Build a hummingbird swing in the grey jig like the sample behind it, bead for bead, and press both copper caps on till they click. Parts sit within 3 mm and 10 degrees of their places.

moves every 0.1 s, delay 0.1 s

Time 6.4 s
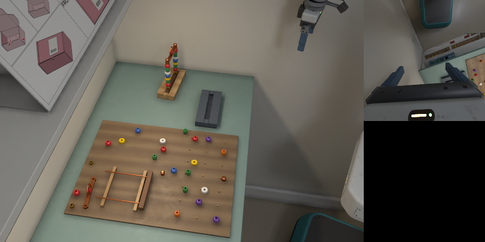C545 R607698543500600500454500411110e655608470

hold
B500500502
B500500507
B500500515
B500500526
R500500499 B500500535
R499500499 B500500545
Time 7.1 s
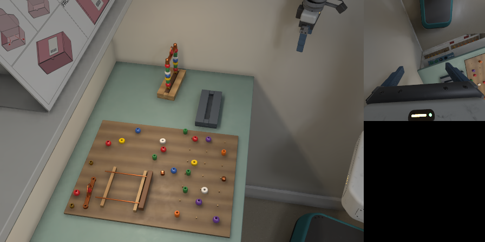C545 R605698542500600500456500410110e655608470

B501501554
B501501563
B500501572
R500500500 B500502580
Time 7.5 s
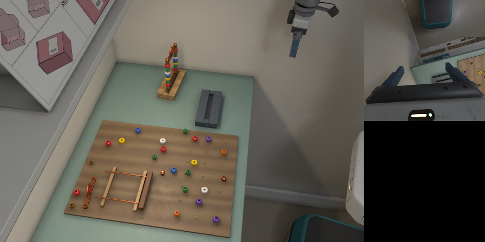C545 R595698534500600500465500406110e653608468

R500500499 B501503587
B501503594
B501503601
R501499501 B501505604
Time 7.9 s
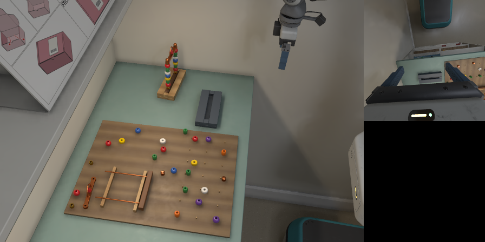C545 R581699517501600500482500402110e649608463

B501506606
B499504609
B500506613
B502511611
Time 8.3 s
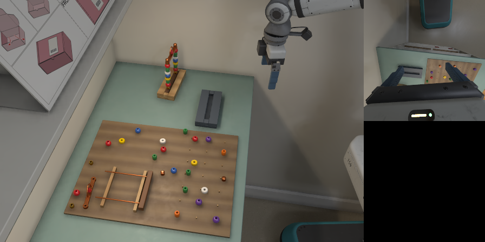C545 R566699493501600500506500400110e646608456

R496501494 B500508611
B498507613
B502513605
B502513603
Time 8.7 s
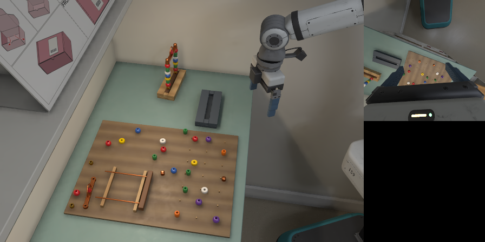C545 R558698464500600500532499405110e644608447

R500501499 B501510603
B505515600
B507518587
B503511574
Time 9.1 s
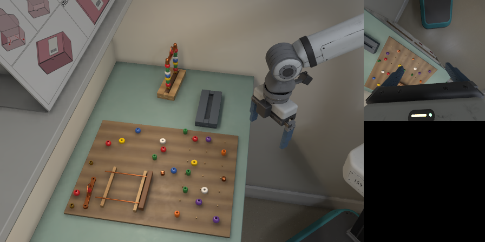C545 R558698429500600499557499418110e645608436

R500498512 B502513576
B502517568
B499515570
B499515572
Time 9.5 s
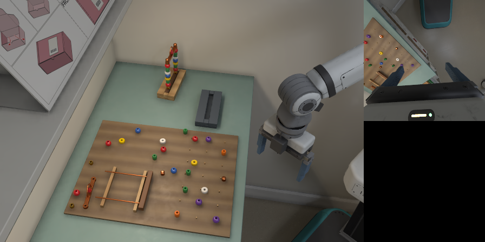C545 R562699404500600501571500430110e646608430

B501519561
B500518553
R499500502 B499517548
B499519539
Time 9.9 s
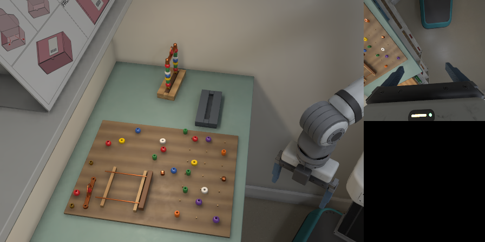C545 R569699386500600501582500442110e648608425

B498520531
R500501499 B497519525
B498520517
R500500500
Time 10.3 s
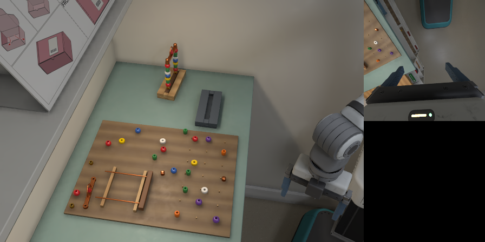C545 R573698379500600500586500449110e649608423

hold
hold
hold
hold
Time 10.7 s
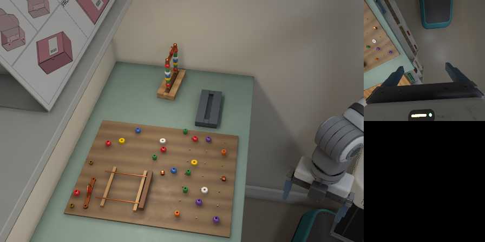C545 R574698377500600500586500450110e649608422

hold
hold
B501500498
B503500493
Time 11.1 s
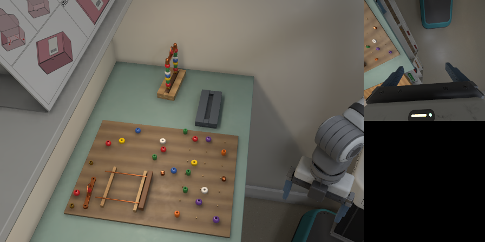C545 R574698377500600500586500450110e649608422

B503500484
B505500472
R501499502 B509499456
R498501500 B513499443
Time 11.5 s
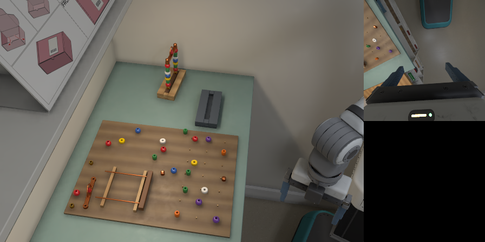C545 R572698376500600500586500448110e647608420

R498501500 B517499432
B520498420
B523496408
R498501501 B525496399
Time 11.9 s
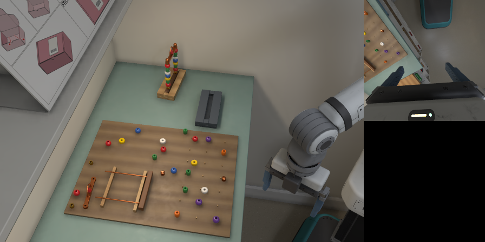C545 R560698383500600500579500439110e640608418

B527494391
R500499501500501500500 B530492389
B530492388
B530491387
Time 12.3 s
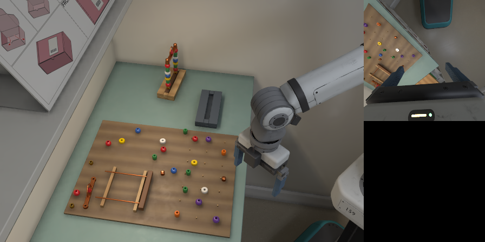C545 R543698400501600500564500423110e629608416

R502499500 B532487392
B532486401
B527491410
B529486422
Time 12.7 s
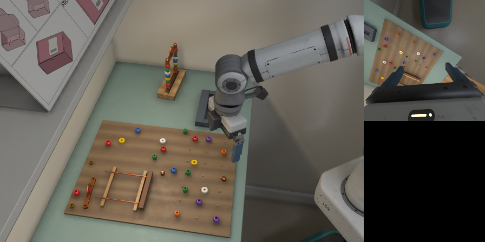C545 R526700430502600500537499407110e615608418

B529481434
R493505504 B525485435
B524484436
B523479446
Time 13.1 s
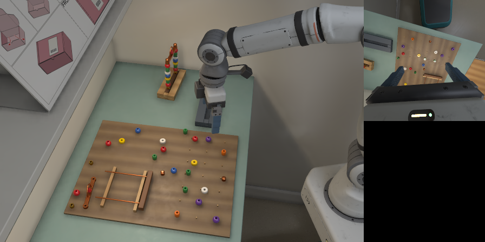C545 R521699454501600500513500401110e603608422

B518480447
R502499498500499500500 B513481451
B512477466
B509476474
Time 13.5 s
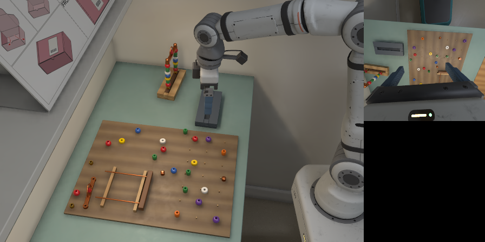C545 R519698470500600500497500400110e594608426

B505476479
B502475489
B499474497
R499501501
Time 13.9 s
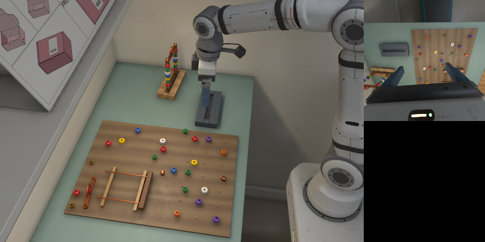C545 R518698477501600500490500400110e590608428

R500499499
hold
hold
R498506494 B500500500
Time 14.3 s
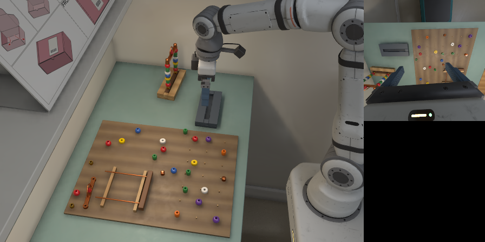C545 R518698478501600500490500400110e590608428

R495514486
R490528475500500499500
R487539466
R481545462500501497500
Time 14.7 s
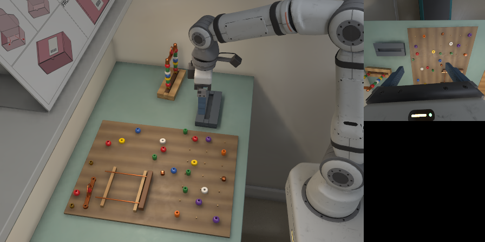C545 R515705471501600500491500400110e588608428

R474545461499502495500
R468543461499502494500
R463539462499502493500
R458536463499502493500
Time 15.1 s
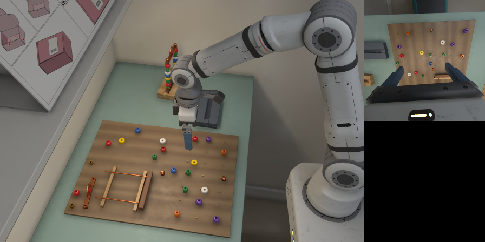C545 R505724455508600499488500401110e573613428

R453533465498502493500
R450529468498502493500
R448527472498502494500
R452525478499502495500
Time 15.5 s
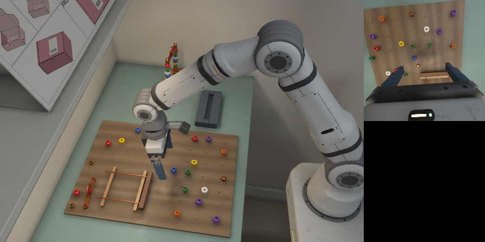C545 R486739439520598498486500401110e548626427

R459522484499501497500
R471516492499501499500
R484511498
R493505501500500500500
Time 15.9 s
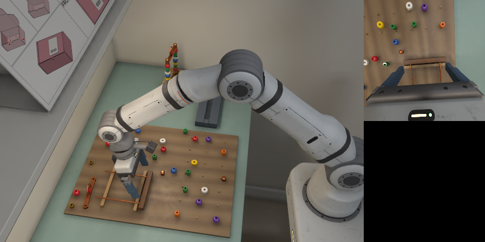C545 R468749432526597496484500401110e532642425

hold
hold
hold
hold
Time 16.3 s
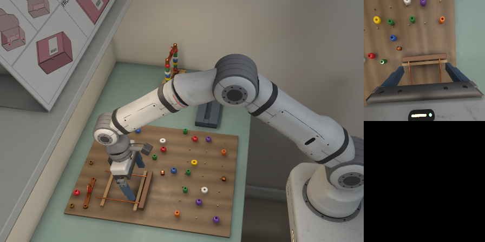C545 R466750432526597496484500401110e530644425

R500500500
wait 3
R498503501
R494507501
R488513502
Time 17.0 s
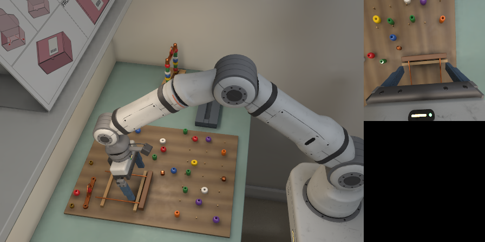C545 R466751432526597496484500401110e530644425

R484518503
R484519503
R488518503
R493513501
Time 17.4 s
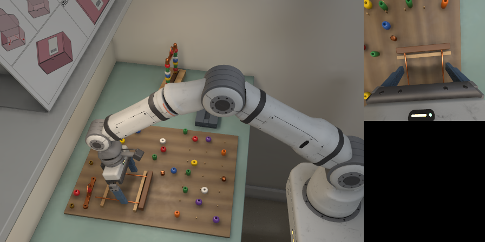C545 R459759433526597496484500401110e524652426

R497508500500500500488
R499504500
hold
hold
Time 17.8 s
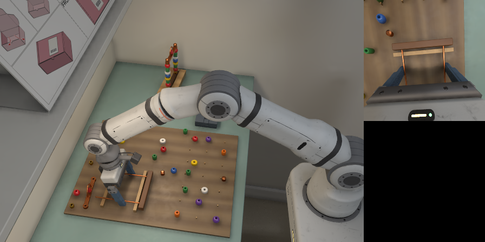C545 R458762433526596496484500401103e522656426

hold
R500500500500500501493
R500500500500500501504
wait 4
R501492500
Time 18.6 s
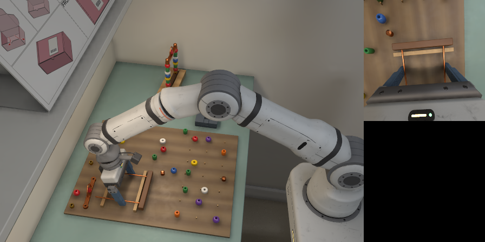C545 R458762434525597496484500401103e522656426

R501483501
R501472503502498504500
R503464507505497509500
R510459516508497514500
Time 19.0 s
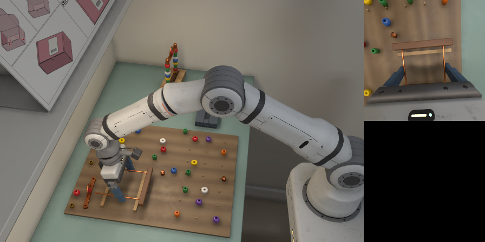C545 R458756434523597497485501401103e525651426

R517459526510496517500
R524465536511496519500
R528472541512496520500
R531478544512495521500
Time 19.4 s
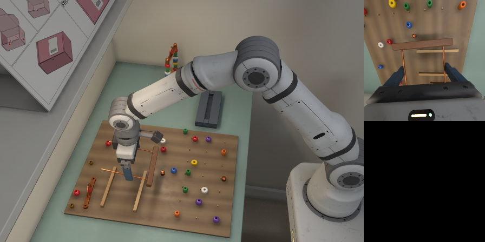C545 R465739445498599512489511401103e543630426

R532482545510494521500
R533486546508494522500
R533488546507494522500
R531491542505495520500
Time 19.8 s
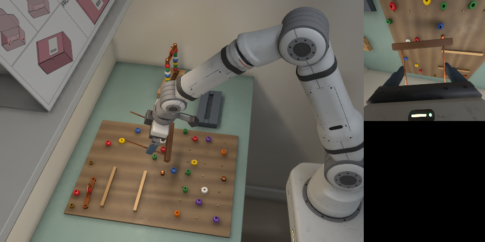C545 R478731464465591524491523403103e566616429

R528493538503496518500
R528495539502497518500
R531496542499497520500
R534497544498498521500
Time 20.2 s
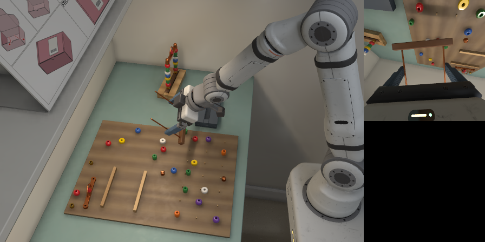C545 R492728482439575526490525404103e578612435

R535499544497499521500
R534501545495499521500
R534504545494500520500
R533507544494500519500
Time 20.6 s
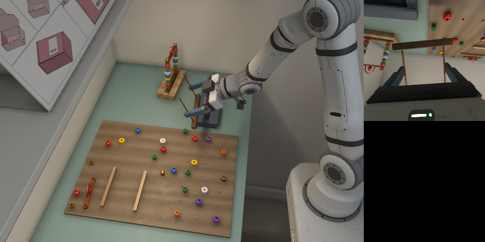C545 R507728501418554520486516402103e582616451

R531509542495500519500
R527512538496500516500
R521515532497501511500
R513515522497501507500
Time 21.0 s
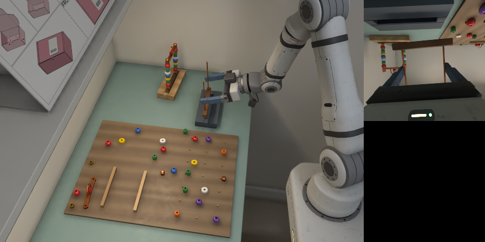C545 R520732519406531517484504401103e587628475

R507512513
R503508507
R501503503500501500500
hold
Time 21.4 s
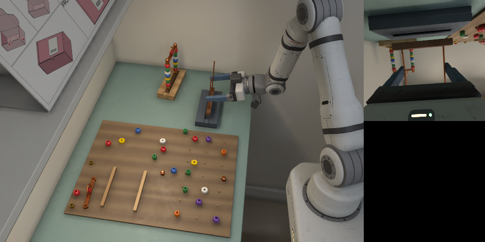C545 R524738526405526517483500401103e589635484

hold
hold
hold
R499503500
R498507500
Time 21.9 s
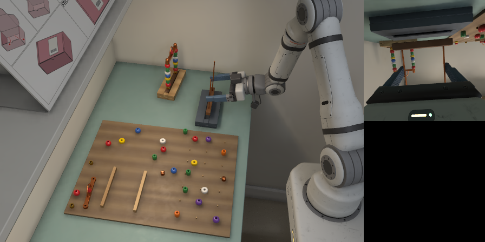C545 R524738526405526517482500402103e589635484

R497508500499500499500
R498506500
R499503499
hold
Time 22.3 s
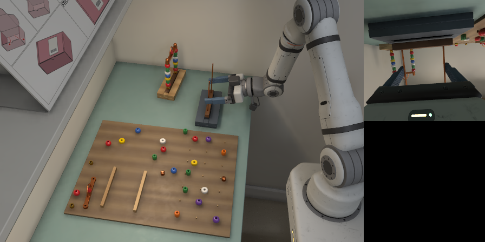C545 R523741526405527517482499402103e588637486

hold
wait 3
R501501500501500501500
R501503500
R500504500
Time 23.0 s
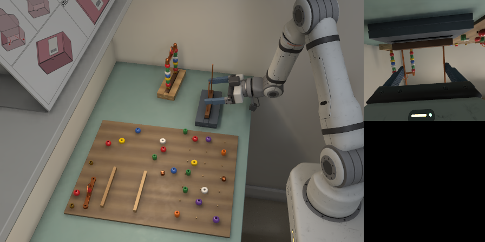C545 R523741526405526517482500402103e588637486

R499503500
R500503500
R500504500
R500505500
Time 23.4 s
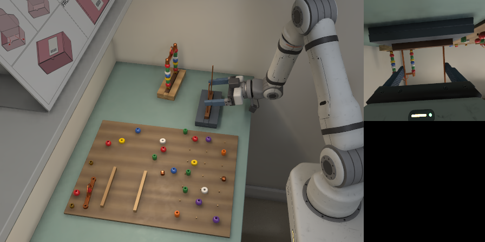C545 R523743526405526517482500402103e587639488

R500505500
R500505500
R500504500
R500502500
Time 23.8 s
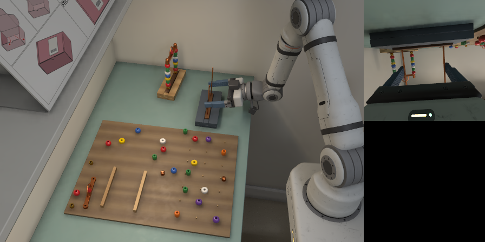C545 R523745526405526517482500402103e587641489

hold
hold
R500501500500500499510
hold
hold
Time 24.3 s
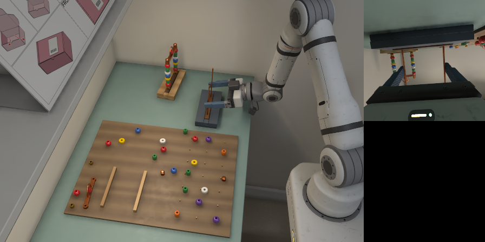C545 R523745526405526517482500402103e587641489

hold
hold
hold
R503496499
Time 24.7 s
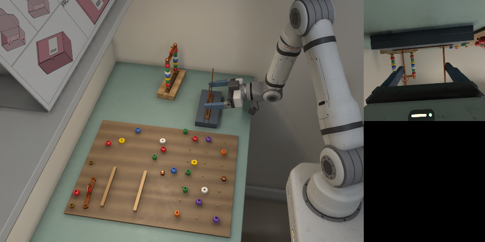C545 R523746526405526517482500402110e587641489

R509491498
R516483496499502500500
R523475494496506499500
R522475489492510497500
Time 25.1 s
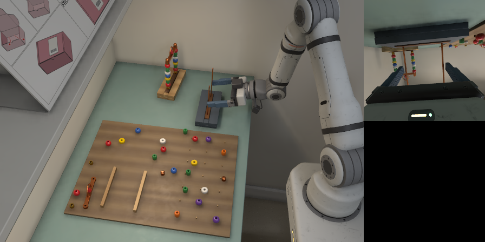C545 R527742525405526518481499402110e590637487

R514480480487513495500
R501489470481516494500
R488497460475519492500
R476503456471521492460
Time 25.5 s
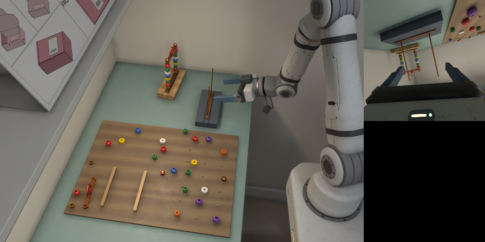C545 R533733517412537530462483409110e593623470

R468507457469524493460
R464509461468526495460
R463510466468528497460
R464509471469530499460
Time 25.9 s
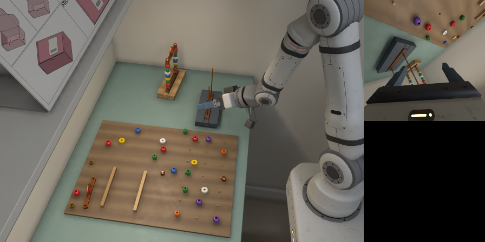C545 R520736499429561536431454444089e584614449

R464509474470530500460
R465508476471531500460
R466508478472532500463
R466508480472532501500
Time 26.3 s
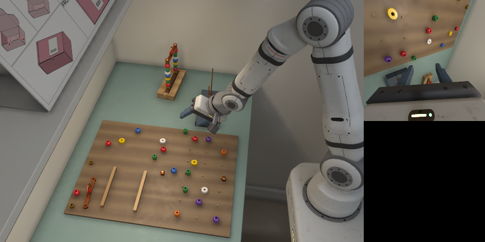C545 R505740487446578533419442504053e575614439

R466507481471532502500
R464507480471532502500
R462506479470532501500
R459506479470532500500
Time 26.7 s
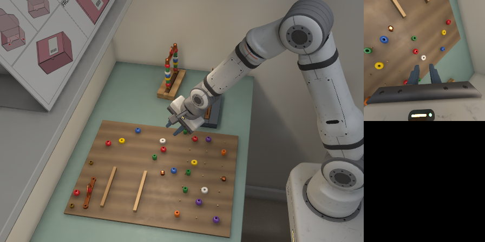C545 R490743478459589520437456564025e565618439

R455506479469532500500
R450506480472528501500
R443506480477520502500
R438506481485510504500
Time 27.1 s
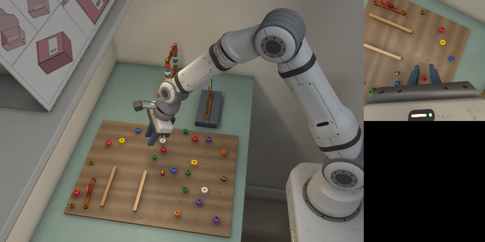C545 R470746469463593497476493597025e553627442

R435506484495500506500
R438506488501495507500
R445505491503495508500
R458504495503496507500
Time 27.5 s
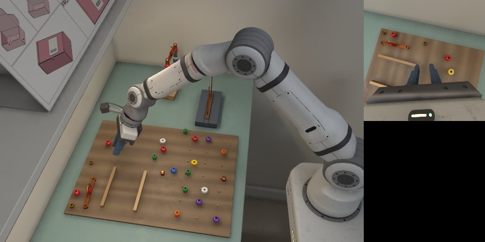C545 R443749462457590488481504598025e538640442

R473502498
R486501501501499503500
R495501501
R499500501
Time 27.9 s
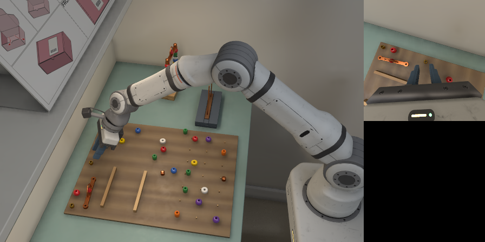C545 R430751460452587488477501597025e531647442

hold
hold
hold
R497505500
R493511499
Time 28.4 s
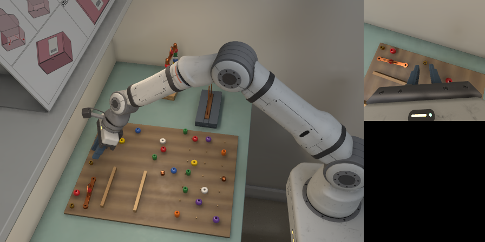C545 R429751460451586488477500597025e531647442

R488520498
R486523498
R489520498
R493512498500500500484
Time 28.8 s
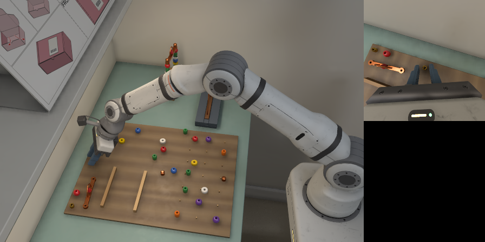C545 R424759459451587488477500597025e527654442

R497505499
hold
hold
hold
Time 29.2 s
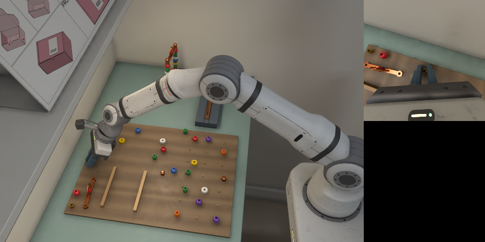C545 R423762459451587488477501597013e525658442

hold
R500492500501500500496
R501482501501500500504
R505470503
R510463507
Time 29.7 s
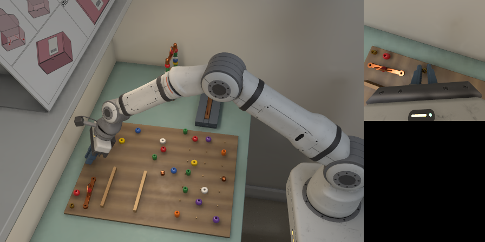C545 R423757459451587489477500597013e526655442

R520459515
R532459523500501500500
R540462530
R543467533500501500500
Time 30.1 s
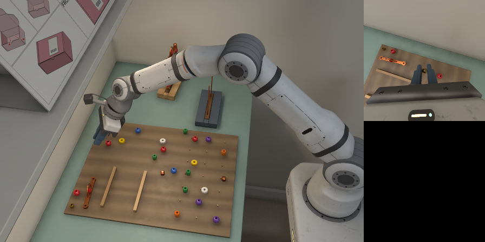C545 R434739467451586490478499598013e535643443

R545472534
R546475535500501499500
R547477536500502499500
R548480537
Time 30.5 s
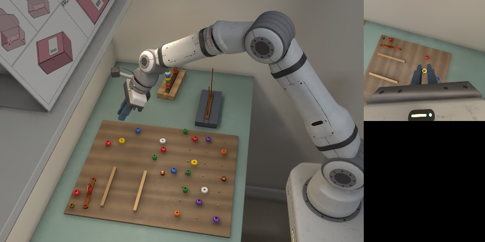C545 R453727482451586490480500598013e550630447

R549482537500501500500
R549484537500502500500
R549486537500502499500
R549488538500502499500
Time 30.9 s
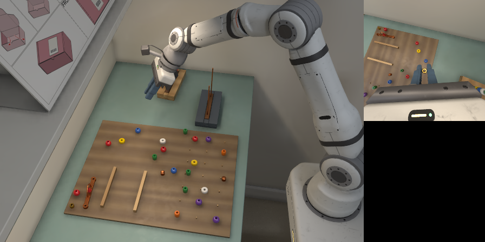C545 R475719498450586491483500598013e564623451

R549490539
R549491538500501500500
R550493538500501499500
R550495538500502499500
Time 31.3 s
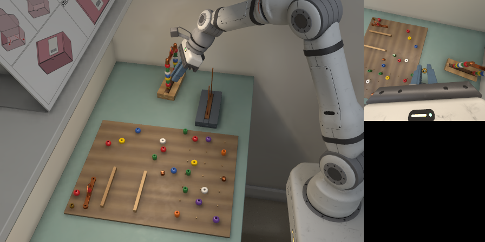C545 R496715515450586492484500599013e575619455

R550498538
R548501537
R542504533
R534507527
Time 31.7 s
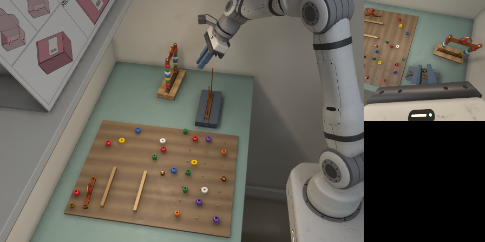C545 R517714531450586493486500599013e584620461

R522509516
R511509509
R504506503
R501502501500501500500
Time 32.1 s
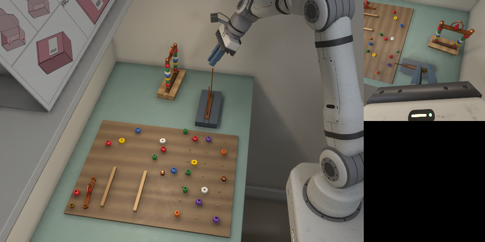C545 R526718537451587493486500599013e587622466

hold
hold
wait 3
R500504500
R500508499
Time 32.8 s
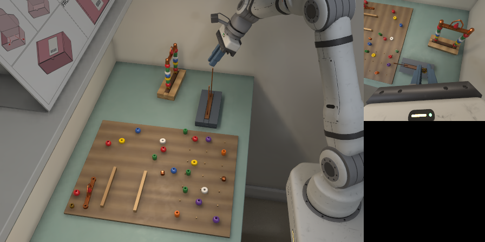C545 R526718538450587493487500599013e587622466

R500511499
R500512500
R500518500
R500527500
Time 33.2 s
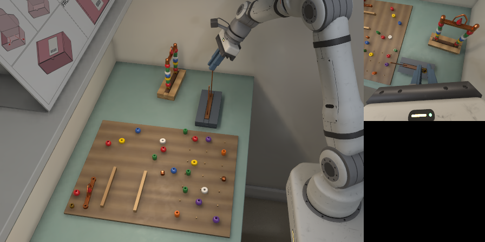C545 R526723537450587493487500599013e586623468

R500541500
R500552500
R500554500
R500547500
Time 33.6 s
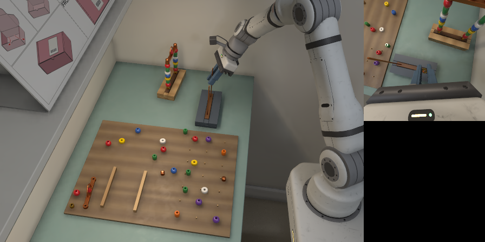C545 R526743537450586493487501599013e583629475

R500533500
R500520500501500500511
R501509500
R501503500500500500500
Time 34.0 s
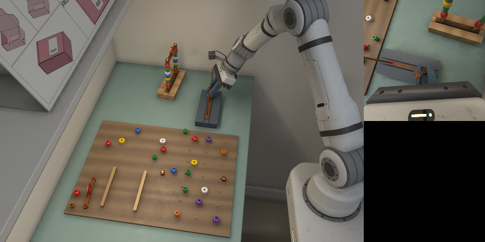C545 R526755537450587493486500599013e580636482

R500499500
hold
hold
R500500500
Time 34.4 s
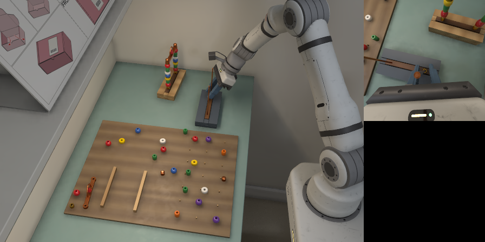C545 R526756537450587493486500599024e580636482

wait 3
R506494501
R514488501
R521482502
R523479500
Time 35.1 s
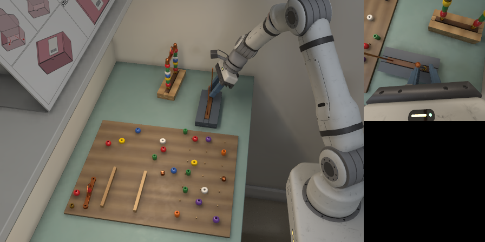C545 R529753537450587493486500599024e582635481

R520482489
R514487476500501500500
R505491459500503500500
R497495445500505499509
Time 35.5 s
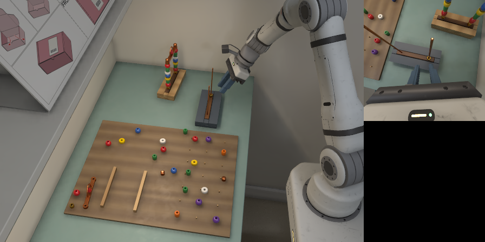C545 R537746533450586494487500599024e588628475

R488499438500506499500
R481502438499506500500
R474504442499506500500
R469505446500505500500
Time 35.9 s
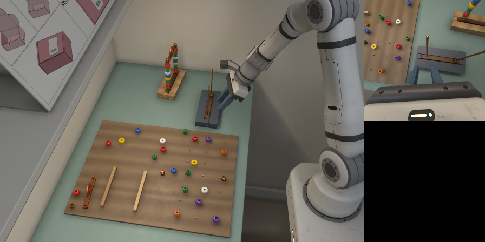C545 R533745508450587498496500600033e586618460

R468508455500504500500
R471510466499503501500
R479510480499502501500
R488509490
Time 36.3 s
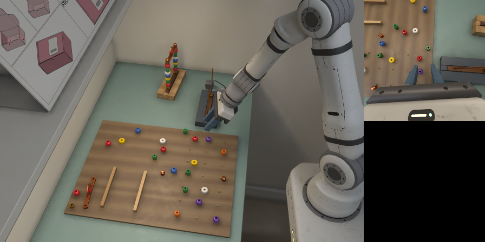C545 R519748488450587501503500600033e579617451

R495506496500500500500
R498502500
hold
hold
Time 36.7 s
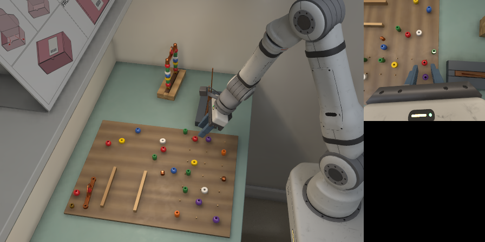C545 R516751485450587502503500600033e576618451

hold
R497505500
R493511500
R489519500
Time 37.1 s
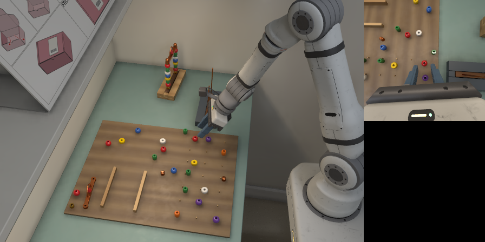C545 R515752485450587502503500600033e575618452

R487523501
R489519501
R493512500500500500483
R497505500
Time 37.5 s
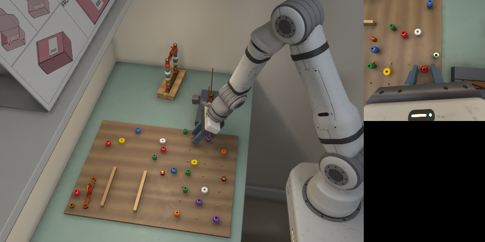C545 R510761486450587502503500600033e567624457

hold
hold
hold
hold
R500492500500500500494
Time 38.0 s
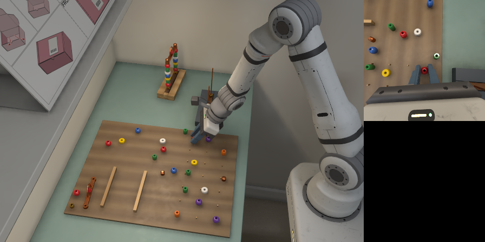C545 R510761486450587502503500600020e566625458

R500482500
R500468504500499500500
R499456510500498500500
R500450520500497500500
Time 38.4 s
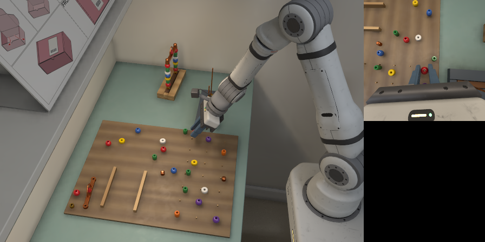C545 R510751487450587501502500600020e571621454

R501449530500496500500
R504453539500496500500
R508457544500496500500
R512463548500495500500
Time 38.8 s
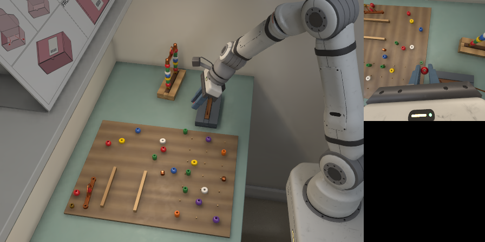C545 R511730501450586498497500600020e581615449

R515469551500495500500
R519478553500496500500
R523485552500496500500
R523494546500497500500
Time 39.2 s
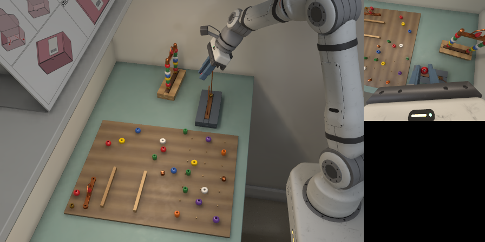C545 R518718523450586495490500599020e585617456

R521503537500498500500
R514508523
R507508511501499500500
R503505503
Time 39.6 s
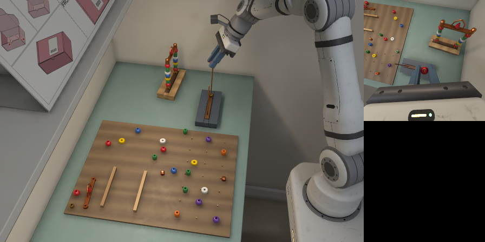C545 R526719537450586493487501599020e587622466

hold
R500501500
hold
hold
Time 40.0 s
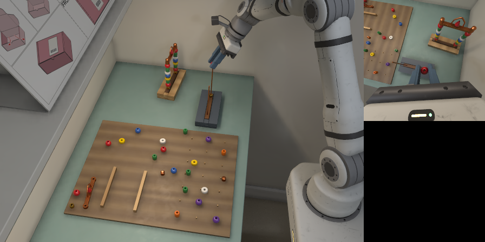C545 R526720537450586493486500599020e587622467

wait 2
R499504500
R499509499
R500515499
R500521500
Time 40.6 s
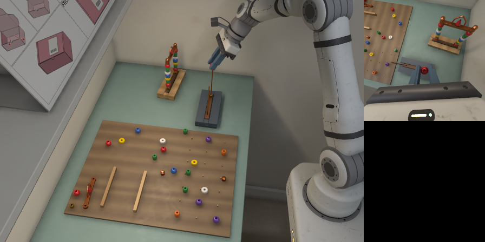C545 R526722537450586493486500599020e586623468

R500535500
R500549500
R500553500
R500547501
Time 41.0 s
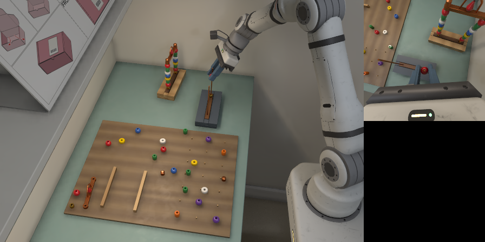C545 R526737537450586493486500599020e584628474

R501534500
R501520500500500500511
R500509500
R500502500
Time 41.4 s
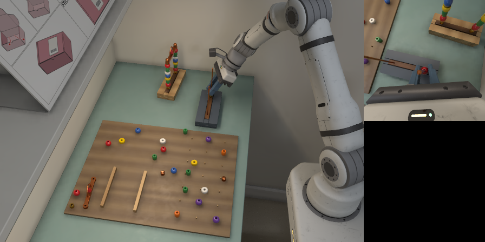C545 R526753537450586493486500599020e581635481

hold
hold
hold
R505495501
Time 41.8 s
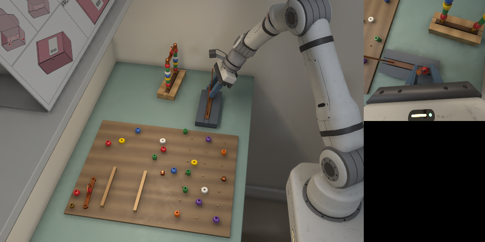C545 R526753537450586493486500599031e581635481

R512489502
R520481502
R524477500
R522478491500501499500
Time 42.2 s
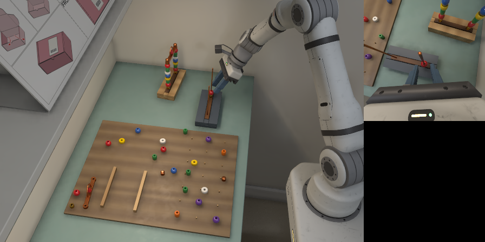C545 R532747538450586493486500599031e584632480

R517481479500502499497
R509483463500503500500
R502486450500503500500
R493490443500504500500
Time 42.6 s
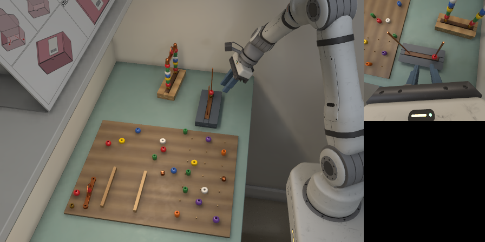C545 R538739526450586495490500599028e589623470

R484495442499505500500
R475502446499505500500
R467508453500504500500
R460514465500504500500
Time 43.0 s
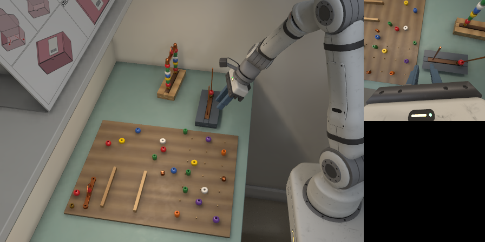C545 R530738502450587499497500600028e589615453

R457518476499504500500
R460521489499503500500
R466521498500502500500
R477517502
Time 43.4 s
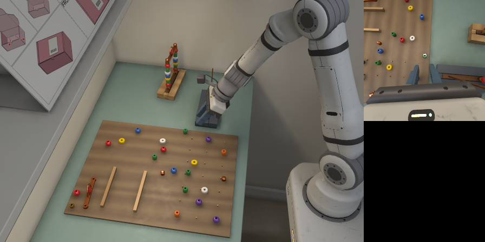C545 R513746493451587501502500600028e578617452

R487511503500501501500
R495505502
hold
hold
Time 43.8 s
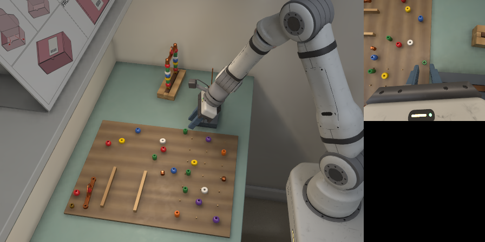C545 R508751494450587502503500600028e572621456

hold
hold
R497505500
R493512500
R488519500
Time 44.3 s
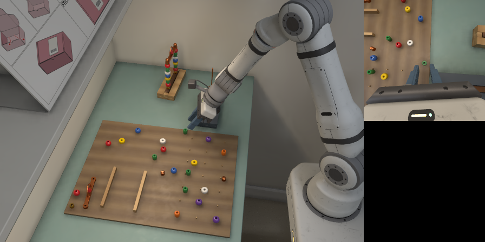C545 R507752494450587502503500600028e571622456

R487523501
R489519501
R493512500500500500483
R497505499
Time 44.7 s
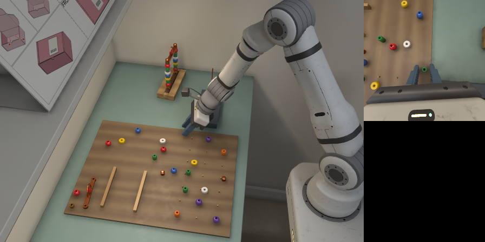C545 R502761494450587502503500600028e564628461

hold
hold
hold
hold
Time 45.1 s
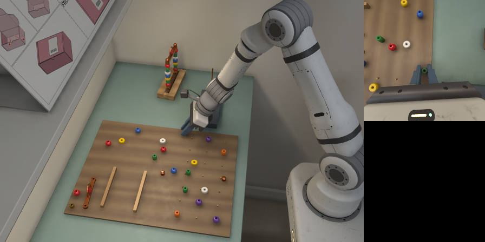C545 R501761494450587502503500600015e563629461

hold
R500500500500500500495
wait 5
R500492500
R501481500
R501465500
R502452501500499500500
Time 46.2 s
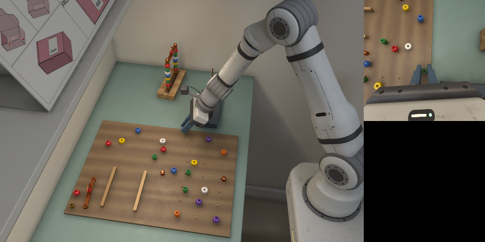C545 R502756494450587502503500600015e565627459

R506444505500497500500
R511442511500496500500
R516448521500496500500
R521456531500495500500
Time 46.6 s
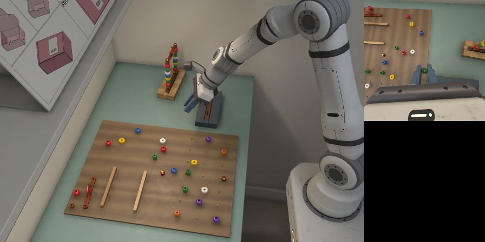C545 R505732498450586500499500600015e577616449

R525466541499495499500
R527474549499495499500
R527483553500495500500
R527490553501495500500
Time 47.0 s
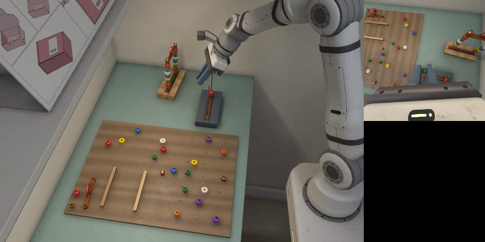C545 R516718517450587495491501600015e585615452

R524499547501496500500
R519505538
R511509525500499500500
R505509512
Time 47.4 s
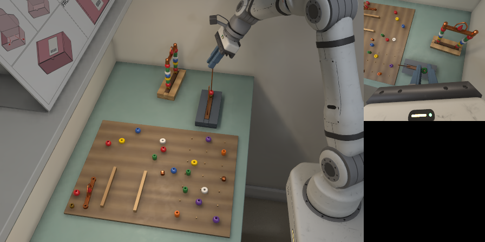C545 R525718535451587493487500599015e587620464

R501506504
R500502501
hold
hold
hold
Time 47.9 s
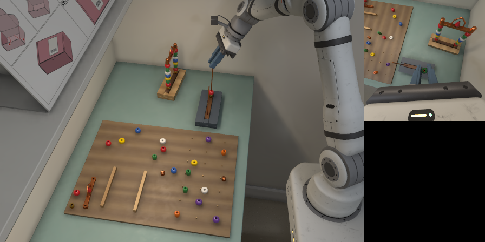C545 R526720537451587493486500599015e587622467

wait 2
R500504500
R500508499
R500513500
R500518500
R500530500
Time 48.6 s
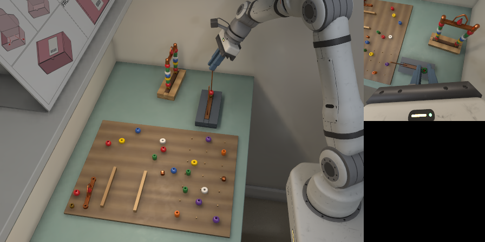C545 R526723537451587493486500599015e586623468

R500542500
R500545500
R500541500
R501529500
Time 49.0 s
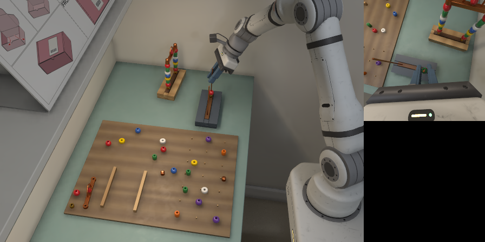C545 R526740537451587493486500599015e583629475

R501518500500500500511
R500508500
hold
R500499500
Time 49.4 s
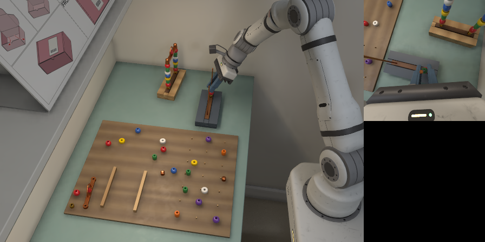C545 R526749537450587493486500599017e581633479

hold
hold
hold
R506495501
R512489502
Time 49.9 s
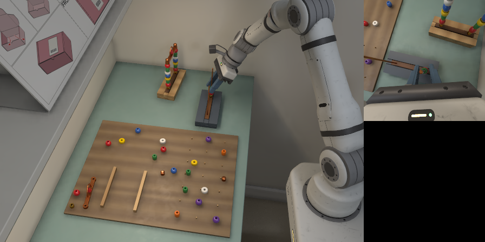C545 R526748537451587493486500599026e581633479

R519482502
R523479500
R520480492
R513484480500499500500
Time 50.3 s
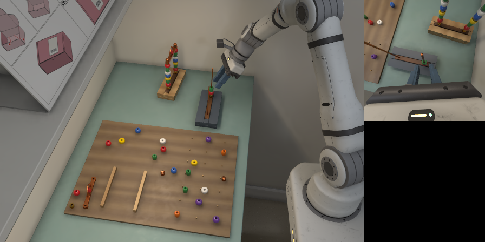C545 R533742538450587493486500599026e586629476

R504488462500497500500
R498491448500496500508
R493495440500495500500
R489500439500495500500
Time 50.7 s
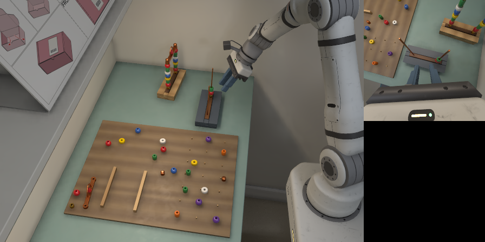C545 R536736523450586492483500599027e589620465

R485504439500494500500
R482506440500494500500
R480509441499494500500
R479511442499494500500
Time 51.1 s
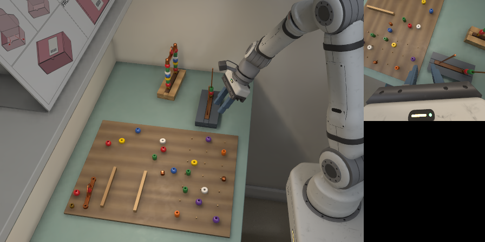C545 R530737496451587488475499597034e588614452

R477514444499495500500
R476517446500495500500
R479519455500496500500
R482519466499497500500
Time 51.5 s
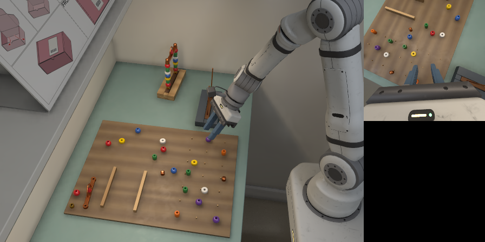C545 R520743472453587484467499595034e582613444

R488515480
R493511490
R497506497
R499502499
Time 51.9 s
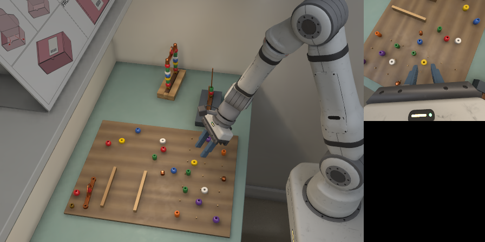C545 R515750461454587482465500594034e574616444

hold
hold
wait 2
R497505499
R493512498
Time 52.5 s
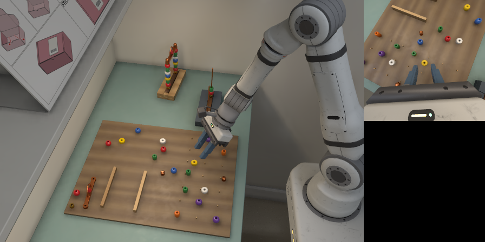C545 R514751461453587482465500594034e573617445

R489519496
R488523495
R490519495
R494512497500500500483
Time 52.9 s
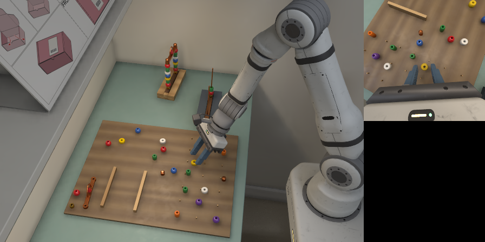C545 R511758459453587482465500594034e566621448

R498505499
R499501500
hold
hold
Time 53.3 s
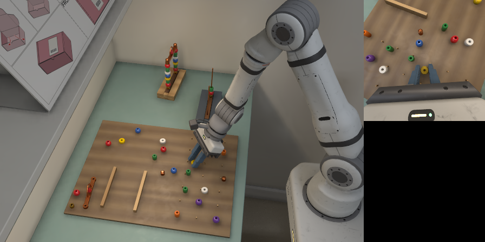C545 R509761459453587482465500594021e563623449

R501500500500500500494
hold
R500500500
hold
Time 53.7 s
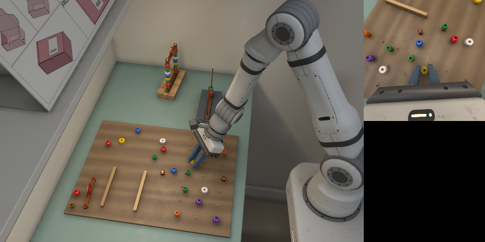C545 R509761459453587482465500594021e563623450

R500498500
R500491500
R500480501
R501464506
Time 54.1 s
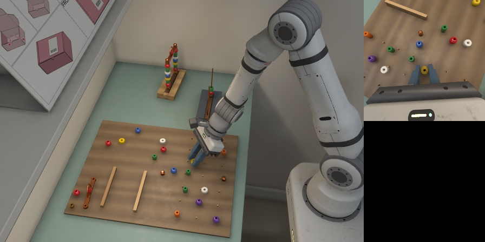C545 R509759459453587482465500594021e564622449

R503451514500501501500
R506446526500503500500
R508448538500504500500
R509454548500505500500
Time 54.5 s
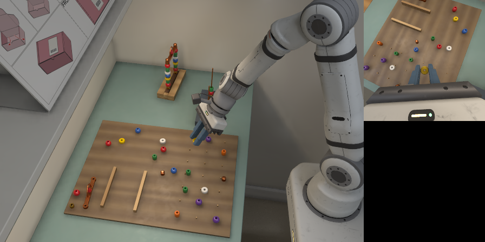C545 R510738467452586484468500595021e578613441

R511459553500505500500
R512465557500505499500
R513471560500506499500
R513478563501506500500
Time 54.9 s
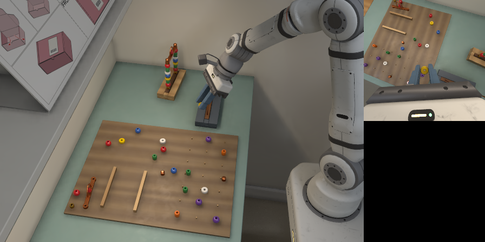C545 R515721491452587487475500597021e588611441

R514483564501505500500
R515490565500505500500
R515497565500505500500
R513504558501504500500
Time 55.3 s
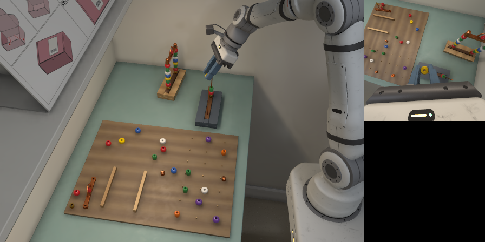C545 R522715519451587491483501598021e588614452

R511510547501503500500
R507512530
R503511515
R501506505
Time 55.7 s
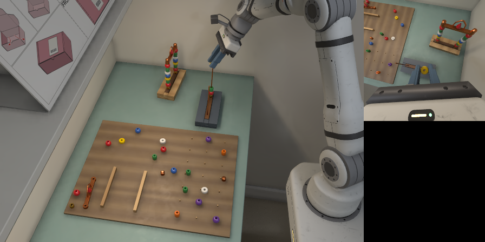C545 R526719537451587493486500599021e587621465

hold
R500501500
hold
hold
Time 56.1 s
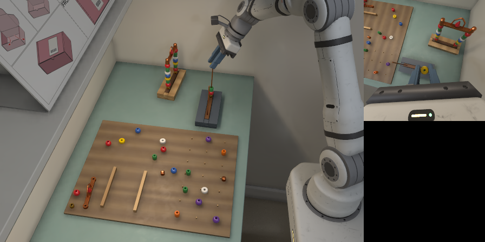C545 R526720537451587493486500599021e587622467

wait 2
R500503500
R500507500
R500511500
R500514500
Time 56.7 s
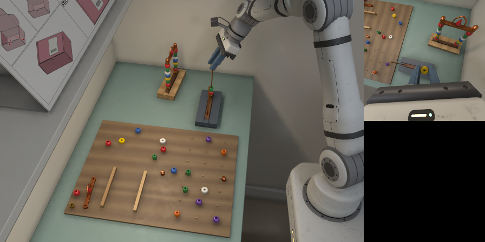C545 R526722537451587493486500599021e586623467

R500524500
R500534500
R500538500
R501535500
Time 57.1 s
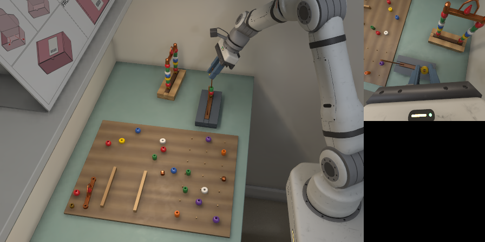C545 R526734537451587493486500599021e585626472

R501525500
R500515500500501500511
R500507500
hold
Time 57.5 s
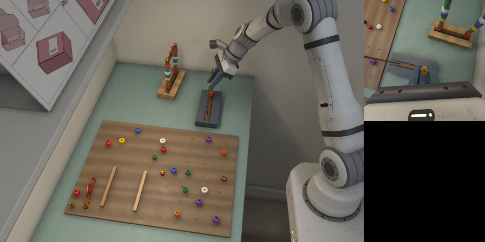C545 R526744537450587493487500599024e583630477

hold
hold
hold
R506495500
R513488501
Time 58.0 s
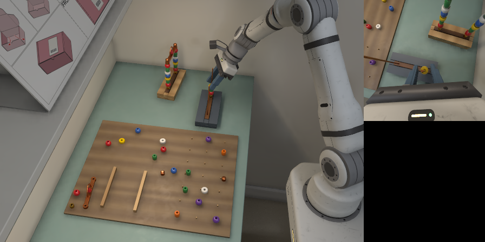C545 R526744537451587493487500599032e582631477

R523478503
R530470503500499500500
R526466498
R515467492
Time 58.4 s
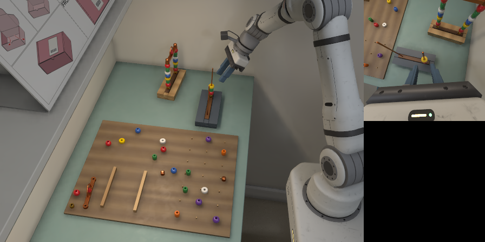C545 R537733538450587493486500599032e588626473

R499470485
R486472478500499500500
R470477472500498500500
R458482467
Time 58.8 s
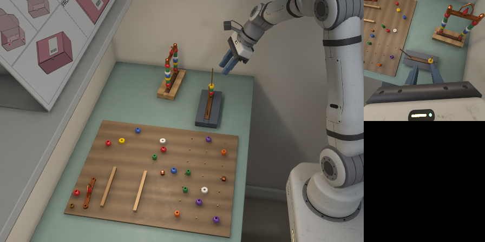C545 R535720531450586493485499599032e592619463

R450490466500498500500
R447497467500498500500
R446503469499498500500
R446509471
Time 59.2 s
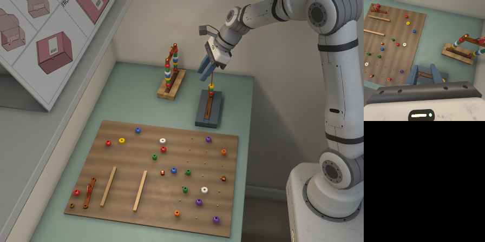C545 R513717516451587492482500598032e585616455

R446515473500498501500
R446519475500498501500
R447525478500498501500
R450531481
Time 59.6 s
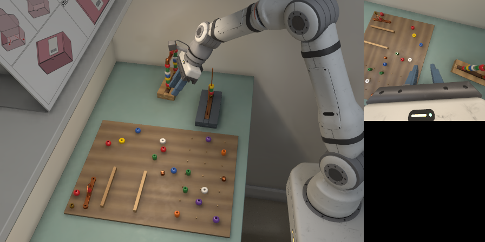C545 R489724505451587490480500598032e573620454

R454537484500499500500
R459541487500499500500
R468541491500499501500
R478537495500499501500
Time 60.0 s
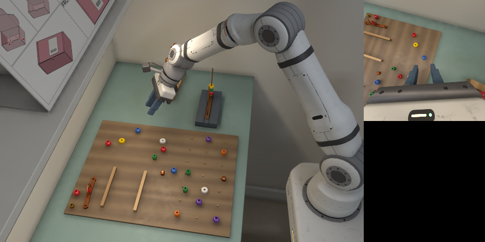C545 R470740498452587489478500597032e558630457

R488526498
R494516499
R498507500
hold
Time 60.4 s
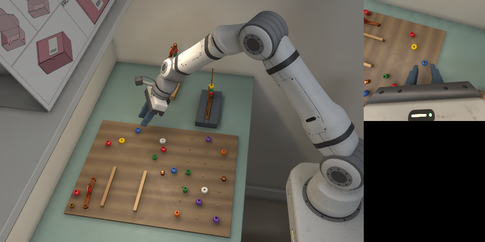C545 R465750496451587489477500597032e550638460

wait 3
R500500500
R500501500
R497506499
R494512498
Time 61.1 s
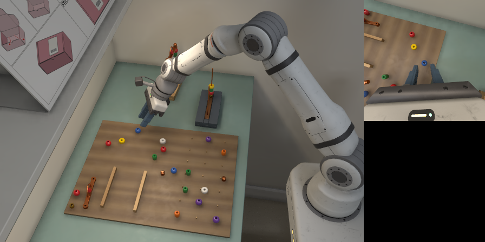C545 R465751497451587489477500597032e550638461

R490519497
R488523497
R490520497
R493512498500500500484
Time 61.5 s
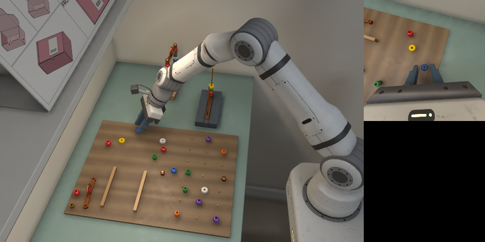C545 R461760495451587489477500597032e545643462

R497505499
hold
hold
hold
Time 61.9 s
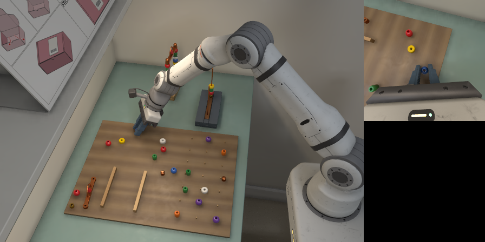C545 R460762495451587489477500597019e543646462

hold
R500499500500500500495
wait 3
R500491500
R501480501
R506466503
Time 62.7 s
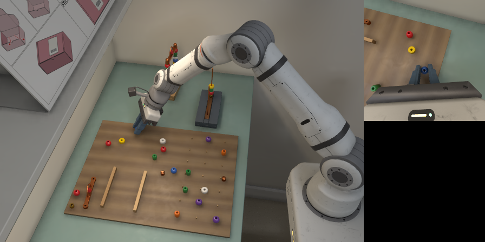C545 R459759495451587489477500597019e543645462

R512455507
R523450514500501500500
R534451520500502500500
R542456526500502500500
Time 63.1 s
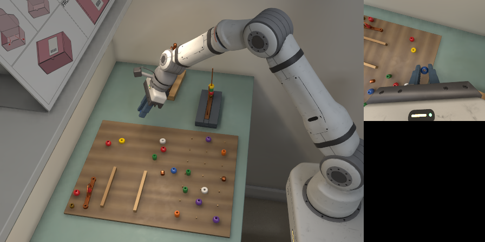C545 R467740500451587490478500598019e552635459

R546463529500502500500
R549469531500502499500
R551473533500502499500
R553477534500503500500
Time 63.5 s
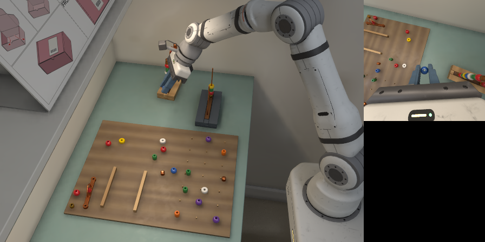C545 R487724512451587491481499598019e568625459

R554481534
R554486535500502499500
R554492535500502499500
R548499531
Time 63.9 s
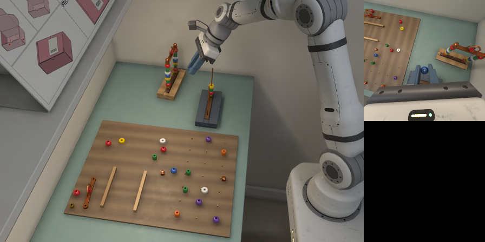C545 R511717527450587493485500599019e580621461

R540504525500501500500
R525509516
R513510508
R505507503
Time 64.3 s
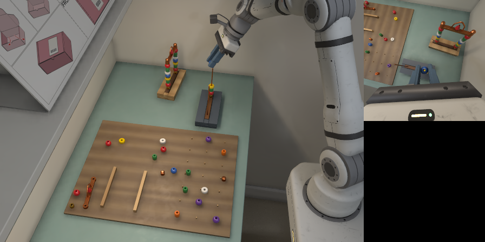C545 R525719537450586493486500599019e587621466

hold
hold
R499500500
hold
hold
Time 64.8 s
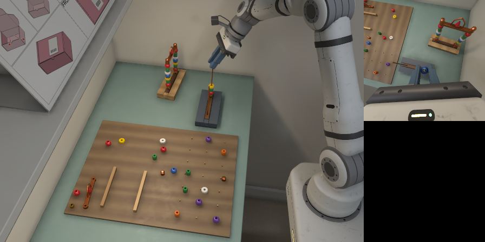C545 R526720537450586493486500599019e587622467

hold
R500504500
R501509500
R501516500
R500522501
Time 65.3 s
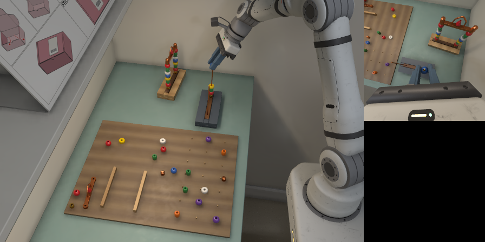C545 R526722537450586493486500599019e586623468

R500533501
R500541500
R500535500
R500521500500500500512
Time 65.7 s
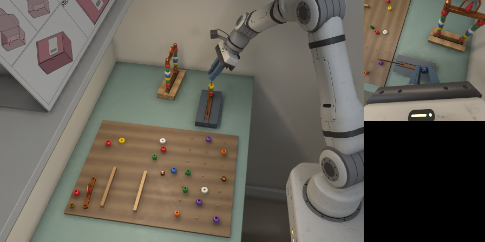C545 R526736537450586493486500599019e584627473

R500509500
hold
R500500500
hold
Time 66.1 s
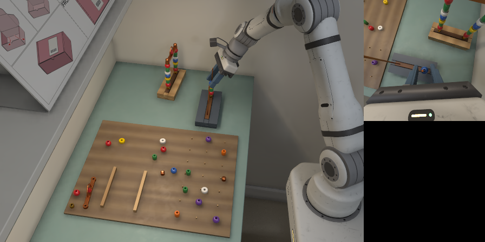C545 R526741537450586493486500599031e583630476

hold
R507494501
R515486502
R524477501
R527470500
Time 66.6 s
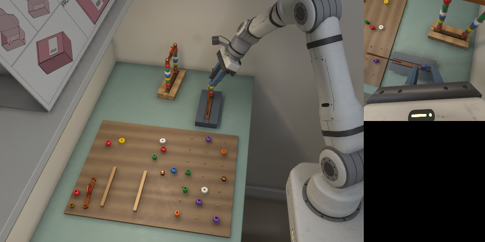C545 R529739538450586493486500599031e585628475

R520466493
R508466483500500499503
R491469470500499499500
R477473461500497500500
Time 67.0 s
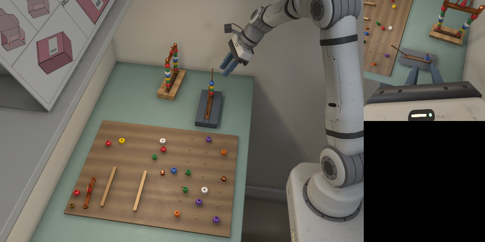C545 R537725535450587493486500599031e591620466

R464483455500490500500
R456494452499482500500
R451506453499475500500
R451516456500471500500
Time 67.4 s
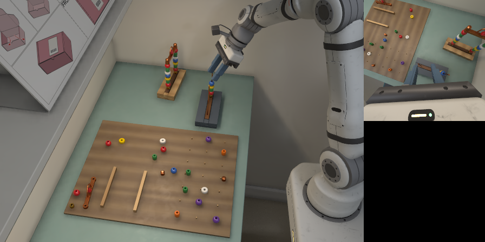C545 R523717516452587486472500596034e588615454

R451526461500469500500
R453534465499468500500
R455541470499469500500
R459544474500471501500
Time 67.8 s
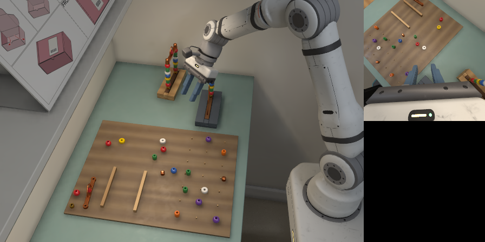C545 R502727498464587467433500574034e573623459

R467543480500477501500
R475539486500483500500
R484529491500490500500
R492518495500495501500
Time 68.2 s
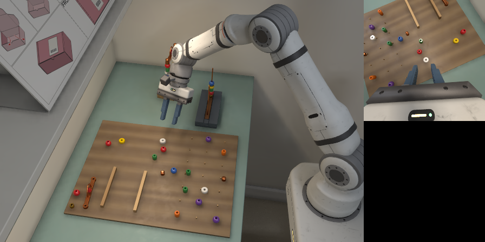C545 R488746489478587456411501546034e555637465

R498508498500498501500
hold
hold
R500500500
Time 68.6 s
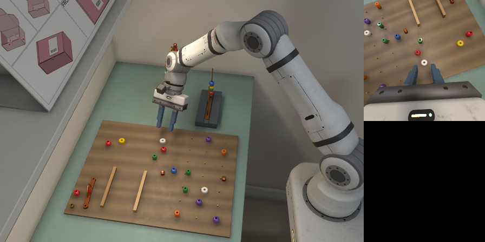C545 R485751488480587455409500541034e551641466

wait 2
R499505497
R498511493
R496519489
R495523488
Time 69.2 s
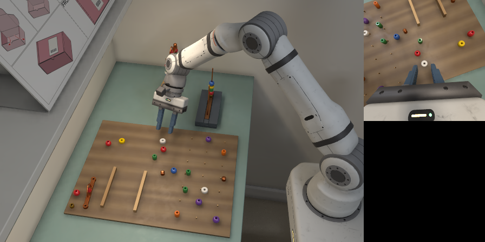C545 R485753486480587454409500541034e550641466

R496519490
R497512493500500500483
R499505497
hold
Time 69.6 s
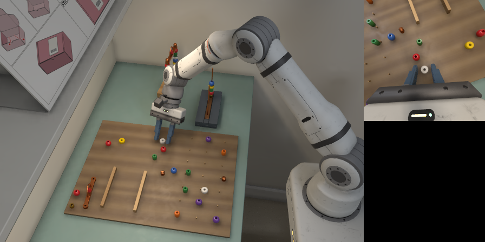C545 R483761482480587454409500541034e547645466

hold
R500500500500500500495
hold
hold
R500492500
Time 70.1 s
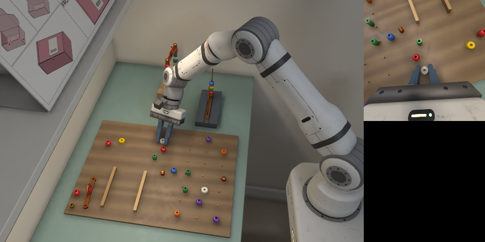C545 R483762482480587455409500541020e547645466

R500482500
R503468503500503500500
R506457507500506500500
R513452517500512500500
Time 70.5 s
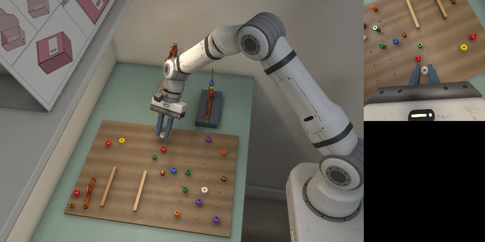C545 R484752483478587455410500544020e549641464

R520452526500518500500
R526455533499522500500
R529460538499524500500
R531467542500526500500
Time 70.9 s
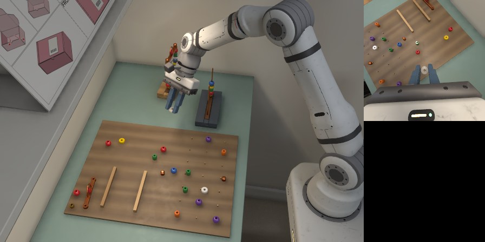C545 R493732495466586463426500567020e563628461

R533471544500527500500
R536475545500527500500
R537480547500526500500
R537486548500523499500
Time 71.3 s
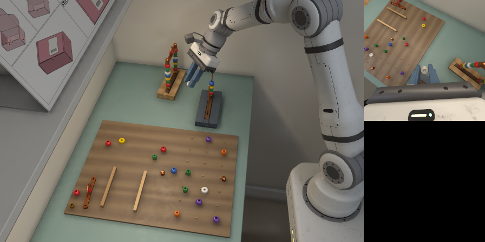C545 R508720514454586479458500591020e578621460

R537491547501520499500
R533499541501515500500
R527505533500510500500
R517509521
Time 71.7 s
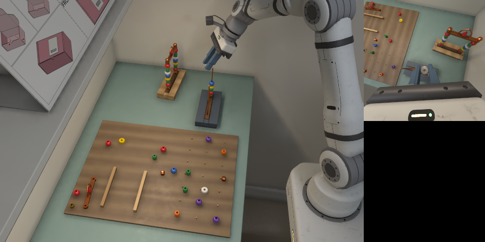C545 R523717533450586492484500599020e586620463

R508509510
R502506503
hold
R500500500
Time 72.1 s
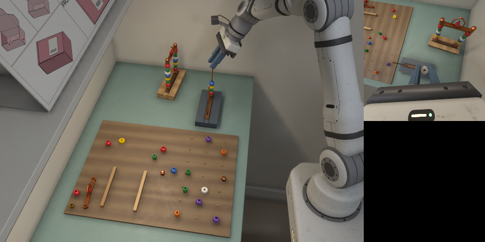C545 R526720537450587493486500599020e587622467

hold
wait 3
R500504499
R500508499
R500513500
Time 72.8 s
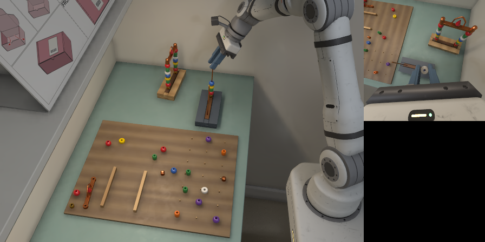C545 R526721537450587493486500599020e587622467

R501517500
R501525500
R500531500
R500527501
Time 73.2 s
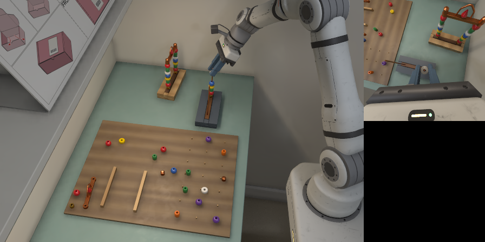C545 R527730537450587493486500599020e585625470

R500518500501500500512
R500507500
hold
R500500500
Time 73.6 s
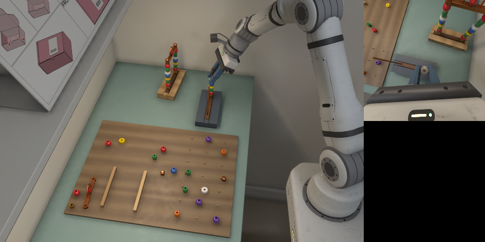C545 R526737537450587493486500599025e584628474

hold
hold
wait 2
R507494501
R514487502
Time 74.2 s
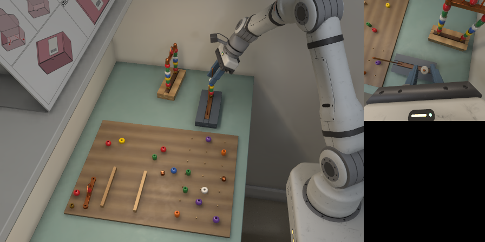C545 R526737537450587493486500599032e584628474

R523479502
R527473499
R522472489
R513474476499500500496
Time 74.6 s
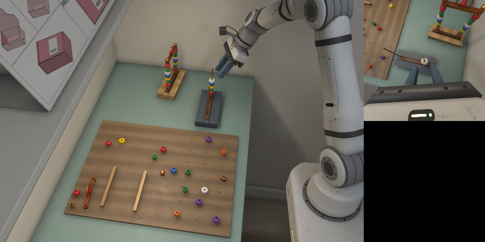C545 R535729538450586493486500599032e589623470

R500478460
R490482448500498499500
R479490442500495499500
R471498441500494500500
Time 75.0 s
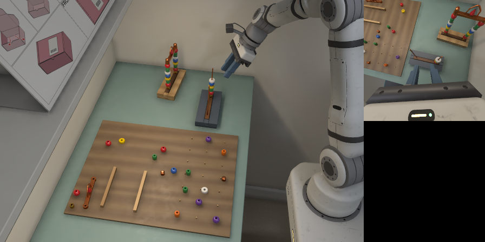C545 R536719522451587493485500599028e593614455

R464506444499493500500
R460511447499491500500
R457517451500490501500
R455522455500491501500
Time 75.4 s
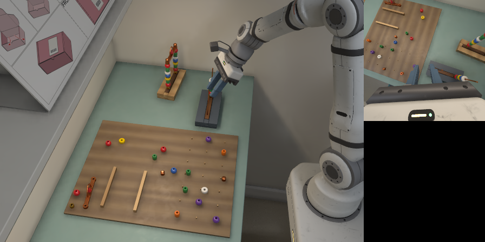C545 R522720497452587487475500597028e590611444

R454527459499491500500
R452531463499491500500
R452534467500492501500
R453536470500493501500
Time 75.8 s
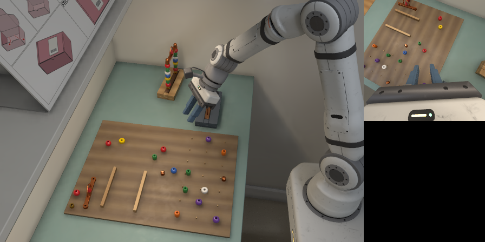C545 R502731479454587481462500592028e577615445

R459535477500494500500
R466533483500495500500
R478524490
R488516495
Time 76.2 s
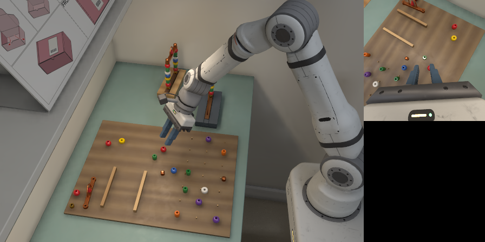C545 R485746468456587477453500589028e560624448

R495508499
hold
hold
hold
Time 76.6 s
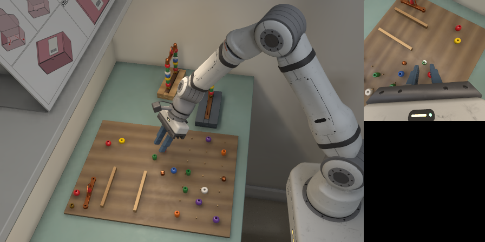C545 R481751467456587477453500588028e556627449

hold
R497505498
R494511497
R490519495
R489523494
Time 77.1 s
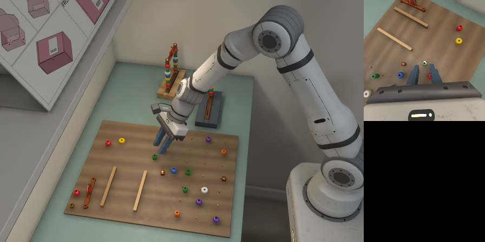C545 R480753466456587477453500588028e554628449

R491520495
R493512496500500501483
R497505498
R500501500500500500500
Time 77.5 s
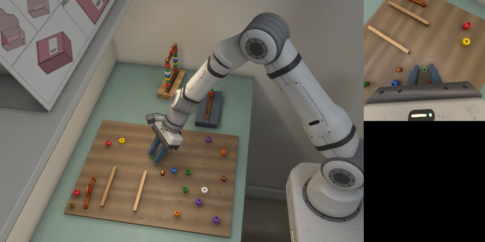C545 R476761464456587477453500588025e548633451

hold
hold
hold
R500492500500500500495
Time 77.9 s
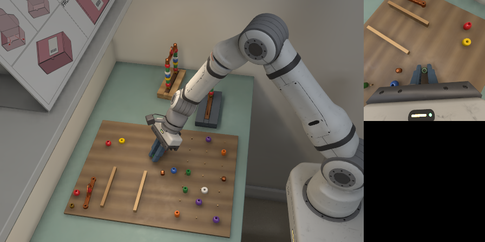C545 R476761464456587477453500588015e548634451

R501482500500500500504
R503468503
R507458509500502500500
R514454521500504500500
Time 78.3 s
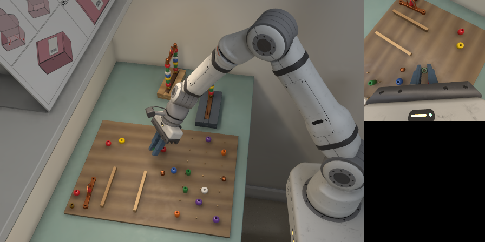C545 R477751465456587477453500588015e552630449

R522454531499505500500
R527458540500506500500
R529463544500507500500
R531469546500507499500
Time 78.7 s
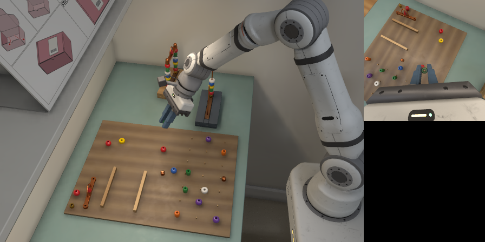C545 R487732480453586481461500592015e567620447

R533473548500508499500
R534477549500508500500
R534480550500508500500
R535484552500508500500
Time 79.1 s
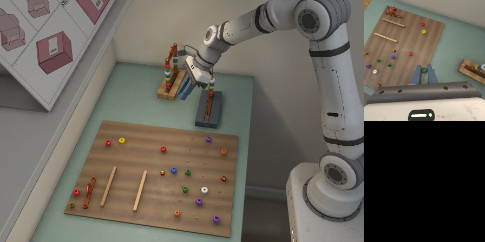C545 R501721500452586486472500596015e578617450

R535487553501508500500
R536492552501507499500
R535496551500506499500
R530502545500504500500
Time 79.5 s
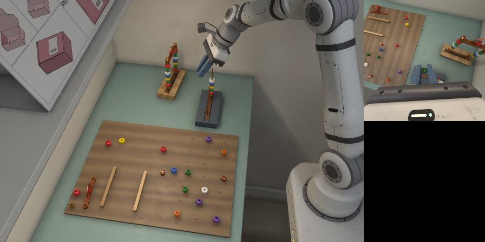C545 R517716523451587491483500599015e584617457

R525506537500503500500
R516508523
R507509511
R502506504501500500500
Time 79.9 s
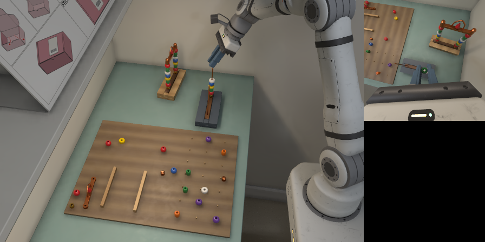C545 R526719537450587493486501599015e587621466

hold
hold
hold
hold
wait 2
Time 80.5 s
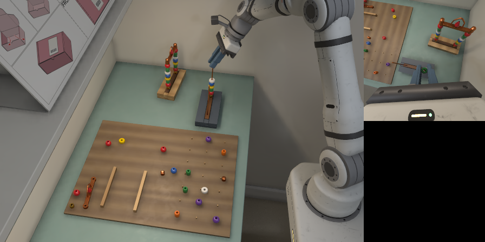C545 R526720537450587493486500599015e587622467

R500504499
R500507499
R500511500
R500514500
R500521500
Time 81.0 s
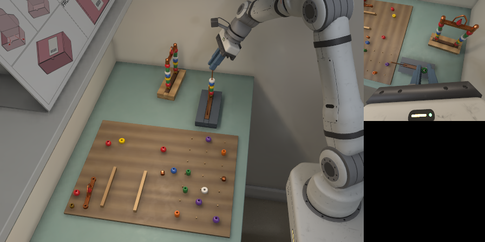C545 R526723537450587493486500599015e586623468

R500526500
R500523500
R501515500500500500511
R501507500
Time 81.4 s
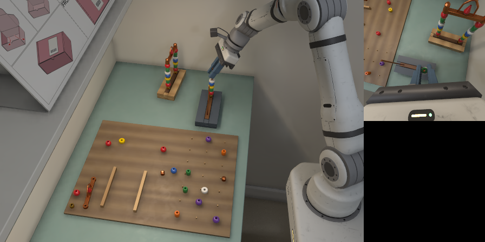C545 R526732537450587493486500599015e585626472

hold
hold
hold
hold
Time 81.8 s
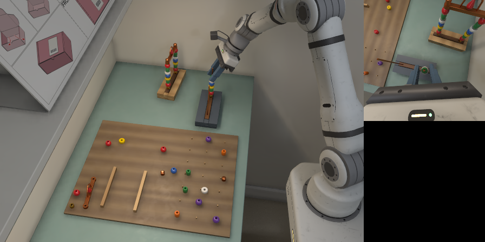C545 R526734537450587493486500599026e584627473

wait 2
R505494501
R512489502
R520482502
R523477501
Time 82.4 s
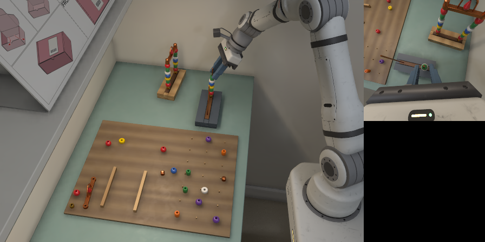C545 R530731538450586493486500599026e586626472

R517476495
R508478486500499500500
R494479472500498500500
R482480460500497499507
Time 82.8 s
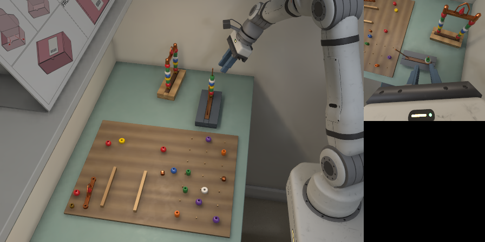C545 R535721534450586493486500599026e591620465

R473486452500495499500
R468494449500494500500
R465503450499494500500
R463509451499494500500
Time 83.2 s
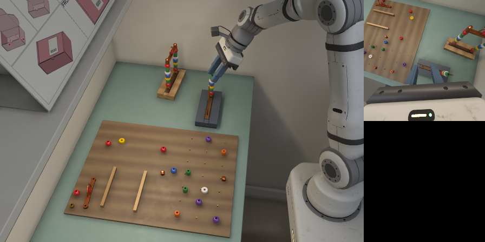C545 R523716513451587490479499598033e590614452

R463516453500494501500
R463522456500494501500
R464528459499494500500
R465533462499495500500
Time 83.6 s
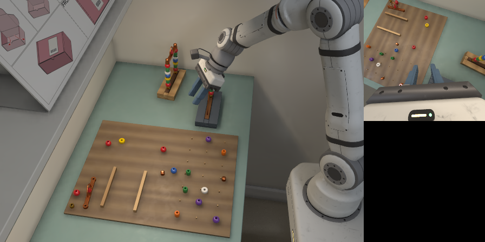C545 R507724493452587485470500595033e583614447

R466538466500496501500
R469541470500497501500
R475539477
R482534485500500500500
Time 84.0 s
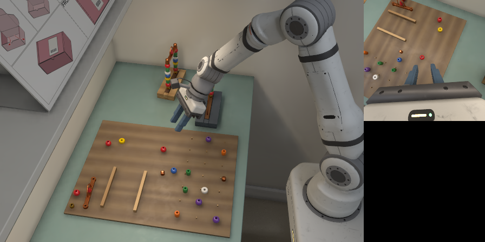C545 R493741478453587482464500593033e570619449

R489524491
R494515496
R498507499
R499502500
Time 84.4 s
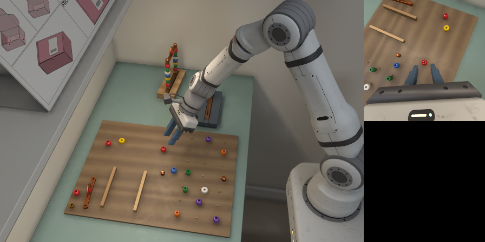C545 R489751475453587482465500594033e561625451

hold
hold
hold
R498505499
R494512497
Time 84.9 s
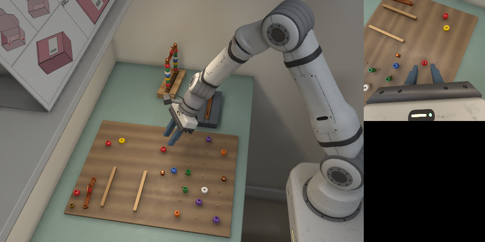C545 R489751475453587483465500594033e561625451

R489519496
R487523495
R490519496
R493512498500500500483
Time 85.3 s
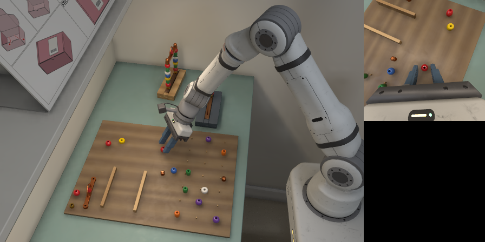C545 R484759473453587482465500594033e555630453

R497505499
hold
hold
hold
hold
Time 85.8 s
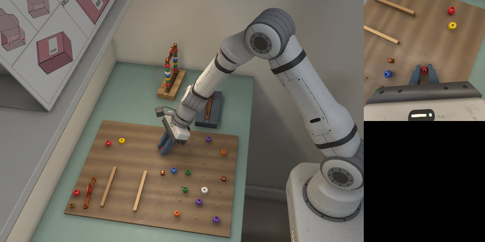C545 R483762473453587482465500594019e552632454

R500491500500500500496
R501481501
R504466504500501500500
R507455510
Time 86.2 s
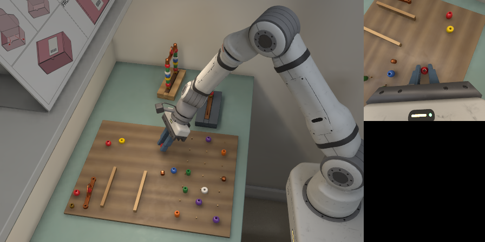C545 R483756473453587483465500594019e554630453

R515450521500503500500
R522452532500504500500
R527457540500505500500
R530462545500505500500
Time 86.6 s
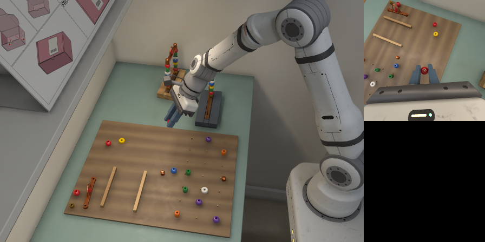C545 R490735484452587485469500595018e568620449

R532468548500506500500
R533472550500506500500
R534477551500506500500
R535481553500506500500
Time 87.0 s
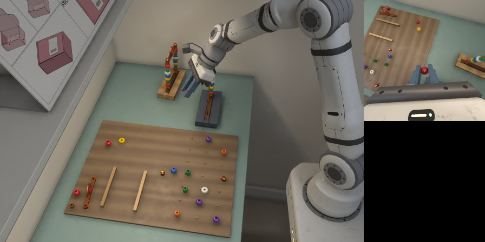C545 R504721505451586489478500598018e579616451

R536487554500505499500
R535492553500504499500
R531499547500504500500
R526504539
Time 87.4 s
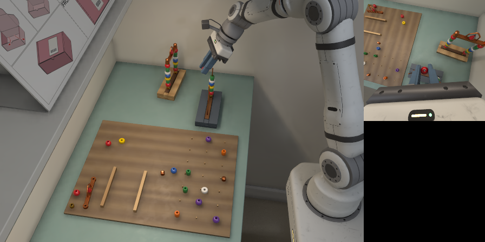C545 R520716528451587492485501599018e585618459

R516508525501501500500
R508510512
R503506504
R501502501
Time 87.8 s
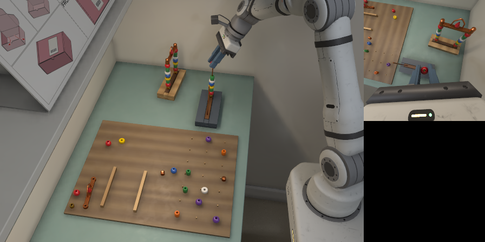C545 R526720537450586493486500599018e587622466

hold
hold
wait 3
R499504499
R499509499
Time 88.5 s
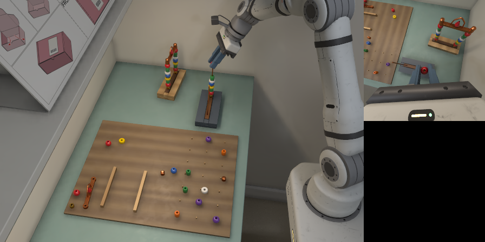C545 R526720537450587493486500599018e587622467

R499514499
R500517500
R500518500
R500516500500500500512
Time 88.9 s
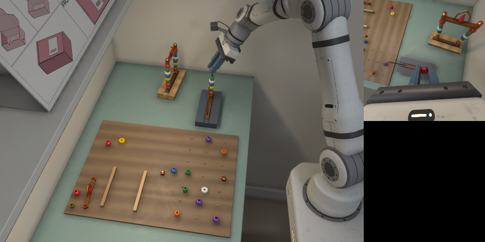C545 R526726537450587493486500599019e586624469

R500509500
hold
hold
hold
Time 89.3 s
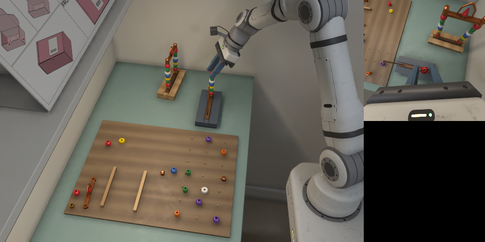C545 R526730537450586493486500599031e585625471

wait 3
R506495501
R513488502
R519482502
R520479501
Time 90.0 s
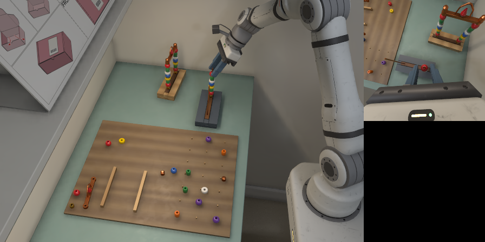C545 R529727537450587493486500599031e587624470

R511481493
R499485484
R482488470
R470490460500499500495
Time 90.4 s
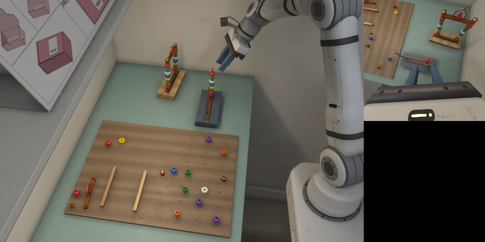C545 R533720535450586493486500599031e590620464

R462494453500497500500
R459497452499497500500
R457500452499497500500
R456502452500497500500
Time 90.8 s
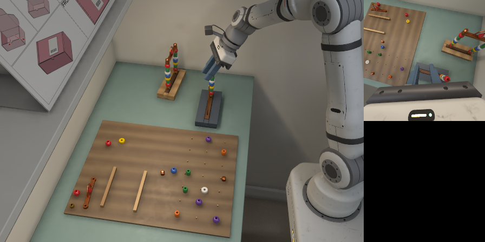C545 R518717516451587492484500599026e587615453

R456504453500497500500
R456506454500496500500
R456507455500496501500
R455508454499496501500
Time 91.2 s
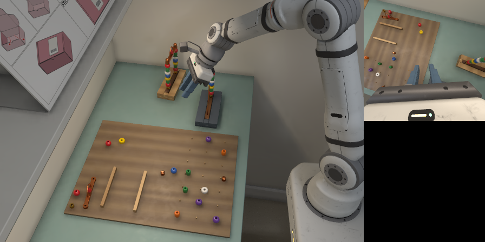C545 R499718495452587490479500598026e580614445

R455510454499496500500
R455511455500496500500
R456512456500496501500
R456513456500496501500
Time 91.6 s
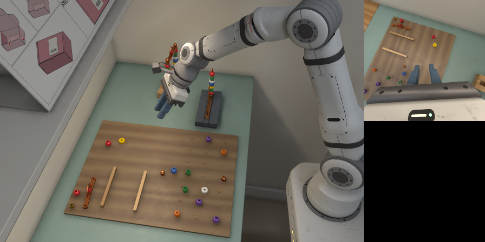C545 R479723475453587487473500596026e570617441

R455514456499497501500
R455516456499497500500
R456517457500497500500
R456518458500497501500
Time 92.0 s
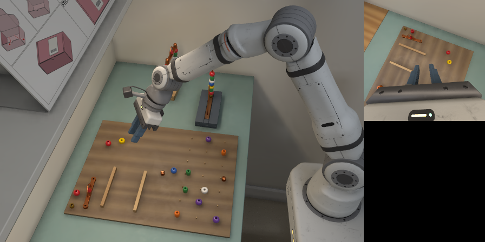C545 R460729456453587484468500595026e557622437

R455519458
R455520459500499501500
R456522460500499500500
R458524462
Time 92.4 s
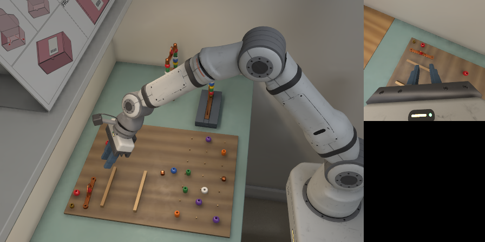C545 R441738437453587483465500594026e542632430

R463523467
R470521474
R480516483
R489511492
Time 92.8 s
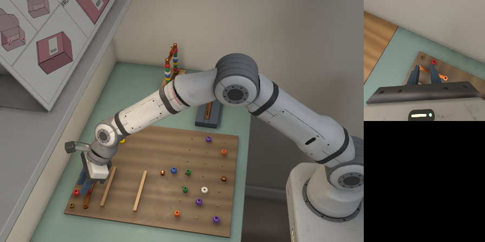C545 R425748422454587483465500594026e529645424

R496505497
R499501500
hold
hold
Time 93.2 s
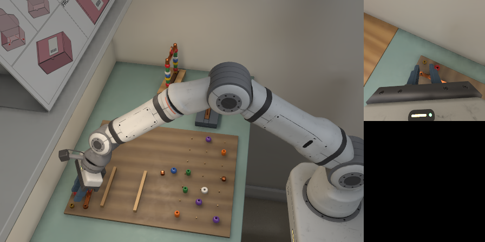C545 R422751420454587483465500594026e527648423

hold
R500500500
R500501500
R497505499
R493511498
R488519496
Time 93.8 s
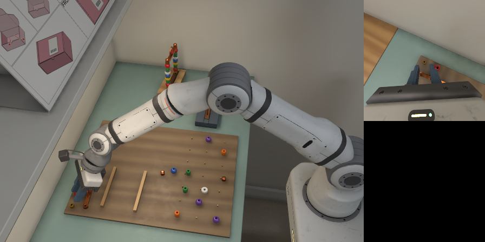C545 R421752420454587483465500594026e526649423

R486523495
R489519496
R493512497500500501484
hold
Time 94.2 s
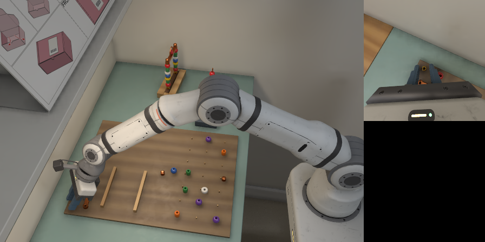C545 R416760418454587483465500594026e521657422

R499501499
hold
hold
hold
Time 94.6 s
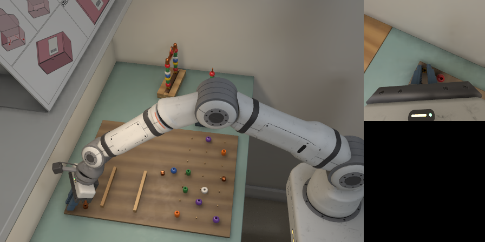C545 R415762418453587483465500594012e520659422

R500500500500500500496
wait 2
R500491500
R501480501
R506468505
R512461510
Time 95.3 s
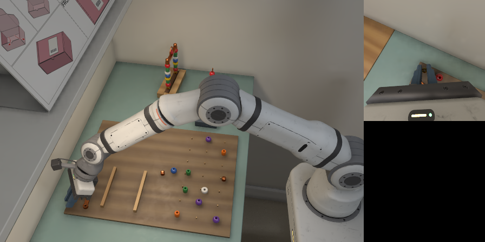C545 R416756418453587483465500594012e521656422

R524458521499501500500
R535459531500502500500
R543463538500503499500
R545468540500503499500
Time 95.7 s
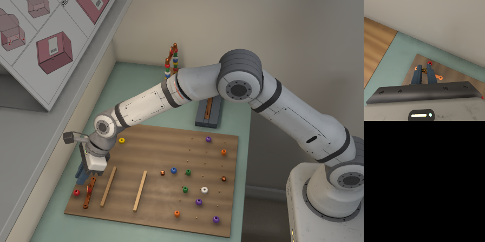C545 R427738428452586483467500594012e532641426

R546473542500503499500
R548476543500503499500
R549479543500504500500
R549482544500504500500
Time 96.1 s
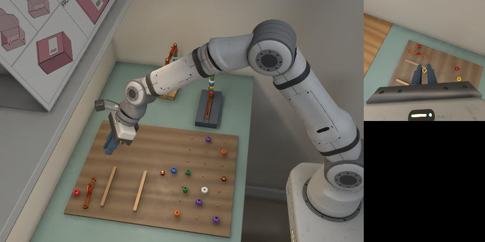C545 R447727446452586485471500596012e549627432

R550484545500504499500
R550486545500504499500
R550488545501503499500
R550489545501503499500
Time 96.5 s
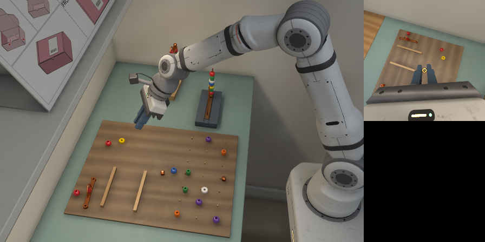C545 R469720465451586488477501597012e565618437

R551491546500504499500
R551493546500504500500
R551495546500503500500
R551497546500503499500
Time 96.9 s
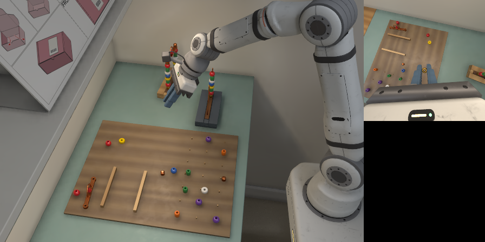C545 R491716485450586491482500598012e578613440

R551500546500503499500
R550502545501502499500
R545505541501502499500
R537508534
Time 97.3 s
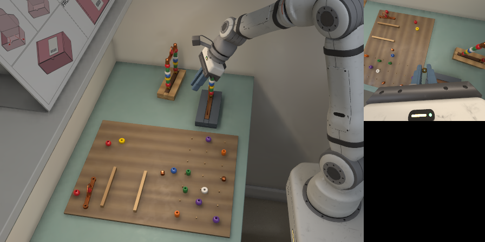C545 R512716504450586493486500599012e586612445

R524510523
R513510513
R505506505
R502502501
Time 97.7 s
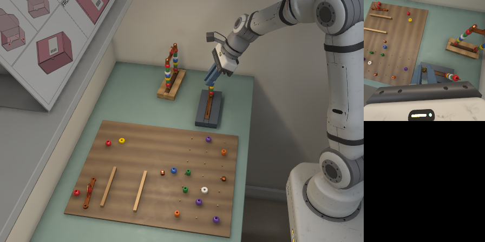C545 R522720512451587493486500599012e588614451

hold
R500500500
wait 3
R500504501
R500510501
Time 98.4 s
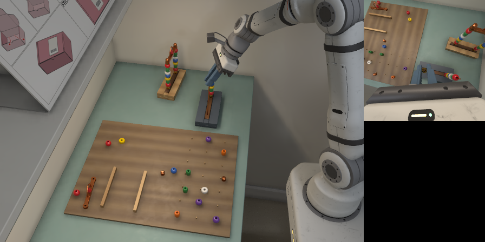C545 R522720512451587493486500599012e588614451

R500517500
R500524500
R500538500
R500552500
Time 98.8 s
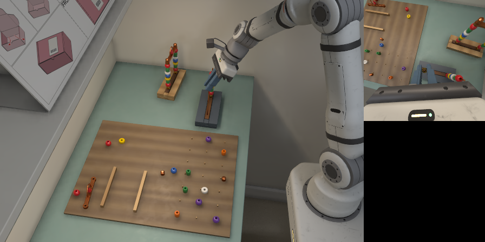C545 R522727513451587493486500599012e586616455

R500556501
R501551500
R501536500
R501522500500500500512
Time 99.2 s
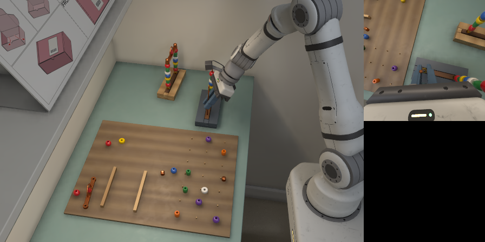C545 R522749513451587493486500599012e579625467

R500509500
R500502499
hold
R500500500
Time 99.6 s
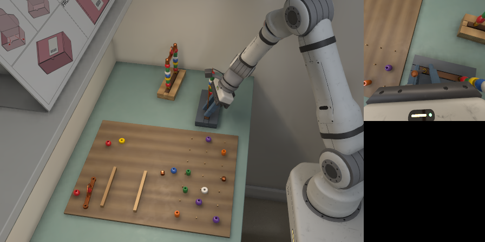C545 R522755513451587493486500599024e577628471

hold
R500500500
hold
hold
R506494501
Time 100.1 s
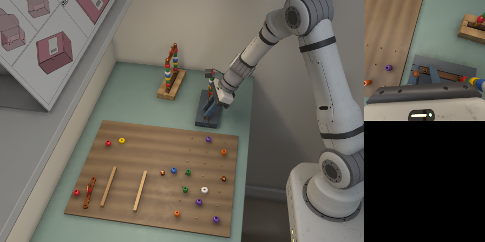C545 R522755513451587493486500599024e577628471

R514487502
R523478502
R528472501
R524473493
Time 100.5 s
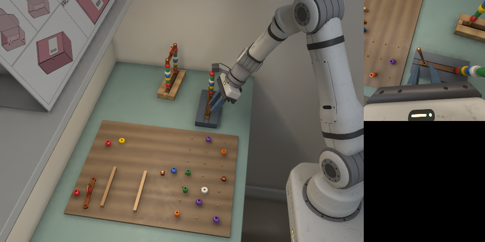C545 R529748513450587493486500599024e582624468

R515476484500501500509
R499480475
R484484468
R468490463
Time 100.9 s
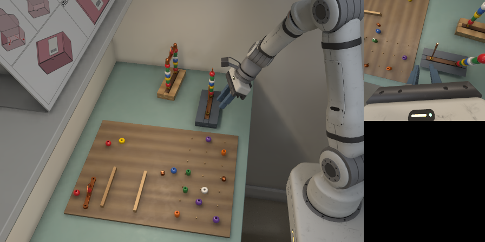C545 R533739505450587494487500599030e588617457

R455494462
R446499466
R442502472500501500500
R440504477
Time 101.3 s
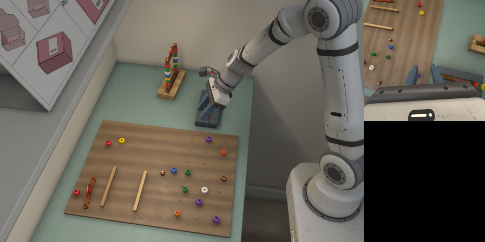C545 R513737490451587494487500599033e582614448

R439505481499501501500
R438508486
R437509490
R436510492500501501500
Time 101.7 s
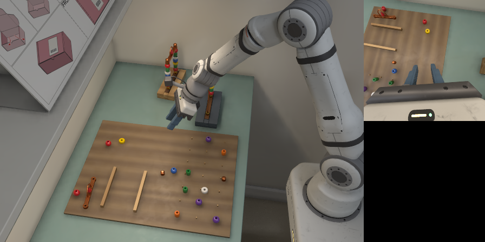C545 R486740482451587494489501599033e568619447

R436511495
R436512498
R438513501
R446514503
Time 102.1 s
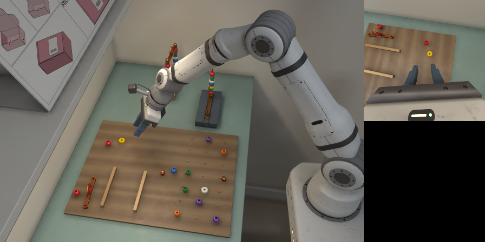C545 R459745480451587494489500599033e551630449

R456513504
R470511503500501501500
R483508503
R493504502
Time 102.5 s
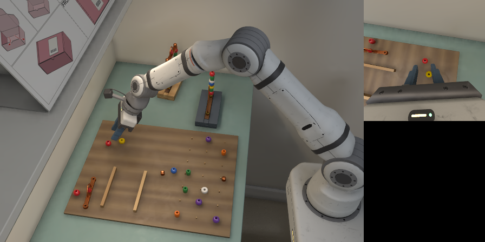C545 R442750481450587495490501600033e539642450

hold
R500500501
hold
hold
hold
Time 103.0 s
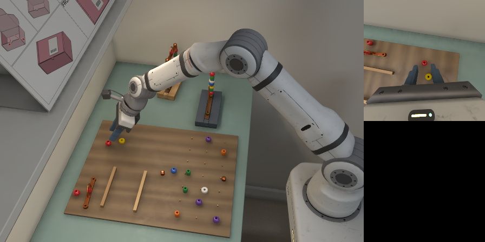C545 R441751481450586495490500600033e537644451

hold
R497505500
R494511499
R489519499
R487524499
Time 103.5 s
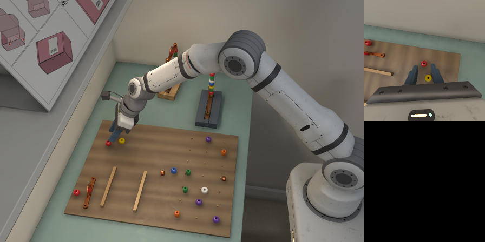C545 R440753481450586495490500600033e536646451

R489520499
R493512498500500500483
R497504499
hold
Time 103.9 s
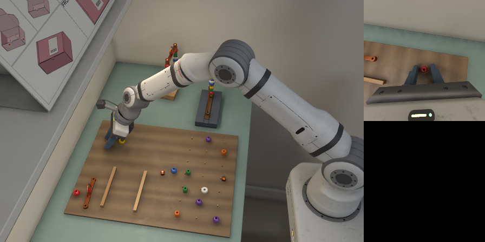C545 R435761481450587495490500600033e531653452

hold
R501500500500500500494
hold
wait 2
R500492500
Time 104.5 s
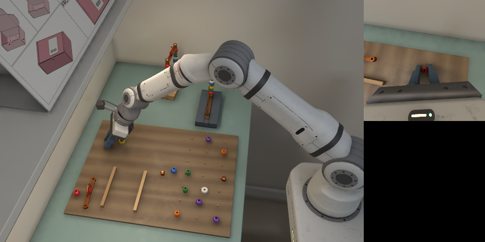C545 R435762481450586495490500600020e531653452

R501481500
R506466502
R513456505
R526453509500499500500
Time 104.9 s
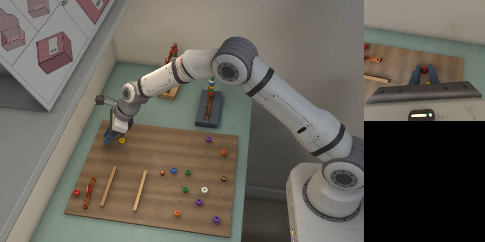C545 R436754481450586495490500600020e534649451

R538454514
R547458518
R552463519500499499500
R555469520
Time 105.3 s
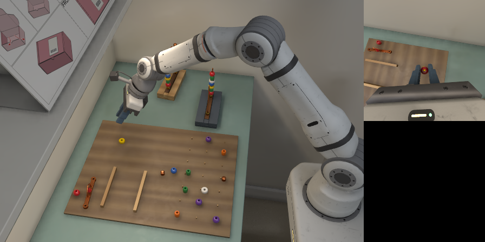C545 R451734487450586495490500599020e548633450

R557474521
R558477522500499500500
R559480522
R560484523500499499500
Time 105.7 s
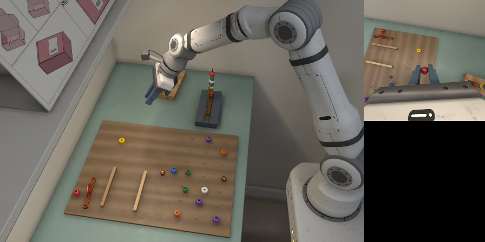C545 R475722495450586494488500599020e566621449

R561488524
R562492524500499499500
R561496523
R554502520
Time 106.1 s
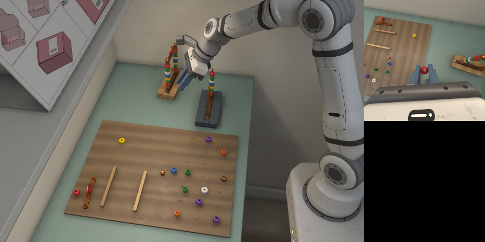C545 R501716505450586493487500599020e581615449

R544506517
R529509511
R515510506
R506507503
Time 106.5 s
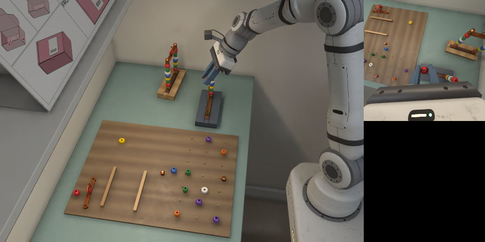C545 R520718512450586493487500599020e588613450

R501503501
hold
R500500500
hold
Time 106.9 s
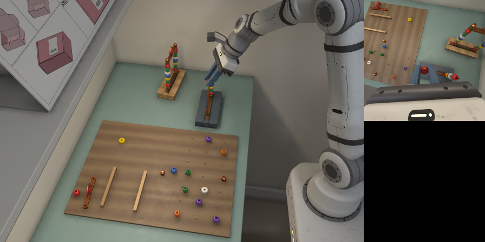C545 R522720513451587493487500599020e588614451

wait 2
R500504500
R500509500
R500515500
R500521500
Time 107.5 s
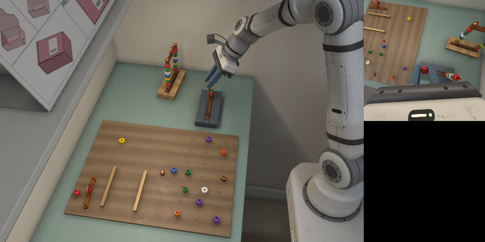C545 R522722513450587493487500599020e588614452

R500536500
R500549500
R500552501
R500547500
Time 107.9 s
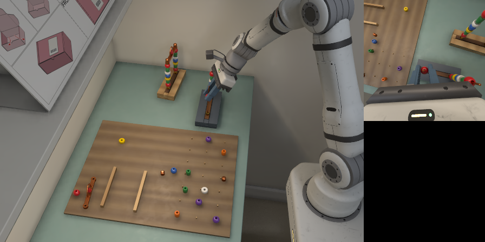C545 R522739513450587493487500599020e583619460

R501534500
R501521500501500500511
R500509500
R500502499500500500500
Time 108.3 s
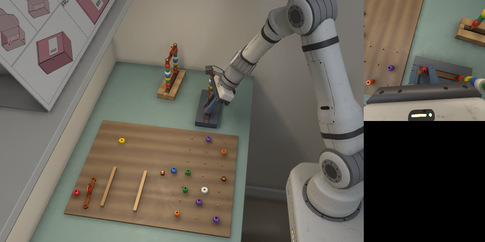C545 R522753513450587494487500599022e578626469

hold
hold
hold
R506495501
R513488502
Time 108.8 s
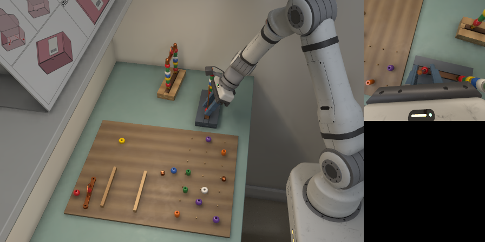C545 R522753513450587493487500599031e578626469

R521480502
R525476501
R520476492500499500500
R511478481500498500497
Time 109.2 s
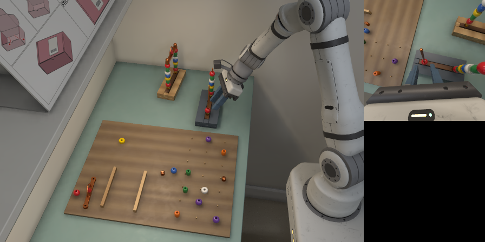C545 R530745513450586494487500599031e585621465

R500482465500497500500
R491486451499495500500
R483491442499494500500
R479497439500493500500
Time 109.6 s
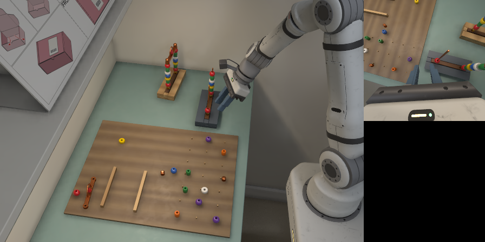C545 R531737499450586491482500598028e589614452

R476504439500492500500
R475509441499492500500
R474515443499493500500
R475518446500494500500
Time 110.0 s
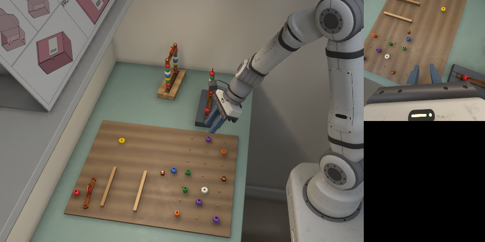C545 R521738473452587486471500596028e586611441

R478521454500496500500
R482522465499497500500
R487519479
R493514490
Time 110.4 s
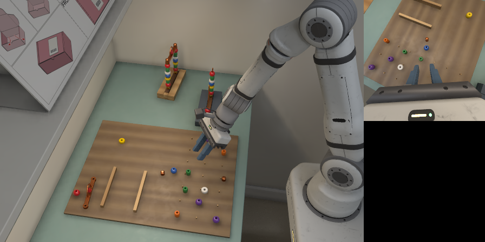C545 R512747453454587483465500594028e576614438

R497507497
R499502499
hold
hold
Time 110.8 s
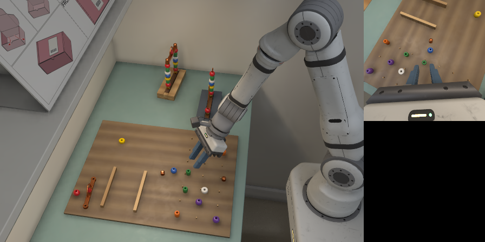C545 R510750451454587482465500594028e571615439

hold
R497505499
R493512498
R489520496
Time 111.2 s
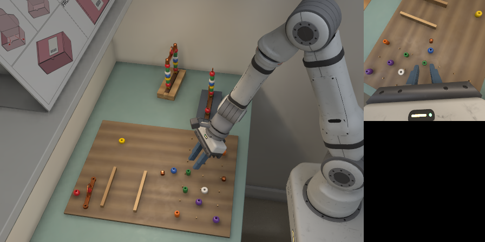C545 R509752450453587482465500594028e570616439

R487523495
R490519495
R494512497500500501483
R497505499
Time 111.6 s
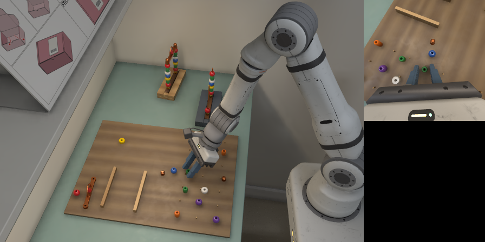C545 R504761448454587482465500594028e561622443

R499501500
hold
hold
hold
R500500500500500500495
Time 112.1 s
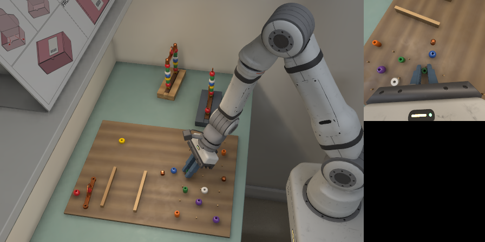C545 R504761448453586482465500594015e559623443

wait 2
R500490500
R500479501
R502463506500501500500
R504451513500502500500
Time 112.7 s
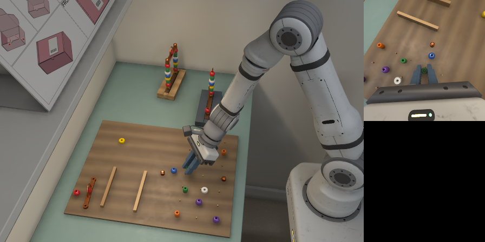C545 R504755448453586482465500594015e563620441

R508446526500504500500
R511448539500505500500
R514455549500506499500
R515461554500507499500
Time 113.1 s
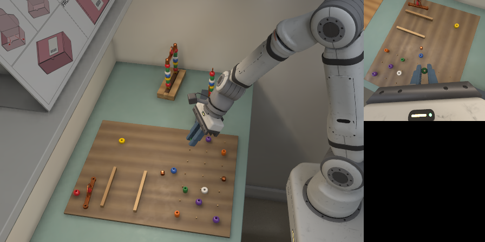C545 R507733462451586485470500596015e582611435

R516467558501507499500
R517473561501507500500
R517480563500506500500
R517486564500506500500
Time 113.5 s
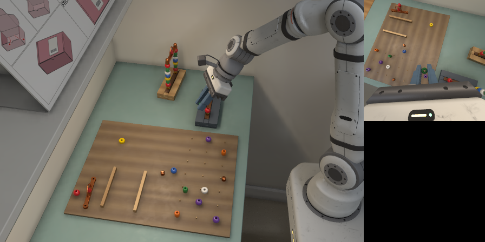C545 R515719487451586490481500598015e590609436

R515495558500505500500
R513502548
R508508531501501500500
R504510516
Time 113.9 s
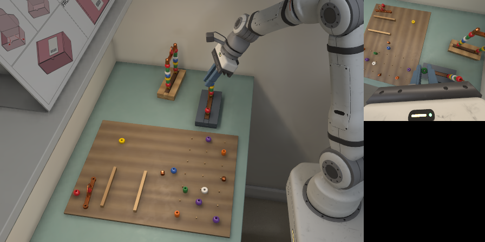C545 R521717510450586493486500599015e589612447

R501507505
hold
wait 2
R500500500
hold
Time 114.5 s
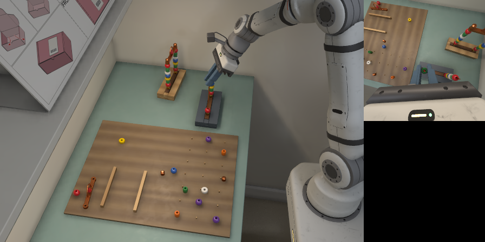C545 R522720513450586493486500599015e588614451

hold
R500504500
R500508499
R500513499
R500518499
R500530500
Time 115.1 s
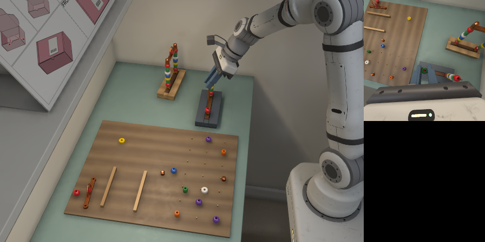C545 R522723513450586493486500599015e587615453

R500541501
R500545501
R500541500
R501530500
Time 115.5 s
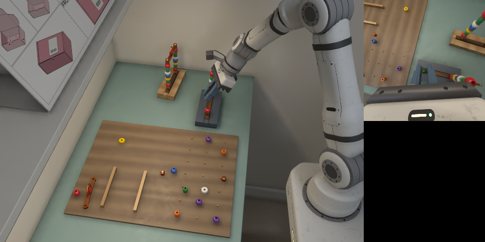C545 R522739513450586493486500599015e582620461

R501518500500500499511
R500508500
R500502499500500500500
hold
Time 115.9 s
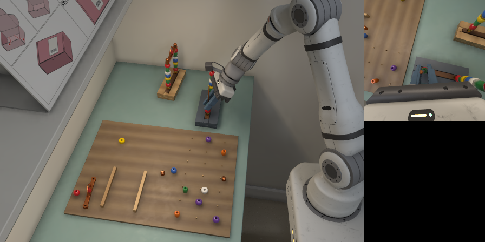C545 R522748513451587493486500599016e579624466

hold
hold
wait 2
R506494501
R514487502
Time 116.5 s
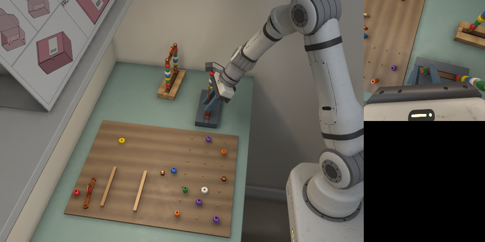C545 R522748513451587493486500599026e579624466

R524477502
R530471501
R525472493
R514477483500500500508
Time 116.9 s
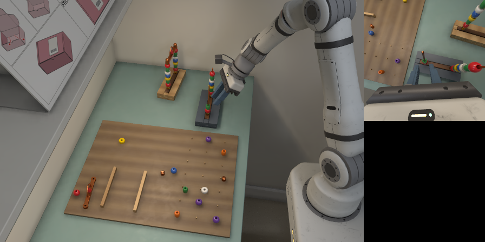C545 R531739513450587493486500599026e587619461

R497484474
R482489467
R465496464499499500500
R451502464499498500500
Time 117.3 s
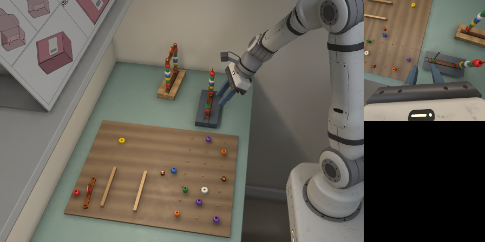C545 R531732503450587494486499599034e590613450

R443507470500498500500
R439509475500498500500
R438511481500497500500
R436512486500497501500
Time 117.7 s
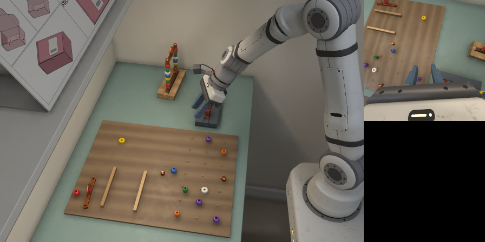C545 R508734489451587492484500599034e580615447

R435514490500497501500
R435515493
R436517497500498501500
R438518500500498501500
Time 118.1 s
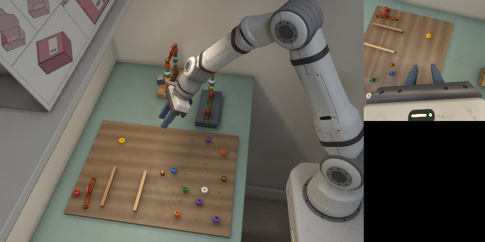C545 R480740484452587490480500598034e562624450

R445518503
R455517503500499500500
R470514503
R483511503500500501500
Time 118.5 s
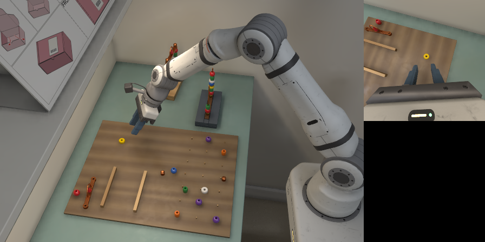C545 R457748484452587489477500597034e546637453

R493505502
R498501501
hold
hold
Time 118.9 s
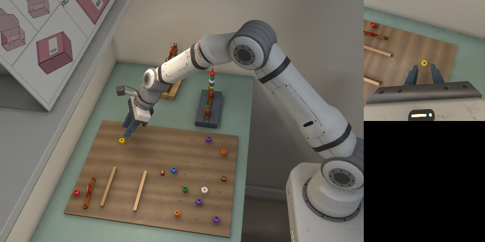C545 R452751485451587489477500597034e543640455

hold
R497505499
R494512498
R489520497
R487523497
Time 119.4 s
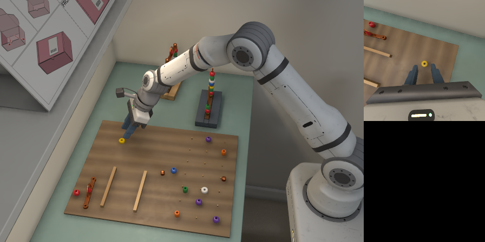C545 R450754484451587489477500597034e540644455

R489519498
R494512499500500500483
R497505499
hold
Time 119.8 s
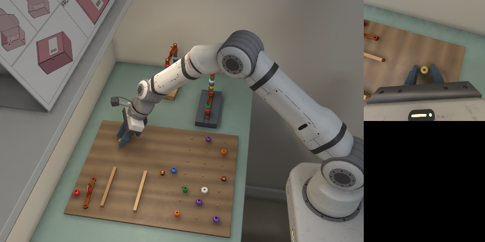C545 R447761484452587489477500597034e536649456

hold
hold
hold
hold
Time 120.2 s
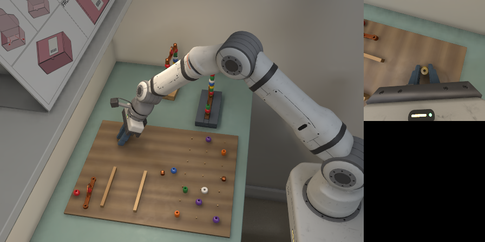C545 R446762484451587489477500597020e536649456

R501499500500500500495
hold
R500500500
hold
R500500500
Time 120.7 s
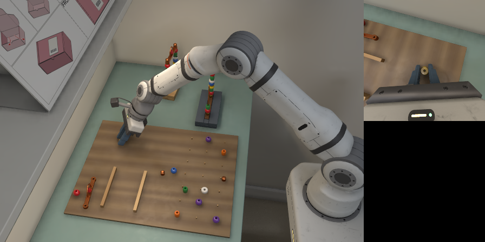C545 R446762484451587489477500597020e536649456

hold
hold
R500491500
R501479500
R506464502
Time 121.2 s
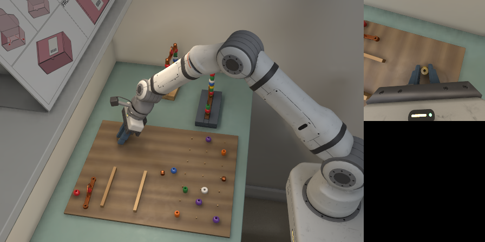C545 R446759484451587489477500597020e537648456

R514454505
R527450510500501500500
R539452515500502500500
R548457519500502500500
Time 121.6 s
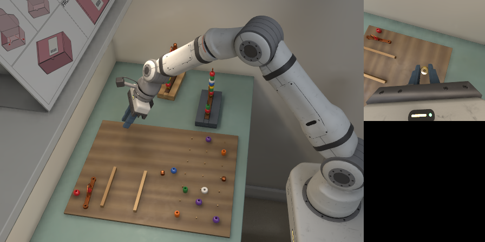C545 R455740487451587490479500598020e546637453

R553462521499502499500
R556468521499502499500
R558473522500502500500
R560478523500503500500
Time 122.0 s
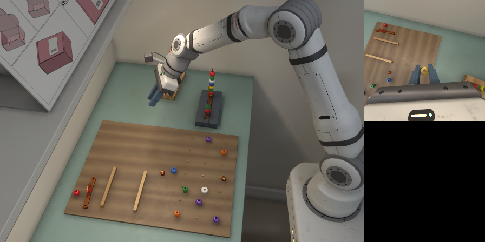C545 R478724496451586491482500598020e564623451

R561482524500503499500
R562487525
R562492525500501499500
R556499522
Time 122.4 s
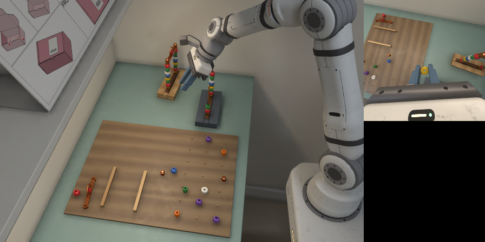C545 R504716506450586492485500599020e580615449

R546505518500501499500
R530509512
R515510506
R506507502
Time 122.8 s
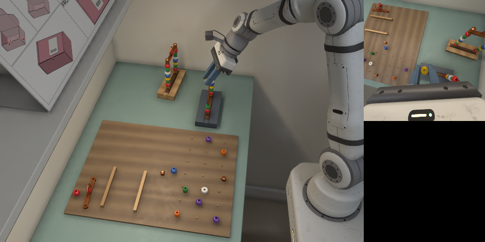C545 R521718512451587493486500599020e588614450

R501503501
hold
hold
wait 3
R500504500
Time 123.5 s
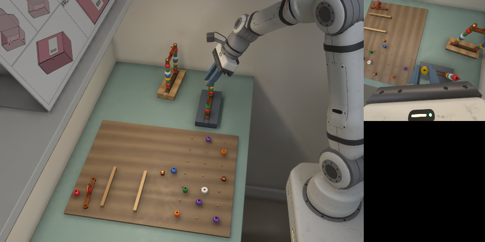C545 R522720513451587493486500599020e588614451

R500508500
R500511500
R501514500
R501524500
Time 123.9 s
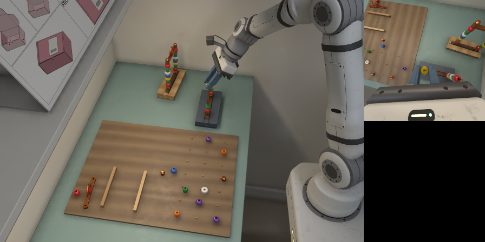C545 R522724513451587493486500599020e587615453

R500534500
R499538501
R500535500
R501525500
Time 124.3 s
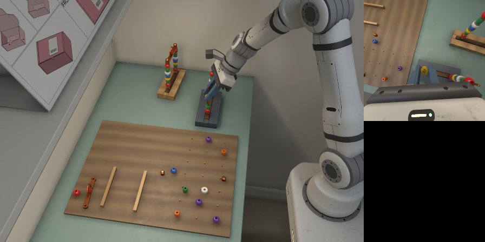C545 R522738513451587493486500599020e583619460

R501515500500501500512
R500507500
hold
hold
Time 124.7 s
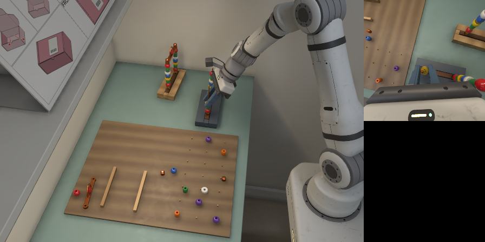C545 R522744513451587493487501599020e581622464

hold
hold
hold
hold
R507494501
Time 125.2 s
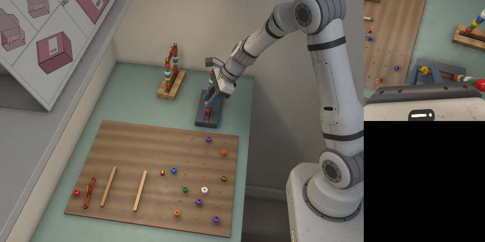C545 R522744513451587493487500599032e581622464

R514487501
R522480501
R525477500500499500500
R520480491
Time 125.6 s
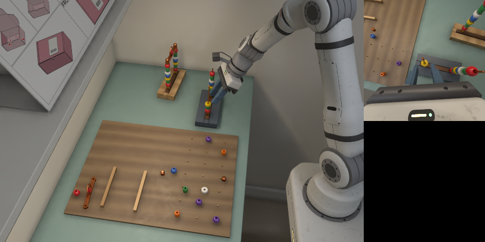C545 R529738513451587493487500599032e585619461

R511487479500498500500
R498495462500495500500
R486501450500493500500
R476507443500490500500
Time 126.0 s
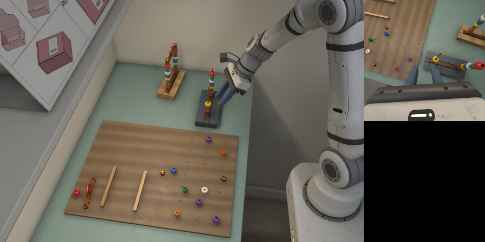C545 R531733501451587491482500598032e590614452

R470511442500489500500
R466514444500488500500
R463516446500488500500
R461518448499489500500
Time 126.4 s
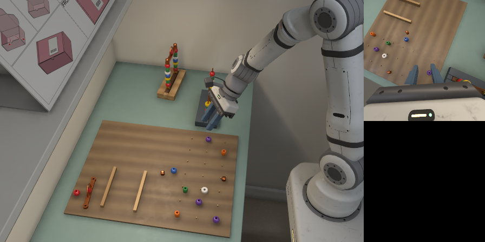C545 R518738477453587483465499594032e584613445

R461519452499490501500
R464519459500492501500
R469519468500495500500
R479516480
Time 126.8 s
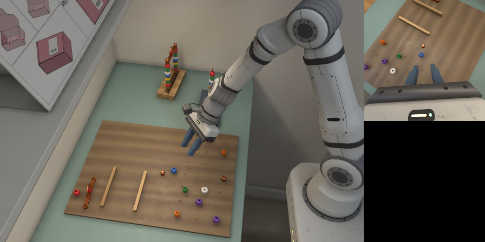C545 R502746457456587477453499588032e572616442

R488512490
R495506496
hold
hold
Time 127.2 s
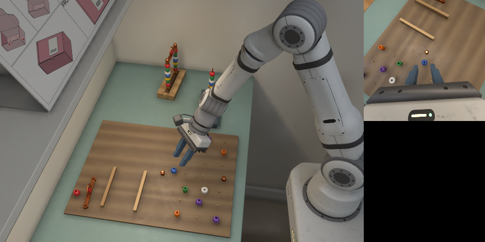C545 R498751453456587477453500588032e564619442

hold
hold
R497505499
R494511497
R490519495
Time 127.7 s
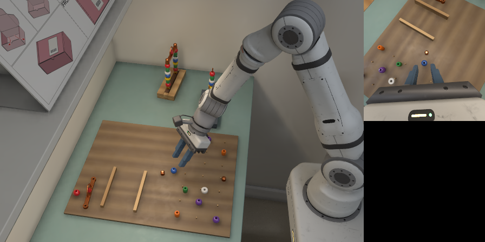C545 R497752453456587477453500588032e564620442

R488523494
R491520494
R494512496500500501484
R498505499
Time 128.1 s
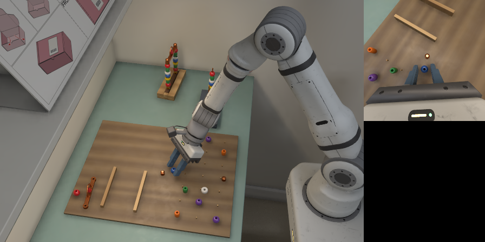C545 R492761450456587477453500588032e555625444

R499501500
hold
R500500500500500500494
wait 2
R500492500
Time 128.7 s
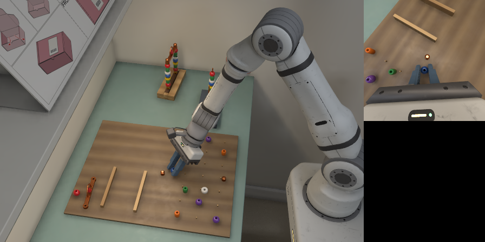C545 R492761450456586477453499588020e554627445

R501482500
R502468503499501500500
R504458508499502500500
R509452519500504500500
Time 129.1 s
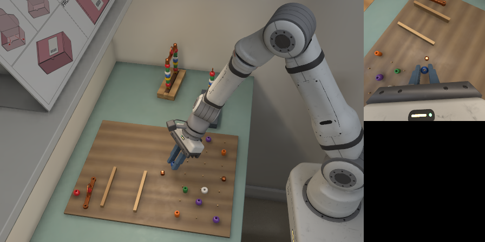C545 R492751451455586476454500589020e560622442

R514452529500506500500
R518456538500508499500
R520461544500509499500
R522467547500509500500
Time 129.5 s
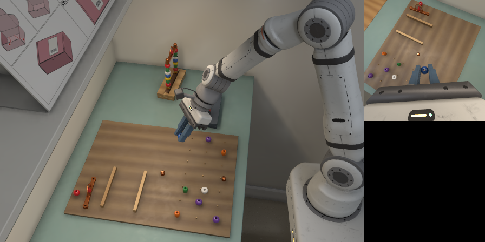C545 R499732465454587481463500593020e576613438

R523471550500510500500
R525476552500510500500
R525480553501509500500
R525486554501508499500
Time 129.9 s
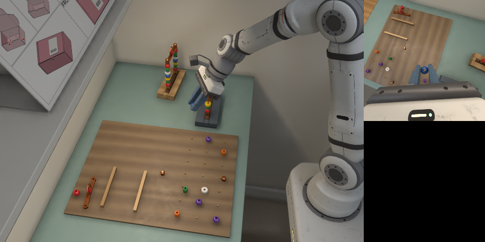C545 R509719487451586488476500597020e586611439

R525492554500507499500
R522499547500506500500
R518505537
R511508523501502500500
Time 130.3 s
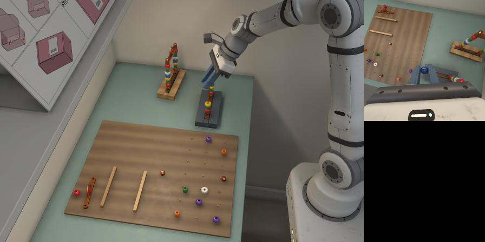C545 R520717508450586492486501599020e589612446

R505509511
R501506503500500500500
R500502501
hold
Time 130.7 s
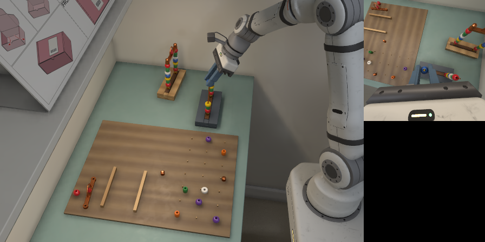C545 R522720513450586493487500599020e588614451

hold
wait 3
R500504500
R500510499
R500517500
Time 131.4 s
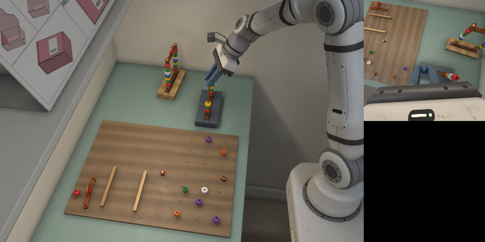C545 R522720513450586493486500599020e588614452

R500522500
R501533500
R501540500
R500534500
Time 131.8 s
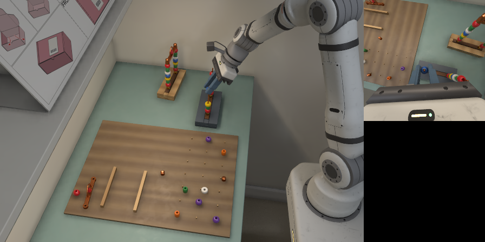C545 R522731513450586493486500599020e585617457

R500522500500500500511
R500510500
hold
R500499500
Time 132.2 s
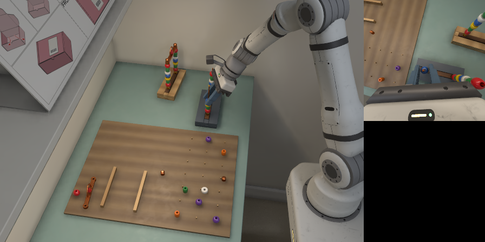C545 R522741513450586493486501599028e582621463

hold
hold
hold
R507494501
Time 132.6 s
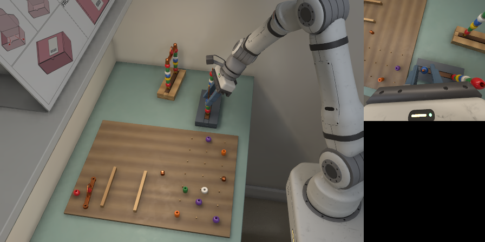C545 R522741513450586493486500599031e582621463

R514487502
R523478501501498500500
R528474498500495499500
R525475489500491499500
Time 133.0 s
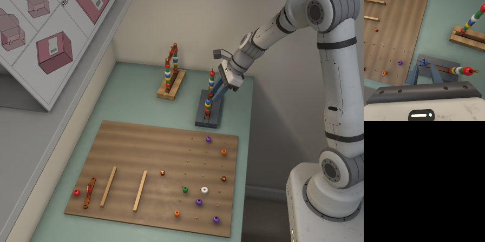C545 R529734513450586492484500599031e586618459

R516480477500485500503
R505486458500476500500
R497492443500468500500
R490500437500462499500
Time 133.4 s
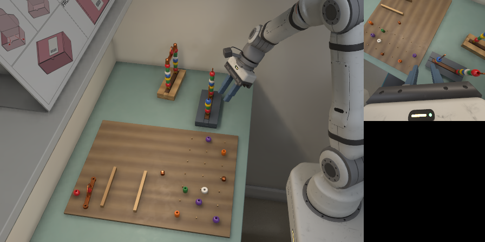C545 R535727500455587479457499590034e592613451

R486506437499457499500
R484511440499455500500
R483514443499456500500
R482517444500456500500
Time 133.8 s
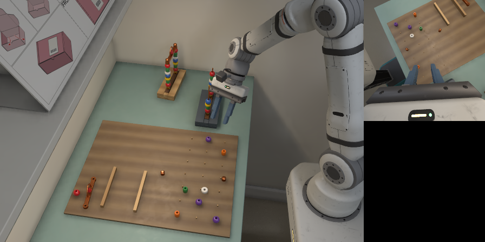C545 R529730473476587456412500548034e586613446

R481520446500456500500
R480524447499457500500
R480527448499460500500
R482528455500468500500
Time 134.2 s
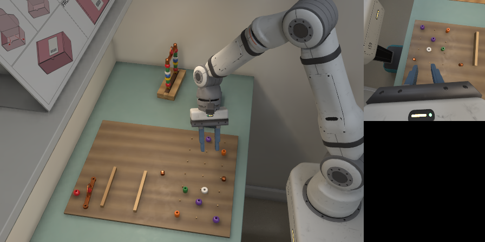C545 R521739450508587451401500484034e570617444

R486527465500476500500
R492521478500486500500
R496514489500493500500
R499507496499497501500
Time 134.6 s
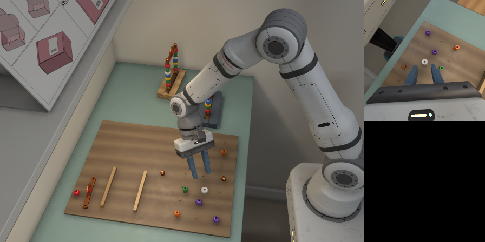C545 R516749437524587456411501454034e555624439

hold
R501500500
hold
R500500500
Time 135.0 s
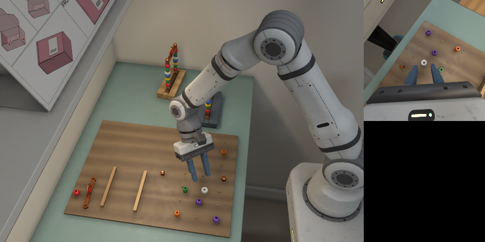C545 R516750436524586456412500453034e553625439

hold
R500500500
hold
R501501499
R502505497
R504511494
R506519491
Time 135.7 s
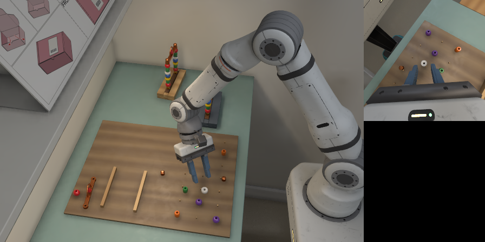C545 R516752435524586456412500453034e553625439

R507523489
R505519491501500500500
R503512494501500500483
R502505497
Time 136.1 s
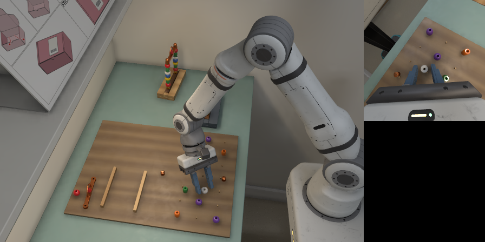C545 R518761431524587456412500453034e549629439

hold
hold
hold
hold
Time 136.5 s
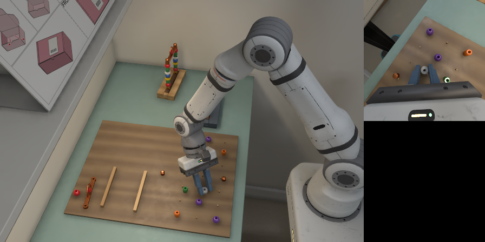C545 R519761431524587456412500453021e548629439

hold
R500500500500500500494
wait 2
R500492500
R500482500500501500500
R500469504500504500500
R501459510500510500500
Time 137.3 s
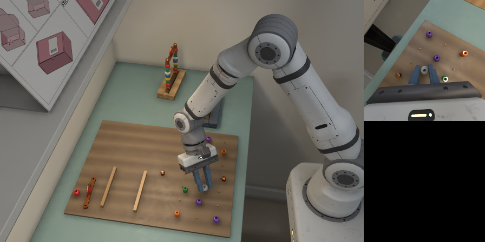C545 R519756431523587456411500454021e550627438

R501454521499520500500
R501453533499529500500
R500458542500536500500
R500464547500539500500
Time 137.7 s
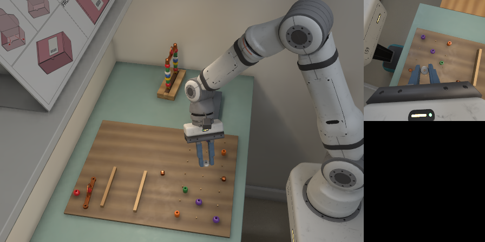C545 R519736442506587450401500487021e567617439

R500470548500540500500
R500474550500541500500
R500478551500541500500
R500481554500541500500
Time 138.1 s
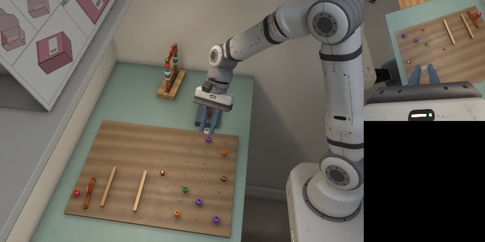C545 R519724463477586455412500547021e582612440

R501484557501541500500
R503486560501541500500
R504490563500538500500
R504494563500533500500
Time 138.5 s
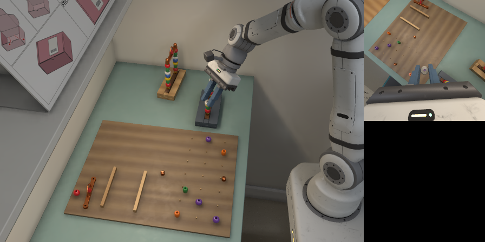C545 R520717488455586477455500589021e590610441

R504501556501525499500
R504506544501516499500
R502509527501507500500
R500510514501502500500
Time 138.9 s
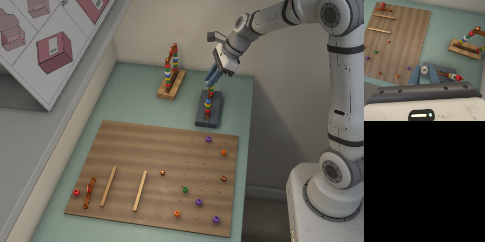C545 R522717510451587493486501599021e589612448

R500507504
R500502501
hold
hold
hold
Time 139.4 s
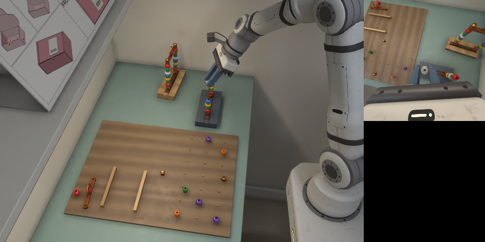C545 R522720513451587493487500599021e588614451

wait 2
R500504500
R500508500
R500513500
R500517500
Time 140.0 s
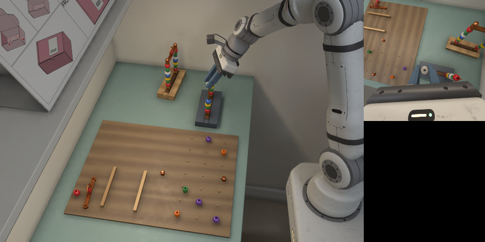C545 R522722513451587493487500599021e588614452

R500525500
R500531500
R500527500
R501518500500500500511
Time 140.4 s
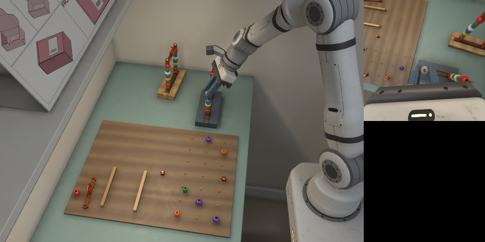C545 R522734513451587493486500599021e585617457

R501508500
hold
hold
hold
hold
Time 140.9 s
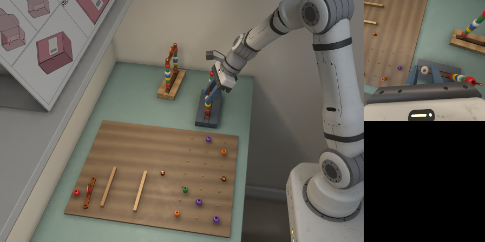C545 R522737513451587493486500599032e583619460

R506494501
R513488501
R521481502
R524478501
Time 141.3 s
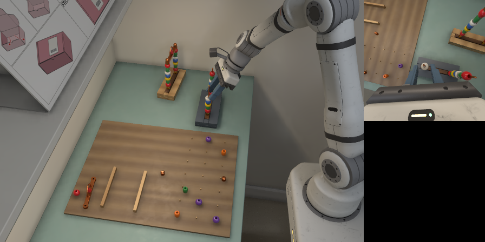C545 R526733513451587493486500599032e585618458

R520482492
R512489480500498500500
R501497464500491500500
R491503449500484500496
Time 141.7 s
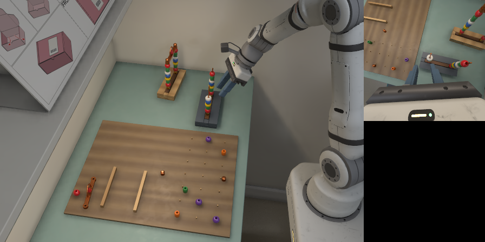C545 R533727507451587492484500599032e592613451

R484509441500478500500
R480513439500472500500
R477516439499468500500
R476518439499467500500
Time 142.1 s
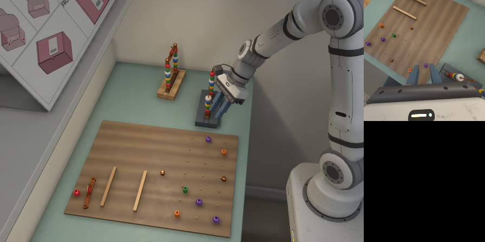C545 R526731482457587476450499587028e589611445

R475519441500467500500
R474519442500467500500
R473521444499469500500
R473522447499473500500
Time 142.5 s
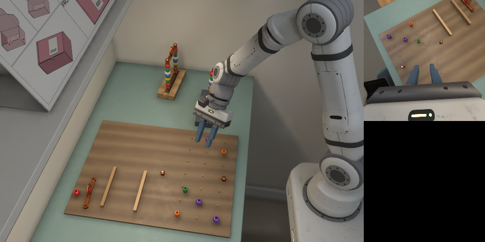C545 R515739457474587458415500553028e577615444

R476522454499481500500
R480520463500488500500
R486516477500494500500
R492511488
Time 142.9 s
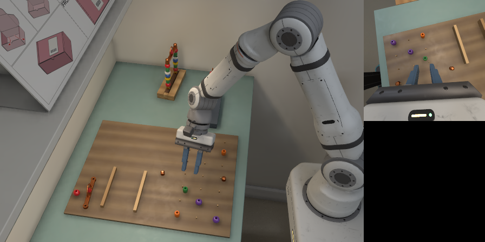C545 R506748438486587453404500529028e563620441

R497506495
R499502498
hold
hold
hold
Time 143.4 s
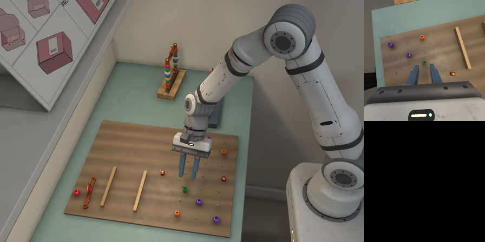C545 R504750436486587452404500529028e559622441

R499506497
R498512493
R497519489
R496523487
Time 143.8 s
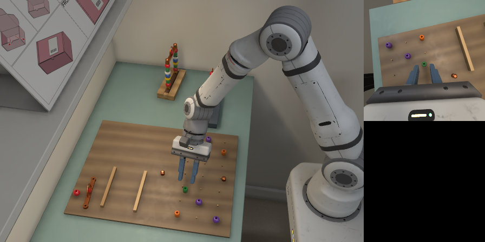C545 R503754434486587452404500529028e557623441

R497519489
R498512493500500501483
R500505496
R500502499500500500500
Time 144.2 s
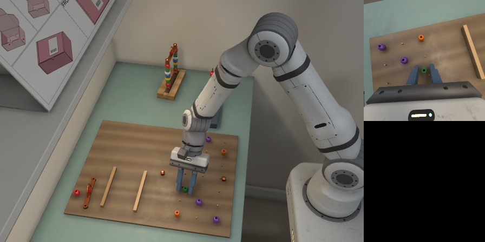C545 R502761430485587452404500529028e551627441

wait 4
R500500500500500500494
hold
hold
R500492500
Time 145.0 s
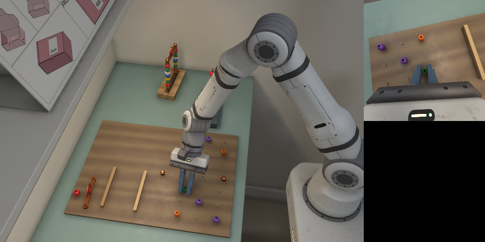C545 R502762430486587452404500529015e550628441

R500483500
R502470503500502500500
R503460509500505500500
R505454521500511500500
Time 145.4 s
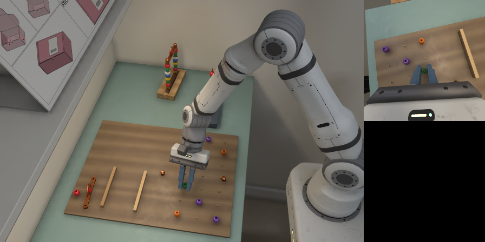C545 R502754431485587452405500530015e556624439

R507454533499516500500
R509458543499520500500
R511463549500523500500
R512468552500525500500
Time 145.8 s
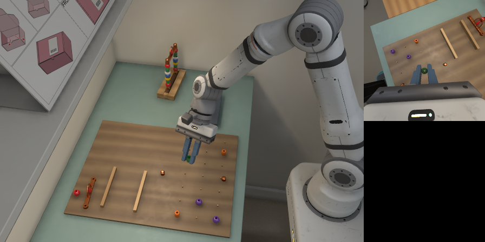C545 R505735444475586456414500550015e573614437

R512472555500526500500
R512477557500527499500
R513480559501527499500
R514483560501526500500
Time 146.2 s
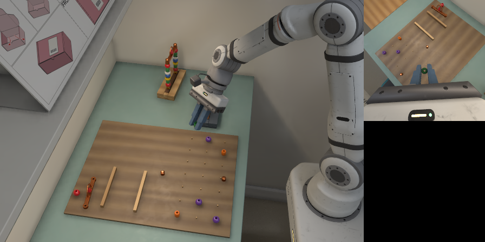C545 R511723468460586469439501580015e585610437

R515487561500525500500
R515492561500522500500
R514496560501519500500
R513502552501514500500
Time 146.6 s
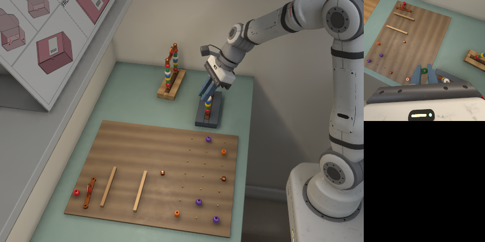C545 R517716494452586485472501596015e590610441

R511507541501509500500
R506510526
R502509513
R501506504500500499500
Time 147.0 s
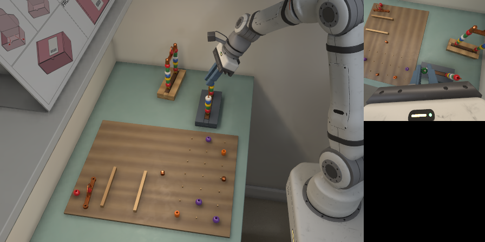C545 R522718512450586493487500599015e589613450

hold
R500500500
hold
hold
hold
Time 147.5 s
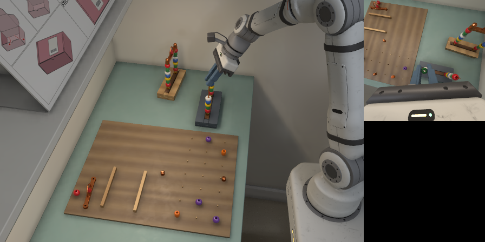C545 R522720513451587493486500599015e588614451

R500500500
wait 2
R499503500
R499507499
R499511499
R500514500
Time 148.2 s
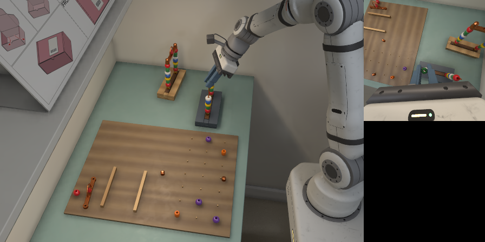C545 R522722513451587493487500599015e588614452

R500521500
R500526500
R500523500
R500515500500500500511
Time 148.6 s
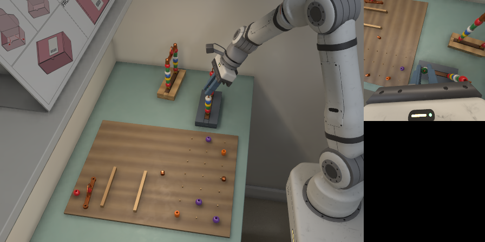C545 R522732513451587493486500599015e585617456

R500507500
hold
hold
hold
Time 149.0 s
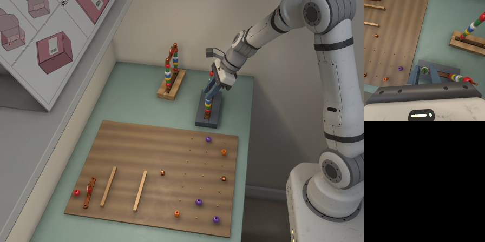C545 R522734513451587493486500599026e584618459

hold
R507494500
R514487501
R522479502
R525474501
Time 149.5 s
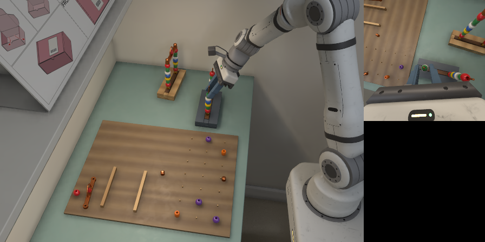C545 R524732513451587493486500599026e586617457

R517475494
R503479485
R485484473
R469488463500500500507
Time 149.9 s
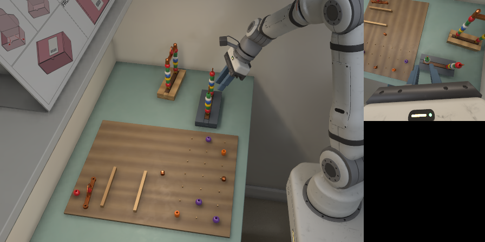C545 R531721510450587493486500599026e592612449

R458494457
R453500456
R450504457
R449506458500501501500
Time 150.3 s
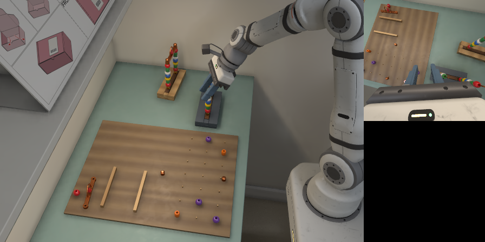C545 R515719493451587493487500599033e589610439

R448508459
R447510461
R446512462
R446514462499501500500
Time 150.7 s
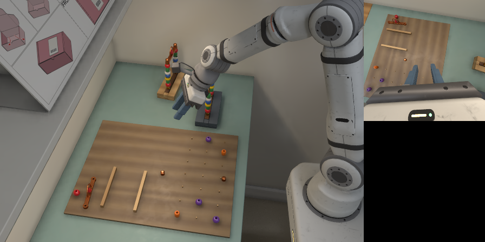C545 R492722475451587494487500599033e580612436

R447515463
R447516464500501501500
R446517464
R446519465
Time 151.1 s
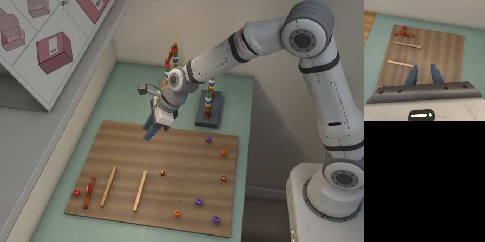C545 R469729459451587495489500599033e564617434

R446520466
R445522467
R446523468500501500500
R448525469
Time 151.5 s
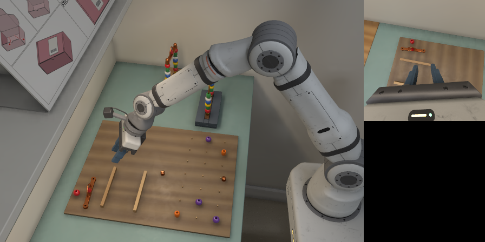C545 R446737444451587495489500599033e547628430

R454524474
R462523480
R475518488
R486512494
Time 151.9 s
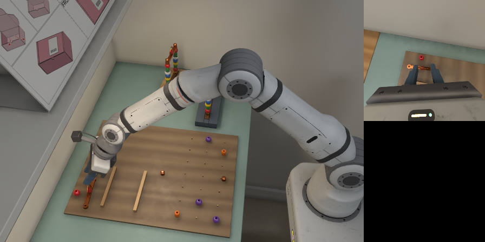C545 R427747432451587495490500599033e531642425

R494505498
R498502500
hold
hold
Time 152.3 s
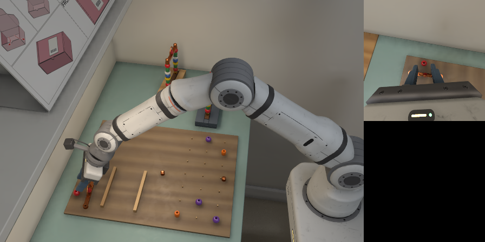C545 R423751430451587495490500599033e528646424

hold
hold
R498505499
R494512499
R490520498
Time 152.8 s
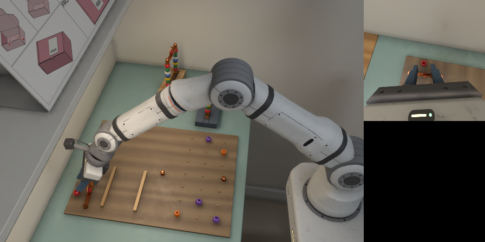C545 R422751430450587495490500599033e528647424

R488524498
R490519498
R493511499500500501483
R497504500
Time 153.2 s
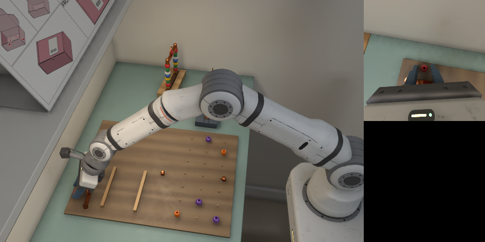C545 R417761430451587495490500599033e522656424

hold
hold
hold
hold
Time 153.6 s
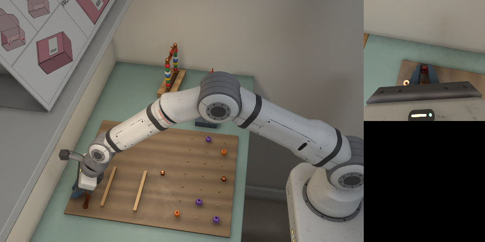C545 R417762430450586495490500599019e522656424

R500500500500500500496
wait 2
R500492500
R501482500
R504469503
R509461508
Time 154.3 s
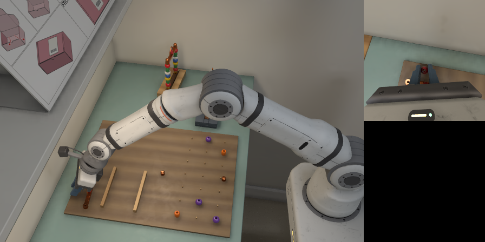C545 R417757430450587495490500599018e523654424

R520458518
R531460527
R539464534
R543470538
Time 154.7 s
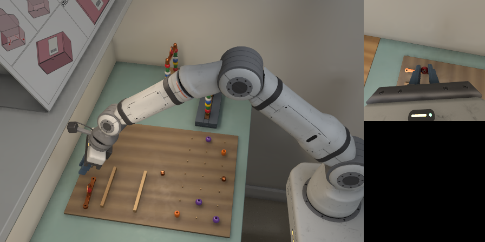C545 R427739439450586495490500599018e533641427

R545476539
R546479540500499499500
R547482540
R548484540
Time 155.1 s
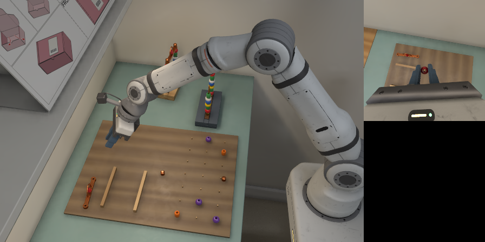C545 R447728456450586495489500599018e548627434

R549486540
R550487540500499500500
R550489540
R550490540
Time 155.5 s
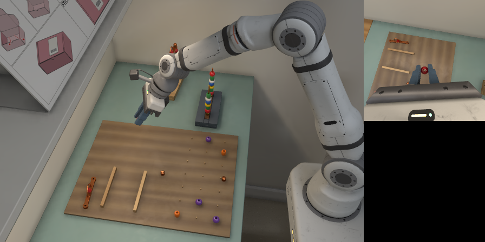C545 R468722473450586494488500599018e563619439

R550492540
R551494540500499499500
R551495539
R551496539
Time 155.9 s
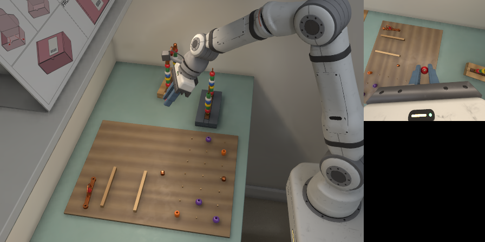C545 R490719490450586493487500599018e576615443

R552497538
R551499537
R545501533
R537504526
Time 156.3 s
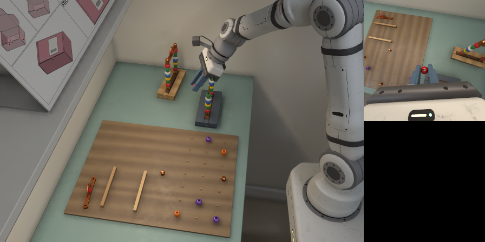C545 R512718506450586493487501599018e585613447

R525506518
R514506510
R506504504
hold
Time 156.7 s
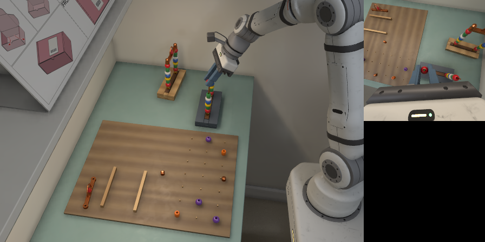C545 R522720512450586493487500599018e588614451

R500500501
hold
hold
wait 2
R500504500
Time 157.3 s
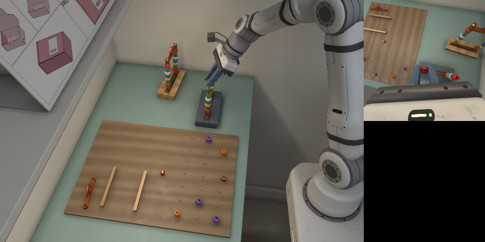C545 R522720513450586493487500599018e588614451

R501509499
R500514500
R500517500
R500518500
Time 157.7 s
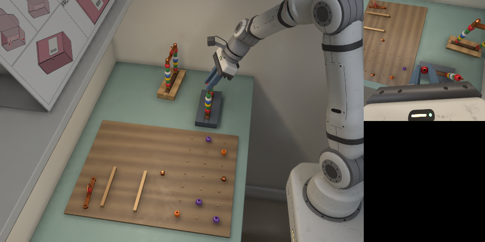C545 R522724513450586493487501599018e587615453

R500515500501500500513
R500508500
hold
hold
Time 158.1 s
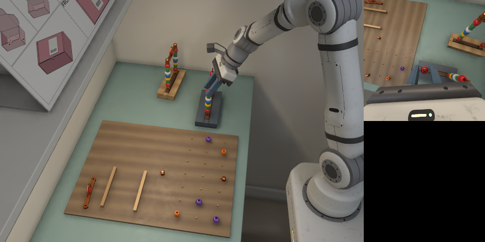C545 R522730513450586494487500599031e586617456

hold
R500500500
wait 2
R506495501
R513489501
R520482502
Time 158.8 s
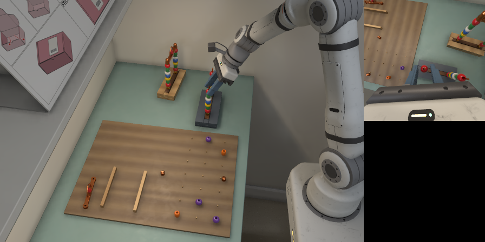C545 R524728513450586494487500599031e586616455

R521479501
R512480496500499499500
R499484488500497499500
R481488477500494498500
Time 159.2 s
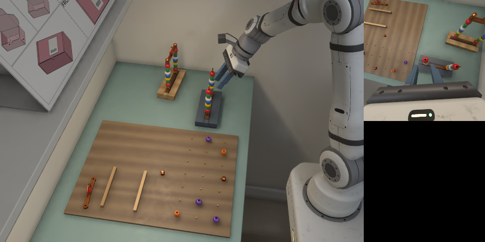C545 R530720512451587493486500599031e592613450

R467492468500491496500
R457496463501487495500
R453500461502485494492
R452504460502483494500
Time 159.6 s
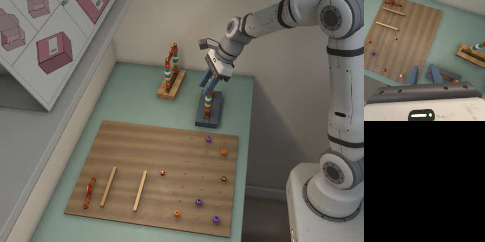C545 R515717498458590487471500596031e588612444

R452506461502481494500
R452509462503480494500
R452511463504479494500
R452512464505479494500
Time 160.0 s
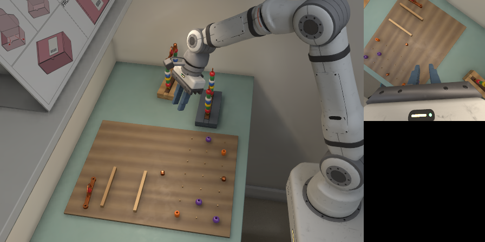C545 R494720481472594481445500583023e575615443

R452513465506478494500
R452514465506478494500
R452516466506478495500
R452517467506479496500
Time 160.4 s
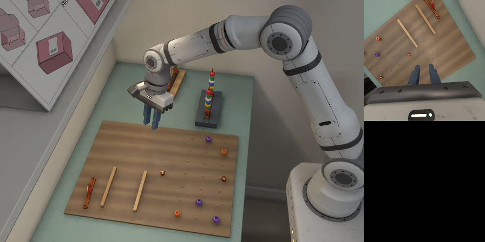C545 R473726466487598483421500561023e557623441

R451518468507479497500
R451520468507480497500
R452521469507481498500
R452523470506483499500
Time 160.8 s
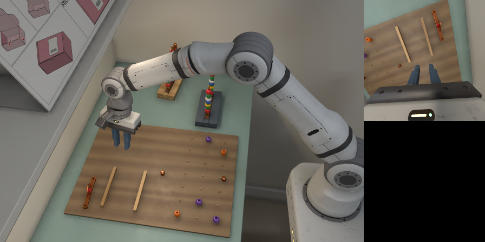C545 R452735452497600491406501533023e538637436

R454523471506485499500
R460523475505488499500
R468521480503492500500
R480516487502495501500
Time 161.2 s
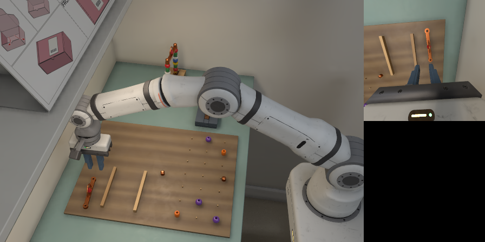C545 R433745440501600499401501513023e522656429

R490511493501497501500
R496505497
hold
R500500501
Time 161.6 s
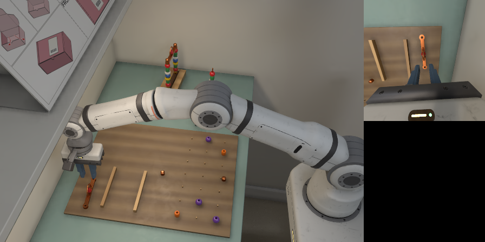C545 R429749437500600500400500509023e518664426

hold
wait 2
R501503500
R501508500
R501517501
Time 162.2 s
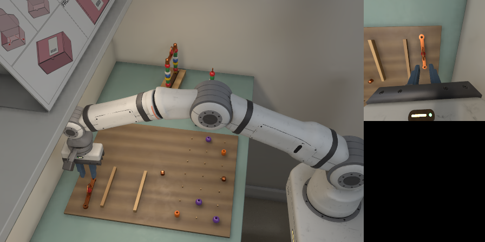C545 R429750437500600500400500509023e518664426

R501523501
R501523500
R500520500
R500515500
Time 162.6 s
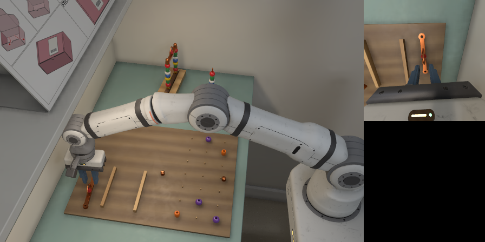C545 R429758438500600500400500509023e516668427

R500509500500500500476
R500503500
hold
hold
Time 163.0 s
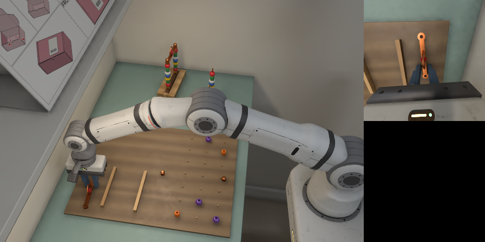C545 R429763438500600500400500509014e515670427

hold
hold
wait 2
R501491500
R502481501
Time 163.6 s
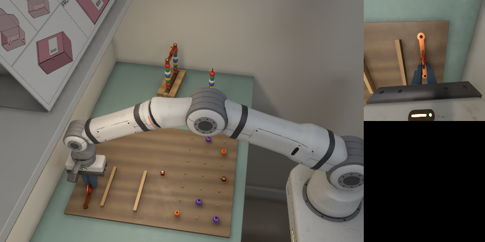C545 R429763438500600500400500509011e515670427

R506471503
R514467507
R529466515
R543467523500501500500
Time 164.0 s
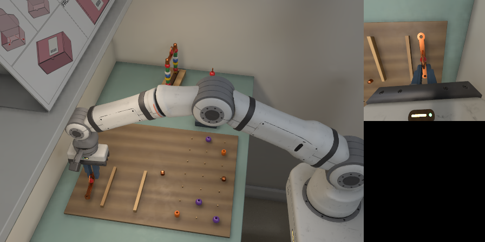C545 R434751440500600500400500509011e519662427

R551470530
R554474533500501499500
R554478535500501499500
R553479537
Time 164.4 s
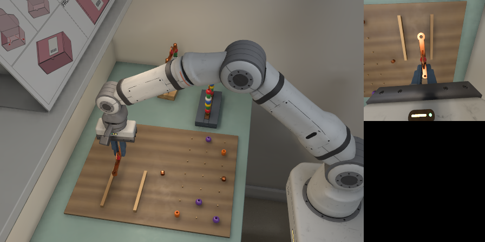C545 R455739453500600500401500511011e535640432

R553480539500502500500
R552482540
R551482542500502499500
R550483543
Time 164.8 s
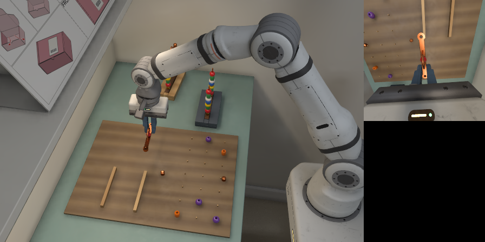C545 R478730470499600500401499513011e552626438

R549483545500501499500
R548484546
R546484547501501499500
R545485548501502499500
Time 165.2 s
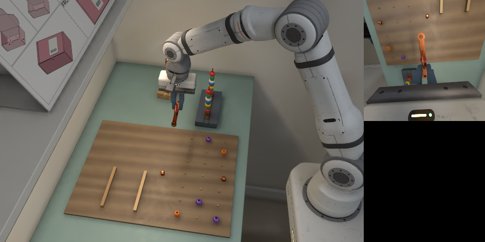C545 R499723489500600499401500514011e566619443

R544486550
R544487552500501500500
R542489553500501500500
R539492553
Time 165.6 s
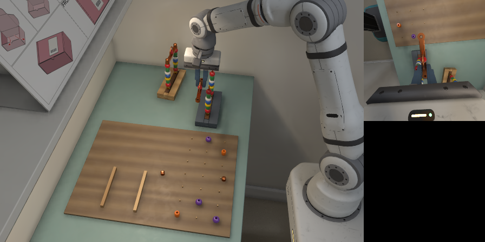C545 R519717510499600499401499516011e575617449

R532499547501501499500
R524505539
R514509524
R507510512
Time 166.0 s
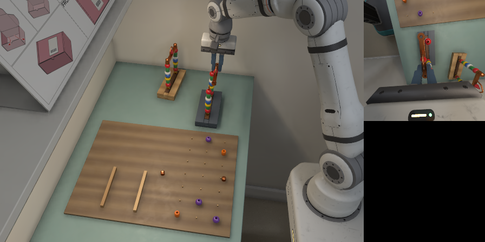C545 R531718529500600500402500517011e579619458

R502507504
hold
hold
R500499500
hold
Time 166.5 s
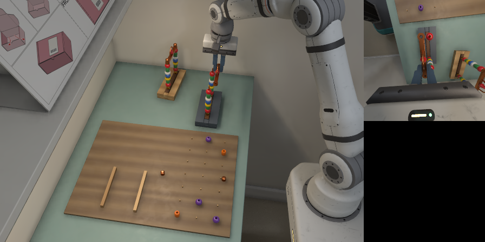C545 R532720531500600500402500517011e579621460

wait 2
R494501501
R489502503
R488504503
R491504503
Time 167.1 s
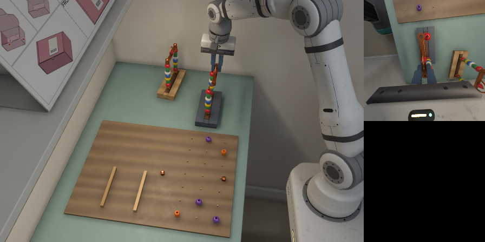C545 R530721531500600500402500517011e577622461

R495503502
hold
hold
hold
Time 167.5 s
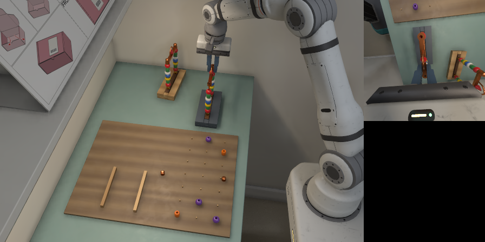C545 R527722532500600500402500517011e576623463

R501500500
R501503499
R500505499
R500505500
R500505500
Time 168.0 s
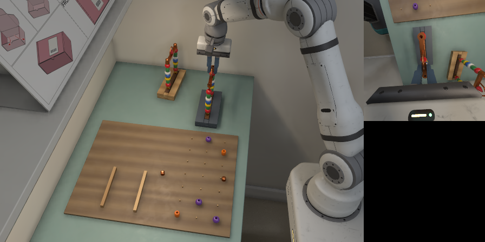C545 R527723532500600500402500517011e575623463

R500506500
R500505500
R500505500
R500504500
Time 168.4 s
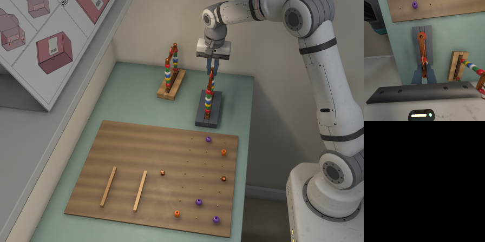C545 R527726532500600500402500517011e575624464

hold
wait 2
R500499500500500500513
hold
hold
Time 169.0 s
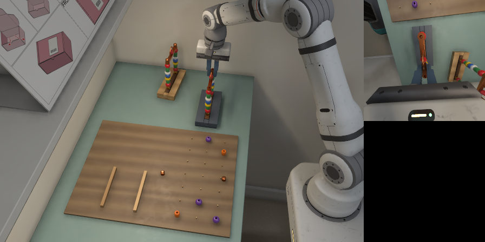C545 R527727532500600500402500517011e575625464

hold
hold
hold
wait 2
R501492500
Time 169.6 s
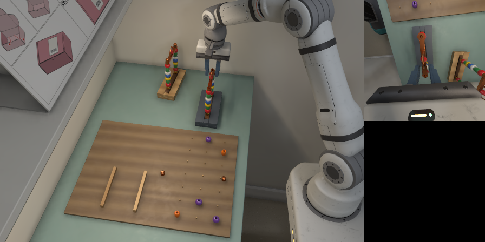C545 R527727532500600500402500517024e575625464

R501482499
R500471499
R499465497499501500500
R496468490498502501500
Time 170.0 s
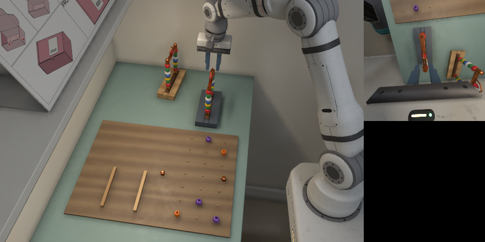C545 R527718532500600500402500518024e576623462

R492477480497504501503
R485488465496508501500
R479499451493512502500
R475508443491516503500
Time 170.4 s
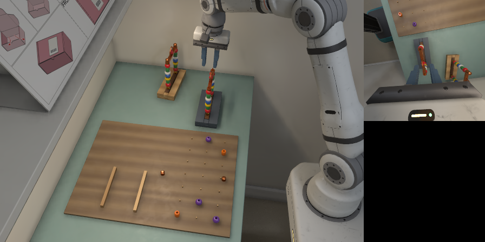C545 R522709520498600495404500527027e578619455

R475515442490518504500
R474520443489519505500
R474524444489521506500
R474527445489522507500
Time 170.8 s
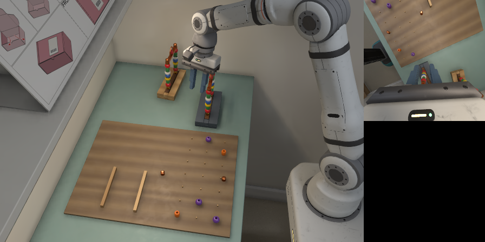C545 R511716495489598482414500552027e577616448

R474529446489521508500
R474531448491520509500
R475534450492520509500
R476536452493518509500
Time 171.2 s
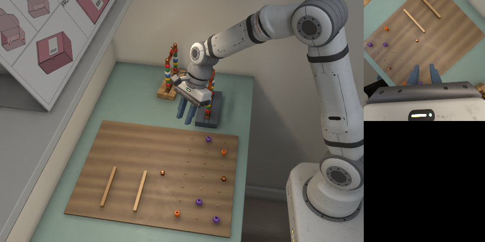C545 R500729472471592475434500575027e574615443

R477537456494515508500
R480535464496511506500
R485532472498508504500
R491524483
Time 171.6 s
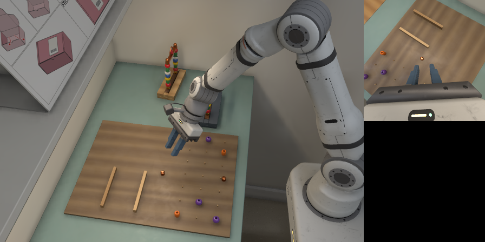C545 R491744454457587475451500587027e566618441

R495515492
R498508497
hold
hold
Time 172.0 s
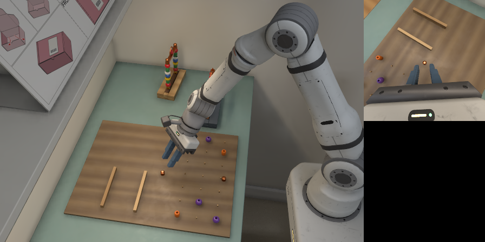C545 R489750451456587476453500588027e560621441

hold
hold
R497505499
R494512497
R490519494
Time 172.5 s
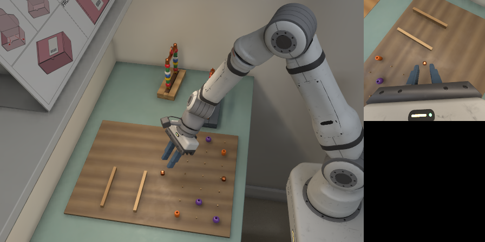C545 R488752451456586476453500588027e559622441

R488523493
R490519495
R494512497500500500482
R498505498
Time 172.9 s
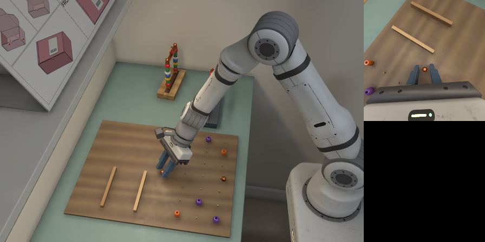C545 R483760448456587476453500588027e552628442

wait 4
R500500500500500500496
R500500500500500500504
hold
hold
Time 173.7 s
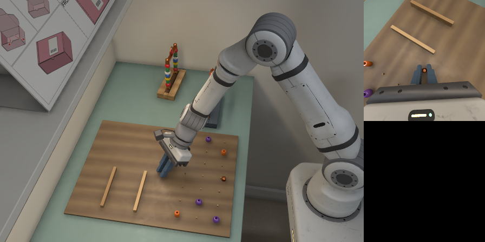C545 R483761448456587476453500588013e550629443

R500491500
R501481501
R505468505
R510459511500501500500
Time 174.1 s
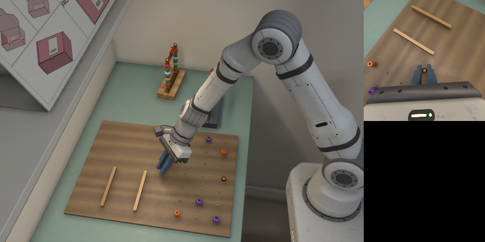C545 R484756448456587476453500588013e553626441

R518454521500502500500
R525454531500504500500
R529456539500505500500
R530460543500506500500
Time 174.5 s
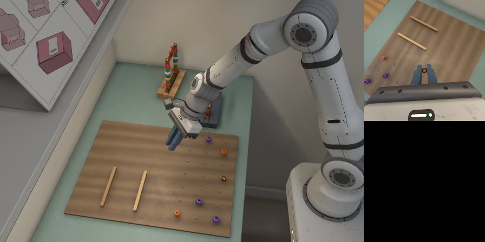C545 R492736459454586478457500590013e569616439

R531464546500507499500
R531468549500507499500
R531471552500508500500
R530474554500508500500
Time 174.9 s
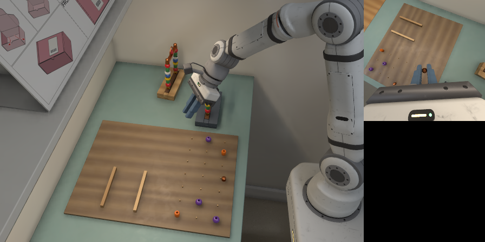C545 R506721479453586483466500594013e584611438

R530478555500508500500
R529482557500507500500
R528487559500507500500
R527492560501507499500
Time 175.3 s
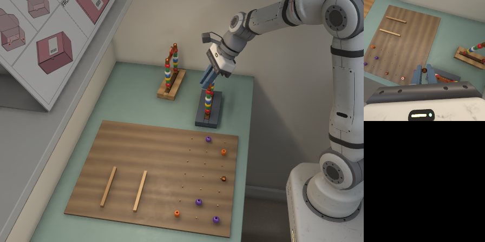C545 R519711503451586488477501597013e590611443

R525498561501506499500
R522505560500505500500
R517515552500504500500
R512521539
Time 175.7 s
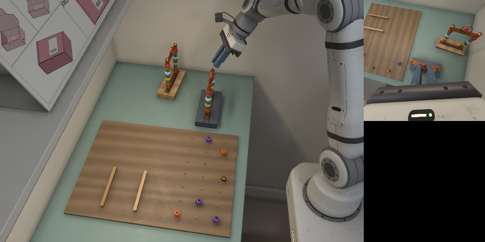C545 R529712529450586492485501599013e591615456

R506519522
R502515510
R500508503
R499503500
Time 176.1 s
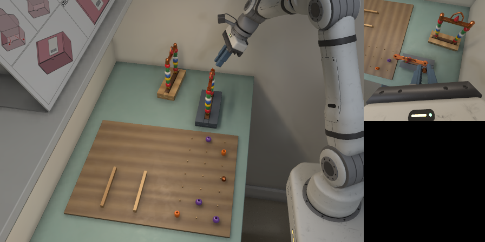C545 R532719538451587493486500599013e589621466

hold
hold
hold
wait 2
R494500500
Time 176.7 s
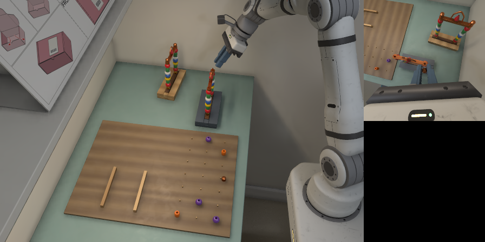C545 R532720538451587493486500599013e589621466

R488500499
R487502499
R490503499
R495502499
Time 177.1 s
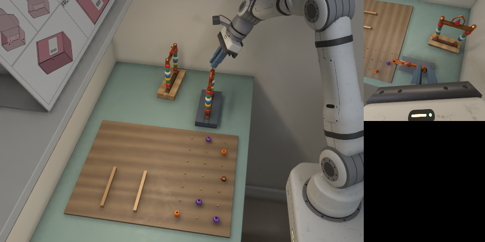C545 R527720537451587493486500599013e587622467

R498500499
hold
R500500500
hold
hold
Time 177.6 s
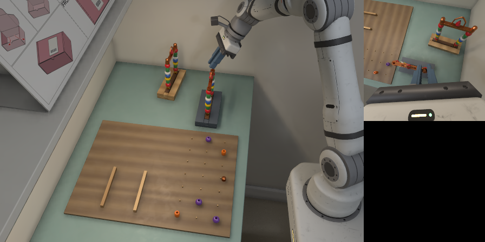C545 R526721537451587493486500599013e587622467

R500500500500500500490
R500502500
R500504500
R500506500
R500506500
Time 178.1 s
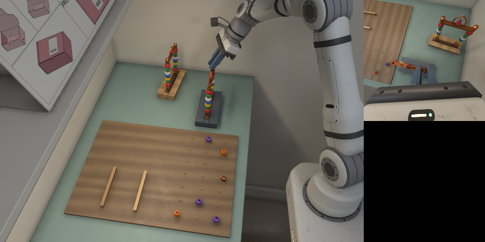C545 R526722537451587493486500599013e586623467

R500506500
R500505500
R500506499
R500507500
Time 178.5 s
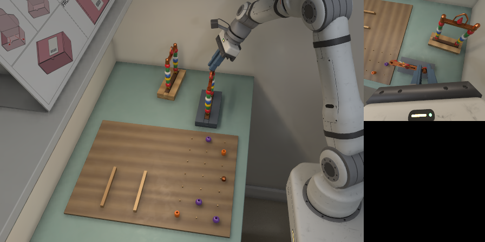C545 R526723537450586493486500599013e586623468

R499507499
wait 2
R499503499
R499500499499500500510
R499499499
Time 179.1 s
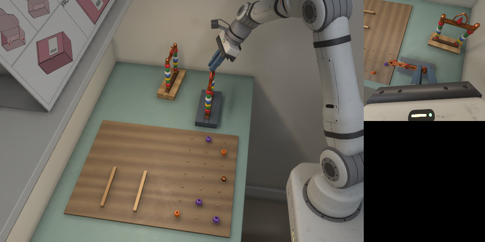C545 R526723537450586493486500599013e586623468

hold
hold
hold
hold
R507495501
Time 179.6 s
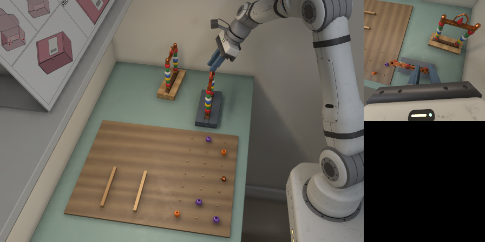C545 R526723537450586493486500599023e586623468

R514489502
R521482502501500500500
R524478500501499499500
R520480491500495499500
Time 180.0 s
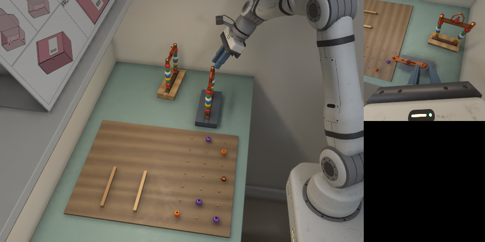C545 R531719538450586493486500599023e589621466

R514486479500490500500
R507495460500480500500
R502501445500471500503
R497507439500463499500
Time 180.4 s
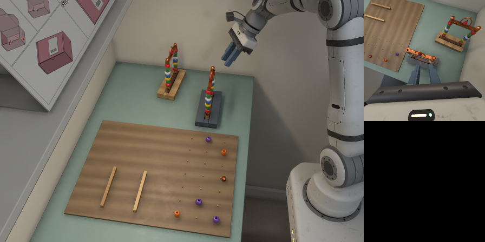C545 R538713528452587486470499595023e593617460

R495512439499459499500
R494515443499457499500
R495516447499457500500
R496517449500457500500
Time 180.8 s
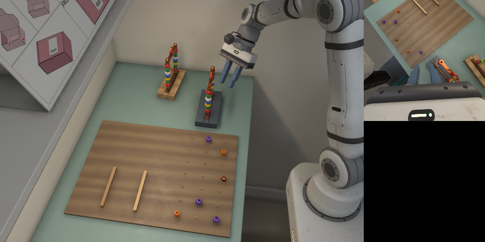C545 R536717503468587462423500563026e589615455

R496518451500457500500
R495519453499458499500
R495521455500458499500
R495524454500458500500
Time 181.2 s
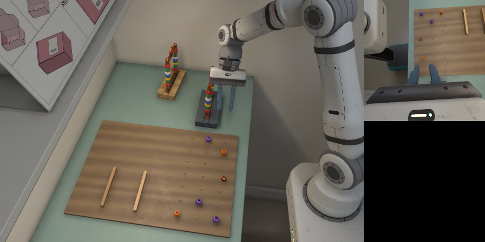C545 R534725481498587450400500504026e580616452

R494526453500458500500
R493529452500460500500
R493532453500464500500
R495531459500474500500
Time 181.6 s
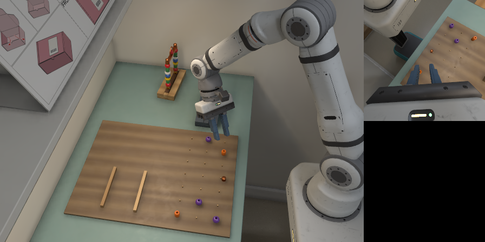C545 R532736461528587459417500444026e568619446

R496528468500483500500
R498521481499492500500
R500514490
R500507496
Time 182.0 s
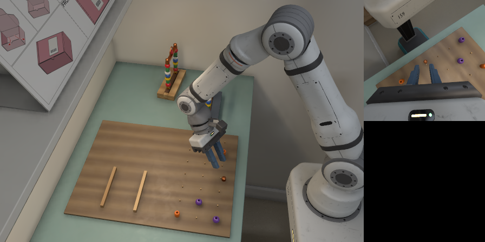C545 R530748447539586469437501422026e558623440

hold
hold
hold
hold
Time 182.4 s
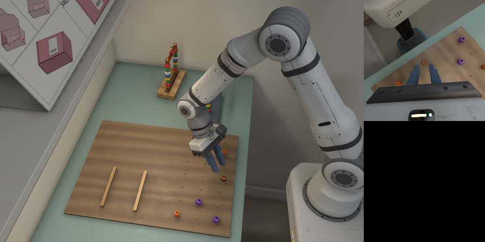C545 R530750446539586468436500423026e556624441

hold
R503505499
R506512497
R510519494
R511523492
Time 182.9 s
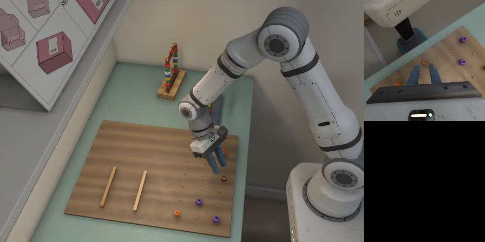C545 R531753445539586468436500423026e555624441

R509519493
R506512495501500501484
R503505498
R501501499500500500500
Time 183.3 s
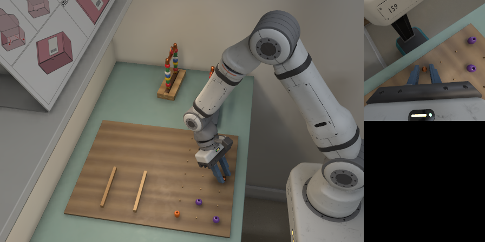C545 R535761442538587468436500423023e552627442

hold
hold
R500500500500500500495
hold
hold
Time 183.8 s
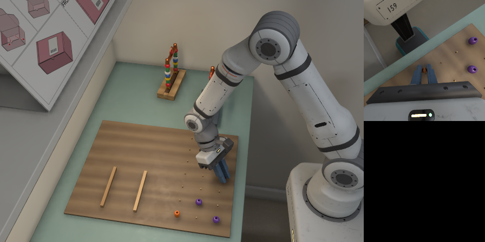C545 R535761442539587468437500423013e552627442

R500491501
R500480501500501500500
R500465504500509500500
R499454510500518500500
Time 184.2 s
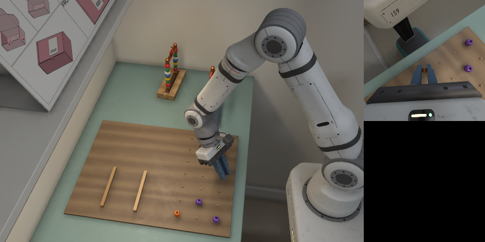C545 R535755442538587468435500424013e555625441

R497452521500530500500
R496455529499539500500
R495462534499543500500
R494469536500544500500
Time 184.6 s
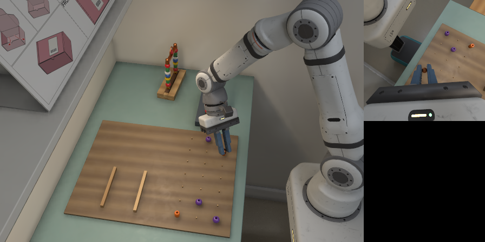C545 R534735452518587454407500463013e572616441

R494474536500544500500
R494477538500544500500
R494480540500544500500
R494482542500543500500
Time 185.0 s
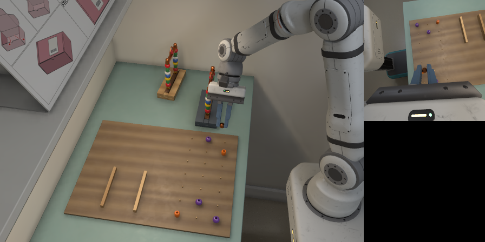C545 R531724469485587452404500529013e584612443

R494484545500543500500
R494486548500544500500
R495489553501544501500
R496492557501542501500
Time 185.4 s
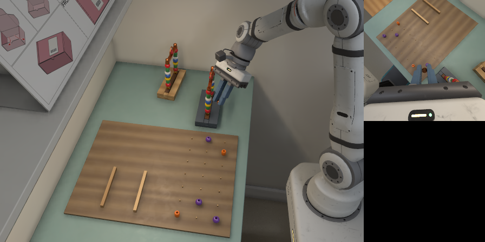C545 R528717489459587471442501582013e591611443

R497497556500535500500
R498503549500526500500
R499509532501514500500
R499510516
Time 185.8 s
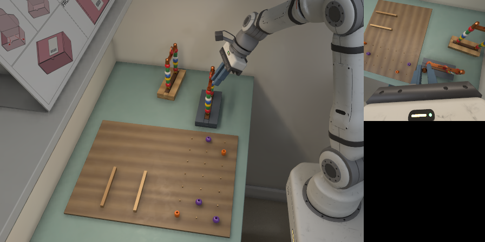C545 R528717511450586492486500599013e592612447

R499507506
hold
hold
hold
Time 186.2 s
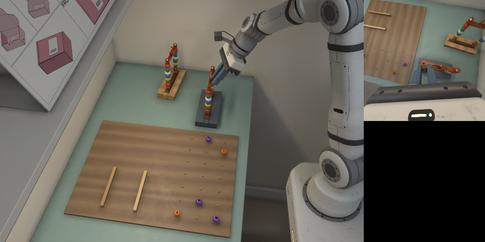C545 R527720514450586494487500599013e591613451

hold
hold
hold
R494500498
R488501497
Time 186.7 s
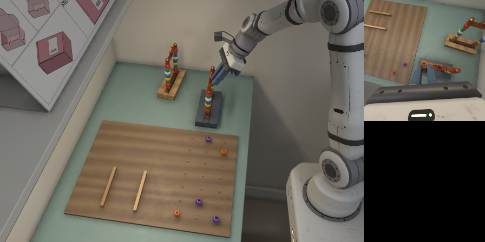C545 R527719514450586494487500599013e591613450

R487502498
R489503498
R494502499
hold
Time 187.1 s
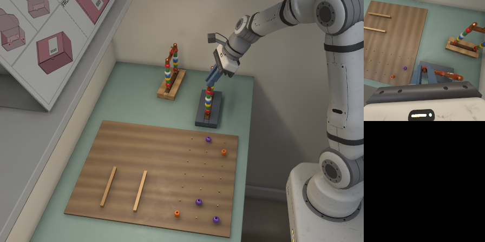C545 R522721513450587494487500599013e588614451

hold
hold
R500502500
R500504500
R500505500
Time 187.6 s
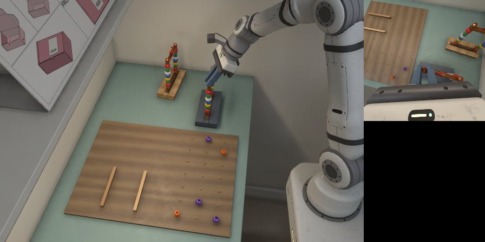C545 R522721513450586494487500599013e588614451

R500505499
R500505499
R500506500
R500505500
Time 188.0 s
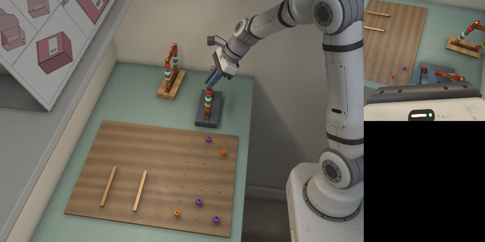C545 R522723513450586494487499599013e588615452

R500507499
R500507499
hold
hold
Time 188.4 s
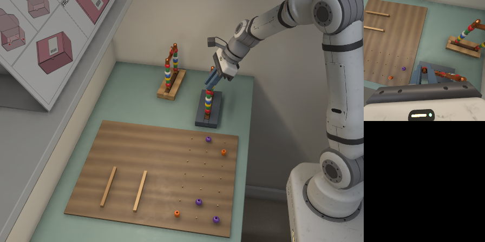C545 R522724513450586494487499599014e587615453

R499502499
R499500499499500499510
hold
hold
hold
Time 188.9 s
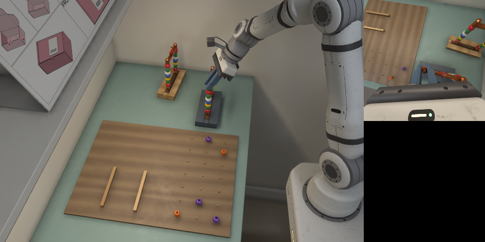C545 R522724513450587493487500599013e587615453

R500499501
R500499501
R501498500
R507494500
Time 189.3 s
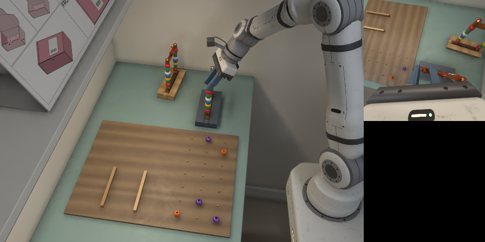C545 R522724513450587493487500599023e587615453

R516486501
R530475501
R542466500500500500537
R545466498
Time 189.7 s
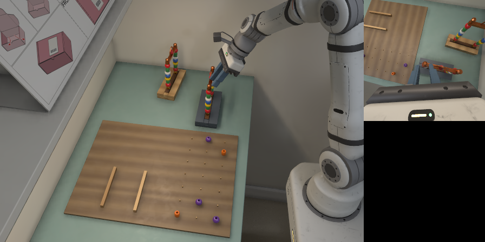C545 R529718513450587493487500599023e592612449

R541471496
R529480496
R517487497
R508494499
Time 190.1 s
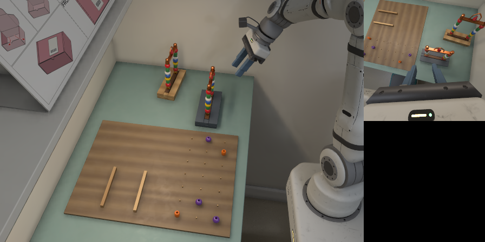C545 R546705512450586494487500599045e601608439

hold
hold
hold
hold
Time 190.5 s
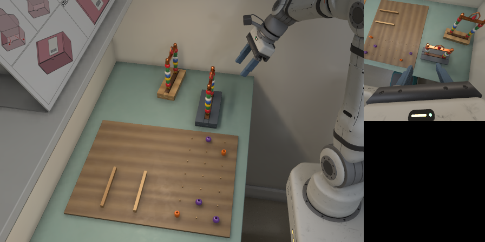C545 R548704511450586493487500599060e602608437

hold
hold
hold
hold
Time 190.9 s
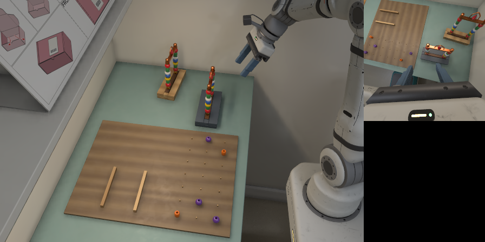C545 R548704511450587493487500599060e602608437

hold
hold
hold
hold
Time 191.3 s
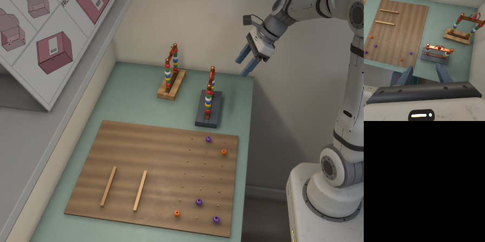C545 R548704511450587493487500599060e602608437

done
